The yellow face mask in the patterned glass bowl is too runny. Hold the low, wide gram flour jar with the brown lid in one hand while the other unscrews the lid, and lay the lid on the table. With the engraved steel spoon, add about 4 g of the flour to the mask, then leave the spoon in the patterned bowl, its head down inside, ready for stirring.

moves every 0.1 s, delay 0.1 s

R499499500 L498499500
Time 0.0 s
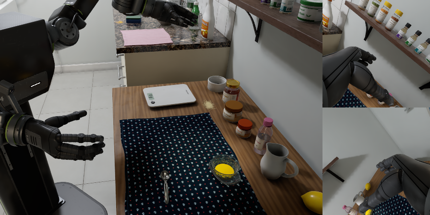C533 R463579358586512551550504414081t513490603i518589604m503590605r489590602l476588586e363626336 L521554460578534447448488416081t513510603i518411604m503411605r489410602l476412586e446529531

L499501499498500501500
L500506493493502504500e505504500
L501517483482504510500e511509500
L500529470468505518500e519516500
L498539456452505527500e526525500
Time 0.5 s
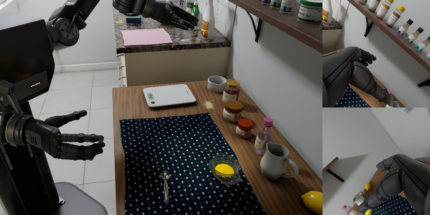C533 R463579358586512551550504414081t513490603i518589604m503590605r489590602l476588586e364625336 L521556458575534443447479418081t513510603i518411604m503410605r489410602l476412586e447530531

L493544444437503538500e531535500
R498500500 L488544435424499550500e534546500
L483537431412493563500e533556500
L483525434404485576500e530565500
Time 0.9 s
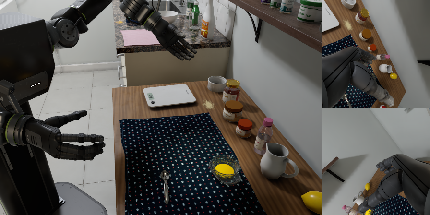C533 R463579358586512551550504414081t513490603i518589604m503590605r489590602l476588586e364625336 L519569441563516424465419454081t513510603i518411604m503410605r490410602l476412586e457540530

L490509444398479589500
L504496461395474601500e515581499
L524489486393472608500e505584499
L547491516391471611500
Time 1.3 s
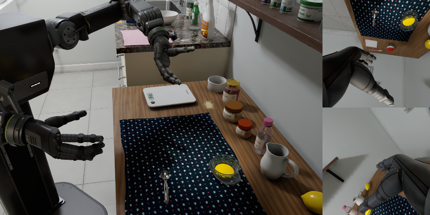C533 R463579358586512550550504414081t513490603i518589604m503590605r489590602l476588586e363625336 L516574421575498434549435558081t513510603i518411604m503410605r490410602l476412586e466562530

R499499500 L566505548390470608500e482588499
L576527579391468599500e471585499
L574554603394464587500e463577498
L562577617400460574500e458565498
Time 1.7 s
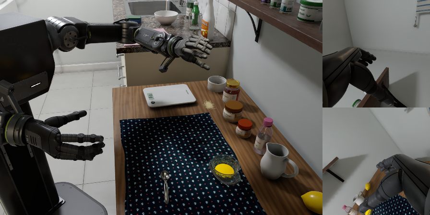C533 R463579358585512551550504414081t513490603i518589604m503590605r489590602l476588586e363626336 L535575431579530446508581558081t513510603i518411604m503410605r490410602l476412586e462589530

L542593620411457561500e457553498
L521598613424456548500e460542497
L504592598440459536500e465532497
L493575576456465526500e473523497
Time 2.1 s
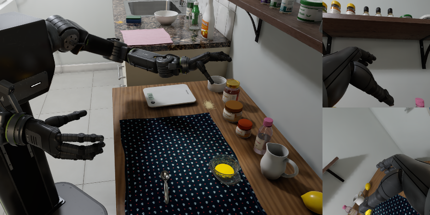C533 R463579358585512551550504414081t513490603i518589604m503590605r489590602l476588586e363626336 L552602469577534446439563453081t513510603i518411604m503410605r490410602l476412586e448608530

L490552551472475516500e482514497
L492529528485485509500
hold
hold
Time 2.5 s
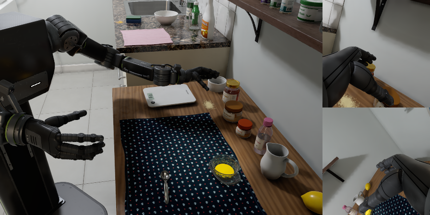C533 R463579358585512551550504414081t513490603i518589604m503590605r489590602l476588586e363625336 L551622488584533457448524418081t513510603i518411604m503410605r490410602l476412586e440614530

hold
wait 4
L498498500
hold
L498498500
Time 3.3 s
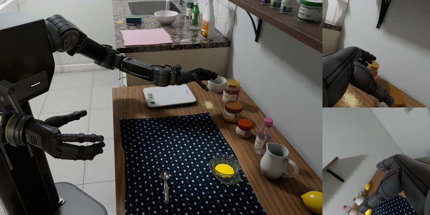C533 R463579358585512551550504414081t513490603i518589604m503590605r489590602l476588586e363625336 L551624490585534459451521415081t513510603i518411604m503410605r490410602l476412586e440614529

hold
hold
L500501494498495503500
L501503489496490507500
L502505484495486510500
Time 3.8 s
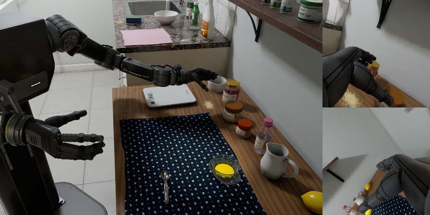C533 R463579358586512550550504414081t513490603i518589604m503590605r489590602l476588586e363625336 L551624490585535461453519414081t513510603i518411604m503410605r490410602l476412586e440614529

L503506483495485511500
L503506483495485512500
L503505482495485512500
L503504482495485511500e522521459
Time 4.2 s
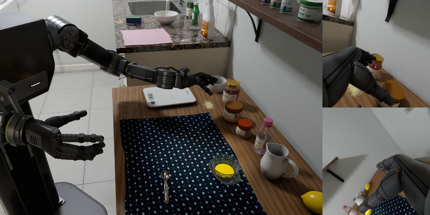C533 R463579358586512550550504414081t513490603i518589604m503590605r489590602l476588586e363625336 L552626485586544474467508406081t513510603i518411604m503410605r490410602l476412586e447618522

L503504483495486511500e509542433
L502503487496490508500e500541436
Le497527455
hold
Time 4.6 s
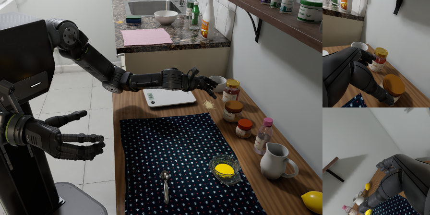C533 R463579358586512550550504414081t513490603i518589604m503590605r489590602l476588586e363626336 L553628480584552484481500402081t513510603i518411604m503410605r490410602l476412586e452628504

L498500500
hold
hold
L509510499e501505486
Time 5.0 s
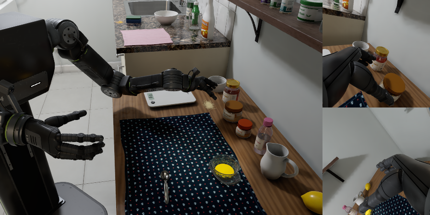C533 R463579358586512550550504414081t513490603i518589604m503590605r489590602l476588586e363625336 L553628480583553484482500402081t513510603i518411604m503410605r490410602l476412586e451631500

L519522499e502509472
L527531498e505510465
L529534497e510504470
L528532497e513499477
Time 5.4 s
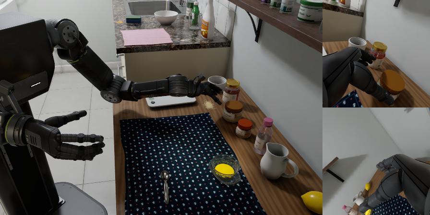C533 R463579358586512550550504414081t513490603i518589604m503590605r489590602l476588586e363625336 L560636479583553484482500402081t513510603i518411604m503410605r490410602l476412586e452633493

L526529497
L522524498
L519520498
L516517498
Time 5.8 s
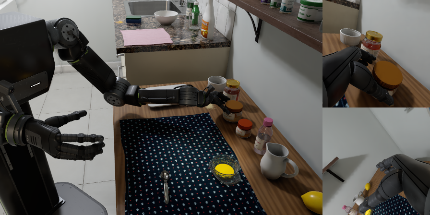C533 R463579358586512550550504414081t513490603i518589604m503590605r489590602l476588586e363625336 L568645478583553484482500402081t513510603i518411604m503410605r490410602l476412586e456632486

L513513498
L509508498
L504504499
hold
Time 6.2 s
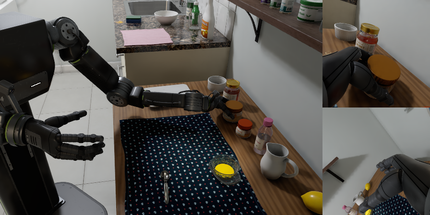C533 R463579358586512550550504414081t513490603i518589604m503590605r489590602l476588586e363625336 L573650477584553484482500402081t513510603i518411604m503410605r490410602l476412586e460631483

Lt500498501i500502501m500503500r500503500l500502501
Lt500496501i500505501m500505500r500505500l500503502
Lt500496501m500505500r500505500
Lt500494500i500505500m500505500r500505500
Lt500494500i500505500m500505500r500505500l500503502
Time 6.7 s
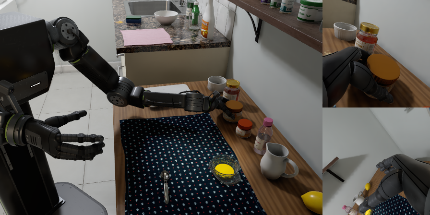C533 R463579358586512551550504414081t513490603i518589604m503590605r489590602l476588586e363625336 L573650477584553484482500402079t513507604i518416605m503414605r490415602l476414587e460630483

Lt500495500i500505500m500500501r500505500l500504502
Lt500494500i500505500m500498500r500505500
Lt500499500i500501500m500501500r500505500l500503501
Lt500486501i500506501m500505500l500504502
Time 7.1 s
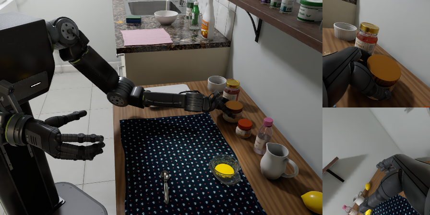C533 R463579358585512551550504414081t513490603i518589604m503590605r489590602l476588586e363625336 L573650477583553484482500402071t513501604i518421605m503415606r490421602l476419589e460630483

Lt501473499i500513501m500509500
Lt502463496i499519500m500510500r500505500
Lt501465496
Lt501465495i499520500m500511500l500502501
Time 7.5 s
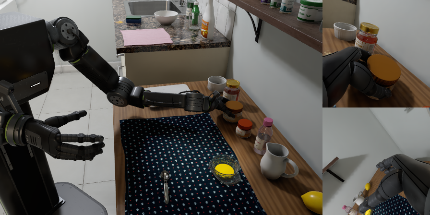C533 R463579358586512551550504414081t513490603i518589604m503590605r489590602l476588586e363625336 L573650477584553484482500402066t514498605i518422605m503418605r489422602l476422591e460630483

Lr501506500
hold
Lt500466495
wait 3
L499500501
hold
hold
R501501503495498504500 L490487502
R503503507490496509500 L481474504
R504504509486495513500 L473464503e484507516
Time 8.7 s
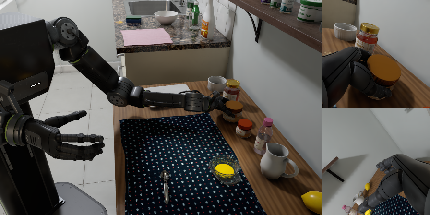C533 R463579358585513551551504414081t513490603i518589604m503590605r489590602l476588586e364625336 L572649478583553484482500402066t513498605i518422606m503418605r489422602l476424591e459631483

R504504510485494515500 L469462499500502500500e483507516
R505505510485494515500e517469477 L466468489500508500500e480507519
R505505510485493515500e517463475 L465475479500515500500e476508522
R505505510485493515500e517459475 L463481470500520500500e474507524
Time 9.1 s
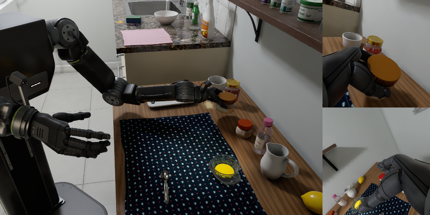C533 R465581361578534552556498417081t513490603i518589604m503590605r489590602l476588586e369617330 L563638477583553482479500402066t513498605i518422606m503418605r489422602l476424591e453633489

R505505510484494515500e518458478 L461485464500523499500t499466495m501511500e474505524
R505504510484494515500e519458482 L460487460500525499500e475503524
R506505510484494515500e520458485 L460489458500526500500e477501523
R506505511485494515500e521458488 L460489458500526500500e481498523
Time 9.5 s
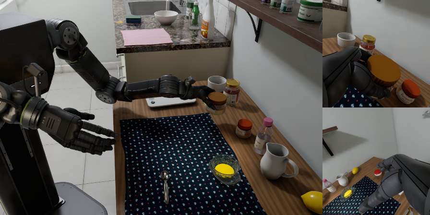C533 R467584365569553550562495421081t513490603i518589604m503590605r489590602l476588586e375604322 L552634468578553466460500408066t512498605i518422606m503418606r489422602l476424591e445635497

R506505511485494515500e521452489 L460489458500526500500e484496523
R506505511485493515500e520445490 L460489458499526500500e488494522
R506505511485493515500e519441493 L460489458499526500500t503465495i499518499e491493521
R506505510485494515500e519441497 L460489458499526500500e495491520
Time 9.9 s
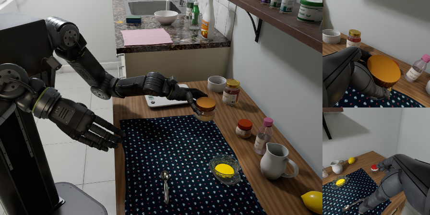C533 R469587369552574543569493428081t513490603i518589604m503590605r489590602l476588586e382589318 L538630452563553444433500426066t511498605i518422606m503418606r489422602l476424591e439635504

R506505511485494515500e521443503 L460489458500525500500e499490519
R506505511484494515500e522446508 L461489458500525500500e502489517
R506505511484494515500e522449512 L460489457500526500500e506489515
R506505511484494515500e523452516 L461489457499526500500e509488513
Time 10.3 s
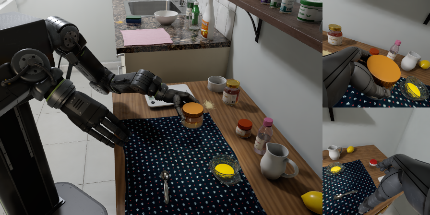C533 R472589372536588532575493434081t513490603i518589604m503590605r489590602l476588586e388570318 L524627438545553428415500447066t512498605i518422605m503418606r489422602l476424591e438632510

R506506511485494515500e523454520 L460489458499526500500e513488511
R506506512485494515500e523457524 L460489457499526500500e516488508
R507506512485494514500e524460527 L460488457500526500500e520488505
R507506514485494513500e524465530 L461488457500526500500e523488501
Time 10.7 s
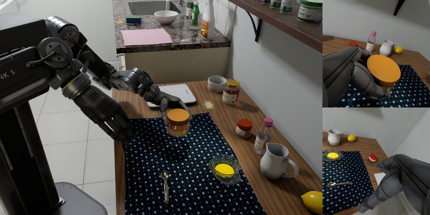C533 R473592375518597517581496441081t513490603i518589604m503590605r489590602l476588586e396555324 L511624424523553418404500473066t512498605i518422605m503418606r489422602l476424591e441629513

R508508516487495512500e525470532 L461488457500526500500e525489497
R509509519490496509500e524476533 L461489457499526500500e527490493
R511510523494497506500e522480532 L461489457499526500500e528491489
R512512526e520480534 L461489457500525500500e529492484
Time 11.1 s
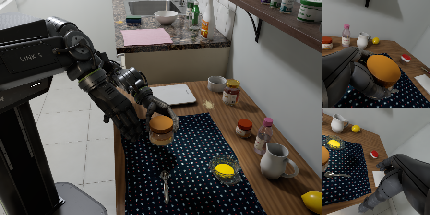C533 R476595380502600503584500446081t513490603i518589604m503590605r489590602l476588586e404544334 L498621409499553415400500501066t512498605i518422605m503418606r489422602l476424591e448626512

R513513529e519480536 L463488459500524500500t503465495r501507501
R514514530e519480540 L472491471500518500500
R513513529e517483539 L484494484
R509509521e512488529 Li499519500m500510499r501505500
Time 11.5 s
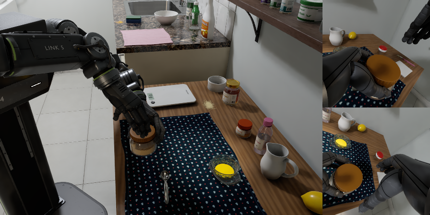C533 R481600389499600501585501447081t513490603i518589604m503590605r489590602l476588586e411537346 L486618396477553418404500527066t513498605i518422605m503418606r489422602l476424591e457624507

R504504512500500499500
hold
R499499500
hold
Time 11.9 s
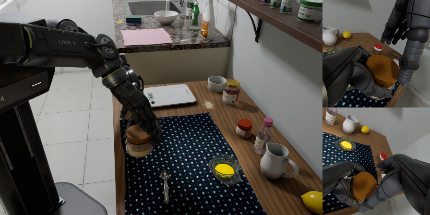C533 R484602395500600500585500447081t513490603i518589604m503590605r489590602l476588586e414534353 L484617395474553419405500530066t513498605i517422605m503418605r489422602l476424591e458623506

hold
hold
hold
R497499499
hold
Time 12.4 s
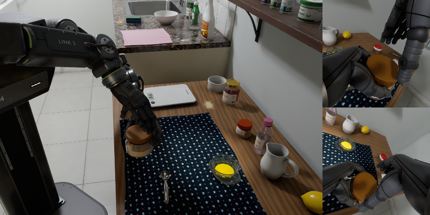C533 R484602394500600501585500447081t513490603i518589604m503590605r489590602l476588586e414534353 L484617395474553419405500531066t513498605i517422605m503418605r489422602l476424591e458623506

hold
hold
hold
R499507499 Lt501466495m501510500
R499516499
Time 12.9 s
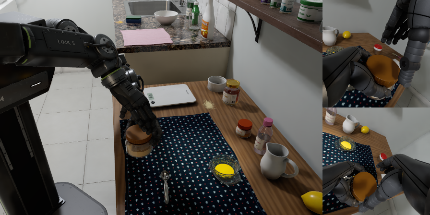C533 R483602394500600501585500447081t513490603i518589604m503590605r489590602l476588586e414534353 L484617395474553419405500531066t513498605i517422605m503418605r489422602l476424591e458623506

R499521498
R499521499
R499518499
R498514500e505513498
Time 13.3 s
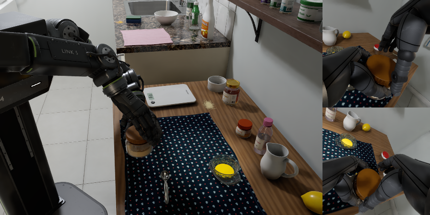C533 R484608394500600501585500447081t513490603i518589604m503590605r489590602l476588586e415537353 L484617395474553419405500531066t513498605i517422605m503418605r489422602l476424591e458623506

R498509500
hold
hold
Rt500502501i500498501m500497500r500497500l500498501 Lt500466495
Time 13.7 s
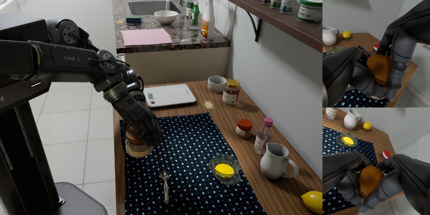C533 R484612394500600501585500447081t513490603i518589604m503590605r489590602l476588586e416540352 L484617395474553419405500531066t513498605i517422605m503418605r489422602l476424591e458623506

Rt500505501i500495501m500495500r500495500l500497502
Rt500504501m500495500r500495500
Rt500506500i500495500m500495500r500495500
Rt500506500i500495500m500495500r500495500l500497502
Rt500506500i500495500m500495500r500495500l500496502
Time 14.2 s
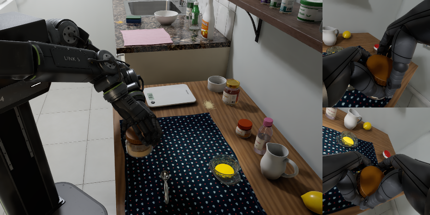C533 R484612394500600501585500447074t513496604i518582605m503583605r490583602l476585588e416540352 L484617395474553419405500531066t512498605i517422605m503418605r489422602l476424591e458623506

Rt500506500i500495500m500495500r500495500
Rt500506500i500500501m500495500r500495500l500497501
Rt500502500i500501500m500495500r500495500l500497501
Rt501511501i500494501m500498500r500496500l500495502
Rt502533497i500481500m500492500r500497500l500495502
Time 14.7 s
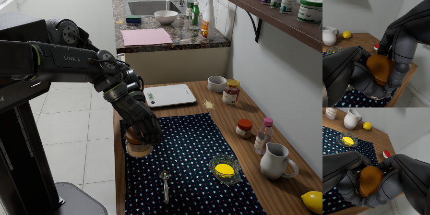C533 R484612394500600501585500447066t512500604i518581606m503578605r490576602l476579590e416540352 L484617395474553419405500531066t512498605i517422605m503418605r489422602l476424591e458623506

Rt504552486i499471497m500485498
Rt506556480i499467496m500482497
hold
Ri499466495m501481497r500499500
hold
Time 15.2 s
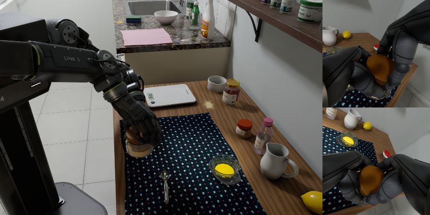C533 R483612394500600501585500448061t511505605i519579605m503578605r490573602l476575592e416540352 L484617395474553419405500531066t512498605i517422605m503418605r489421602l476424591e458623506

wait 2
Lt502475498i499515500m500509500r501505501
Lt500491500i500505500m500503500r500502500
Lt500501500i500499500m500499500r500499500
Lt500501500i500499500m500499500r500499500l500499499
Lt500502500i500499500m500498500r500498500l500498499
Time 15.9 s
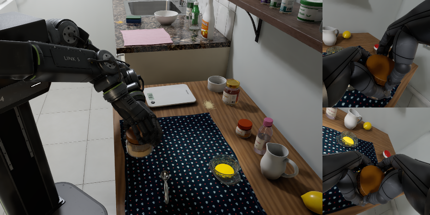C533 R483612394500600501585500447061t511505605i519579605m503578605r490573602l476575592e416540352 L484617395474553419405500531068t512499605i517420605m503417605r489420602l476424591e458623506

Rt508553479i497465495 Lt500502500i500499500m500498500r500498500l500497499
Lt500506500i500496500m500495500r500494500l500493497
Lt500507499i500496500r501493500l499489495
Lt501506499i500495500r501495500l500493497
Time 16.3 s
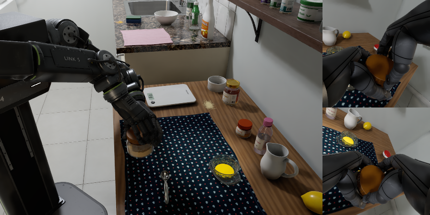C533 R484612394500600501585500447061t514506605i517580605m503578605r490573602l476575592e416540352 L484617395474553419405500531075t512503605i518417605m503413605r489417602l477422591e458623506

Li500498500r500499500l499494497
L498500499499500500500m501501500
Rt502552480i500463495m502480497 L498502498493500502500m501503500
R499499500500501500500 L498503497487500504500l500498499
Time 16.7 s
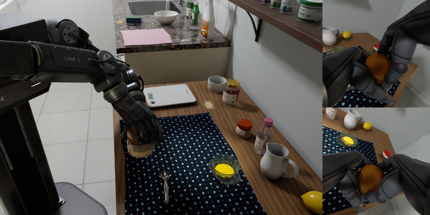C533 R484612394500600501585500447061t516506605i517580605m502578605r490573602l476575592e416540352 L484617395474553419405500531081t512508604i518412605m503410605r489412602l477415588e458623506

R499499500500505500500e503506501 L498504497482500506500i500502501
R499499500500510500500e506514501 L498505497480500506500
R499498500500514499500t502552480e508519501 L498506496479500506500
R499498500500516499500 L498506496479500506500
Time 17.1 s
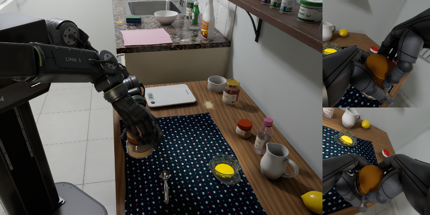C533 R483612394499600501583501444061t514506605i517580605m503578605r490573602l476575592e417542352 L484618394471537412405500531081t512509604i518412605m504413605r489413602l477414587e452626508

R498498500499516499500r501492499 L497506496479500507500
R498499500499516500500e506497514 L497505496480499507500i500501500
L498503498485499505500
R499498500500506499500r500499500
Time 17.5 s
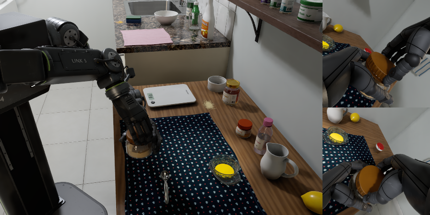C533 R483612394500600500573500431061t512506605i518580605m503578605r490571602l476575592e419545355 L484619392469516406405500531081t512509604i518414605m504413605r489413602l477414587e446629508

Rt504553480r500501501
R499498499500501499500r500499500 L498501499t500494501i500497499m500502500r500503500l500502501
Rt506553480r500493500 Lt500492501m500505500r500505500l500504502
L498500500r500505500
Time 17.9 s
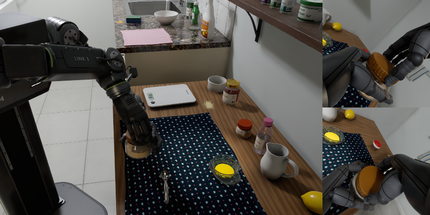C533 R483612394500600500567500426061t510505604i518579605m503578605r490573602l476575592e420544356 L484619392469505405405500531081t513508604i518415606m504414605r489413602l477414587e445630508

Lt499500500m500505500r500505500l500501501
Rt507553480r501498500 Lt500502500m500505500r500505500l500501501
Lm500505500r500505500l500502501
Lt500488501i499504501m500501500r500501500l500503501
Rt508553480r500494500 Lt501464499i499516503m500506500r500504500l500502501
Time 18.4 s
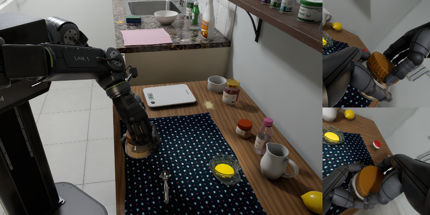C533 R483612394500600500567500426061t510505604i518579605m503578605r490572602l476575592e420544356 L484619392470505405405500530076t513505604i518414605m504420605r489420602l477418589e445630508

Lt503445489i499527503m500513499r501507501
Lt503443484i499530501m500517498r501510501
Rt508553480r501497500 Lt503444483i498530501m500517498l500501501
Li498529501
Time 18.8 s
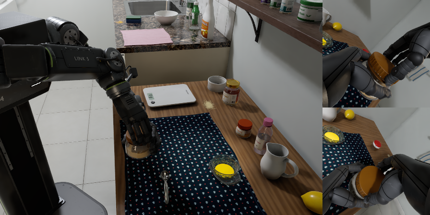C533 R483612394500600500567500426061t510505604i518579605m503578605r489571602l476575592e420544356 L484619392469505405405500531068t514499605i519418606m504421605r489420602l477420590e445630508

Li498529501
Li499529501
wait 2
Rt504530495i499481500m501490499r500498500
Rt501500500i499500500m500500501r499500500
Rt500499500i500501500m500501500r500501500l500501500
Rt500499500i500502500m500502500r500502500l500502499
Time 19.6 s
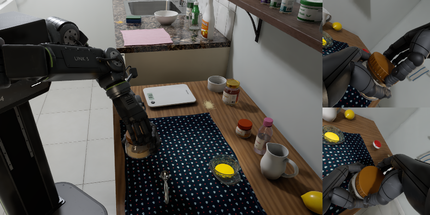C533 R483612394500600500567500426064t510503604i518580605m503579605r489572602l476575592e420544356 L484619392469505405405500531068t513500604i519418606m504422605r489420602l477421590e445630508

Rt501500500i500502500m500502500r501503500l500503499
Rt501499500i500503500m500503500r500503500l500503499
Rt502494499i500507499m500508500r500508500l500507497
Rt503486498i500507499m500508500r500511500l500508497
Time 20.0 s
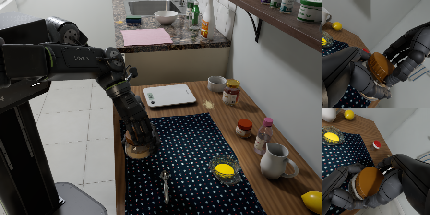C533 R484612394500600500567500426070t510500604i518584605m503582605r489575602l476578591e420544356 L484620392469505405405500531068t513500604i519418607m503422605r489420602l477421590e444630508

Rt502490499i500504499l500507497 Lt504442483i498527500
Rt501497501
R499501499t500503501l500501499 L499499500501500499500
R499503499i500499501m500499500 L500498502504500499500
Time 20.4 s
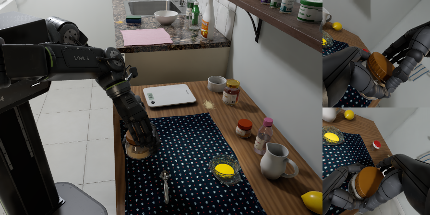C533 R484612394500600500567500426081t512490603i518589604m503589605r490585602l476585587e420544356 L484620392470505405405500530065t512499604i518422607m503421605r489419602l477421590e444630508

R499504499t500505501i500490501m500496500r500496500l500496502 L500498502505500499500t504445483i499523500m501518498
Ri500491501l500495502
Rm500496500r500496500l500495502
Ri499500500m500495500r500496500
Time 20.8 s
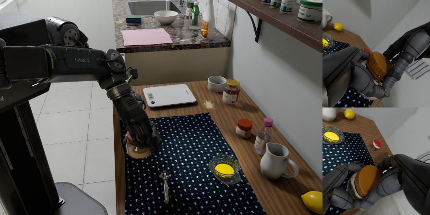C533 R484613394500600500567500426076t512495604i518581605m503585605r490582602l477579590e420545356 L484620392470509405405499530065t513498604i518421607m504420605r489419602l477421590e445630508

Rr500496500l500495501
Rt500502500m500495500r500496500l500492501
Rt500502499i500499500m500495500r500496500
Rt500503500m500495500r500496500l500495500
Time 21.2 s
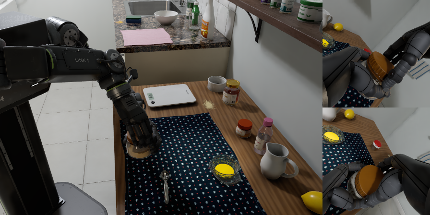C533 R484613394500600500567500426072t513497605i517582605m503581605r490578602l477573592e420545356 L484620392470510405405499530065t513498604i518421607m504420605r489419602l477421590e445630508

Rt500503500m500495500r500496500l500495500
Rt500504500m500501500r500495500l500495500
Rm500501500r500495500l500495500
Rt500499500i500498501m500499500r500501500l500499501
Rt501520500i500487501m500493499l500511500
Rt503542493i499475500m500487499
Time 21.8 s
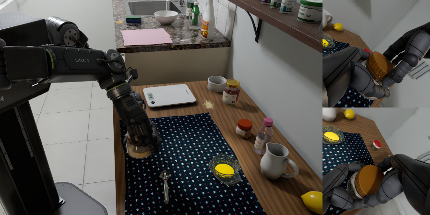C533 R484613394500600500567500426067t513501605i518581605m503579605r490571602l477563592e420545356 L484620392470510405405499530065t513498604i518421607m504420605r489419602l477421590e445630508

Rt505556482i499467496m501483497
hold
Rt506553481i499466495m501481497r500499500l500499500
hold
hold
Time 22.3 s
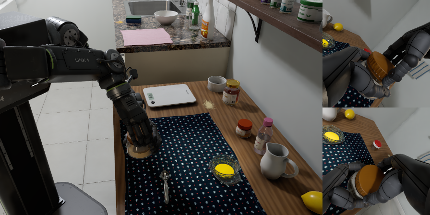C533 R484613394500600500567500426061t512505605i518580605m503578605r490573602l477574592e420545356 L484620392469509405405499531065t513498604i519421607m504420605r489418602l477421590e445630508

hold
R499499499500500500500
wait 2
R498500499500492500500
R497501498499485499500e494507484
R497501497499479499500
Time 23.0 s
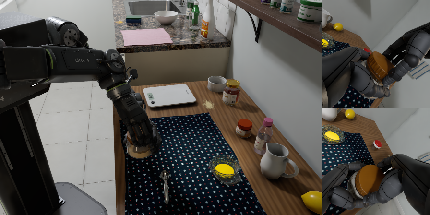C533 R484613394500600500569500427061t512505605i519579605m503577605r490572602l477574592e420545356 L484620392469509405405499531065t513498604i518421607m504420605r489418602l477421590e445630508

R497500497499477498500
R498500497499476498500
R498500497499475498500
R499500497499474499500t493552482i501465496m503484498
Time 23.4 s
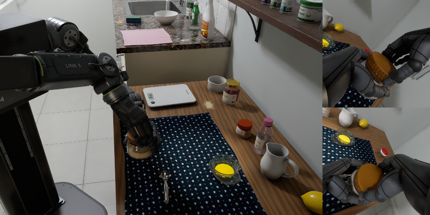C533 R483613393501600499584498446059t523506605i516580605m501575605r490572602l477574592e417546349 L484620392471510405404499530065t513497604i518421606m504420605r489418602l477421590e444631508

R499500497499474498500
R500500496500474498500t485551482 Lt503446484i498523501m501520498r501513501
R500501497500473498500t481551482i503464496
R500500497500473498500e487503482
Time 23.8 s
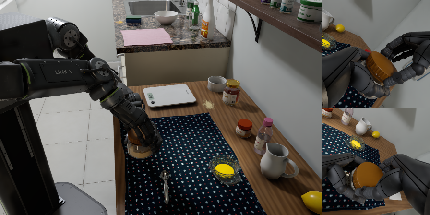C533 R483613392503600499595497469056t531508604i514580605m501573605r490572602l477574592e413547343 L484620393472510404404499528064t513496605i518420606m504419605r489417602l477421590e443632507

R500500498500472498500
R501500499500472498500t479550481i505463495m505487497
R501500500500471498500 Lt502449484i500526501m501522498l501501500
R501500500500471498500t475548482i507462495m506487498
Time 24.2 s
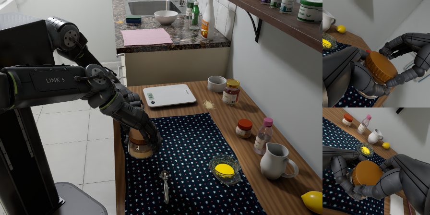C533 R484614391504600500600496495053t536510603i511580604m500571605r489572602l477574592e410548338 L485620393474510404403500526064t513495605i517418606m504419605r489418602l476421590e441633506

R500500501500472497500e492503490
R499500501501478498500t472547483
R498499503t475547482i506464495m505492499
Rt507542474i501459489m499482496r500497500l500497500 Lt504446483i499528500m499516498r500507500
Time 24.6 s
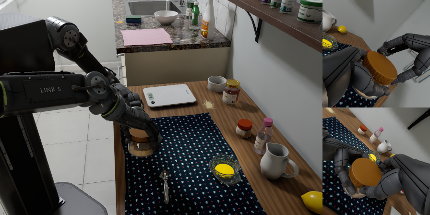C533 R485614390506600501598494521034t513523604i515575605m505564604r490572602l477574592e407549335 L484620394474509404404499527063t513496605i518420606m505421605r489419602l476421590e441632508

R496500506t513527482i500462488m498484496r500491500l500491500
Rt508510494i502465487m499485496r500486500l500486500
Rt502500504i505468488m501490498r500483500l500484500
Rt502501502i505468487m500492498r500485500l500486500 Lt509444483r500508500
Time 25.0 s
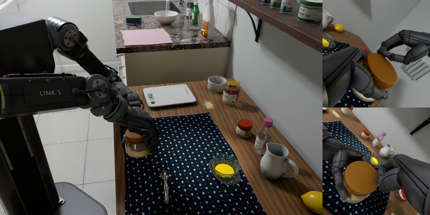C533 R486613390507600502596493527000t515559586i512560604m503548601r490564603l477565592e407549335 L483619393471509405404500529062t507499604i519426607m505423605r490420602l477421590e443631508

Rt502504499i503467486m500493498r500489500l500490500
R494501504500499501500t502505497i503467486m500494498l500494500
R495496503499503504500t500496506i502473492m500503502r499503501l499503501
R495491502499508507500t497469517i502498501m500520506r499518502l498518501
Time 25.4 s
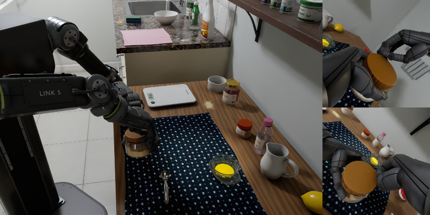C533 R486613390507600502596493527000t516559588i515559605m504541600r490548603l477550592e407549334 L483620393470509405405500530062t506499604i518426607m504423605r490420602l476421590e443630509

R494484506499514507500t495441517i502520501m499538505r500531501l500532496
R493481511499519505500t496437514i504524499m499540502r501531498l500524496
R493485512500529502500t499442500i503524496m501527499l502514496e510480522
R495491507500540501500t502463491i504512498m501511499r500510498l502506498e513481527 Lt508446484i499526499m500516498r501509501l501501501
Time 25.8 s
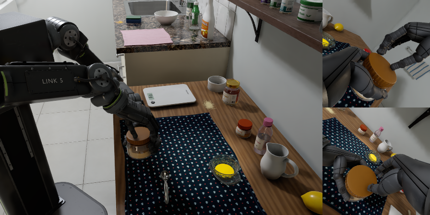C533 R485609391501600500599499514049t512514607i514577607m503576607r489576604l475578591e408545338 L484620392470509405405500530062t508497604i518424607m503422605r489419602l476420590e444630508

R497495503500547500500t501490497i503502499m501502499l501504498e516484532
R498498501500551500500t500505502i501497501l500503498e519489535 Lt505447484i499527499
R498498500499552499500e522501534
R498499500499551499500i500500501m500501500 Lt504447484l502504501
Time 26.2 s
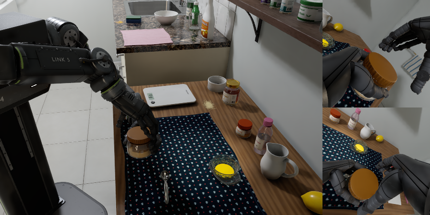C533 R484607393499600501594501467081t513486602i518586605m504586605r489586602l477582589e413540347 L484620392470509405405499530062t509497604i519423607m503422605r489419602l475420590e445630508

R497499500499539499500t500499500i500503499m500504500r500504500l499506497
R497499500499523500500
Lt505447484m501517498l502499500
hold
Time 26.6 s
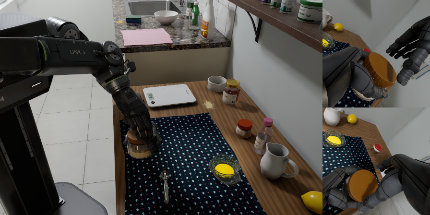C533 R484607393500600501569500428081t513490603i518586605m504589605r489590602l476587587e418541356 L484620393470509405405499530062t508497604i519424607m503422605r489419602l476422590e445630508

hold
Lt505447484l503503501
hold
hold
R499501500 L498498499504500502500
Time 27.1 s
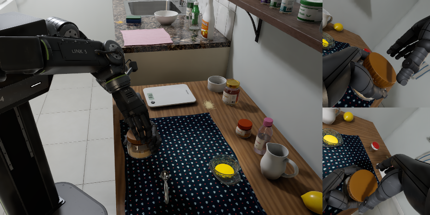C533 R484607393500600500567500426081t513489603i517585605m504590605r489590602l476588586e419541356 L484620392470509405405499530062t507497604i519424607m504422605r490419602l476419590e445630508

R499504500 L497497498507500504500
R499507500 L496495498509500505500
R498510500 L496496498510500506500
R498514500
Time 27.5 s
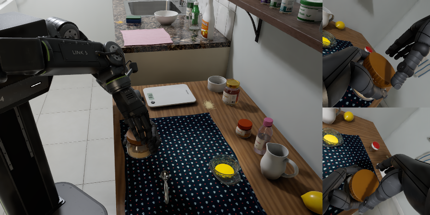C533 R484608393500600500567500426081t513489603i517585605m504590605r489590602l476588586e419542356 L484619392469514406405494530062t507497604i519424607m504422605r490419602l476419590e445630507

R498516500
R499513500 Lt504447484i497527499r501509501
hold
L498498500
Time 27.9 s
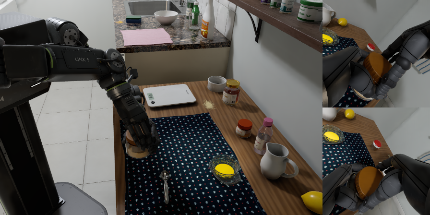C533 R484613393500600500567500426081t513489603i517585605m504590605r489590602l476588586e420544356 L483619392469519407405489530062t506497604i519424607m504422605r490418602l476419590e446630506

Rt500505502i500499500m500497500r500497500l500498501
Rt500507502i500497500m500494500r500495500l500496502
Rt501506502i500498500
Ri500505498m500494500r500496500
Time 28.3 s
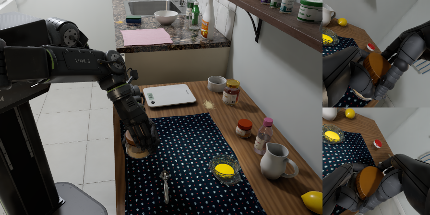C533 R484614394500600500567500426081t512489603i517582606m504587605r489587602l476586587e420545356 L483619392469518407405489530062t504497604i519424607m504421605r490418602l476419589e446630506

Rm500494500r500495500
Rm500494500 Lt508447485r500509501l504504501
Rm500495500r500495500l501495503
Rm500495500r500495500l501490504
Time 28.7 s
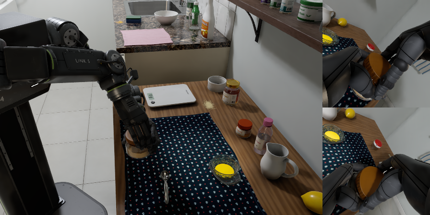C533 R484614394500600500567500426079t512489603i517583606m504579605r489581602l476584587e420545356 L483619392469518407405489530062t504497604i519424607m504421605r490418602l476419589e446630506

Rm500495500r500495500l500494503
Rm500498500r500495500l500499500
Rm499500500r500495500l500498501
Rt501501500r500499500 Lt510447485l503501501
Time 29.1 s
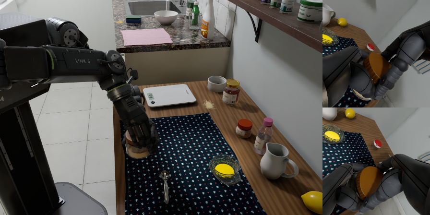C533 R484614394500600500567501426078t512489603i517584606m504576605r489575602l476578591e420545356 L483619392469518407405489530062t504497603i519424607m504421605r490418602l476420590e446630506

Rt501515503i500496501m500496500r500502500l500501500
Rt502536503i500486502m501490499
Rt503557497i500475502m501484498 Ll503504502
Rt505559491i499474500m500484497
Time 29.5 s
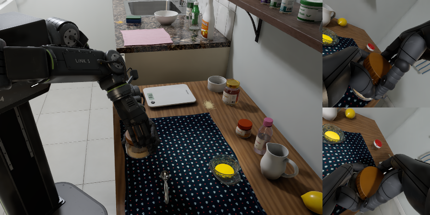C533 R484613394500600500567501426071t510494604i517580607m503575605r489575602l477576591e420545356 L483619392468518407405489530062t505497604i519424607m504422605r490418602l476419589e446630506

Rt507557489i499472498m500482496r500499500l500499500
Rm500481496r500497500l500498501
Rt509555490m501480496 Lt510447485l504501500
hold
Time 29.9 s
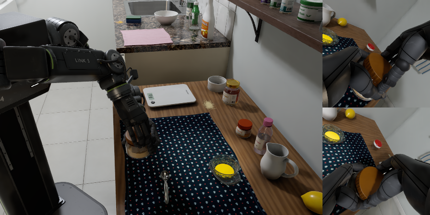C533 R484613394500600500567501426062t507500605i518575608m503574605r489575602l477574592e420545356 L483619392468518407405489530062t504497604i519424607m504422605r490418602l476420590e446630506

hold
Lt505471498i498514501m500509500r500504500l502501500
Lt500501500i500501500m500501500r500501500l499500500
Li500500501m500499500r500499500l500499500
Lt501501500i500500501m500499500r500499500
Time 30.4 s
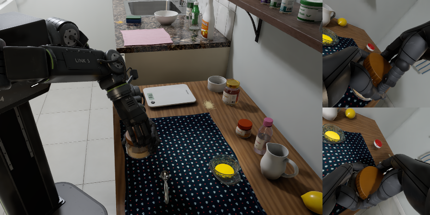C533 R484613394499600501567501426062t508501606i519576607m503575606r489573602l477574592e420545356 L483619392468518407405489530064t503498603i519422607m504421606r490417602l475420590e447630506

Rt510554489i498473498m500479495 Lt502501500i500500501m500498500r500498500l501498499
Lt502502500i500501500m500497500r500497500l501498499
Lt506511500i499498500m500492500r500495500l501495497
Lt511513499i499494498r500495500l502494496
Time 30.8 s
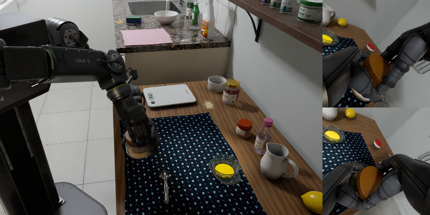C533 R483613394499600501567501426062t509501606i518576607m502574606r489573602l477574592e420545356 L483619392468518407405489530069t502500603i519419607m504418605r490415602l474418589e447630506

Lt514512499i498492498m500496500l502493496
Lt516507499i498493498r500499500l503495497
L498500499499499499500t516504499i498494497r500502500l502495497
L499504499494499498500t516504499i500499500l500499500
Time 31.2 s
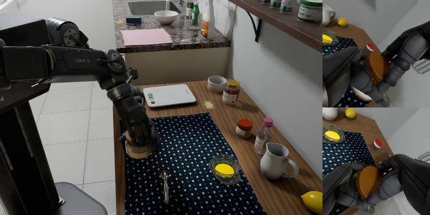C533 R484613394499600501568501426062t508501606i518576607m502574605r489573602l477574592e420545356 L483619392468518407405489530081t506510603i518411604m504412606r490410602l477412586e447630506

L500508499490500496500t514503499l499501501
L500511500488500495500t512501499i501500500l499503502
L500511501490500496500
L500508501494499498500t502498500
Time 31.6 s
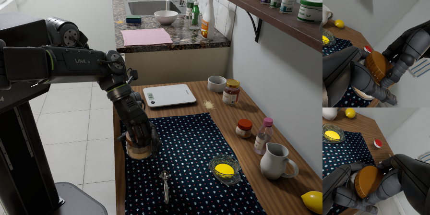C533 R484614393499600501567501426062t512502606i518577607m502575605r489573602l477574592e420545356 L483621391469510406405496531081t521513602i518411604m504412606r490412602l476412586e445630507

Rt503552489i498471498m502479495 L499504501497499499500t493497502
Lt491497502
Rt501552489 Lt491490502i500504501m500504499r500505500l500503502
Lt494500500m500504500
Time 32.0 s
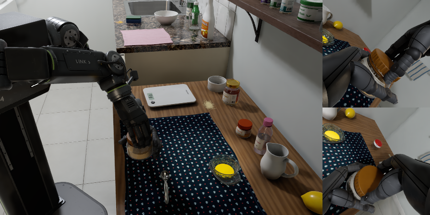C533 R484614394500600500567500426062t515502606i516578607m502574605r489573602l477574592e420545357 L484623392470505405405500531081t518511603i518410604m504412606r490412602l476413586e444630508

Lm500505500r500505500l500503502
Rt500552489i500471498 Lm500505500r500505500l501503502
Lm500505500r500505500l501504502
Lm500505500r500505500l500504502
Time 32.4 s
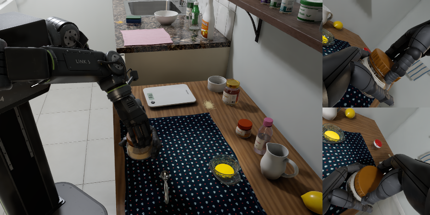C533 R484614394500600500567500426062t513502606i517578607m502575605r489573602l477574592e420545357 L484623392470505405405500530081t513511603i518413605m504418605r490419602l476417589e444630508

Rt501551489m502478495 Lm500505500r500501500l500503501
Lm500505500r500499500l500504502
Lt500489503i499508502m500502500r500502500l500501501
Lt501465503i499520502m500508499r500505500
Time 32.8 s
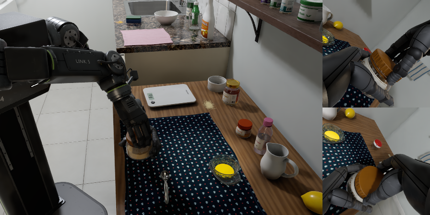C533 R484614394500600500567500426062t510502606i518577607m503575605r489573602l477574592e420545357 L484623392470505405405500530081t513511603i518414605m504422605r489420602l477422591e444630508

Lt502444497i499530501m500514499r500508500
Lt503441492i499531499m500518497r501510500
Lm500519497r501511500
Lt503448491i498530499m500520497r502511500
Lt503450492
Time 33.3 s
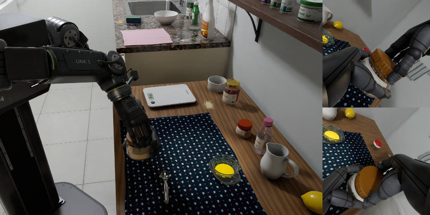C533 R484614393500600500567500426062t509503606i518578607m503576605r489573602l477574592e420545357 L484623392470505405405500530066t513499605i519420606m504422605r488424602l477424591e444631508

Lr502507500
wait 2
Rt502526500i499484501m501488499
Rt500499500i500499500m500499500
Ri500501500m500501500r500501500l500501500
Rt499499500i500501500m500501500r500502500l500502499
Rt499500500i500501500m500501500r500503500l500503499 Lt501451492i498530499m500520497
Rm500501500
hold
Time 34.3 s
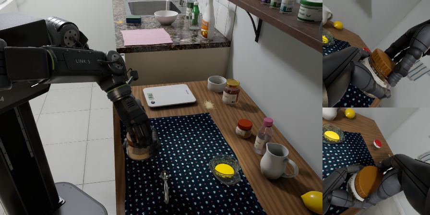C533 R484614393500600500567500426069t509499605i519581606m503579606r489575602l477575592e420545357 L484623392470505405405500530066t513499605i518420606m504422605r488424602l477424591e444631508

Rr500501500
R498500500 L498499500499500501500
R498503500i499499500 L497499500498500504500
R498504500t504494499i499504499m500495500r500495500l500495501 L497499500498500505500
Lr503508500
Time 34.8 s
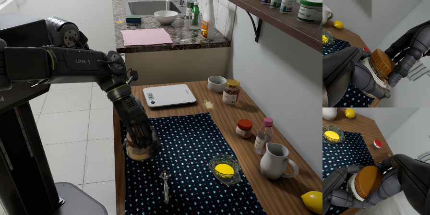C533 R484614394500600500567500426069t509499605i518581606m503579605r489576602l477577591e420545357 L484623392470504405405499530066t512499605i518420606m504422605r488424602l477424591e444631508

Rm500499500r500495500l500494500
Rt501520503i500490502m500496500r500504500l500505499
Rt502544499i499477502m500489499
Rt504559489i499468500m501484498
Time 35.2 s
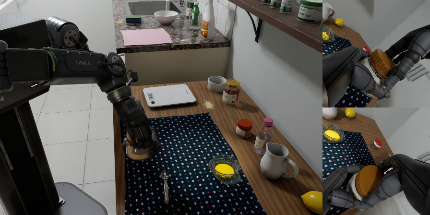C533 R484615394500600500567500426071t513497605i518583606m503577605r489572602l477573592e421546357 L483623392470502405405496530066t512499605i518420606m504422605r488424602l477424591e443631508

R499500499m501482497
Rt505551487i499470499m501480496 Lr503509500
Rl500499500
hold
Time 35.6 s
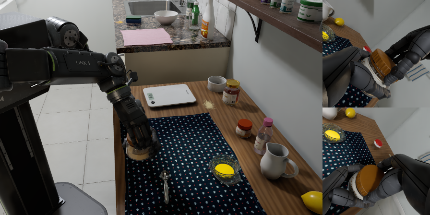C533 R484615394500600500567500426061t511505606i518580606m503578605r489576602l477578591e420545357 L483623392469502405405496531065t512499605i518420606m503422605r488424602l477424591e444631508

Rt506551487m501481497
hold
hold
R498499499500492499500e498509489
R498499498500485499500
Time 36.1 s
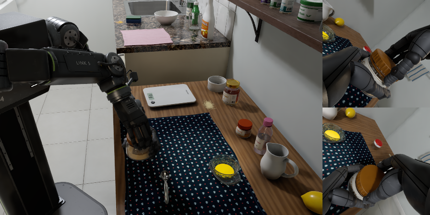C533 R484615394500600500567500426062t511504606i519580606m503577605r489576602l478574592e420546357 L483623392469502405405496530065t512499605i518420606m503422605r488424602l477424591e444631508

R498499497499478499500
R498499496499476499500
R498499497499475498500
R499500497500474498500
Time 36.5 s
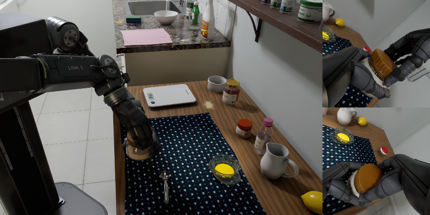C533 R483615393501600499582499443061t521504606i516580606m502575605r489576602l478575592e418547351 L484623392470502405405496530065t512499605i518420606m504422605r488424602l477424591e443631507

R499500497500474498500t492551487m502485498 Lt502452492m500521497r504510500
R499500496500473498500t487551487
R500500496499473498500t482551487i503470499m503486498
R500500497500473498500t478550487m504487498
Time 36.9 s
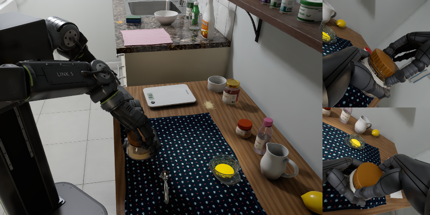C533 R483615392503600499594497467057t531506606i513579606m501572605r489576602l477575592e414548344 L484623392472502404404496528065t512498605i518420606m504421605r488424602l477424591e441632507

R500500498500480498500t476550487i504469499
R500499499500487499500
Rt475550487i506469499m505488498
hold
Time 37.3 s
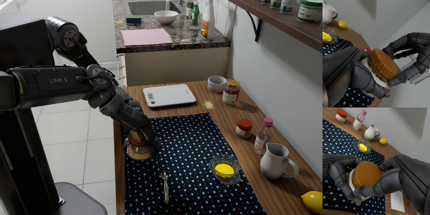C533 R484615391504600500599496483055t533508605i512579606m501571605r489576602l477575592e411549340 L484623392474502404404496526065t513498605i518420606m504421605r488424602l477424591e439633506

hold
hold
R499500499500488499500
R500500499500481498500e493502491 Lt500453492i498531499
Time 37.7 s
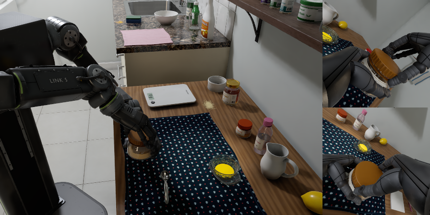C533 R484615391504600500599496484055t534507605i513579606m501571605r489576602l477576591e411549340 L484623392474502403403496526065t513498605i518420605m504421605r488424602l477424591e439634506

R500500500500476498500
R501500500500474498500
R501500501500473498500t471549487i506469499m505490498
R501499501500474498500
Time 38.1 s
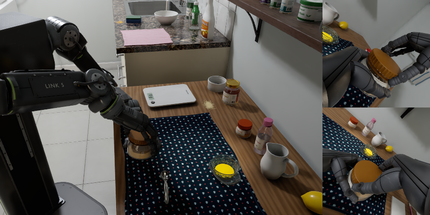C533 R484615391505600501600495503051t542510603i513579606m501569605r489576602l477576591e409549337 L484623393475502403403496525066t513498606i517419605m504421605r488424602l477424591e438634506

R500499501500479498500
Rt466546489i507468498
hold
hold
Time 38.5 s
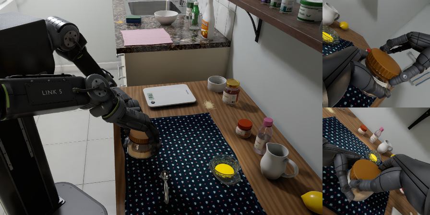C533 R485615391506600501598494519047t549512601i513577606m502566604r489576602l477576591e408550335 L484623393475502403403496525066t513499605i517419605m504421605r488424603l477424591e438634506

hold
R497500502500486499500
R497500501500479498500e495500495
R497500500500473497500
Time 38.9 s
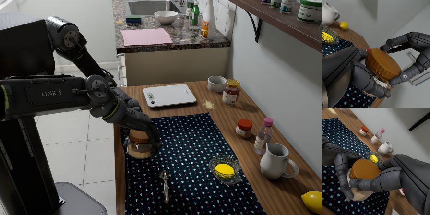C533 R485615391507600501597493523046t551513600i513577606m502565604r489576602l477576591e407551335 L484623393475502403403496525066t513499605i517419605m504421605r488424603l477424591e438634506

R496500500500471497500t461545491i507473499 Lt499453492i499532499r505510499
R496500501500470497500
R496500502500471497500t459542493 Lr504508500
R496500503501478498500t464542490m503498500 Lt506444487i499532497r500507500l500501500
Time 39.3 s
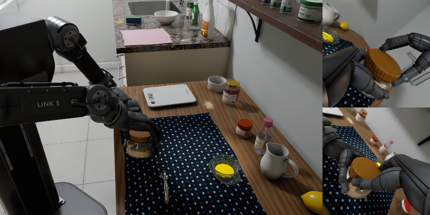C533 R485616390509600502589491544041t547516602i512577606m503563604r489576602l477576591e405551333 L484623393475502403403496524066t510500605i518421605m505422605r489425602l477424591e437634506

Rt496540476i503465491m499491498r500495500l500497500 Lt513444488i498531496l500504501
Rt508526476i501463486m498481495r500489500l500491500 Lt514443487i498529495m499520496l500504500
Rt507515485i501462484m499476494r500484500l500487500 Lt514441486i498528495m499521496r501507499l500503499
Rt503505497i502468487m500482496r500483500l499484499 Lt516441486i498528494m499521496r501507499l499502499
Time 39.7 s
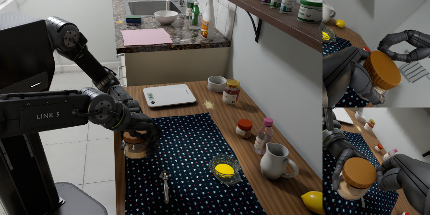C533 R486615389511599505580488559000t514558588i514559605m504548601r489569602l478569593e405555331 L482623392471501404404497529062t499502602i520429606m505425605r489427603l478430593e440632508

R494502503500498501500t503504499m500491498r500483500l499484499
Rt503506497i502469487m500493498r500485500l500486500 Lt517442486r501508499
Rt503508495i502468486m501496499r500489500l500490500
Rt503508494i502467486m501496500r500493499l500494500
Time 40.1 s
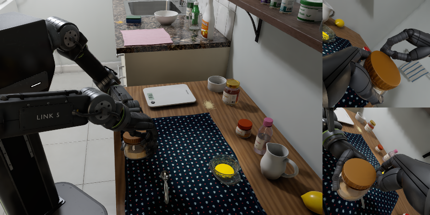C533 R486615389512599505579488559000t515557590i515558605m504536599r489548603l477550592e405555331 L482623392470501404405497530061t497501601i521429605m506425605r489428602l477432592e441632508

R493503504t503509493i501466485r500496499l500496500
Rt503510492i500465484m500497499r500497500l500497500
Rt503511491m500497499
Ri501464483
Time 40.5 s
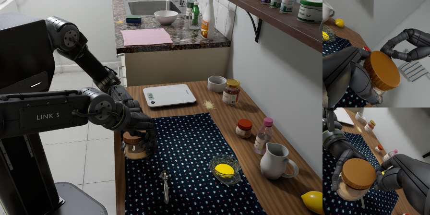C533 R486615390512599505579488560000t515558590i515558606m504532598r489543602l476544592e405555331 L482623392470501404405497530061t496501601i521429605m506425606r488428602l477432592e441632508

hold
Rm500498499
hold
R494502503t503510492i501467486m500499499r500501500
R495496500500498501500t500496505i501476494m499512506r499512503l497510502
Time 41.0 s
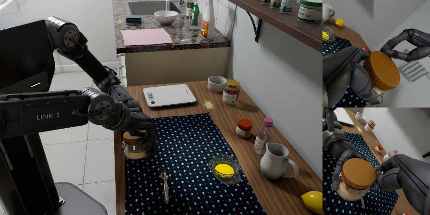C533 R486615390512599505579488559000t515558590i515558606m504531598r489542602l476544592e405555331 L482623392470501404404497530061t496501601i521429605m506425606r488428602l477432592e441632508

R496489497499497499500t498466516i501507502m499539510r499532503l497526501
R492485495497494494500t496437514i501526500m499552507r500541500l499536497e491492494
R487484495494491488500t497434510i502532496r501530498l503532492
R483485496493489483500t503438495i503529493m500522498r502516497l503519493 Lt517444485m498524495l500501500
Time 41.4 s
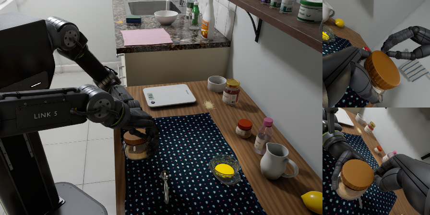C533 R486612388514599504578487562016t511537603i515567608m503565608r488571606l473568593e403554330 L483623392470501405405497530061t498498602i521427605m506424606r488428602l477432592e442631508

R483485496492488481500t502477495i502512496m500511497r501509498l502508496
R483486497492488480500t501496499i501501500l500505497 L499499499501504500500t512445483i497533494
R484488497492488480500 L499499499502507500500
R484491498492487480500 L499498499503509500500
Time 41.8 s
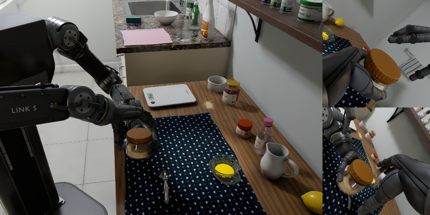C533 R482607387534594498565478573081t513485602i518592603m503589605r489589603l476587586e396551326 L483623392469502405405496531062t506497603i520424605m505422606r488428602l476432592e444630508

R486495499492487480500t500502501 L500498500504509500500
R487498501492487480500i500499500 L499498499504509500500
R488502501492488481500l500502499 L499499499504510500500
R490504502492488480500 L499499499504510500500
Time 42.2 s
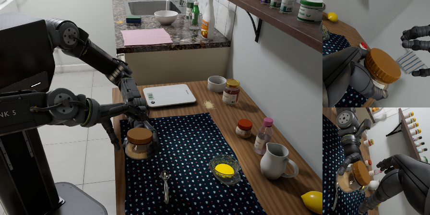C533 R478605386555583496548472583081t513489603i518589604m503590605r489590603l476586587e390556320 L483622391459505409409495541062t508497604i520423605m505422606r488428602l476433592e456621511

R491507502492488480500 L500499500504510500500
R492508503492488480500 L500499500504509500500
R492508503492488480500 L501498501504509500500
R492508503491488480500 L501498501504509500500
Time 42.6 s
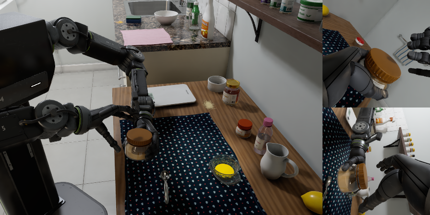C533 R476606387573569498529472591081t513489603i518589604m503590605r489590603l476588586e385566317 L482623391449508414414493551062t508497604i520423604m505422606r488428602l476433592e469607512

R492508503491487480500 L501498501505509500500
R492509503492487480500 L500499501505509500500
R492509503492487480500 L500499500505509500500
R493509502492488480500 L500499500504510500500
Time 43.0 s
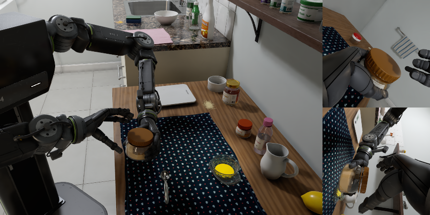C533 R474608388586550503510477597081t513489603i518589604m503590605r489590603l476588586e381575315 L483622391441511420419490558062t508497604i520423604m505422606r488428602l476433592e479592509

R493509502492488480500 L499499500504510500500
R493509502492488480500 L499499499504510500500
R493508502492488480500 L499499499504509500500
R494508502492487480500 L499498499503507499500
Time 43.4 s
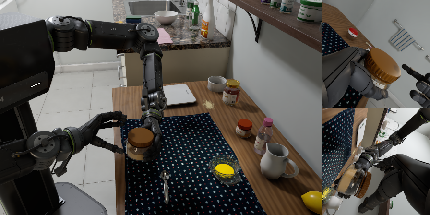C533 R473611389595530512492486599081t513489603i518589604m503590605r489590603l476588586e377584315 L483623391432514428426487566062t508497604i520423604m505422606r488428602l476433592e484583504

R494508502492488481500 L499499500
R496506502494491486500
hold
hold
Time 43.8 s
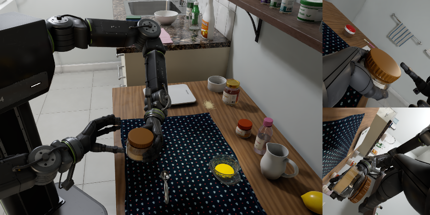C533 R471613390597511523477499597081t513489603i518589604m503590605r489590603l476588586e375589316 L483623391428517432430486570062t508497604i520423604m505422606r488428602l476433592e486579502

R498500501500500499500
hold
hold
R499499500
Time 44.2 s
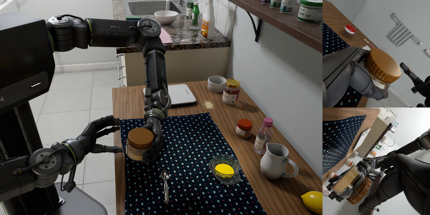C533 R471613391597509525475500597081t513489603i518589604m503590605r489590603l476588586e375590316 L483623391428517432430486570062t508497604i520423604m505422606r488428602l476433592e486579502

hold
hold
hold
hold
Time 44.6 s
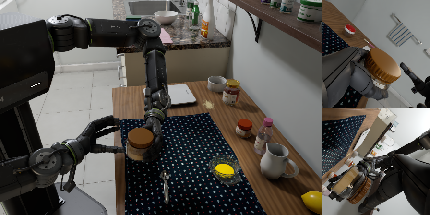C533 R471613390597509524476500597081t513489603i518589604m503590605r489590603l476588586e375590316 L482623391428517432430486570062t508497604i520423604m505422606r488428602l476433592e486579502

R500500498500496500500 L496499499500504498500
R500501496500492500500 L493499498499509495500
R501502494500489500500 L490499497498512493500
R501501493500488500500 L490499497498514492500
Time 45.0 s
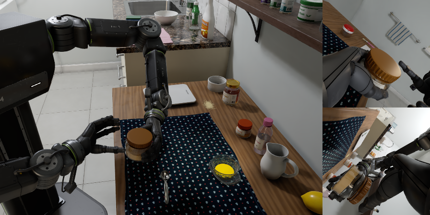C533 R471613390596509526474500596081t513489603i518589604m503590605r489590603l476588586e376589316 L482623391427517434432487572062t508497604i520423604m505422606r488428602l476433592e486578500

R501502493500488500500 L489499497498514492500
R502501494500489500500 L490499498498513492500
R506501498500492500500 L492499499499509494500
R511500503
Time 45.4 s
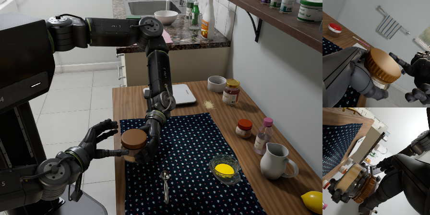C533 R472614388591509541459500591081t513489603i518589604m503590605r489590603l476588586e379585316 L478623390419523447444495583062t508497604i520423604m505422606r488428602l476433592e488576496

R515500507 L497499500
R516500509
R517500510
R516500509
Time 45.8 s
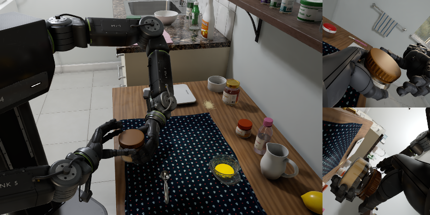C533 R476614390589509544456500590081t513489603i518589604m503590605r489590603l476588586e384585319 L477623390417525450448497585062t508497604i520423604m505422606r488428602l476433592e489575495

R511500506
hold
hold
hold
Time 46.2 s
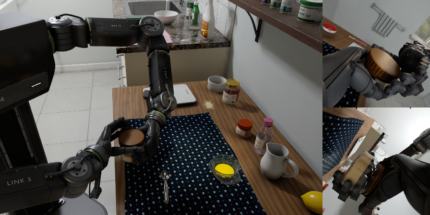C533 R481615392589509544456500590081t513489603i518589604m503590605r489590603l476588586e389586321 L477623390417525450448497585062t508497604i520423604m505422606r488428602l476433592e489575495

hold
R499500500t500501501i500499501m500498501r500499500l500499501
R499501499t500503501i500493502m500496501r500497500l500498501
R499501499t500505501i500491501m500494500r500495500l500497502
Rt500506501
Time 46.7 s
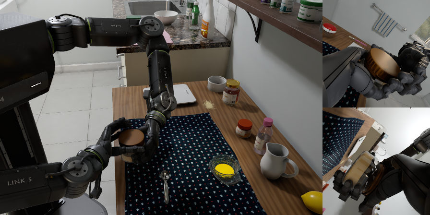C533 R481615392589509544456500590081t513491604i518585605m503587606r489588603l476586587e389586321 L477623390417525450447497585062t508497604i520423604m505422606r488428602l476433592e489575495

Rt500505501i500501500m500496500r500497499
R499500500t500505500m500495500r500497499l500497502
Rt500504500m500495500r500496500l500496502
Rt500503500m500495500r500494500
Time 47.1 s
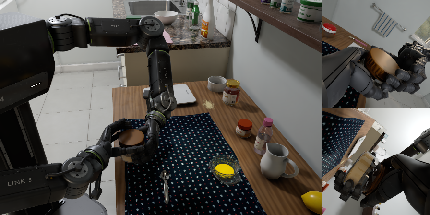C533 R481615392589509544456500590072t513498605i518584605m503581605r489583602l476583588e389586321 L477623390417525450447497585062t508497604i520423604m505422606r488428602l476433592e489575495

Rt499504500m500495500r500494500l500497501
Rm500495500r500495500l500497501
Rt500504500m500501500r500495500
Rt501519500i500489502m500495500r500499500l500498501
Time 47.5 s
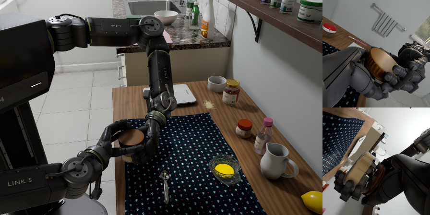C533 R481615392589509544456500590067t513501605i518584605m503578605r490576602l476579590e389586321 L477623390417525450448497585062t508497604i520423604m505422606r488428602l476433592e489575495

Rt503540493i499477502m500488499
Rt505554482i499467499m501481497
Ri499469499
R498499500500499500500t505553480i499470498m501480496r500498500l500498501 L499499500500501500500
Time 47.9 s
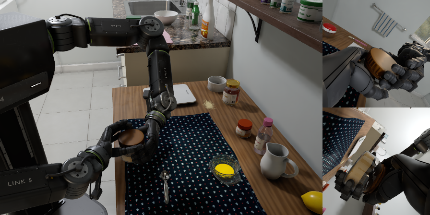C533 R481615392589509544456500590060t513506605i518579606m503577605r490575602l476578591e389586321 L477623390417525450448497585062t509498604i520423604m505422606r488428602l476433592e489575495

R498499500500495500500 L500499499499503500500
R498499501500490500500m501478496 L500499499499506500500
R498499500500486500500 L500499500500508500500
R498499500500485500500 L500499500500509500500
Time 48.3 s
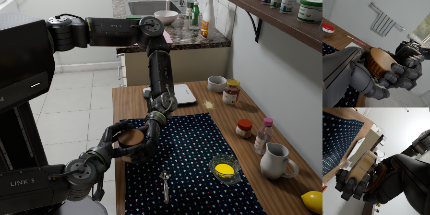C533 R481615392587509548451500587057t513507604i519576606m502577605r490574602l476576591e390586321 L477623390416525452450497587063t511498604i520423604m505422606r488429602l476433592e489575494

R497499501500488500500 L500499501501508500500
Lt502445482r502508500
Rt504548482
L501499501500504500500
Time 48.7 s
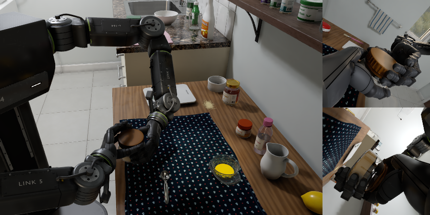C533 R482615392583509556444500583054t514509604i518576606m502576606r490574602l476576592e393585323 L477623390414525456454497589063t513498604i519423604m504422606r488430602l476433592e490574492

hold
L501499500t500445482
R495499500500493501500 L501499500500505500500
R495499500501488501500 L501499500500509500500
R496498500501484502500 L501499501500512500500t499445482m500526495
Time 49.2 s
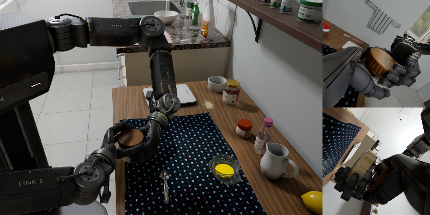C533 R482615392582509557443500582055t514508604i518575606m502575606r490574602l476576592e394585323 L477623390413526457455497589063t512497604i519423604m504422606r487430602l476433592e490574491

R496498500501480502500t504551481i498476498m502482495 L501499501500514500500
R496498500501481501500 L501499501500513500500
R495498500501484501500 L500499501500511500500t497445482i499536495
hold
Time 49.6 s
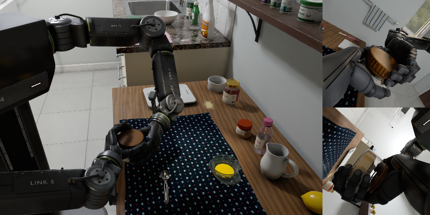C533 R482615392574509567433498574054t513507604i518575606m501574606r490574602l476576592e398584326 L477623390410526464462497592063t513497604i519422604m504422605r487430602l476433592e490573488

hold
R494498499 Lt495445481r503507499
hold
L501500502499507500500
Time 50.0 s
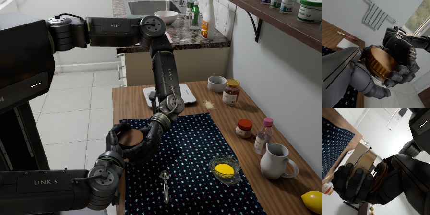C533 R482615392572509569431498572054t512508604i519575606m502573606r490574602l476576592e399584327 L476623390410526465463497593063t512497604i520422604m505422605r488430602l476433592e491573487

R495498500500491501500 L501500502499511500500
R496498501500489501500 L501500502499514500500t495445481m500527495
R497498502500487501500 L502500502499518500500
R497498501500485501500 L502500502499520500500
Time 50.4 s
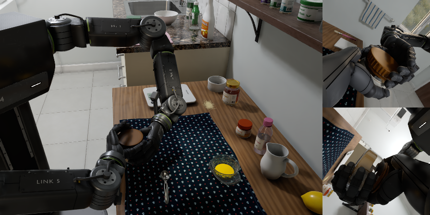C533 R482615393570508571429498570051t511509603i519574605m502571606r490574602l476576592e400584328 L476623390408525470468497595063t511497604i521422604m505421605r488430602l476433592e491572486

R496498501500485501500i497476499m503486496 L501500502499521500500
R496497501500484501500 L500500502500521500500
L500500502500517500500
hold
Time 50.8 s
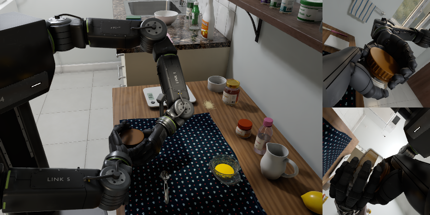C533 R482615394563508578422498563051t511510603i520575606m503572606r490574602l476576592e404585331 L477623391404525485484497599062t508496604i521422604m506421605r488429602l476433592e492572479

Lt498447482r503508499
Rt508548482i496476498m501485495
hold
Lt502448483m498529494
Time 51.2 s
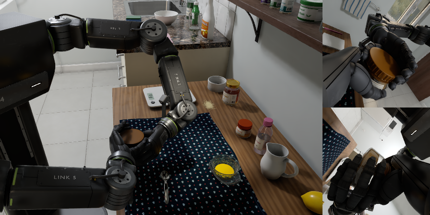C533 R482615394559508580420498559051t511510603i520574606m504572606r490574602l476576592e407585334 L476622391403525491490496599061t505495603i523422604m507421606r488429602l476433592e492572475

Rt504526495i497488500m501492498 Lt500455488i495531497m498527495r503508499
Rt499500500i500501500m500500501 Lt499459491i495529498m498525496r503507499
Rt499499500i500501500m500501500r500501500l500501500 Lt498463493i496527499m498524497r503506499
Rt500499500i499501500m500501500r500502500l500502499 Lt499465494i496525499m498523497
Rt501500500i499501501m500502500r500503500l500503499 Lt499466495i496524499m498522497r503505499
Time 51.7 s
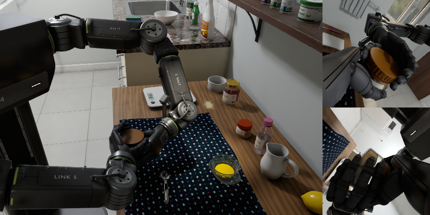C533 R482615394558509581419498558056t510507604i521576605m504574606r490574602l476576591e407584334 L477622391403525492491496600062t505496603i522422604m506421606r488429602l476433592e492572475

Rt500499500i498502501m500502500r500504500l500504499 Lt500467496i496523499m498521497
Rt501491500i497507500m500508499r500508500l500507497 Lt501468496
Rt501485500i497511498m500512499r500512500l500508497 Lt503468497i496522499
Rt502481497i496510497m500513499r500508500l500507497 Lt505468497
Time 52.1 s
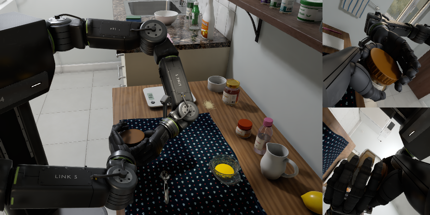C533 R482615394557509582418497557065t511503604i520582606m504577606r489579602l477579590e407584334 L477623391403525493492497600062t503497603i522423605m506421606r488428602l476433592e492572474

Rt503483495r500507500l499507496 Lt507468498m499519498
Rt505485494i499500500 Lt507468498i496520500r502505500
Ri501500500 Lt507468498
Rt504494497i501500500l500502499 Lt507468498i496520499m498518498
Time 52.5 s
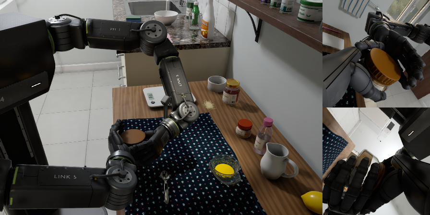C533 R481614394557509582418497557081t510487602i517590604m504590605r489590602l477586587e407584334 L477623392403524493492497600063t504498603i522424605m506422606r488429602l476433592e492573474

Rt503498499
R496497498500503501500t506502501e496495495
R492490494500510501500t503504502
R490484491499517501500t506505502
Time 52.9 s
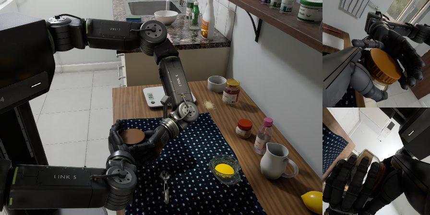C533 R481614394557509581419497558081t512481599i518590604m504590605r489590602l476587586e407584333 L477623392403524493492497600063t507499603i521424605m505423606r488431602l476433592e492573474

R489481491499521501500t503506502
R490482493499523501500t499504502 L498499500500498499500
R493485497499523501500t497503502 L499499501500495500500t506468498i496519499
R496487500499524502500 L500498502500491500500
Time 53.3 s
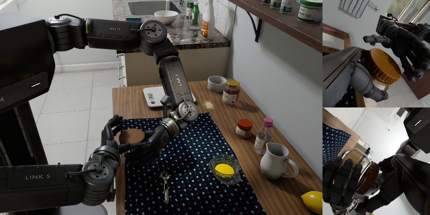C533 R479609391573511567433497574081t516488602i518590604m504590605r489590602l476588586e396579324 L477623392403525493492497600063t507499603i521424605m505423606r488431602l476433592e492573474

R498489502499524502500 L501498502500489500500
R499490503498524501500t499501500 L501498502500488500500
R500491503498524501500t499500500 L501498502500488500500
R500491503498524501500 L501498502501488500500
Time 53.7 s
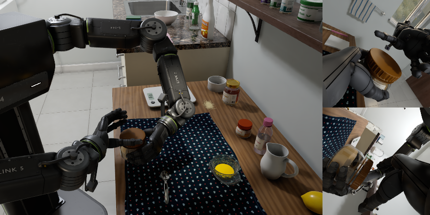C533 R479606390589514544456497590081t513490603i518590604m504590605r489590602l476588586e387578319 L477623392405525482481497598063t509499604i520424605m505423606r487431602l476433592e492572480

R500491503499524501500 L500498502501488500500t502467497r503503499e498497515
R500491503499524501500 L500498502501487500500
R500493504499524501500 L500498502500488500500
R500494504499523502500 L500498502500488500500
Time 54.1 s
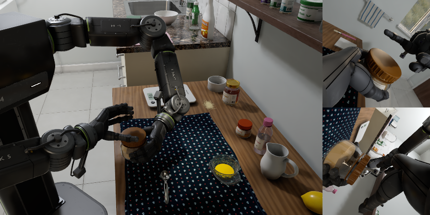C533 R480603390597516518482498598081t513489603i518590604m504590605r489590602l476588586e383581317 L478622392408525469467496594063t509499604i520424605m505423606r487431602l476433592e491572486

R500495504499522504500 L501498501500488500500
R501495503502520507500 L500498501500488500500
R501494503505517512500 L500498502500488500500
R501495502508513516500 L500498502500488500500
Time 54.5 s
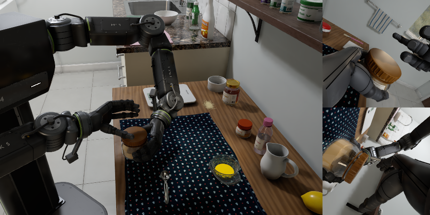C533 R481602391598520493507499600081t513489603i518590604m504590605r489590602l476588586e385585318 L479622392413525457454496589063t508499604i520424605m505423606r487431602l476433592e490572492

R501495503510511518500e515483504 L500498502501488500500
R501497502510511519500 L500498502501488500500
R501497502510511519500 L500498501501488500500
R501498502511511519500 L500497501500488500500
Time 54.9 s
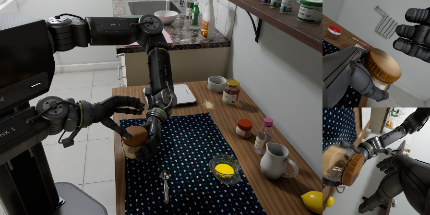C533 R482601391590540482523491597081t513489603i518590604m504590605r489590602l476588586e389580320 L479622392420525445442495582063t508499604i520424605m505423606r487431602l476433592e488574498

R501498502511510519500 L499498501500488500500
R501499502511510519500 L499498501500487500500
R501499502510510519500 L499498501500487500500
R501499502511511520500 L500498501500488500500
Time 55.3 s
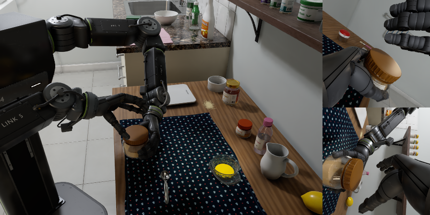C533 R482601392577561479537486592081t513489603i518590604m504590605r489590602l476588586e394575322 L480621392429525435432495573063t508499604i520424605m505423606r487431602l476433592e485578503

R501499502511510520500 L499498501500488500500
R502499501511510519500 L499498501500488500500
R502499501510510519500 L498498501500488500500
R502499501510511519500 L499498501501488500500
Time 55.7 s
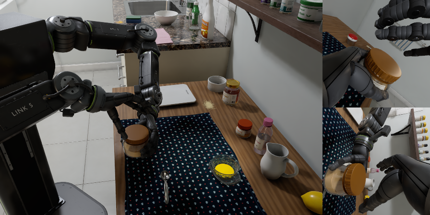C533 R483602392558579479551485585081t513489603i518590604m504590605r489590602l476588586e398570324 L480621391438525425422495562063t508499604i520424605m505423606r487431602l476433592e481587509

R502499501511511519500 L500498502500488500500
R502500501511511519500 L501498502500487500500
R502500501511510519500 L501498502500487500500
R502500501510510519500 L501498501500487500500
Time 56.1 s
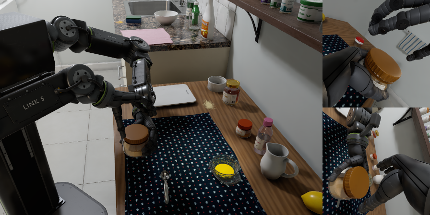C533 R483603393537592484564488576081t513489603i518590604m504590605r489590602l476588586e402567327 L481621392449526418415495552063t508499604i520424605m505423606r487431602l476433592e472601513

R502500501510510519500 L500497501500487500500
R502500500510511519500e512497511 L500497500500487500500
R502500500511511519500 L500497500500487500500
R502500500510520515500 L499498500499489500500
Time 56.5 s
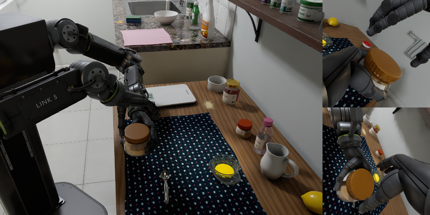C533 R484603393514599492574495567081t513489603i518590604m504590605r489590602l476588586e406566330 L482620392461526412408494539063t508499604i520424605m505423606r487431602l476433592e464612513

R500500500507536509500 L499498500
R498500500503551504500
R497499500501560500500m499499500e510476514
R498498501500563498500e515460525
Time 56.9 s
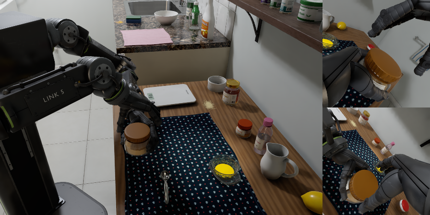C533 R484604393499600500589501545081t513489603i518590604m504590605r489590602l476588586e408563333 L482620392469526408405494530063t508499604i520424605m505423606r487431602l476433592e458618512

R498498501499564498500e518443539
R498498501499565498500e519432555
R498498499498566499500e520444562
R499497498498555498500e516462555
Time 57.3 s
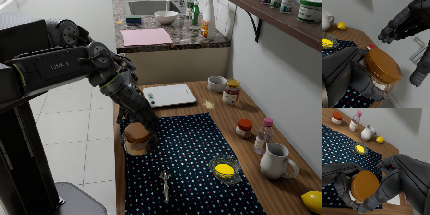C533 R483604394499600502594502466081t513489603i518590604m503589605r489590602l477588586e413547343 L482620392470525408405494530063t508499604i520424605m505423606r487431602l476433592e458619512

R499497498498534499500
R498498498499516499500
hold
hold
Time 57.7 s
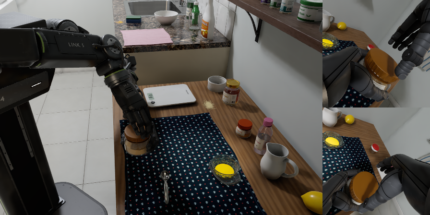C533 R483604394500600501568500427081t513489603i518590604m503589605r489590602l477588586e417538357 L482620392470525408405494530063t508499604i520424605m505423606r487431602l476433592e458619512

hold
Lt502467497
hold
hold
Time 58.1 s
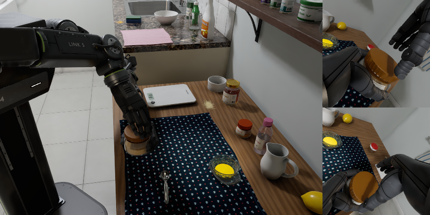C533 R483604394500600500567500426081t513489603i518590604m503589605r489590602l477588586e417538357 L482620392470525408405494530063t508499604i520424605m505423606r487431602l476433592e458619512

hold
hold
hold
R499499500
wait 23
Lt504467497
hold
hold
hold
hold
hold
hold
hold
hold
hold
hold
hold
hold
hold
R498507500t500502501i500498501m500498500r500498500l500499501 L499499500501500500500
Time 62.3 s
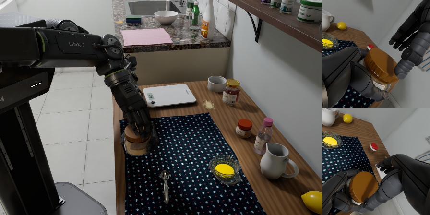C533 R483603394500600500567500426081t513489603i518590604m503589605r489590602l477588586e417538357 L482620392470525408405494530063t508499604i520424605m505423606r487431602l476433592e458619512

R498514500 L500499499
R498518500
R499516500e505513498 L500499499501500500500
R499511500 L499499500
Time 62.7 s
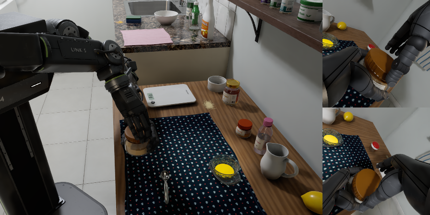C533 R483608394500600500567500426081t513491604i518588605m503588605r489588602l477586587e418540357 L483620392470526408405494530063t508499604i520424605m505423606r487431602l476433592e459619511

R498505500
hold
Rt500503500i500497500m500497500r500498500l500499500
Rt500505500i500495500m500495500r500495500l500498501
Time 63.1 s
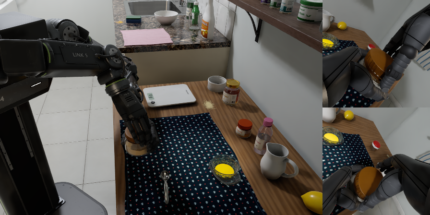C533 R483610394500600500567500426081t513491604i518587605m503587605r489588602l477586587e419542356 L483620392470526408405494530063t508499604i520424605m505423606r487431602l476433592e459618511

Ri500495500m500495500
Rt500503501i500494500m500495500r500495500
Rt500498500i500494500m500495500r500495500
Rt500497500i500494500m500495500r500495500
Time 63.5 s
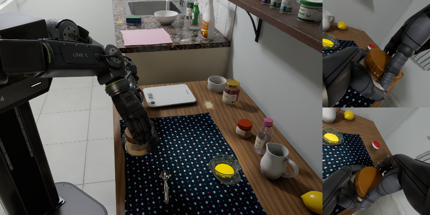C533 R483610394500600500567500426073t513495604i518580605m503581605r490582602l477585587e419542356 L483620392470527409405494530063t508499604i520424605m505423606r487431602l476433592e459618511

Ri500499500m500495500r500495500
Rt500497499m500495500r500495500
Rm500495500r500495500
Rt500507501i500496500m500499500r500494500l500498501
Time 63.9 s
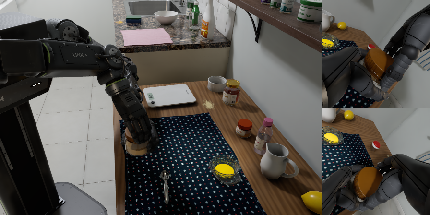C533 R483610394500600500567500426073t513492604i518578605m503576605r490576602l477585588e419542356 L483620392470526408405494530063t508499604i520424605m505423606r487431602l476433592e459618512

Rt500520503i500490501m500496500r500496500l500493503
Rt501531501i500484500m500493499l500489504
Rt501531499i499483499m501491499
Ri499481499m501490499r500499500l500494501
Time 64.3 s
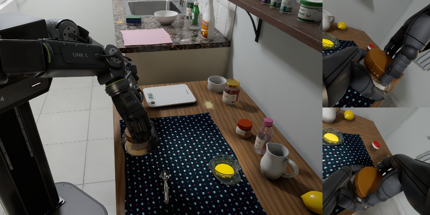C533 R483610394500600500567500426062t512501606i518577605m503575605r490571602l476576591e419542356 L483620392470526408405494530063t508499604i520424605m505423606r487431602l476433592e459618512

R499500500500496500500
R499500500500480500500t502528498e494507482
R499499499500461500500
R499499499500446500500
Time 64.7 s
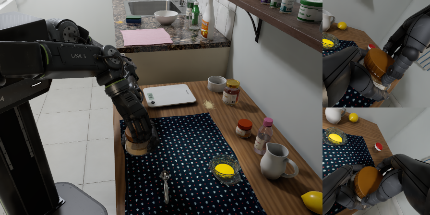C533 R483610394500600500575500434062t513501606i518576605m503575605r490570602l477572591e419542355 L483620392470526408405494530063t508499604i519424605m505423606r487431602l476433592e459618512

R499499498500443499500
R499499499500457499500
hold
hold
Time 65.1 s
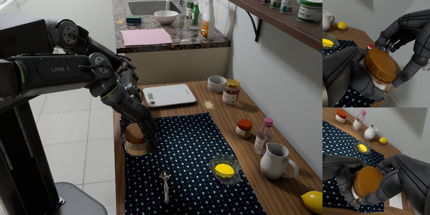C533 R483610393500600500599500484062t514501605i518577605m503575605r490570602l476572591e412546342 L482620392470526408405494530063t508499604i519424605m505423606r487431602l476433592e459618512

hold
Lt502467497i498519499
hold
R498499500t499527498i500480499
hold
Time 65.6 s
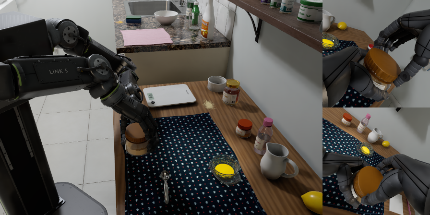C533 R484610393500600500599500488062t514501605i518577605m503575605r490570602l476572591e411546341 L483620392470526408405494530063t508499604i520424605m505423606r487431602l476433592e459618512

L498498499
hold
R498499500500499500500
hold
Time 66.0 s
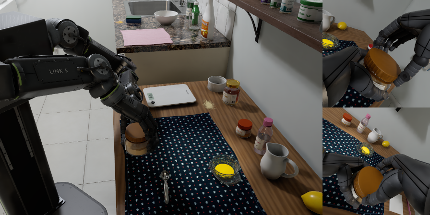C533 R484610394500600500599500488062t512501605i518576605m503575605r490570602l476572591e411546341 L483620392470526408405494530063t508499604i520424605m505423606r487431602l476433592e459618511

hold
hold
R499500500500480500500t502528498 L499499500500501500500
R499500500500460501500 L499499500500502500500
R499500500500444500500 L498499499501504500500
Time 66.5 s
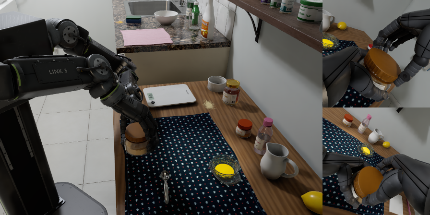C533 R483610394500600500600500493062t512501605i518576605m503575605r490570602l476572591e411547340 L482620392470526408405494530063t508499604i520424605m505423606r487431602l476433592e459618511

R499499499501439500500 L499499499501506499500
R500499500501437499500 L499499500501507499500
R500499501501437499500 L500499501500507499500
R500499501502436500500 L500499501500507500500
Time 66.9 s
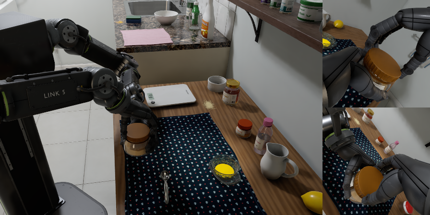C533 R484610393499600499583502555062t513502605i518577605m503575605r490570602l476572591e408555334 L482620391465527410406494535063t508499603i520424605m505423606r487431602l476433592e462615512

R499499501502436500500 L500499501500507500500
R498499501502435501500e529517536 L499499501501507500500e511487502
R498499502502439501500t500520500i499485500m500492500e531496544 L500499502501507499500e516479502
R498498502501456500500t500507500i500495500m500497500 L500498502
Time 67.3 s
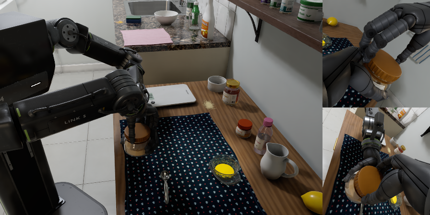C533 R484610394500600499535501594061t514502605i518577605m503575605r490570602l476572591e414567339 L482620391459526413409494541063t508499604i520424605m505423606r487431602l476433592e465611513

Rt500499500i501500500m500501500r500501500
Rt500499500i501501500r500502500l500502500
R497499499499497500500t500499500i500502500m501502500r500503500l500503500 L498499500501501500500
Rt500498500i500502500m501502500r500503500l500503500
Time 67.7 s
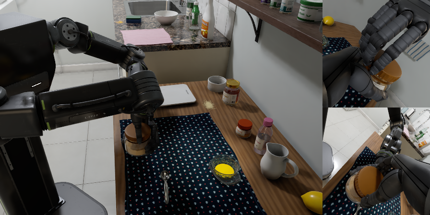C533 R484609394500600501489499599065t514500605i518578605m503576605r490571602l476572591e420565348 L482620392455526415411494545063t507499603i520424605m505423606r487431602l476433592e468607513

Rt500494499i500506500m501507500r500507500l501503499
Rt499493499i500506500m500510500r500512500l501507498 Lt504466497m500517497r502503500
Rt499495499m500507500r500511500l500508497
Rt499499500i499504500
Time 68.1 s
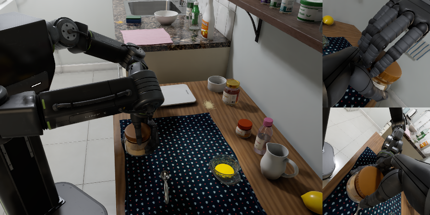C533 R484609394499600500488500599076t513494604i518583605m503583605r490579602l477578590e420565348 L482620392454527415411494546063t507499603i520424605m505423606r487431602l476433592e469606513

R498499500500503500500i499504499l500504498 L498498499500500500500
R498499500500520500500e488493483 L498498499500498500500
R499499500500540499500m500503500 L498499499500496500500
R498499499500554499500i499505499 L497499498500494500500
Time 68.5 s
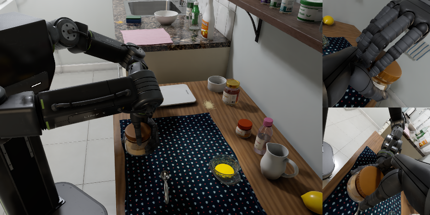C533 R484609394499600500493500600079t513493604i518584606m503585605r490586602l477584588e419564347 L482620392455526415411494545063t507499604i520424605m505423606r487431602l476433592e468606514

R497498499500561499500m500500499e471463471 L496498498501493500500
R497498499501562499500m500499500 L497498499501493500500
R498498500501563499500i500498501e483430508 L498498500500492499500
R498499501502561499500i500497501 L499499501500492499500t505466497
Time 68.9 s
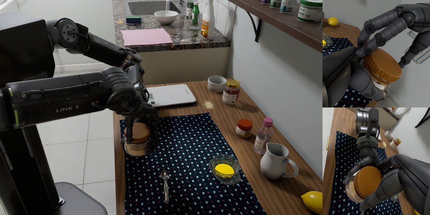C533 R484609393499600498555502583081t513493604i517589604m504585605r490586602l477584588e410553337 L482620391460526412408493539063t508499604i520424605m505423606r487431602l476433592e465612513

R497499500502559499500i499497501e496410566 L499499500500493499500
R496499498501557499500e499426574 L499499501500494500500
R496499497501556499500e502457556 L499499500500496500500
R498499498500557499500e509492527 L499499500500497500500
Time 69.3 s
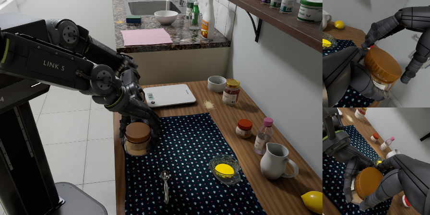C533 R484609394499600500595501530080t512493604i517585605m503586605r490586602l477584588e408526352 L482620392467526409406494532063t509499604i520424605m505423606r487431602l476433592e460617512

R499499499500560498500e517517507
R500498500499562498500e524533500
R500498501499563498500e529544501
R498498502499553499500e527543503
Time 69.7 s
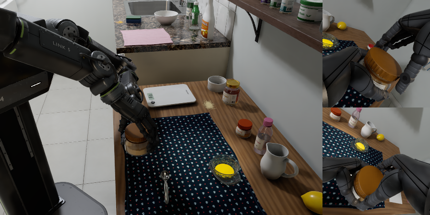C533 R483610393499600501594501465080t512493604i517585606m503586605r490586602l477584588e412527358 L483620391470526409405494530063t509499604i520424605m505423606r487431602l476433592e459619511

R497499502500534500500
hold
Lt502466497
hold
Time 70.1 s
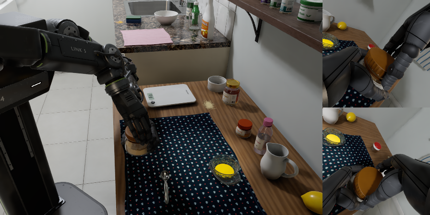C533 R483609394500600500568500427080t512493604i517585606m503586605r490586602l477584588e418537359 L483620392470526408405494530063t509499604i520424605m505423606r487431602l476433592e459619511

hold
Re502505499 L498499500501500499500
Rt500503500m500498500r500498500l499497501e502508496
Rt500505500i500498500m500495500r500495500l500496502
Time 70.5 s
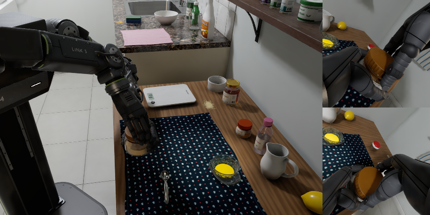C533 R483609394500600500567500426080t512493604i517585606m503586605r490586602l477584588e418538359 L483620392470527408405494530063t508499604i520424605m505423606r487431602l476433592e459619511

Rt500505500l500495502
Rt500504500i500497500m500495500r500495500l500495502
Rt500505500i500497500m500495500r500495500
Rt500499500i500497500m500495500r500495500l500494501
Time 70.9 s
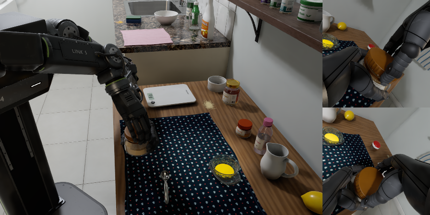C533 R483609394500600500567500426070t513499605i517582606m503581605r490581602l477578591e419539358 L482620392470527409405494530063t508499604i520424605m505423606r487431602l476433592e459619511

Rt500499500i500497500m500495500r500495500l500494500
Ri500497500m500500499r500495500
Rm500501500r500495500l500496500
Ri500497499r500495500l500494500
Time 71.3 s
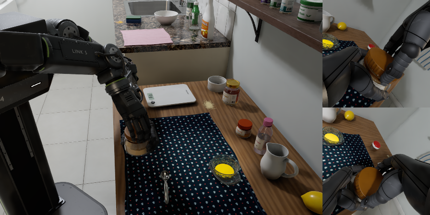C533 R483609394500600500567500426067t513498604i517578606m503577605r490574602l477570591e419539358 L482620392470527409405494530063t508499604i520424605m505423606r487431602l476433592e459619511

Rt500507501i500499500m500498500r500501500l500505500
Rt501519501i500493501m500494500r500502500
Rt501530498i500487501m500491499
Rt501531497i500484500m500490499
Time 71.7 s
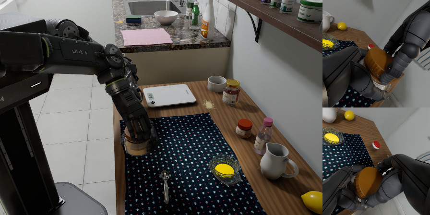C533 R483609394500600500567500426066t513499605i517578605m503577605r490572602l477571592e419539358 L482620392470527409405494530063t508499604i520424605m505423606r487431602l476433592e459619511

R499500499500497500500i500483500
R499500499500480500500m501489499r500499500e495509481
R500499499500461500500
R500499498500446499500
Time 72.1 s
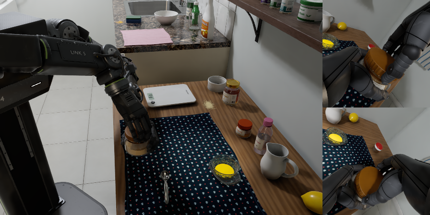C533 R483610394499600500575501434062t513502605i517577606m503577605r490573602l477575591e418540357 L483620392470527409405494530063t508499604i520424605m505423606r487431602l476433592e459619511

R499499498500439499500
R499499499500437499500 L498498500501501499500
R499499500500436499500 L498498500501502499500
R500499500501436499500 L499499500500504499500
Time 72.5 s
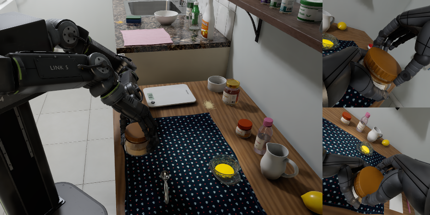C533 R483609394499600500600501495062t513502605i518577606m503577605r490572602l477575591e411544343 L482620391470528409405494530063t508499604i520424605m505423606r487431602l476433592e459619511

R500499499501437499500 L499499500500505500500
R501499499502437499500 L499499500500507500500
R501499500502437499500 L499498500500507500500
R500499501502436500500 L499499501500507499500
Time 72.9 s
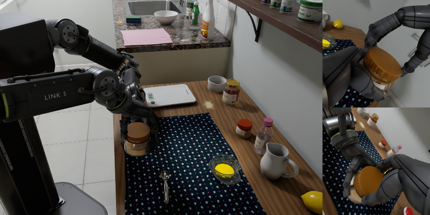C533 R484609394499600499578502562062t513502605i518578606m503577605r490572602l477575591e408553334 L482620391464528411407494536063t509499604i519424605m505423606r487431602l476433592e462615512

R499499501502436500500e523535523 L499499501500507499500t505468498m498518498r502504499e509489501
R498499502502435500500e529518535 L499499501500507499500e515480502
R498499502502439500500e531501543 L499498501500507500500
R498495502502455500500e523489537
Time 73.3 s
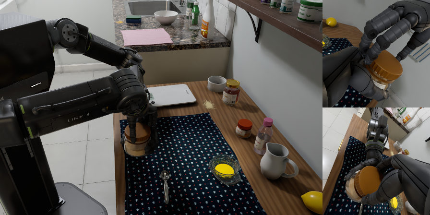C533 R484609394499600499518501598062t513502605i518578606m504577605r490572602l477575591e414565339 L482620391457528414410494543063t510499604i519424604m504423606r487432602l476433592e466611513

R498493502e514487524 Lt504468497i498520499r503504500
R498493501
hold
hold
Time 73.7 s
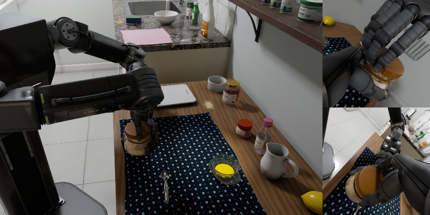C533 R484608394499600500488500599062t513502605i518578606m504577605r490572602l477575591e420562348 L482620392455527415411494546063t512499604i519424604m504424606r487432602l476433592e469606513

Lr503505499
hold
hold
hold
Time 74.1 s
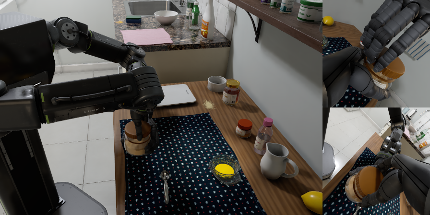C533 R484607394499600500488500599062t513502605i518578606m504577605r490572602l477575591e420562348 L482620392455527415411494546063t512499604i519424604m504424606r487432602l476433592e469606513

hold
hold
hold
hold
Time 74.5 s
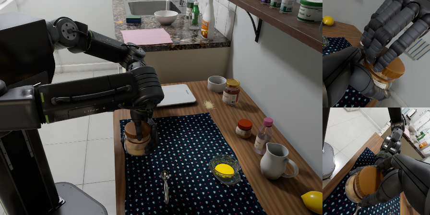C533 R484607394499600500488500599062t513502605i518578606m504577605r490572602l477575591e420562348 L482620392455528415411494546063t512499604i519424604m504424606r487432602l476433592e469606513

R499490499
R500482498
R504480492500505499500
R509484485500510499500 L500499502
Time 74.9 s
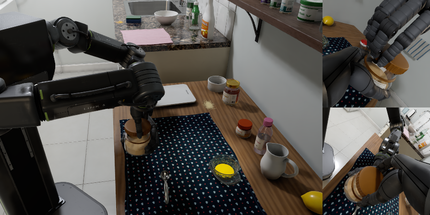C533 R484604394499600500488500599062t513502605i518578606m504577605r490572602l477575591e420561349 L482620392455528415411494546063t512499604i519424604m504424606r487432602l476433592e469606513

R515490477500517500500t503529497i498483500 L509499510500494499500
R519495472500521500500 L519499519500488499500
R520499470500523500500e498499497 L526499526500484500500
R519502471500524499500e498498495 L529500530500482500500
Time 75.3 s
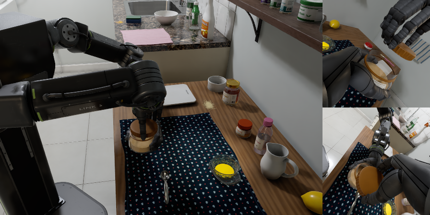C533 R490601387499600500507500600062t514502605i517578606m503577605r490572602l477575591e419559348 L486620395461528412408495539063t512499604i519424604m504424606r487432602l476433592e467606515

R516505474500524499500 L530500530500481500500
R513509479500524499500 L531500530500480500500
R510512484500524499500t500529497i500483500 L531500530500480500500
R507515487500524500500 L531500530500480500500
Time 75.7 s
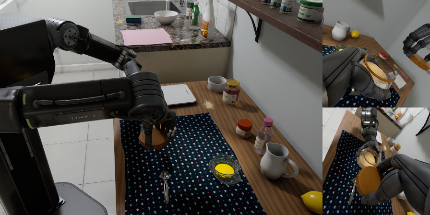C533 R496603378499600500534500594062t514502605i517578606m503577605r490572602l477575591e418559345 L497620405480528406402494519063t512499604i519424604m504424606r487432602l476433592e459610521

R505516490500524500500 L531500530500481500500
R505517490500524499500 L531500530500481500500
R505517491500524499500 L531499530500481500500
R505517490500524499500e494494493 L529499528500481500500
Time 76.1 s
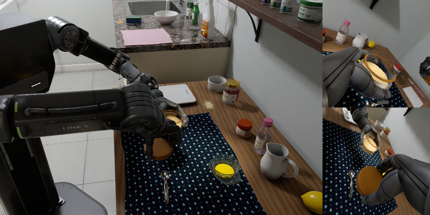C533 R498609375499600500558500581062t513502605i517578606m503577605r490572602l477575591e415560341 L509620415500528404400494498063t512499604i519424604m504424606r487432602l476433592e452614523

R505516491500524500500e495493496 L520499520500486500500
R505516490500524500500e498491499
R505516491500524499500e498491500 L503500504
R505517491500524499500
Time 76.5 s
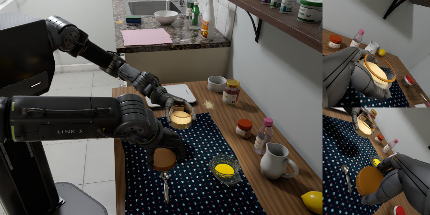C533 R500615372499600501578500562062t513502605i517578606m503577605r490572602l477575591e413558339 L516620421514528405401494484063t512499604i519424604m504424606r487432602l476433592e447618522

R505517490499524499500
R505518490499524500500
R506522488499524500500e506500508
R508527487500524499500t500529497e508510507
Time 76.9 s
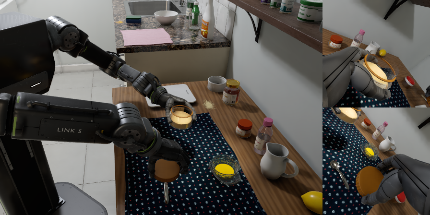C533 R503621368499600500592501538062t513502605i517578606m503577605r490572602l477575591e413554340 L516620421514528405402494483063t512499604i519424604m504424606r487432602l476433592e447619521

R510534484500524499500e509520507
R512539482500524499500e512529509
R513544481500524500500e512535512
R513545481500524499500e512542513 Le501500499
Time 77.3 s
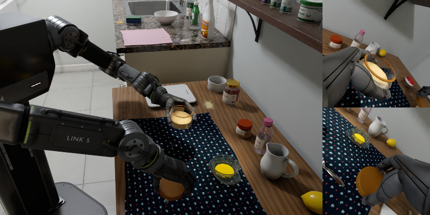C533 R506633363500600501599500512062t512502605i517578606m503577605r490572602l477575591e416559342 L516620421514528405402494483063t512499604i519424604m504424606r487433602l476433592e447619521

R512544482499524499500e509544514
R510540484499522499500e508544515
R507533488499515499500e506539514
R503527492e503530511
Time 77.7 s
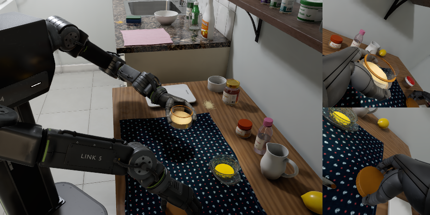C533 R511647358500600501599500486062t512503605i517578606m503577605r490572602l477575591e419572346 L516620421514528405402494483063t512499604i519424604m504424606r487432602l476433592e447619521

R500522496e503524509
R499517498t501522499i499487500m501492500e501519507
R498511499500501500500t500507500i500496500m500497500e501514505
Rt500499500i500501500m500501500r500501500
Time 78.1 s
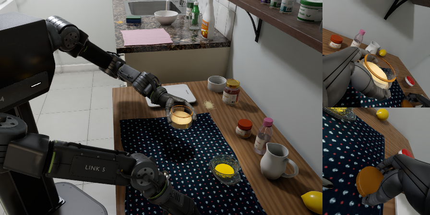C533 R512653356500600500598500482062t512502605i517578606m503577605r490572602l477575591e420581349 L516620421514528405402494483063t512499604i519424604m504424606r487432602l476433592e447619521

Rt500499500i500501500m500501500r500502500l500502500
Rt500499500i500502500m500502500r500503500l500503499
Rt500499500i500502500m500502500r500503500l500503499
Rt500495500i500505500m500507500r500507500l500506498
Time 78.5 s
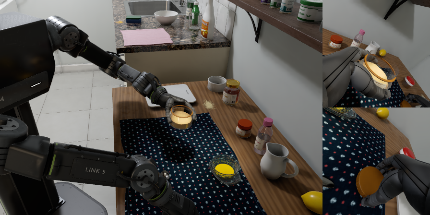C533 R512655356500600501598500481067t512500605i518580605m503579605r490574602l477577591e420582350 L516620421514528405402494483063t512499604i519424604m504424606r487432602l476433592e447619521

Rt500493499i500507499m500508500r500513500l500510496
Rt500494499i500505499
hold
Rt500498500
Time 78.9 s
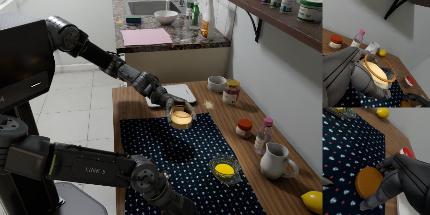C533 R512655356500600501598500481081t512493604i518587605m503587605r490587602l477586587e420582350 L516620421514528405402494483063t512499604i519424604m504424606r487433602l476433592e447619521

hold
hold
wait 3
R499485500t501499500i500501500m500501500r500501500
R499470500t501498500i500502500m500502500r500502500l500501500
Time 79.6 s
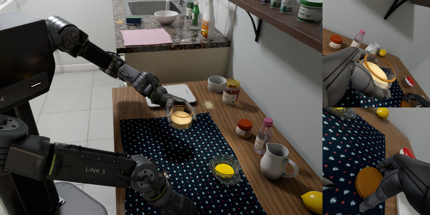C533 R512655356500600501598500481081t512492604i518587605m503587605r490588602l477587586e420582350 L516620421514528405402494483063t512499604i519424604m504424606r487432602l476433592e447619521

R499458500r500502500
R498457500
R498468500t500499500
hold
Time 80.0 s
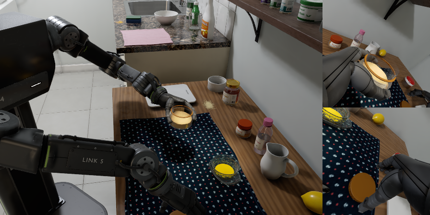C533 R512644356500600500598500481081t513490603i518588605m503589605r489590602l477587586e419576346 L516620421514528405402494483063t512499604i519424604m504424606r487433602l476433592e447619521

hold
hold
R498499500
hold
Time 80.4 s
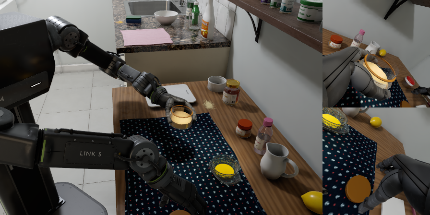C533 R512640356500600500598500481081t513490603i518588605m503589605r489590602l477587586e418573345 L516620421514528405402494483063t512499604i519424604m504424606r487432602l476433592e447619521

hold
hold
Ri501501500r500494501l499500500
Rm501500500r500468497l501484505
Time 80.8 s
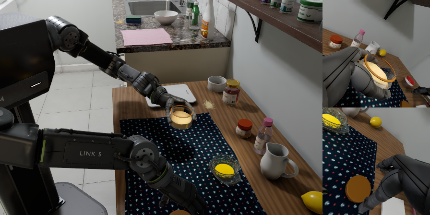C533 R512640356500600501598500481081t513490603i518588605m503589605r489590602l477587586e418573345 L516620421514528405402494483063t512499604i519424604m504424606r487433602l476433592e447619521

Ri502501500m502500500r501447475l504458498
Rr502455458l506449475
Rr501477462l504466458
Rr501496480l500491468
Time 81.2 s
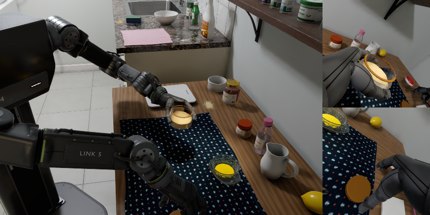C533 R512640356500600501598500481081t513490603i520589604m505589605r491538579l481543585e418573345 L516620421514528405402494483063t512499604i519424604m504424606r487433602l476433592e447619521

Rl500501485
Rr500500498
Rr500500496l501500497
R498499501t500501500i500499500m500499500
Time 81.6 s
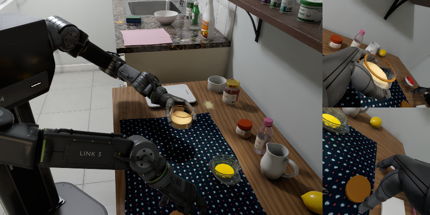C533 R512640356500600501598500481081t513490603i520589605m505589605r492534559l482533552e418573345 L516620421514528405402494483063t512499604i519424604m504424606r487433602l476433592e447619521

R495497509502497496500t500506501i500493501m500494500l500500499
R489495520504493491500t500511501i500489501m500488500e491492485
R484493530507490487500t500515501i500491500m500488500
R481493536509489485500t499513500i500495498m500488500
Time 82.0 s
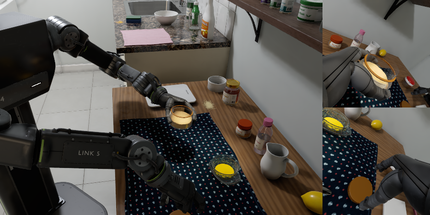C533 R511640358504600502599497484074t513496604i520580607m505583605r492534556l482533550e417572343 L516620421514528405402494483063t512499604i519424604m504424606r487433602l476433592e447619521

R480498537510488484500t499511500i500494499m500488500
R480505537510488484500t500512500i500491500m500488500
R481515536510488484500t500513500i500488500m500488500
R482524535510488485500t500511500i500489500m500489500
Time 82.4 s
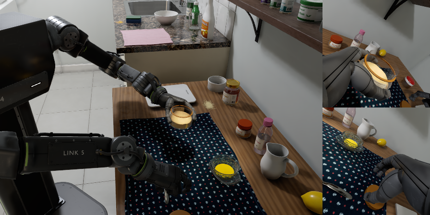C533 R506639370520597512598480495045t512511605i519571606m505568605r492534556l482533550e410574335 L516620421514528405402494483063t512499604i519424604m504424606r487433602l476433592e447619521

R486523527507491488500t500503500i500489500m500495500
R491515516t500503500i500494500m500496500
Rt500503499i500498499m500497499
Rt500500499i500499500m500499500
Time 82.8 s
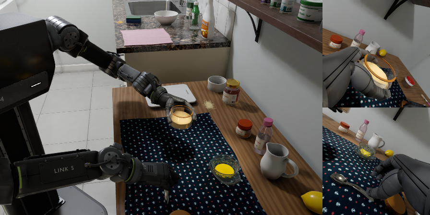C533 R502645380532592523594467504025t513520605i520557606m505558606r492534556l482533550e405589333 L516620421514528405402494483063t512499604i519424604m504424606r487433602l476433592e447619521

Rt500505499i500496499m500498499
R499500500501500500500t501514496i499491498m500493497r500500498l500500498
Rt503524492i499487496m500489495r500500497
Rt500496501i501503501m500502501r500501500l500500501
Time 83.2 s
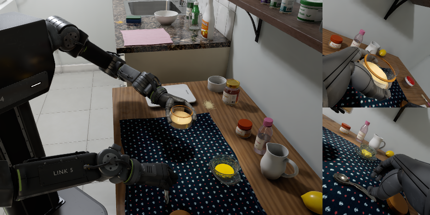C533 R502646381532592524594466504015t513526603i519553604m505554604r492534555l482533549e404590333 L516620421514528405402494483063t512499604i519424604m504424606r487433602l476433592e447619521

R499502499r500500501l500500501
R500510498i501508502
R500517498l500500501
R500520498
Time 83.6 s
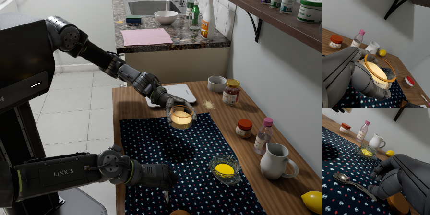C533 R502647381532592524594466504018t513524604i520555605m505555605r492534555l482533550e404591333 L516620421514528405402494483063t512499604i519424604m504424606r487433602l476433592e447619521

R500517499
R499513499
R499509500
R499505500
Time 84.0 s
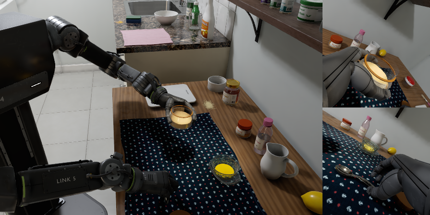C533 R503653380532592524594466504021t513522604i520556605m505556605r492534555l482533550e404595335 L516620421514528405402494483063t512499604i519424604m504424606r487433602l476433592e447619521

hold
hold
Rt500503500i500496500m500497500
Rt500504500i500495500m500496500
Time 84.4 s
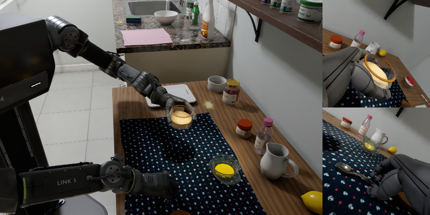C533 R503654380532592524594466504021t513523604i520556605m505556605r492534555l482533550e404596336 L516620421514528405402494483063t512499604i519424604m504424606r487433602l476433592e447619521

Rt500504500i500495500m500495500
Rt500503500i500495500m500495500
Rt500503500i500495500m500495500
Rt500503500i500495500m500495500
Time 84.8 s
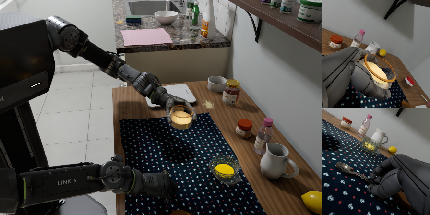C533 R503655380532592524594466504011t513527604i520550605m505551605r492534555l482533550e404596336 L516620421514528405402494483063t512499604i519424604m504424606r487433602l476433592e447619521

Rt500503500i500495500m500495500
Rt500504500i500494500m500495500
Rt500501499i499498499m500499499
R498500500t500505498i499497498m500497498r500500499l501500499
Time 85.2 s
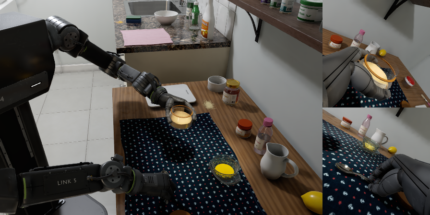C533 R503654380532592524594466504004t513529605i521545606m505546606r492534555l482533550e404596336 L516620421514528405402494483063t512499604i519424604m504424606r487433602l476433592e447619521

R498499500t500508497i498497497m500496497r500500498l501500498
R498494500t500507498i500500499m500497498r500500497
R499488500l500500498
R499483500i500498499m500498499r500500498l500500498
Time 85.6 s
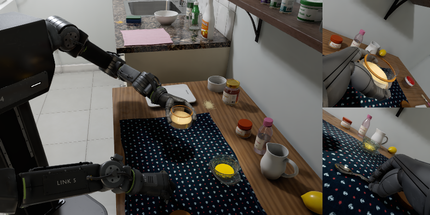C533 R502654380532592524594466503000t513532603i519543605m505544604r492534554l482533549e404596336 L516620421514528405402494483063t512499604i519424604m504424606r487433602l476433592e447619521

R499482500t500503499r500501498l500500498
R499481500t500495502i500501501m500502502r500501500l501500500e501485495
R498483500t500499502i500499501m500499502r500500504l500500503e502486496
Re503490498
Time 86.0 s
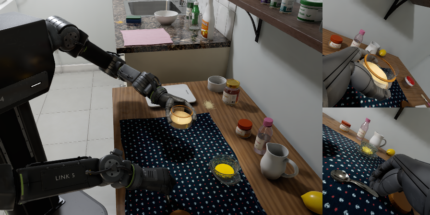C533 R503649380532592524594466504000t513534603i520543605m505543604r492534551l482533547e404592334 L516620421514528405402494483063t512499604i519424604m504424606r487433602l476433592e447619521

R498494500t500504501
Rt500504500
R499498500t500505498i499497499m500497498
Rt500506497r500500498l500500499
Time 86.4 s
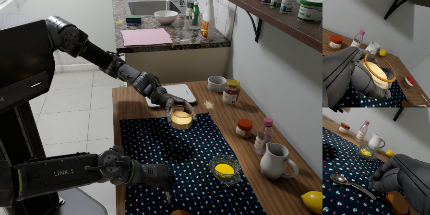C533 R502646380532592524594466504000t513534605i520542606m505543606r492534555l482533550e405590333 L516620421514528405402494483063t512499604i519424604m504424606r487433602l476433592e447619521

Rt500505498l500500498
Rm499498499
R499504500500498500500t500502500i500501500m500501500
R501509500500496500500t500495500i501508501m500508501r500500501l501500501
R502513500500494500500t500489500i501513500m500513500r500500502l500500501
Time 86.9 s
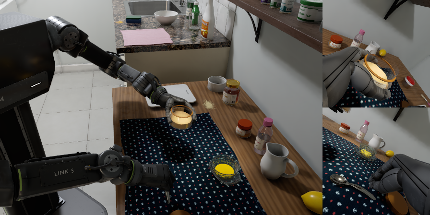C533 R503646380532592524594466504000t512534604i519541605m505542605r492534554l482533548e405590333 L516620421514528405402494483063t512499604i519424604m504424606r487433602l476433592e447619521

R502515500500494499500t500489500i501514501m500512500l500500501
R501514501500495499500i500512500l500500501
R500514501500496499500i500505499
R500512500
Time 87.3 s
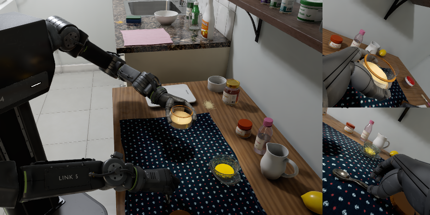C533 R504651380531591526593466510019t512524605i520555606m506555605r492534555l482533549e407590335 L516620421514528405402494483063t512499604i519424604m504424606r487433602l476433592e447619521

R500510500
R499507500
hold
Rt500499500
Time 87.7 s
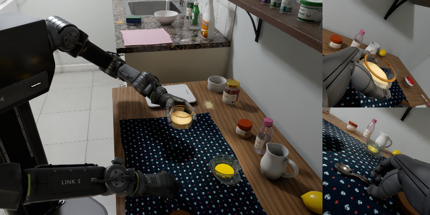C533 R504654380531591527593465512020t513523604i520556605m506556605r492534556l482533550e407592337 L516620421514528405402494483063t512499604i519424604m504424606r487433602l476433592e447619521

Rt500500501i500499500m500499500
Rt500503500i500495500m500495500
hold
Rt499503500i500495500m500495500
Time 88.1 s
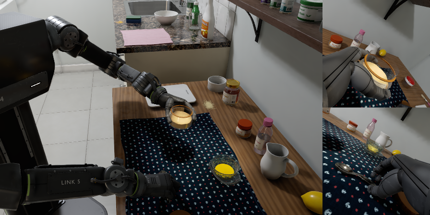C533 R504655380531591527593465512016t513526604i520555605m506554605r492534556l482533550e407592337 L516620421514528405402494483063t512499604i519424604m504424606r487433602l476433592e447619521

R499501500500500500500t499502501i500495500m500495500
Rt499502501i500495500m500495500
Rt499503501i500495500m500495500
Rt499501500i500499500m500494500
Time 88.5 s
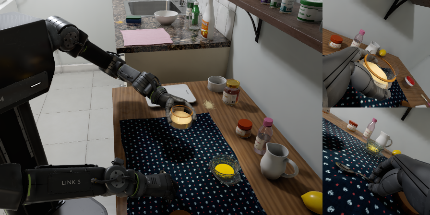C533 R504655380530591527593465512005t513530604i520549606m506548605r492534556l482533550e407592337 L516620421514528405402494483063t512499604i519424604m504424606r487433602l476433592e447619521

Rt500503499i499497499m500498499
Rt500508497i499495498m499495497r500500498l500500499
R498500500t501513496i498493498m499494497l501500498
Rt501512496i499494498m499494497r500500497
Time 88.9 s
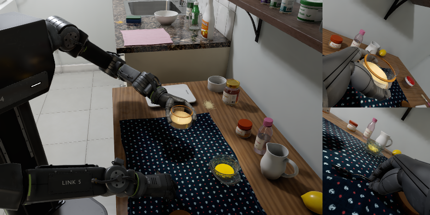C533 R504655380530591527593466512000t513533604i520545605m506545605r492534555l482533550e407592337 L516620421514528405402494483063t512499604i519424604m504424606r487433602l476433592e447619521

Rl501500498
Rr500500498l500500498
Rr500500498l500500498
Rr500500498l500500498
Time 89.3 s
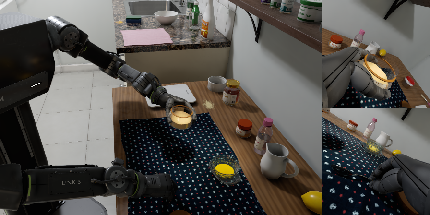C533 R504655380530591527593466512000t513534604i520544605m505545605r492534553l483533547e407592337 L516620421514528405402494483063t512499604i519424604m504424606r487433602l476433592e447619521

hold
Rr500500498l500501498
hold
R499497500
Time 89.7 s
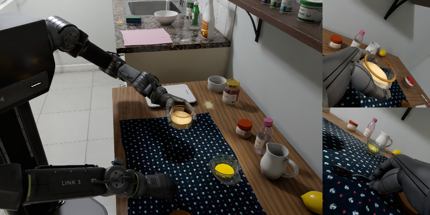C533 R504655380530591527593466512000t513534604i520544605m505545605r492533550l482533545e407592337 L516620421514528405402494483063t512499604i519424604m504424606r487433602l476433592e447619521

R499492500r500501498l500501499
R499487500
R498483500
R498482500
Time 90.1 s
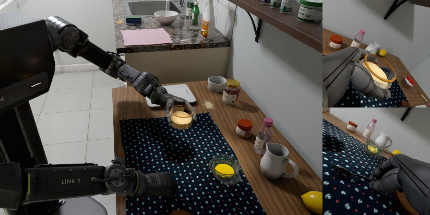C533 R504653380530591527593466512000t513534604i520544605m505545605r492534548l482535543e407591336 L516620421514528405402494483063t512499604i519424604m504424606r487433602l476433592e447619521

R498481500r499501499
R499484500
R499489500
hold
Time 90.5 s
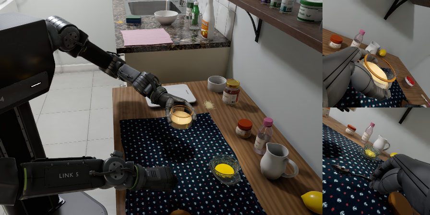C533 R504648380530591527593465512000t513534604i520544605m505545605r491535547l482535543e407587335 L516620421514528405402494483063t512499604i519424604m504424606r487433602l476433592e447619521

hold
hold
R496487495498500493500 L495499492505503499500
R494475490496500486500 L492500484509507499500
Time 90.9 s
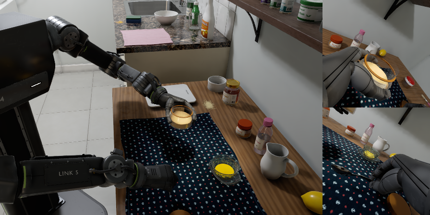C533 R504647380530591527593466512000t513534604i520544605m505545605r491535547l482535543e407586335 L516620421514528405402494483063t512499604i519424604m504424606r487433602l476433592e447619521

R491466484495501480500 L490500478512509499500
R491463482494501477500 L489501476514510499500
R491463481494501476500 L489501476514511499500
R492463481494501476500 L489501477514511499500
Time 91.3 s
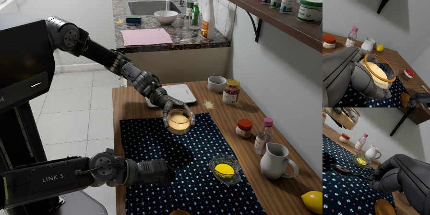C533 R502637377546586522586450514000t513534604i520544605m505545605r491535547l482535543e398594329 L513621415507538408400497491063t513499604i519424604m504424606r487433602l476433592e454615520

R492463481494502476500 L489501477514511499500
R492464482494502476500 L488501477515511499500
R492466483494501476500 L488500476515511498500
R492468485494501476500 L488500476514511498500
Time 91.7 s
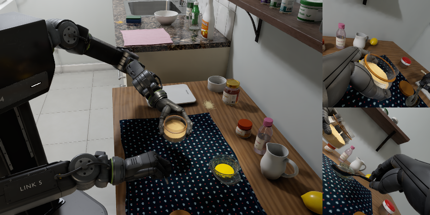C533 R501625371568572515570431517000t513534604i520544605m505545605r491535547l482535543e387604328 L509623407497552415400498503063t513499604i519424604m504424606r487433602l476433592e463611516

R493472489494501476500 L488500475514511499500
R493476492494501476500 L488501475514511499500
R494480496494501476500 L489501475514511499500
R494484498494502476500 L489500476513510499500
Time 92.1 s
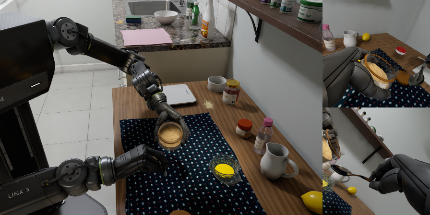C533 R499614367584553511550416523000t513534604i520544605m505545605r491535547l482535543e380617333 L506624399488566426401498515063t513499604i519424604m504424606r487433602l476433592e470610508

R495486499494502476500 L491500483510507499500e514497478
R495487499494502476500e501540562
R495487499494502476500e506532562
R495488500494502476500
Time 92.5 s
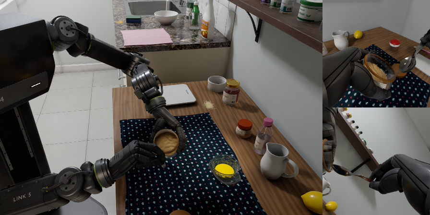C533 R499608366595529507526408529000t513534604i520544605m505545605r491535547l482535543e378631348 L503624393482574436403497523063t513499604i519424604m504424606r487433602l476433592e474610500

R496488500494502476500
R496489500494502478500
R497491500496501484500
hold
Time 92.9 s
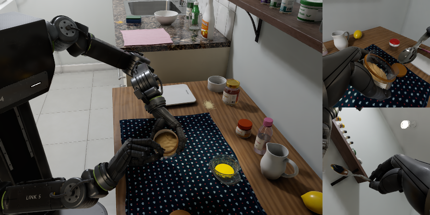C533 R498603366600504504502407535000t513534604i520544605m505545605r491535547l482535543e382637365 L503625393482575436403497524063t513499604i519424604m504424606r487433602l476433592e474609500

hold
hold
hold
hold
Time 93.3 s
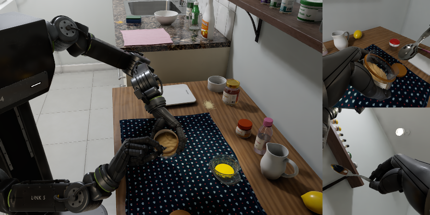C533 R497602366600496503495407537000t513534604i520544605m505545605r491535547l482535543e384637369 L503624393482575436403497524063t513499604i519424604m504424606r487433602l476433592e474610500

hold
L499499500
L500499500
hold
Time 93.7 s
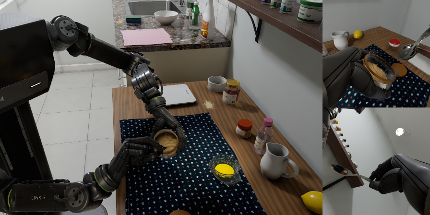C533 R497602366600496503495407537000t513534604i520544605m505545605r491535547l482535543e384637369 L503625393482575436403497524063t513499604i519424604m504424606r487433602l476433592e474609500

hold
hold
hold
hold
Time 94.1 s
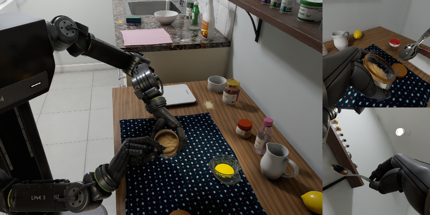C533 R497602366600496503495407537000t513534604i520544605m505545605r491535547l482535543e384637369 L503625393482575436403497524063t513499604i519424604m504424606r487433602l476433592e474609500

hold
hold
hold
Re499499493
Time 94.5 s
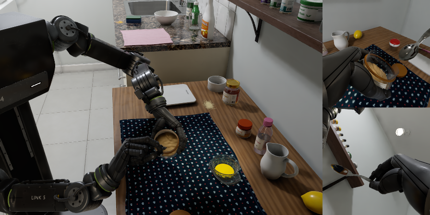C533 R497602366600496503495407537000t513534604i520544605m505545605r491535547l482535543e384637369 L503625393482575436403497524063t513499604i519424604m504424606r487433602l476433592e474609500

Re497496480
Re495492469
Re495488464
Re496486463
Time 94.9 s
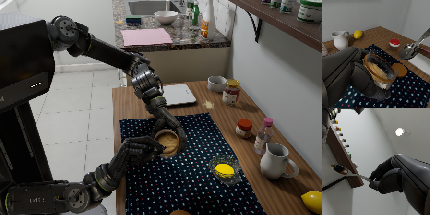C533 R497602366600496503495407537000t513534604i520544605m505545605r491535547l482535543e383636364 L503625393482575436403497524063t513499604i519424604m504424606r487433602l476433592e475610500

Re498484464
Re499482465
Re501480466
Re502477467
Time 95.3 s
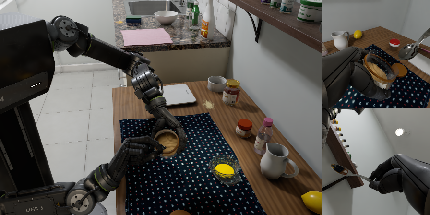C533 R497602366600496503495407537000t513534604i520544605m505545605r491535547l482535543e381631352 L503625393482575436403497524063t513499604i519424604m504424606r487433602l476433592e475610500

Re504475468
Re506471468
Re508468469
R500502505501504502500e506482484
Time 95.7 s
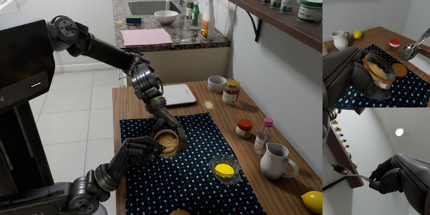C533 R497602366600496503495407537000t513534604i520544605m505545605r491535547l482535543e382624341 L503625393482575436403497524063t513499604i519424604m504424606r487433602l476433592e474609500

R501504514502510504500e502506507
R501507521501512505500e498522523
R501508523500511505500e498525529
R501510520497508504500e499518523
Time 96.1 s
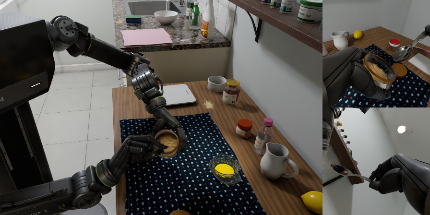C533 R498603369600499495501407536000t513534604i520544605m505545605r491535547l482535543e383622340 L503625393482575436403497524063t513499604i519424604m504424606r487433602l476433592e474610500

R501511516495504502500
R500512513494502501500
R500512512494501501500
R500513512
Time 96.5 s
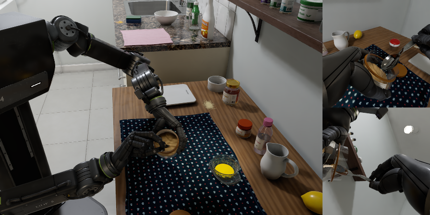C533 R499607375599502489506408540000t513534604i520544605m505545605r491535547l482535543e383627346 L503625393482575436403497524063t513499604i519424604m504424606r487433602l476433592e474609500

R500512512
R500511511503499499500
R500510508508499499500
R500508506513500498500
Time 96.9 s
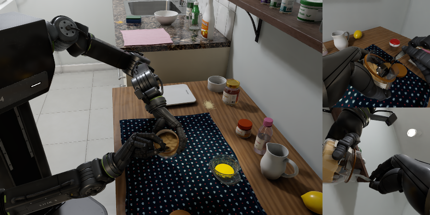C533 R499611379599502488507410542000t513534604i520544605m505545605r491535547l482535543e384628349 L503625393482575436403497524063t513499604i519424604m504424606r487433602l476433592e474609500

R500506505517500497500
R499505505519500497500
R499505505520500497500
R499504504520500497500
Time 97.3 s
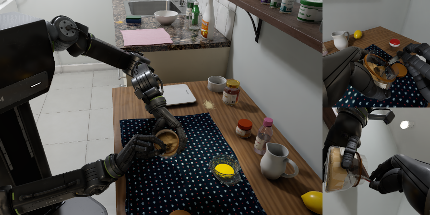C533 R500614381599502489504404526000t513534604i520544605m505545605r491535547l482535543e385631354 L503625393482575436403497524063t513499604i519424604m504424606r487433602l476433592e474609500

R499503504520500497500
R499500499519500497500
R498498493517500497500
R497494488513500498500
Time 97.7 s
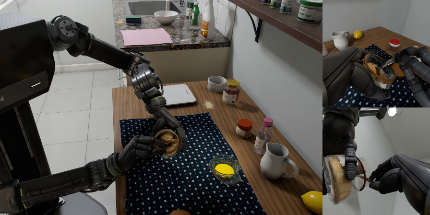C533 R500615382599501490501400504000t513534604i520544605m505545605r491535547l482535543e386633360 L503625393482575436403497524063t513499604i519424604m504424606r487433602l476433592e474609500

R496491486509500499500
R496487484
R495485482501501500500e497496487
R495483481497501500500e497494483
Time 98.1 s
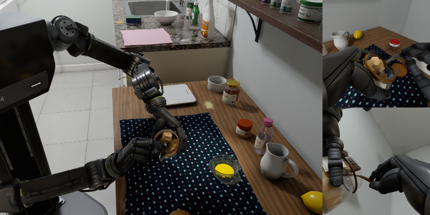C533 R499614378599500490499400492000t513534604i520544605m505545605r491535547l482535543e385634361 L503625393482575436403497524063t513499604i519424604m504424606r487433602l476433592e474610500

R495483480495500500500e496493480
R495482479493500500500
R495482478492500501500
R496486483493500501500e495496487
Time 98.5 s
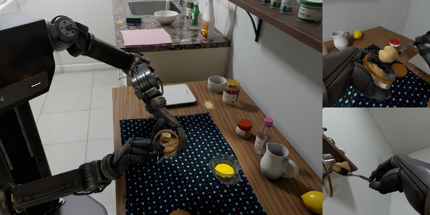C533 R498608371599500489500400496000t513534604i520544605m505545605r491535547l482535543e383632355 L503625393482575436403497524063t513499604i519424604m504424606r487433602l476433592e474610500

R497491490
hold
hold
hold
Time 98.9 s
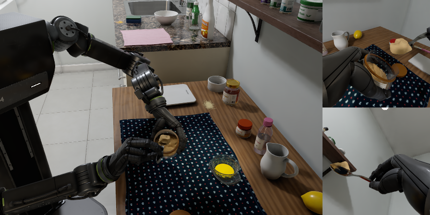C533 R497605367599501489501400502000t513534604i520544605m505545605r491535547l482535543e381631351 L503625393482575436403497524063t513499604i519424604m504424606r487433602l476433592e475610500

hold
hold
hold
hold
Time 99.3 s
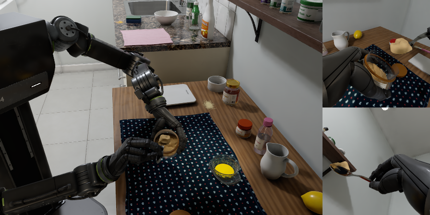C533 R497604367599501489501400502000t513534604i520544605m505545605r491535547l482535543e381631351 L503625393482575436403497524063t513499604i519424604m504424606r487433602l476433592e475610500

hold
R500503508496500500500
R501506515493500501500
R502505519489500501500
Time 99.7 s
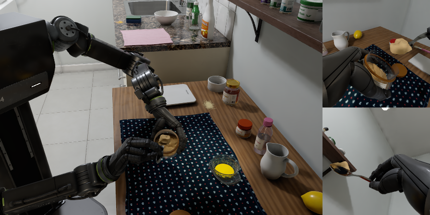C533 R498605367599501489501400503000t513534604i520544605m505545605r491535547l482535543e382631352 L503625393482575436403497524063t513499604i519424604m504424606r487433602l476433592e475610500

R502502518486500502500
R501497516483500502500
R500494513481500503500
R499492510480500503500
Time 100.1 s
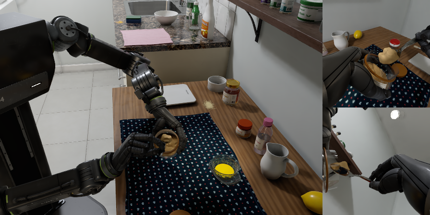C533 R499606373599501489503402518000t513534604i520544605m505545605r491535547l482535543e383631352 L503625393482575436403497524063t513499604i519424604m504424606r487433602l476433592e475610500

R499492508481500503500
R499494505486500502500
R499496502494500501500
R499500498504500499500
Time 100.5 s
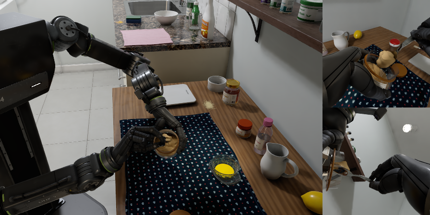C533 R499604376599502488506408538000t513534604i520544605m505545605r491535547l482535543e383629349 L503625393482575436403497524063t513499604i519424604m504424606r487433602l476433592e475610500

R498503495512500498500
R497506493517500497500
R497507491519500497500
R497505488519500497500
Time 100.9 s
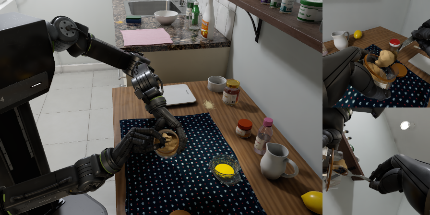C533 R499605375599502488505405530000t513534604i520544605m505545605r491535547l482535543e383630351 L503625393482575436403497524063t513499604i519424604m504424606r487433602l476433592e475610500

R496503485518500497500e499501503
R496497481516500497500
R495493479513500498500
R496493484508500499500
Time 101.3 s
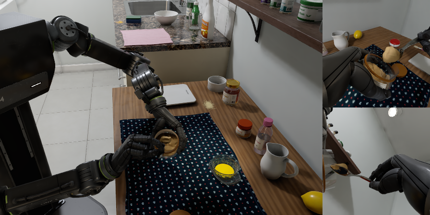C533 R498606371599501489502400509000t513534604i520544605m505545605r491535547l482535543e382631352 L503625393482575436403497524063t513499604i519424604m504424606r487433602l476433592e475609500

hold
hold
hold
hold
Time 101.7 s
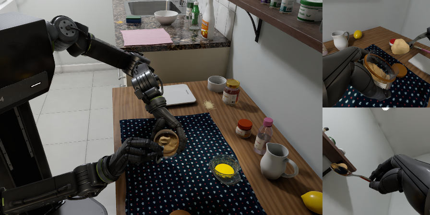C533 R498605367599501489501400502000t513534604i520544605m505545605r491535547l482535543e381631351 L503625393482575436403497524063t513499604i519424604m504424606r487433602l476433592e474609500

hold
hold
R507496502500500501500 L509500515498493497500
R516493505500500502500 L520501530497486495500
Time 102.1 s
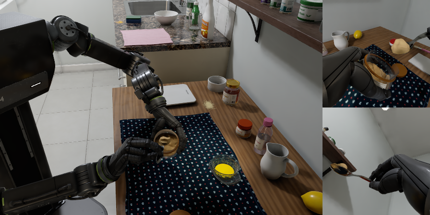C533 R498604367599501489501400502000t513534604i520544605m505545605r491535547l482535543e381631351 L503625393482575436403497524063t513499604i519424604m504424606r487433602l476433592e474609500

R523490507499500503500 L529502542496480493500
R525490509499500504500 L531502545496478492500
R525489508499500504500 L532502545496478492500
R524489507499499504500 L532502544496478492500
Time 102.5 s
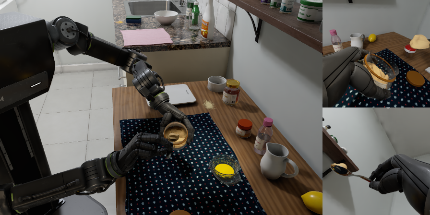C533 R504602369599503489504400503000t513534604i520544605m505545605r491535547l482535543e387629354 L512625404499573431400504505063t513499604i519424604m504424606r487433602l476433592e470609508

R524489507499499504500 L532502544496477492500e486499519
R525489508499499504500 L532502545496477491500e486501516
R525489508499500504500 L533502545496477491500e487503513
R525489508499500504500 L533503545495477491500e487506509
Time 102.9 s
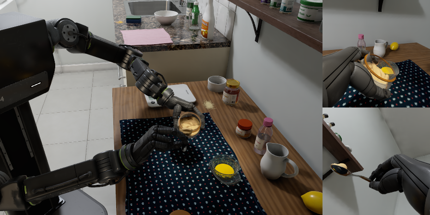C533 R512600371599507490508400504000t513534604i520544605m505545605r491535547l482535543e395626357 L522626417520569430402511483063t513499604i519424604m504424606r487433602l476433592e466608516

R524489508500500504500 L533503544495476492500e488509505
R524489508500500504500e524481507 L533503544495476492500
R524489508499500504500e524477504 L533502544496476492500
R525489508499500504500e525474502 L533502544496477491500
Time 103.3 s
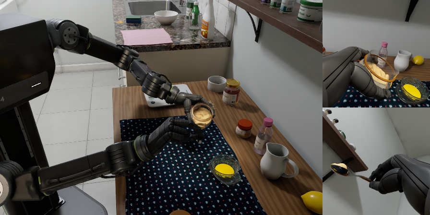C533 R522596374599512490513401505000t513534604i520544605m505545605r491535547l482535543e403622360 L536627434546561436413519455063t513499604i519424604m504424606r487433602l476433592e461610518

R525489508499499505500e525473503 L533503544496477492500
R525489507499499505500e525471503 L533503544496476492500
R524489508499499504500e525469505 L533503544496476492500
R524489507499500504500e525467507 L533503543496476492500
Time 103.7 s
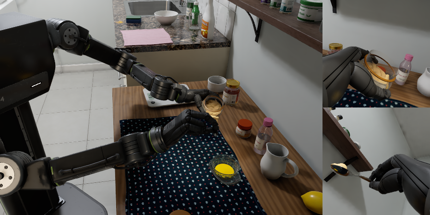C533 R531593376598517491517402506000t513534604i520544605m505545605r491535547l482535543e411613361 L548628448566553448429523433063t513499604i519424604m504424606r487433602l476433592e459614517

R524489508499500504500e525465510 L533503543496477491500
R525489507499500505500e525463514 L533503543496477491500
R525489508499500505500e525461519 L533504542496476492500
R523489507499500504500e523461524 L532506539496477492500
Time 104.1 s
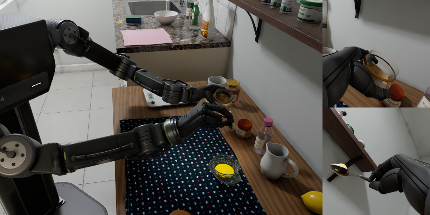C533 R540590379597521491522403507000t513534604i520544605m505545605r491535547l482535543e419602364 L561629463582544465451525417063t513499604i519424604m504424606r487433602l476433592e459618511

R515491504 L527512531496481494500
R507493502 L523519522497487495500
L517527511
R498498500 L513532504
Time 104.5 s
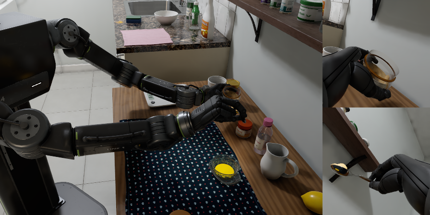C533 R547588381597524491525404508000t513534604i520544605m505545605r491535547l482535543e425592369 L571633475591537482472524407063t513499604i519424604m504424606r487433602l476433592e462622502

L509534499
L507533497
L504527498
R497498500 L502521498
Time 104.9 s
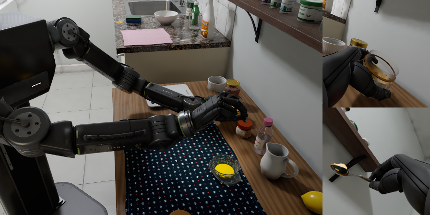C533 R547588381596525491525404508000t513534604i520544605m505545605r491535547l482535543e425592370 L576644476592535484475524406063t513499604i519424604m504424606r487433602l476433592e464624495

L500515499
L499512499
hold
hold
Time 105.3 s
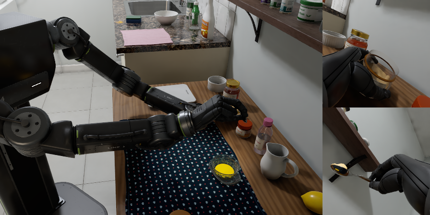C533 R547588381596525491525404508000t513534604i520544605m505545605r491535547l482535543e425592370 L577650476592535484475524406063t513499604i519424604m504424606r487433602l476433592e465625491

hold
hold
hold
hold
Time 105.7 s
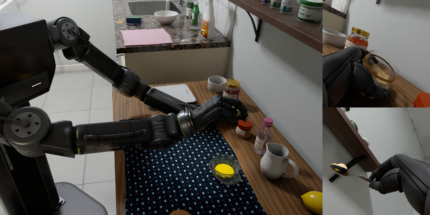C533 R547588381596525491525404508000t513534604i520544605m505545605r491535547l482535543e425592370 L577651475592535484475524406063t513499604i519424604m504424606r487433602l476433592e465625491

R496498500
R495498500 L498498500
hold
hold
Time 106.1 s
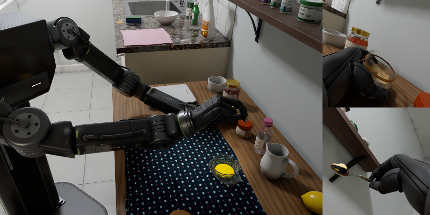C533 R547588381596525491525404508000t513534604i520544605m505545605r491535547l482535543e425592369 L577651475592535484475524406063t513499604i519424604m504424606r487433602l476433592e465625491

hold
hold
hold
hold
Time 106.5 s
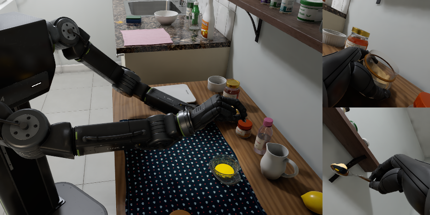C533 R546587381596525491525404508000t513534604i520544605m505545605r491535547l482535543e425592369 L577651475592535484475524406063t513499604i519424604m504424606r487433602l476433592e465625491

hold
hold
hold
hold
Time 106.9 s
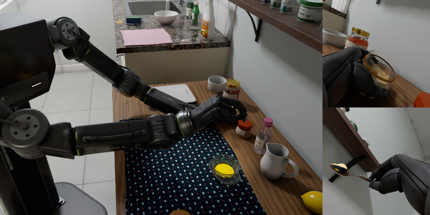C533 R546588381596525491525404508000t513534604i520544605m505545605r491535547l482535543e425592369 L577651475592535484475524406063t513499604i519424604m504424606r487433602l476433592e465625491

hold
Lt501470498i498518500m500515498r502503500l500499500
Lt500485502i499507502m500505500r502494501l500492499
Rt503511496m500493497r500501500 Lt500503501i499496502m499492500r501486501l500485497
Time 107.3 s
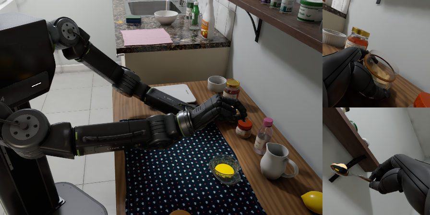C533 R546588381596525491525404508000t513534604i520544605m505545605r491535547l482535543e425592369 L577651475592535484475524406063t513499604i519424605m504424606r487432602l476432592e465625491

Lt500511499i499488499m499487499r502481500l501484495
Lt501510498i498490498m499487498r501482498
Lt501508498i499493498m500493499r502489498l500494497
Lt500503499i500497499r501496499
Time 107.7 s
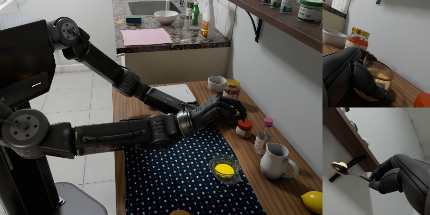C533 R546587381597525491525404508000t514534604i520544605m506544605r491536547l482535543e425592369 L577651475592535484475524406081t512509603i518412604m503412605r489413603l477415588e465625491

Lt500500501i500501500
Li500502501r500501500l500499499
hold
hold
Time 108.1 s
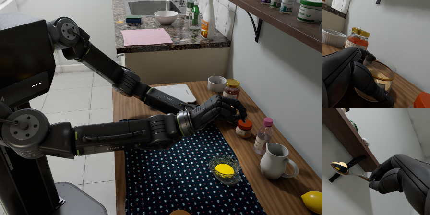C533 R546588381596525491525404508000t514534604i520544605m506544605r491536547l482535543e425592369 L577651475592535484475524406081t513512603i517410604m503410605r490409602l476413586e465625491

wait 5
Li501501500
hold
Li501501500
hold
Li499499500
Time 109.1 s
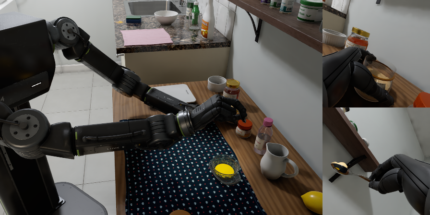C533 R546588381596525491525404508000t514534604i520544605m506544605r491536547l482535543e425592369 L577651475592535484475524406081t513511603i518412604m503410605r490410602l477415587e465625491

Rt501511496i499496499
hold
hold
hold
Li500501500
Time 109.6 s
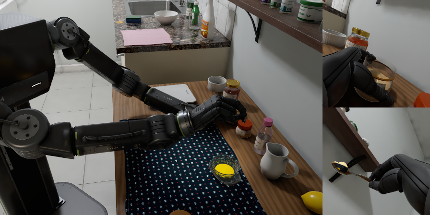C533 R546587381597525491525404508000t514534604i520544606m506544605r491536547l482535543e425592369 L577651475592535484475524406081t513511603i517410604m503410605r490410602l477415587e465625491

hold
Li501501500
hold
hold
Li500499500
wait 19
L494496502
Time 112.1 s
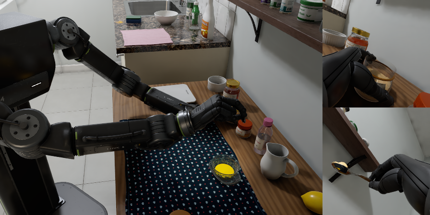C533 R546587381597525491525404508000t514534604i520544606m506544605r491536547l482535543e425592369 L577651475592535484475524406081t513511603i518410604m503410605r490410602l477415587e465625491

L484491506
L474487508e485502528
L468484508
L467478506500502501500
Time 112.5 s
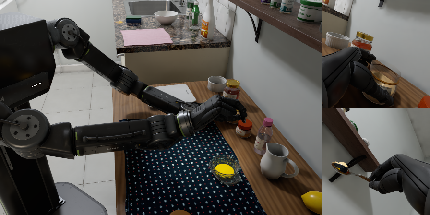C533 R546588381597525491525404508000t514534604i520544606m506544605r491536547l482535543e425592369 L572649477592536484475523406081t513511603i518410604m503410605r490410602l477415587e462625496

L469466503500507504500
L471454501500512507500e487476551
L472445499500517510500e491462556
L473440497500519511500e495450557
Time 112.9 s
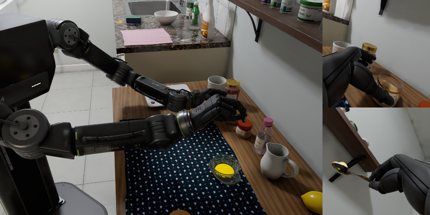C533 R546588381597525491525404508000t514534604i520544606m506544605r491536547l482535543e425592369 L562638479589540477467522408081t513511603i518410604m503410605r490410602l477415587e456623510

L473438495500521512500
L473438494500521512500
L473437492500521512500
L473437492500521512500
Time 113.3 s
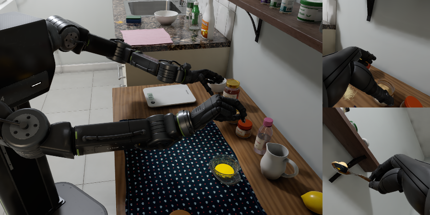C533 R546587381597525491525404508000t514534604i520544606m506544605r491536547l482535543e425592369 L553619478575551459445515418081t513511603i518410604m503410605r490410602l477415587e454606528

L474437492500522512500
L474437493500522512500
L474436494500521512500
L477445495500518510500
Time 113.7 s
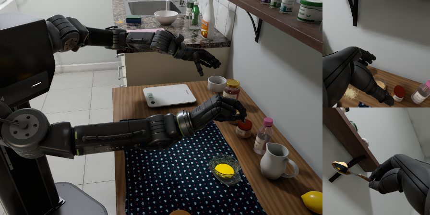C533 R546587381597525491525404508000t514534604i520544606m506544605r491536547l482535543e425592369 L545602476558560445428507431081t513511603i518410604m503410605r490410602l477415587e450595536

L484464496500512506500
Rt500510496m499493496 L491481498
hold
L498497500500501500500
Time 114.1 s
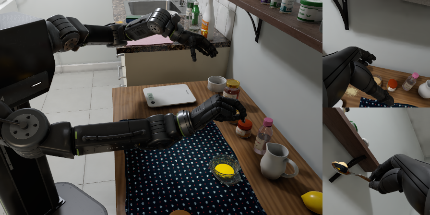C533 R546587381597525491525404508000t513534604i520544606m506544605r491536547l482535543e425592369 L539588474544564437418500443081t513511603i518410604m503410605r490410602l477415587e450592537

hold
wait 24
Rt501511496m498494497
R498501500 L498501500
R498506500e501506501 L498506500e500503501
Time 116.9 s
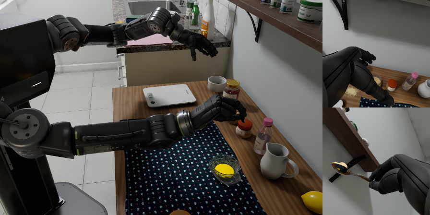C533 R546587381596525491525404508000t513534604i520544605m506544605r491536547l482535543e425592369 L539588474543564437417500444081t513511603i518410604m503410605r490410602l477415587e450592537

R498513500m500495497e501514501 L498513500e500511501
R497521500e500523500 L499521499e501520501
R498528500e501526502 L499528499e500526500
R498533500e501528504 L499533499e499530500
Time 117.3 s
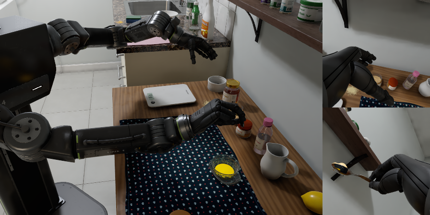C533 R546591381596525491525404508000t513534604i520544605m505544605r491536547l482535543e425596369 L539591474543564437417500444081t513511603i518410604m503410605r490410602l477415587e450595537

R498532500e501529504 L498533500e499531500
R498531499e501530503 L498531500e499530500
R497528499e500529502 L498528500e500529500
R497527500e500527502 L499527500e500527500
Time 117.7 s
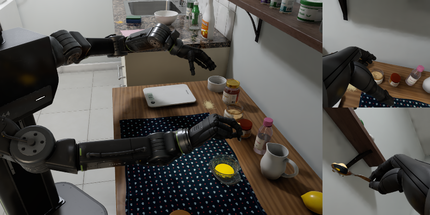C533 R546601381596525491525404508000t513534604i520544605m505544605r491536547l482535543e425606370 L539602474543564437417500444081t513511603i518410604m503410605r490410602l477415587e450605537

R498525500e501525502 L499525500e500526500
R498526500e501526502 L499526500e501526500
R498526500e501527501 L498526500e501527500
R498527500e500528501 L498528500e501529500
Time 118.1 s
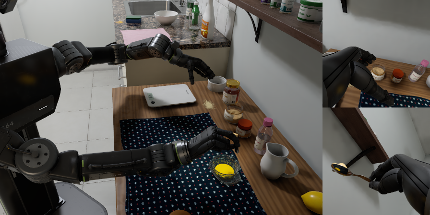C533 R546612381596525491525404508000t513534604i520544605m505544605r491536547l482535543e425615370 L539613474543564437417500444081t513511603i518410604m503410605r490410602l477415587e450614537

R498525500e500529500 L498526500e501528500
R498521500e500527499 L499521500e503526499
R498513500e499519500 L499513500
hold
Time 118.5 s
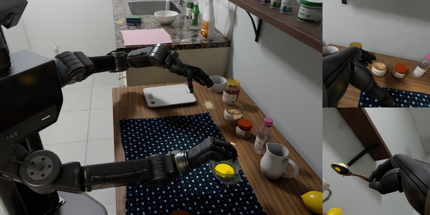C533 R546621381596525491525404508000t513534604i520544605m505544605r491536547l482535543e425624369 L539622474543564437417500444081t513511603i518410604m503410605r490410602l477415587e450624537

hold
hold
hold
hold
hold
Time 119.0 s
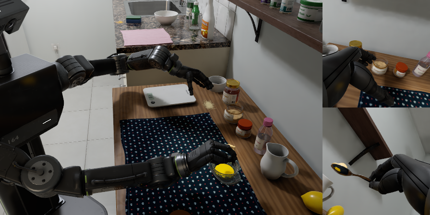C533 R546622381596525491525404508000t513534604i520544605m505544605r491536547l482535543e425627369 L539623474543564437417500444081t513511603i518410604m503410605r490410602l477415587e450626537

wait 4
R498506501497502505500t501510497i499495498m500495498
R499513502493504511500e498503498
R499518504491506515500e499503498
R499519505490506516500e501499499
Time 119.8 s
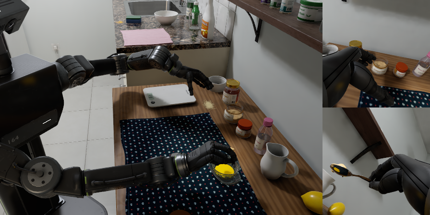C533 R546624381595529488530405510000t513534604i520544605m506545605r491536547l482535543e424628369 L539623474543564437417500444081t513511603i518410604m503410605r490410602l477415587e450626537

R500518507489506516500e502495502
R500514508488505514500e504490503
R499510509484502510500e505487501
R499505509480500505500e504488502
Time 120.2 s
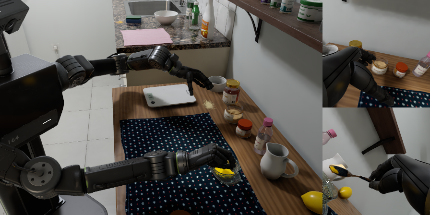C533 R547631383587543478547414518000t513534604i520544605m506545605r491536547l482535543e425627369 L539623474543564437417500444081t513511603i518410604m503410605r490410602l477415587e450626537

R499501509477498502500e504489502
R499497511476497500500e503490503
R498495512476497499500
R498494512476497499500m499494497
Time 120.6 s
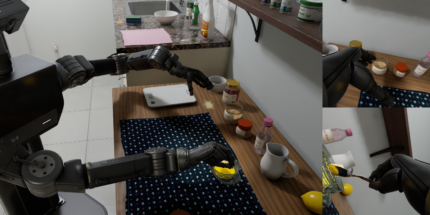C533 R547632386586540468551423539000t513534604i520544605m506545605r491536547l482535543e426623369 L539623474543564437417500444081t513511603i518410604m503410605r490410602l477415587e450626537

R498494512476497499500
R498494512476496499500
R498494512476496499500
R498494512476496499500
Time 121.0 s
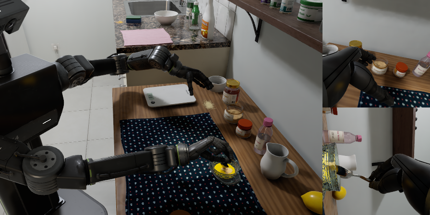C533 R547630389587529461548436560000t513534604i521544605m505545605r491536547l482535543e427621369 L539623474543564437417500444081t513511603i518410604m503410605r490410602l477415587e450626537

R499493512476497499500
R499494511477497499500
R498496508484498499500
R498497504491499500500
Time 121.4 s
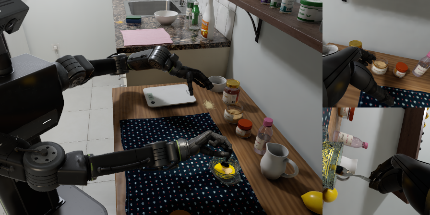C533 R547628393589517458545455577000t513534604i521544605m505545605r491536547l482535543e427618370 L539623474543564437417500444081t513511603i518410604m503410605r490410602l477415587e450626537

hold
hold
hold
hold
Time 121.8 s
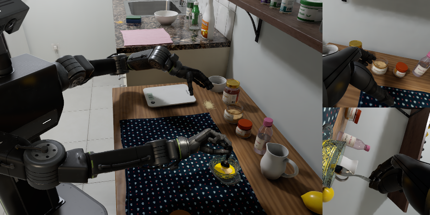C533 R547628394590514458544462581000t513534604i521544605m505545605r491536547l482535543e428617370 L539623474543564437417500444081t513511603i518410604m503410605r490410602l477415587e450626537

hold
hold
R499499499
hold
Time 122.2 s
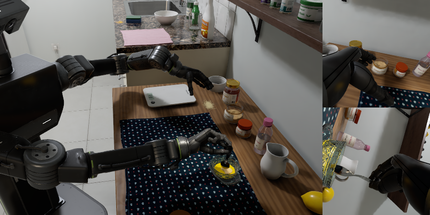C533 R547628394590514458544462581000t513534604i521544605m505545605r491536547l482535543e428617370 L539623474543564437417500444081t513511603i518410604m503410605r490410602l477415587e450626537

hold
hold
hold
hold
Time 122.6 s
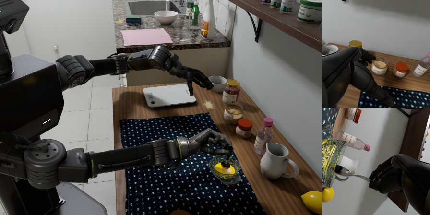C533 R548628394589514458544461581000t513534604i521544605m505545605r491536547l482535543e428617370 L539623474543564437417500444081t513511603i518410604m503410605r490410602l477415587e450626537

hold
hold
hold
Rt502510496
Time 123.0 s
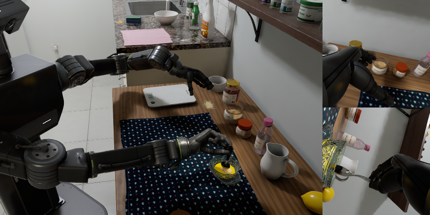C533 R548628394589514458544461581000t513534604i521544605m505545605r491536547l482535543e428617370 L539623474543564437417500444081t513511603i518410604m503410605r490410602l477415587e450626537

hold
hold
hold
hold
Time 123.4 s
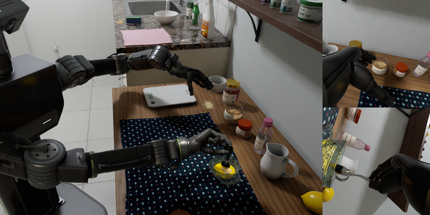C533 R548628394589514458544461581000t513534604i521544605m505544605r491536547l482535543e428617370 L539623474543564437417500444081t513511603i518410604m503410605r490410602l477415587e450626537

hold
hold
hold
hold
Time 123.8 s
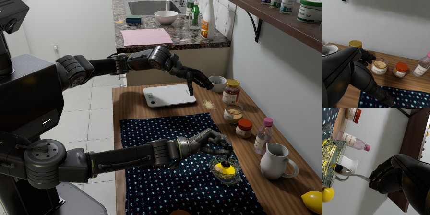C533 R548628394589514458544461581000t513534604i521544605m505544605r491536547l482535543e428617370 L539623474543564437417500444081t513511603i518410604m503410605r490410602l477415587e450626537

hold
hold
hold
hold
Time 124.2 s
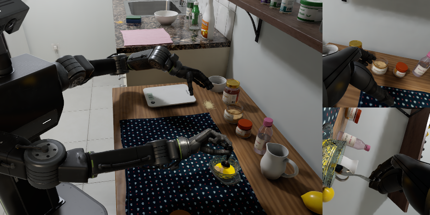C533 R548628394589514458544461581000t513534604i521544605m505544605r491536547l482535543e428617370 L539623474543564437417500444081t513511603i518410604m503410605r490410602l477415587e450626537

hold
hold
hold
hold
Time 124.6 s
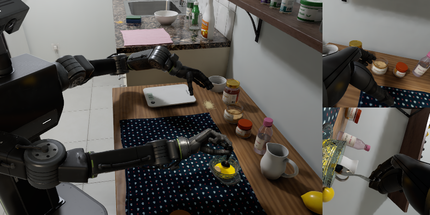C533 R548628394589514458544461581000t513534604i521544605m505544605r491536547l482535543e428617370 L539623474543564437417500444081t513511603i518410604m503410605r490410602l477415587e450626537

hold
hold
hold
hold
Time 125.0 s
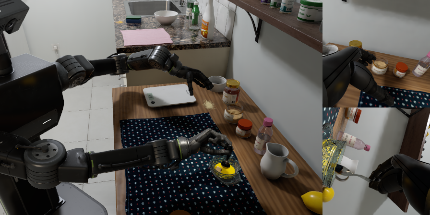C533 R548628394589514458544461581000t513534604i521544605m505544605r491536547l482535543e428617370 L539623474543564437417500444081t513511603i518410604m503410605r490410602l477415587e450626537

hold
hold
hold
hold
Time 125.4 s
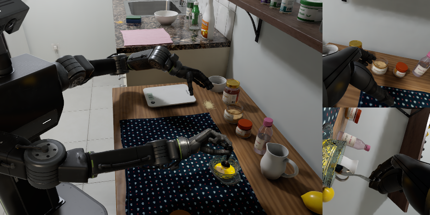C533 R548628394589514458544461581000t513534604i521544605m505544605r491536547l482535543e428617370 L539623474543564437417500444081t513511603i518410604m503410605r490410602l477415587e450626537

hold
hold
hold
hold
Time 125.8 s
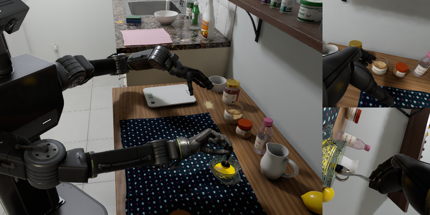C533 R548628394589514458544461581000t513534604i521544605m505544605r491536547l482535543e428617370 L539623474543564437417500444081t513511603i518410604m503410605r490410602l477415587e450626537

hold
hold
hold
hold
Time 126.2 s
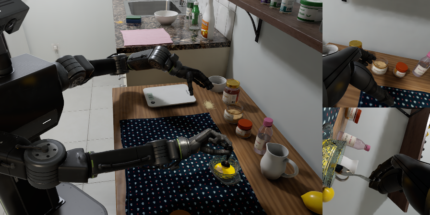C533 R548628394589514458544461581000t513534604i521544605m505544605r491536547l482535543e428617370 L539623474543564437417500444081t513511603i518410604m503410605r490410602l477415587e450626537

hold
hold
hold
hold
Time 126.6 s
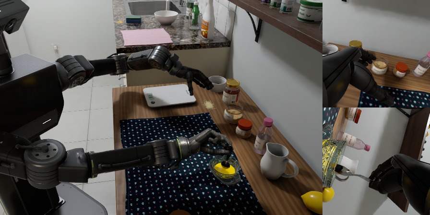C533 R548628394589514458544461581000t513534604i521544605m505544605r491536547l482535543e428617370 L539623474543564437417500444081t513511603i518410604m503410605r490410602l477415587e450626537

hold
hold
hold
hold
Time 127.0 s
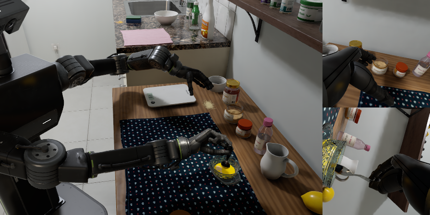C533 R548628394589514458544461581000t513534604i521544605m505544605r491536547l482535543e428617370 L539623474543564437417500444081t513511603i518410604m503410605r490410602l477415587e450626537

hold
hold
hold
hold
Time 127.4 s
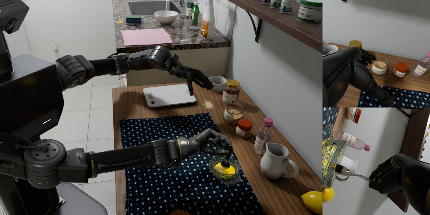C533 R548628394589514458544461581000t513534604i521544605m505544605r491536547l482535543e428617370 L539623474543564437417500444081t513511603i518410604m503410605r490410602l477415587e450626537

R498501498507502500500
R499505496514504500500
R499508495520505501500
R499509494522506501500
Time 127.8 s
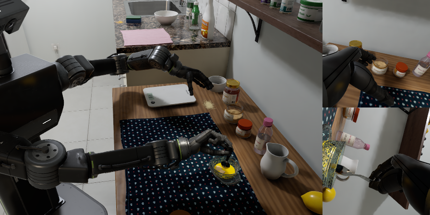C533 R548629394589517457546457578000t513534604i521544605m505544605r491536547l482535543e428618371 L539623474543564437417500444081t513511603i518410604m503410605r490410602l477415587e450626537

R499508494523506501500
R499508494522506501500
R499508494520505501500
R499508494517504502500
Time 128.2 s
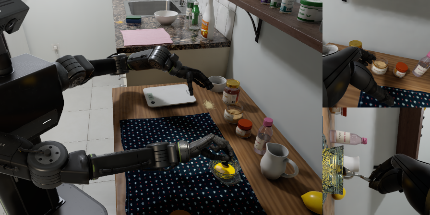C533 R548632392586529457551439561000t513534604i521544605m505544605r491536547l482535543e427621374 L539623474543564437417500444081t513511603i518410604m503410605r490410602l477415587e450626537

R499508494515504502500
R498508494514503502500t501509497m499493496
R498508494513503502500
R498507494513503502500
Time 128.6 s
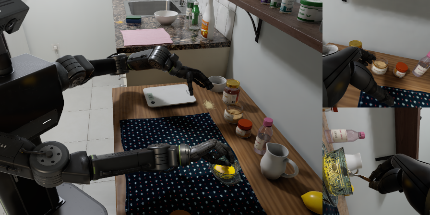C533 R548636390583539460555430546000t513534604i521544605m505544605r491536547l482535543e427623376 L539623474543564437417500444081t513511603i518410604m503410605r490410602l477415587e450626537

R498507494513503502500
R498507494513503502500m500495497
R498507494512502501500
R498507495512502501500
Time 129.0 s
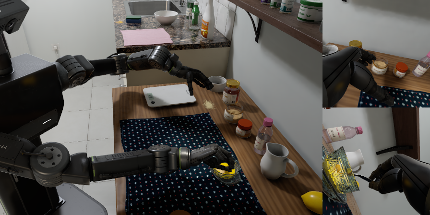C533 R548639388581546464558426534000t513534604i521544605m505544605r491536547l482535543e427624377 L539623474543564437417500444081t513511603i518410604m503410605r490410602l477415587e450626537

R498507494512502502500
R498507495512502502500t501507497i499497498m499496498
R497505496509502501500t500503499i500499499m500499499
Rt500499500i500501500m500501500
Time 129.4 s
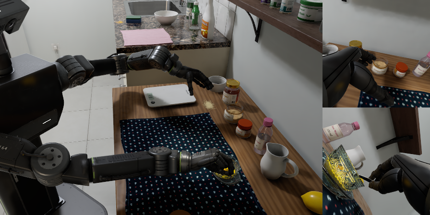C533 R548642386579553469560423522000t513534604i520544605m505544605r491536547l482535543e427625378 L539623474543564437417500444081t513511603i518410604m503410605r490410602l477415587e450626537

Rt500499500i500501500m500501500
Rt500498500i500502500m500502500
Rt500498500i500503500m500502500
Rt500494500i500507500m500506500r500499501l500499501
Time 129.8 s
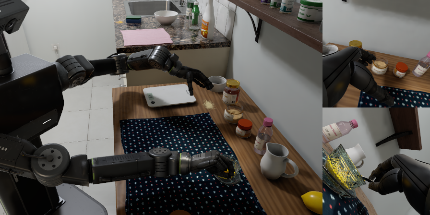C533 R548643386579554470560422518001t513532604i521546605m505546605r491536547l482535543e427626378 L539623474543564437417500444081t513511603i518410604m503410605r490410602l477415587e450626537

Rt500489500i500511500m500511500r500498503l500499503
Rt500488500i500512500m500512500r500499505
Ri499509500m500509500l501498503
Rr500500502l501498503
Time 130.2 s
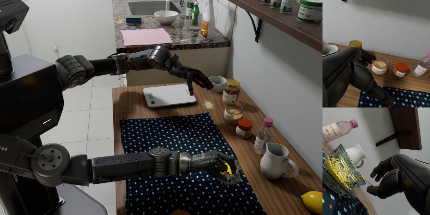C533 R548643386579554470560422518021t513522604i521556605m505556605r491534550l482534545e427626378 L539623474543564437417500444081t513511603i518410604m503410605r490410602l477415587e450626537

Rr500500502
hold
Rr500500502l500500501
Rr500500502
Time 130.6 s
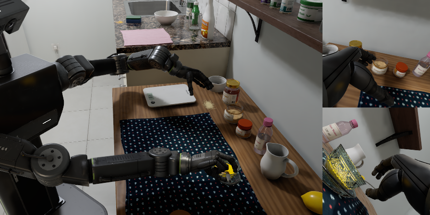C533 R548643386579554470560422518030t513518604i520561605m505561605r491534553l482532548e427626378 L539623474543564437417500444081t513511603i518410604m503410605r490410602l477415587e450626537

hold
Rl500501501
hold
hold
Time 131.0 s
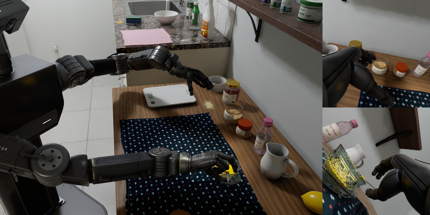C533 R548643386579554470560422518030t513518604i520561605m505561605r491534555l482532549e427626378 L539623474543564437417500444081t513511603i518410604m503410605r490410602l477415587e450626537

hold
hold
hold
hold
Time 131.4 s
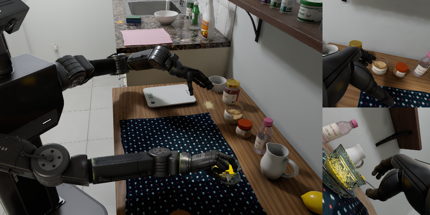C533 R548643386579554470560422518030t513518604i520561605m505561605r491534555l482533550e427626378 L539623474543564437417500444081t513511603i518410604m503410605r490410602l477415587e450626537

hold
hold
hold
hold
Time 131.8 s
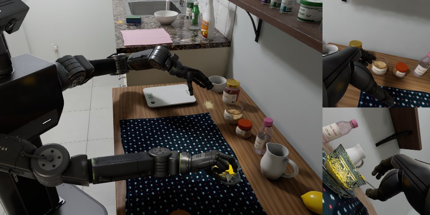C533 R548643386579554470560422518030t513518604i520561605m505561605r491534555l482533550e427626378 L539623474543564437417500444081t513511603i518410604m503410605r490410602l477415587e450626537

hold
hold
hold
hold
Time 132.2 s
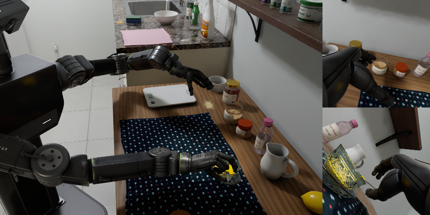C533 R548643386579554470560422518030t513518604i520561605m505561605r491534555l482533550e427626378 L539623474543564437417500444081t513511603i518410604m503410605r490410602l477415587e450626537

hold
hold
hold
hold
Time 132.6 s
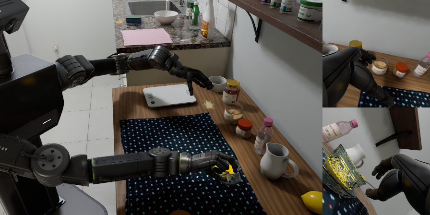C533 R548643386579554470560422518030t513518604i520561605m505561605r491534555l482533550e427626378 L539623474543564437417500444081t513511603i518410604m503410605r490410602l477415587e450626537

hold
hold
hold
hold
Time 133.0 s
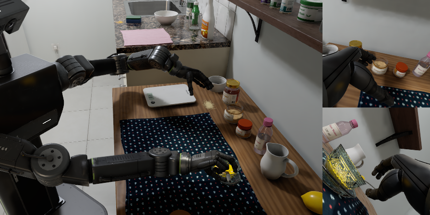C533 R548643386579554470560422518030t513518604i520561605m505561605r491534555l482533550e427626378 L539623474543564437417500444081t513511603i518410604m503410605r490410602l477415587e450626537

hold
hold
hold
hold
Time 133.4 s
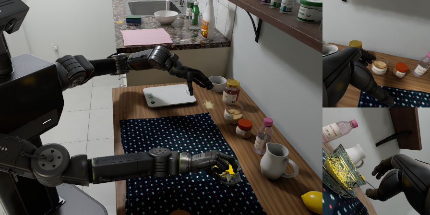C533 R548643386579554470560422518030t513518604i520561605m505561605r491534555l482533550e427626378 L539623474543564437417500444081t513511603i518410604m503410605r490410602l477415587e450626537

hold
hold
hold
hold
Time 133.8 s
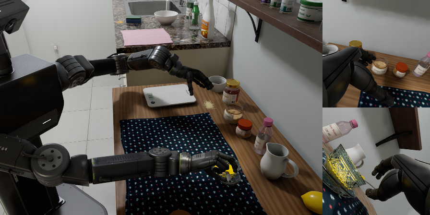C533 R548643386579554470560422518030t513518604i520561605m505561605r491534555l482533550e427626378 L539623474543564437417500444081t513511603i518410604m503410605r490410602l477415587e450626537

hold
hold
hold
R494495501t500498500i500502500m500503500e499499490
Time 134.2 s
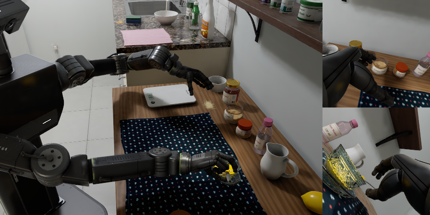C533 R548643386579554470560422518030t513518604i520561605m505561605r491534555l482533550e427626378 L539623474543564437417500444081t513511603i518410604m503410605r490410602l477415587e450626537

R489491503t500497500i500503500e497500479
R484488502t500496500i500504500m500504500
R481485499
R479480493t500493500i500507500m500507500
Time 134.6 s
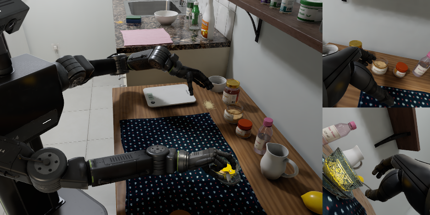C533 R546641387579554470560422517036t513515604i520564605m505564605r491534555l482533550e426626372 L539623474543564437417500444081t513511603i518410604m503410605r490410602l477415587e450626537

R478475487t500497500i500502500m500502500
R477469480t500493500i500506500m500506500e488487458
R477467477t500498500i500502500m500502500e488479458
R479471479t500493500i500507500m500507500e488489467
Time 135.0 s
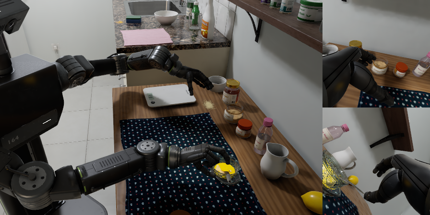C533 R539634383579554470560422517046t513510604i520569605m505568605r491534555l482533550e422625359 L539623474543564437417500444081t513511603i518410604m503410605r490410602l477415587e450626537

R483475490500498501500t500489500i500511500m500511500e488522490
R486480488500499500500t500485499i500515500m500515500e486553513
R488483483500501498500t500486498i500513499m500514500e487553518
R490489480t500491499i500508499e490535512
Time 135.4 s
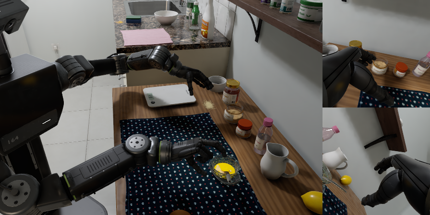C533 R534626379578555471561423518065t513501605i520578605m506578605r491534555l482533550e418628353 L539623474543564437417500444081t513511603i518410604m503410605r490410602l477415587e450626537

hold
hold
hold
hold
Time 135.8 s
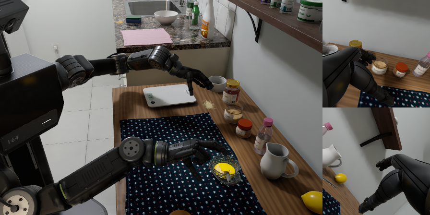C533 R531623374579554470560422518081t513489603i520590604m506589605r491534555l482533550e415637355 L539623474543564437417500444081t513511603i518410604m503410605r490410602l477415587e450626537

hold
hold
hold
hold
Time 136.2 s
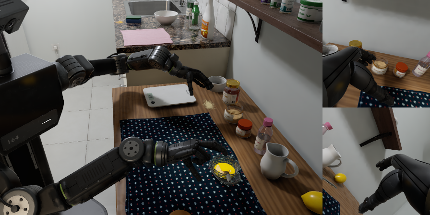C533 R531623374579553470560422517081t513490603i520589604m506589605r491534555l482533550e415637355 L539623474543564437417500444081t513511603i518410604m503410605r490410602l477415587e450626537

hold
hold
hold
hold
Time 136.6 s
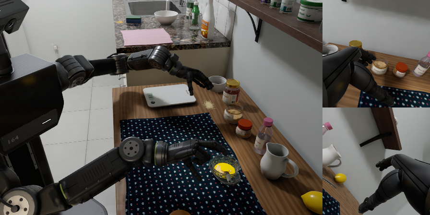C533 R531623374579553470560422517081t513490603i520589604m506589605r491534555l482533550e415637355 L539623474543564437417500444081t513511603i518410604m503410605r490410602l477415587e450626537

hold
hold
hold
hold
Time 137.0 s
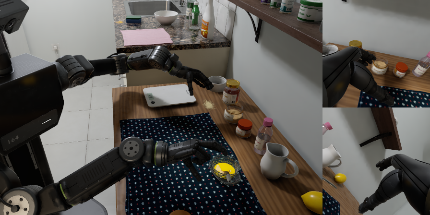C533 R531622374579553470560422517081t513490603i520589604m506589605r491534555l482533550e415637355 L539623474543564437417500444081t513511603i518410604m503410605r490410602l477415587e450626537

hold
hold
hold
hold
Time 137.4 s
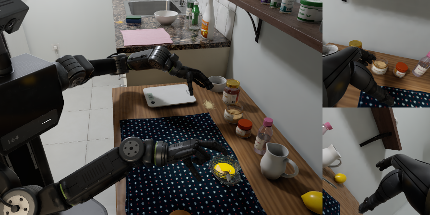C533 R531622374579553470560422517081t513490603i520589604m506589605r491534555l482533550e415637355 L539623474543564437417500444081t513511603i518410604m503410605r490410602l477415587e450626537

hold
hold
hold
hold
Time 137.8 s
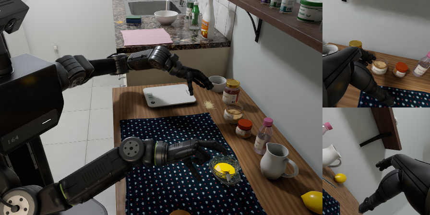C533 R531622374579553470560422517081t513490603i520589604m506589605r491534555l482533550e415637355 L539623474543564437417500444081t513511603i518410604m503410605r490410602l477415587e450626537

hold
hold
hold
hold
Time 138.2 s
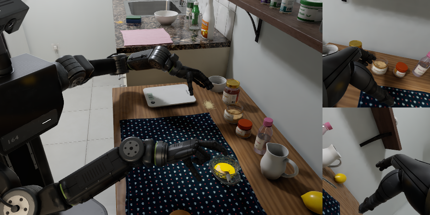C533 R531622374579553470560422517081t513490603i520589604m506589605r491534555l482533550e415637355 L539623474543564437417500444081t513511603i518410604m503410605r490410602l477415587e450626537

hold
hold
hold
hold
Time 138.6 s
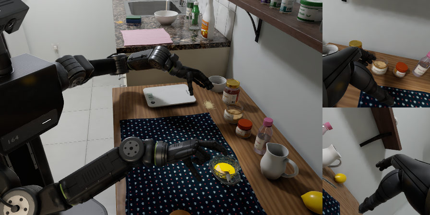C533 R531622374579553470560422517081t513490603i520589604m506589605r491534555l482533550e415637355 L539623474543564437417500444081t513511603i518410604m503410605r490410602l477415587e450626537

done
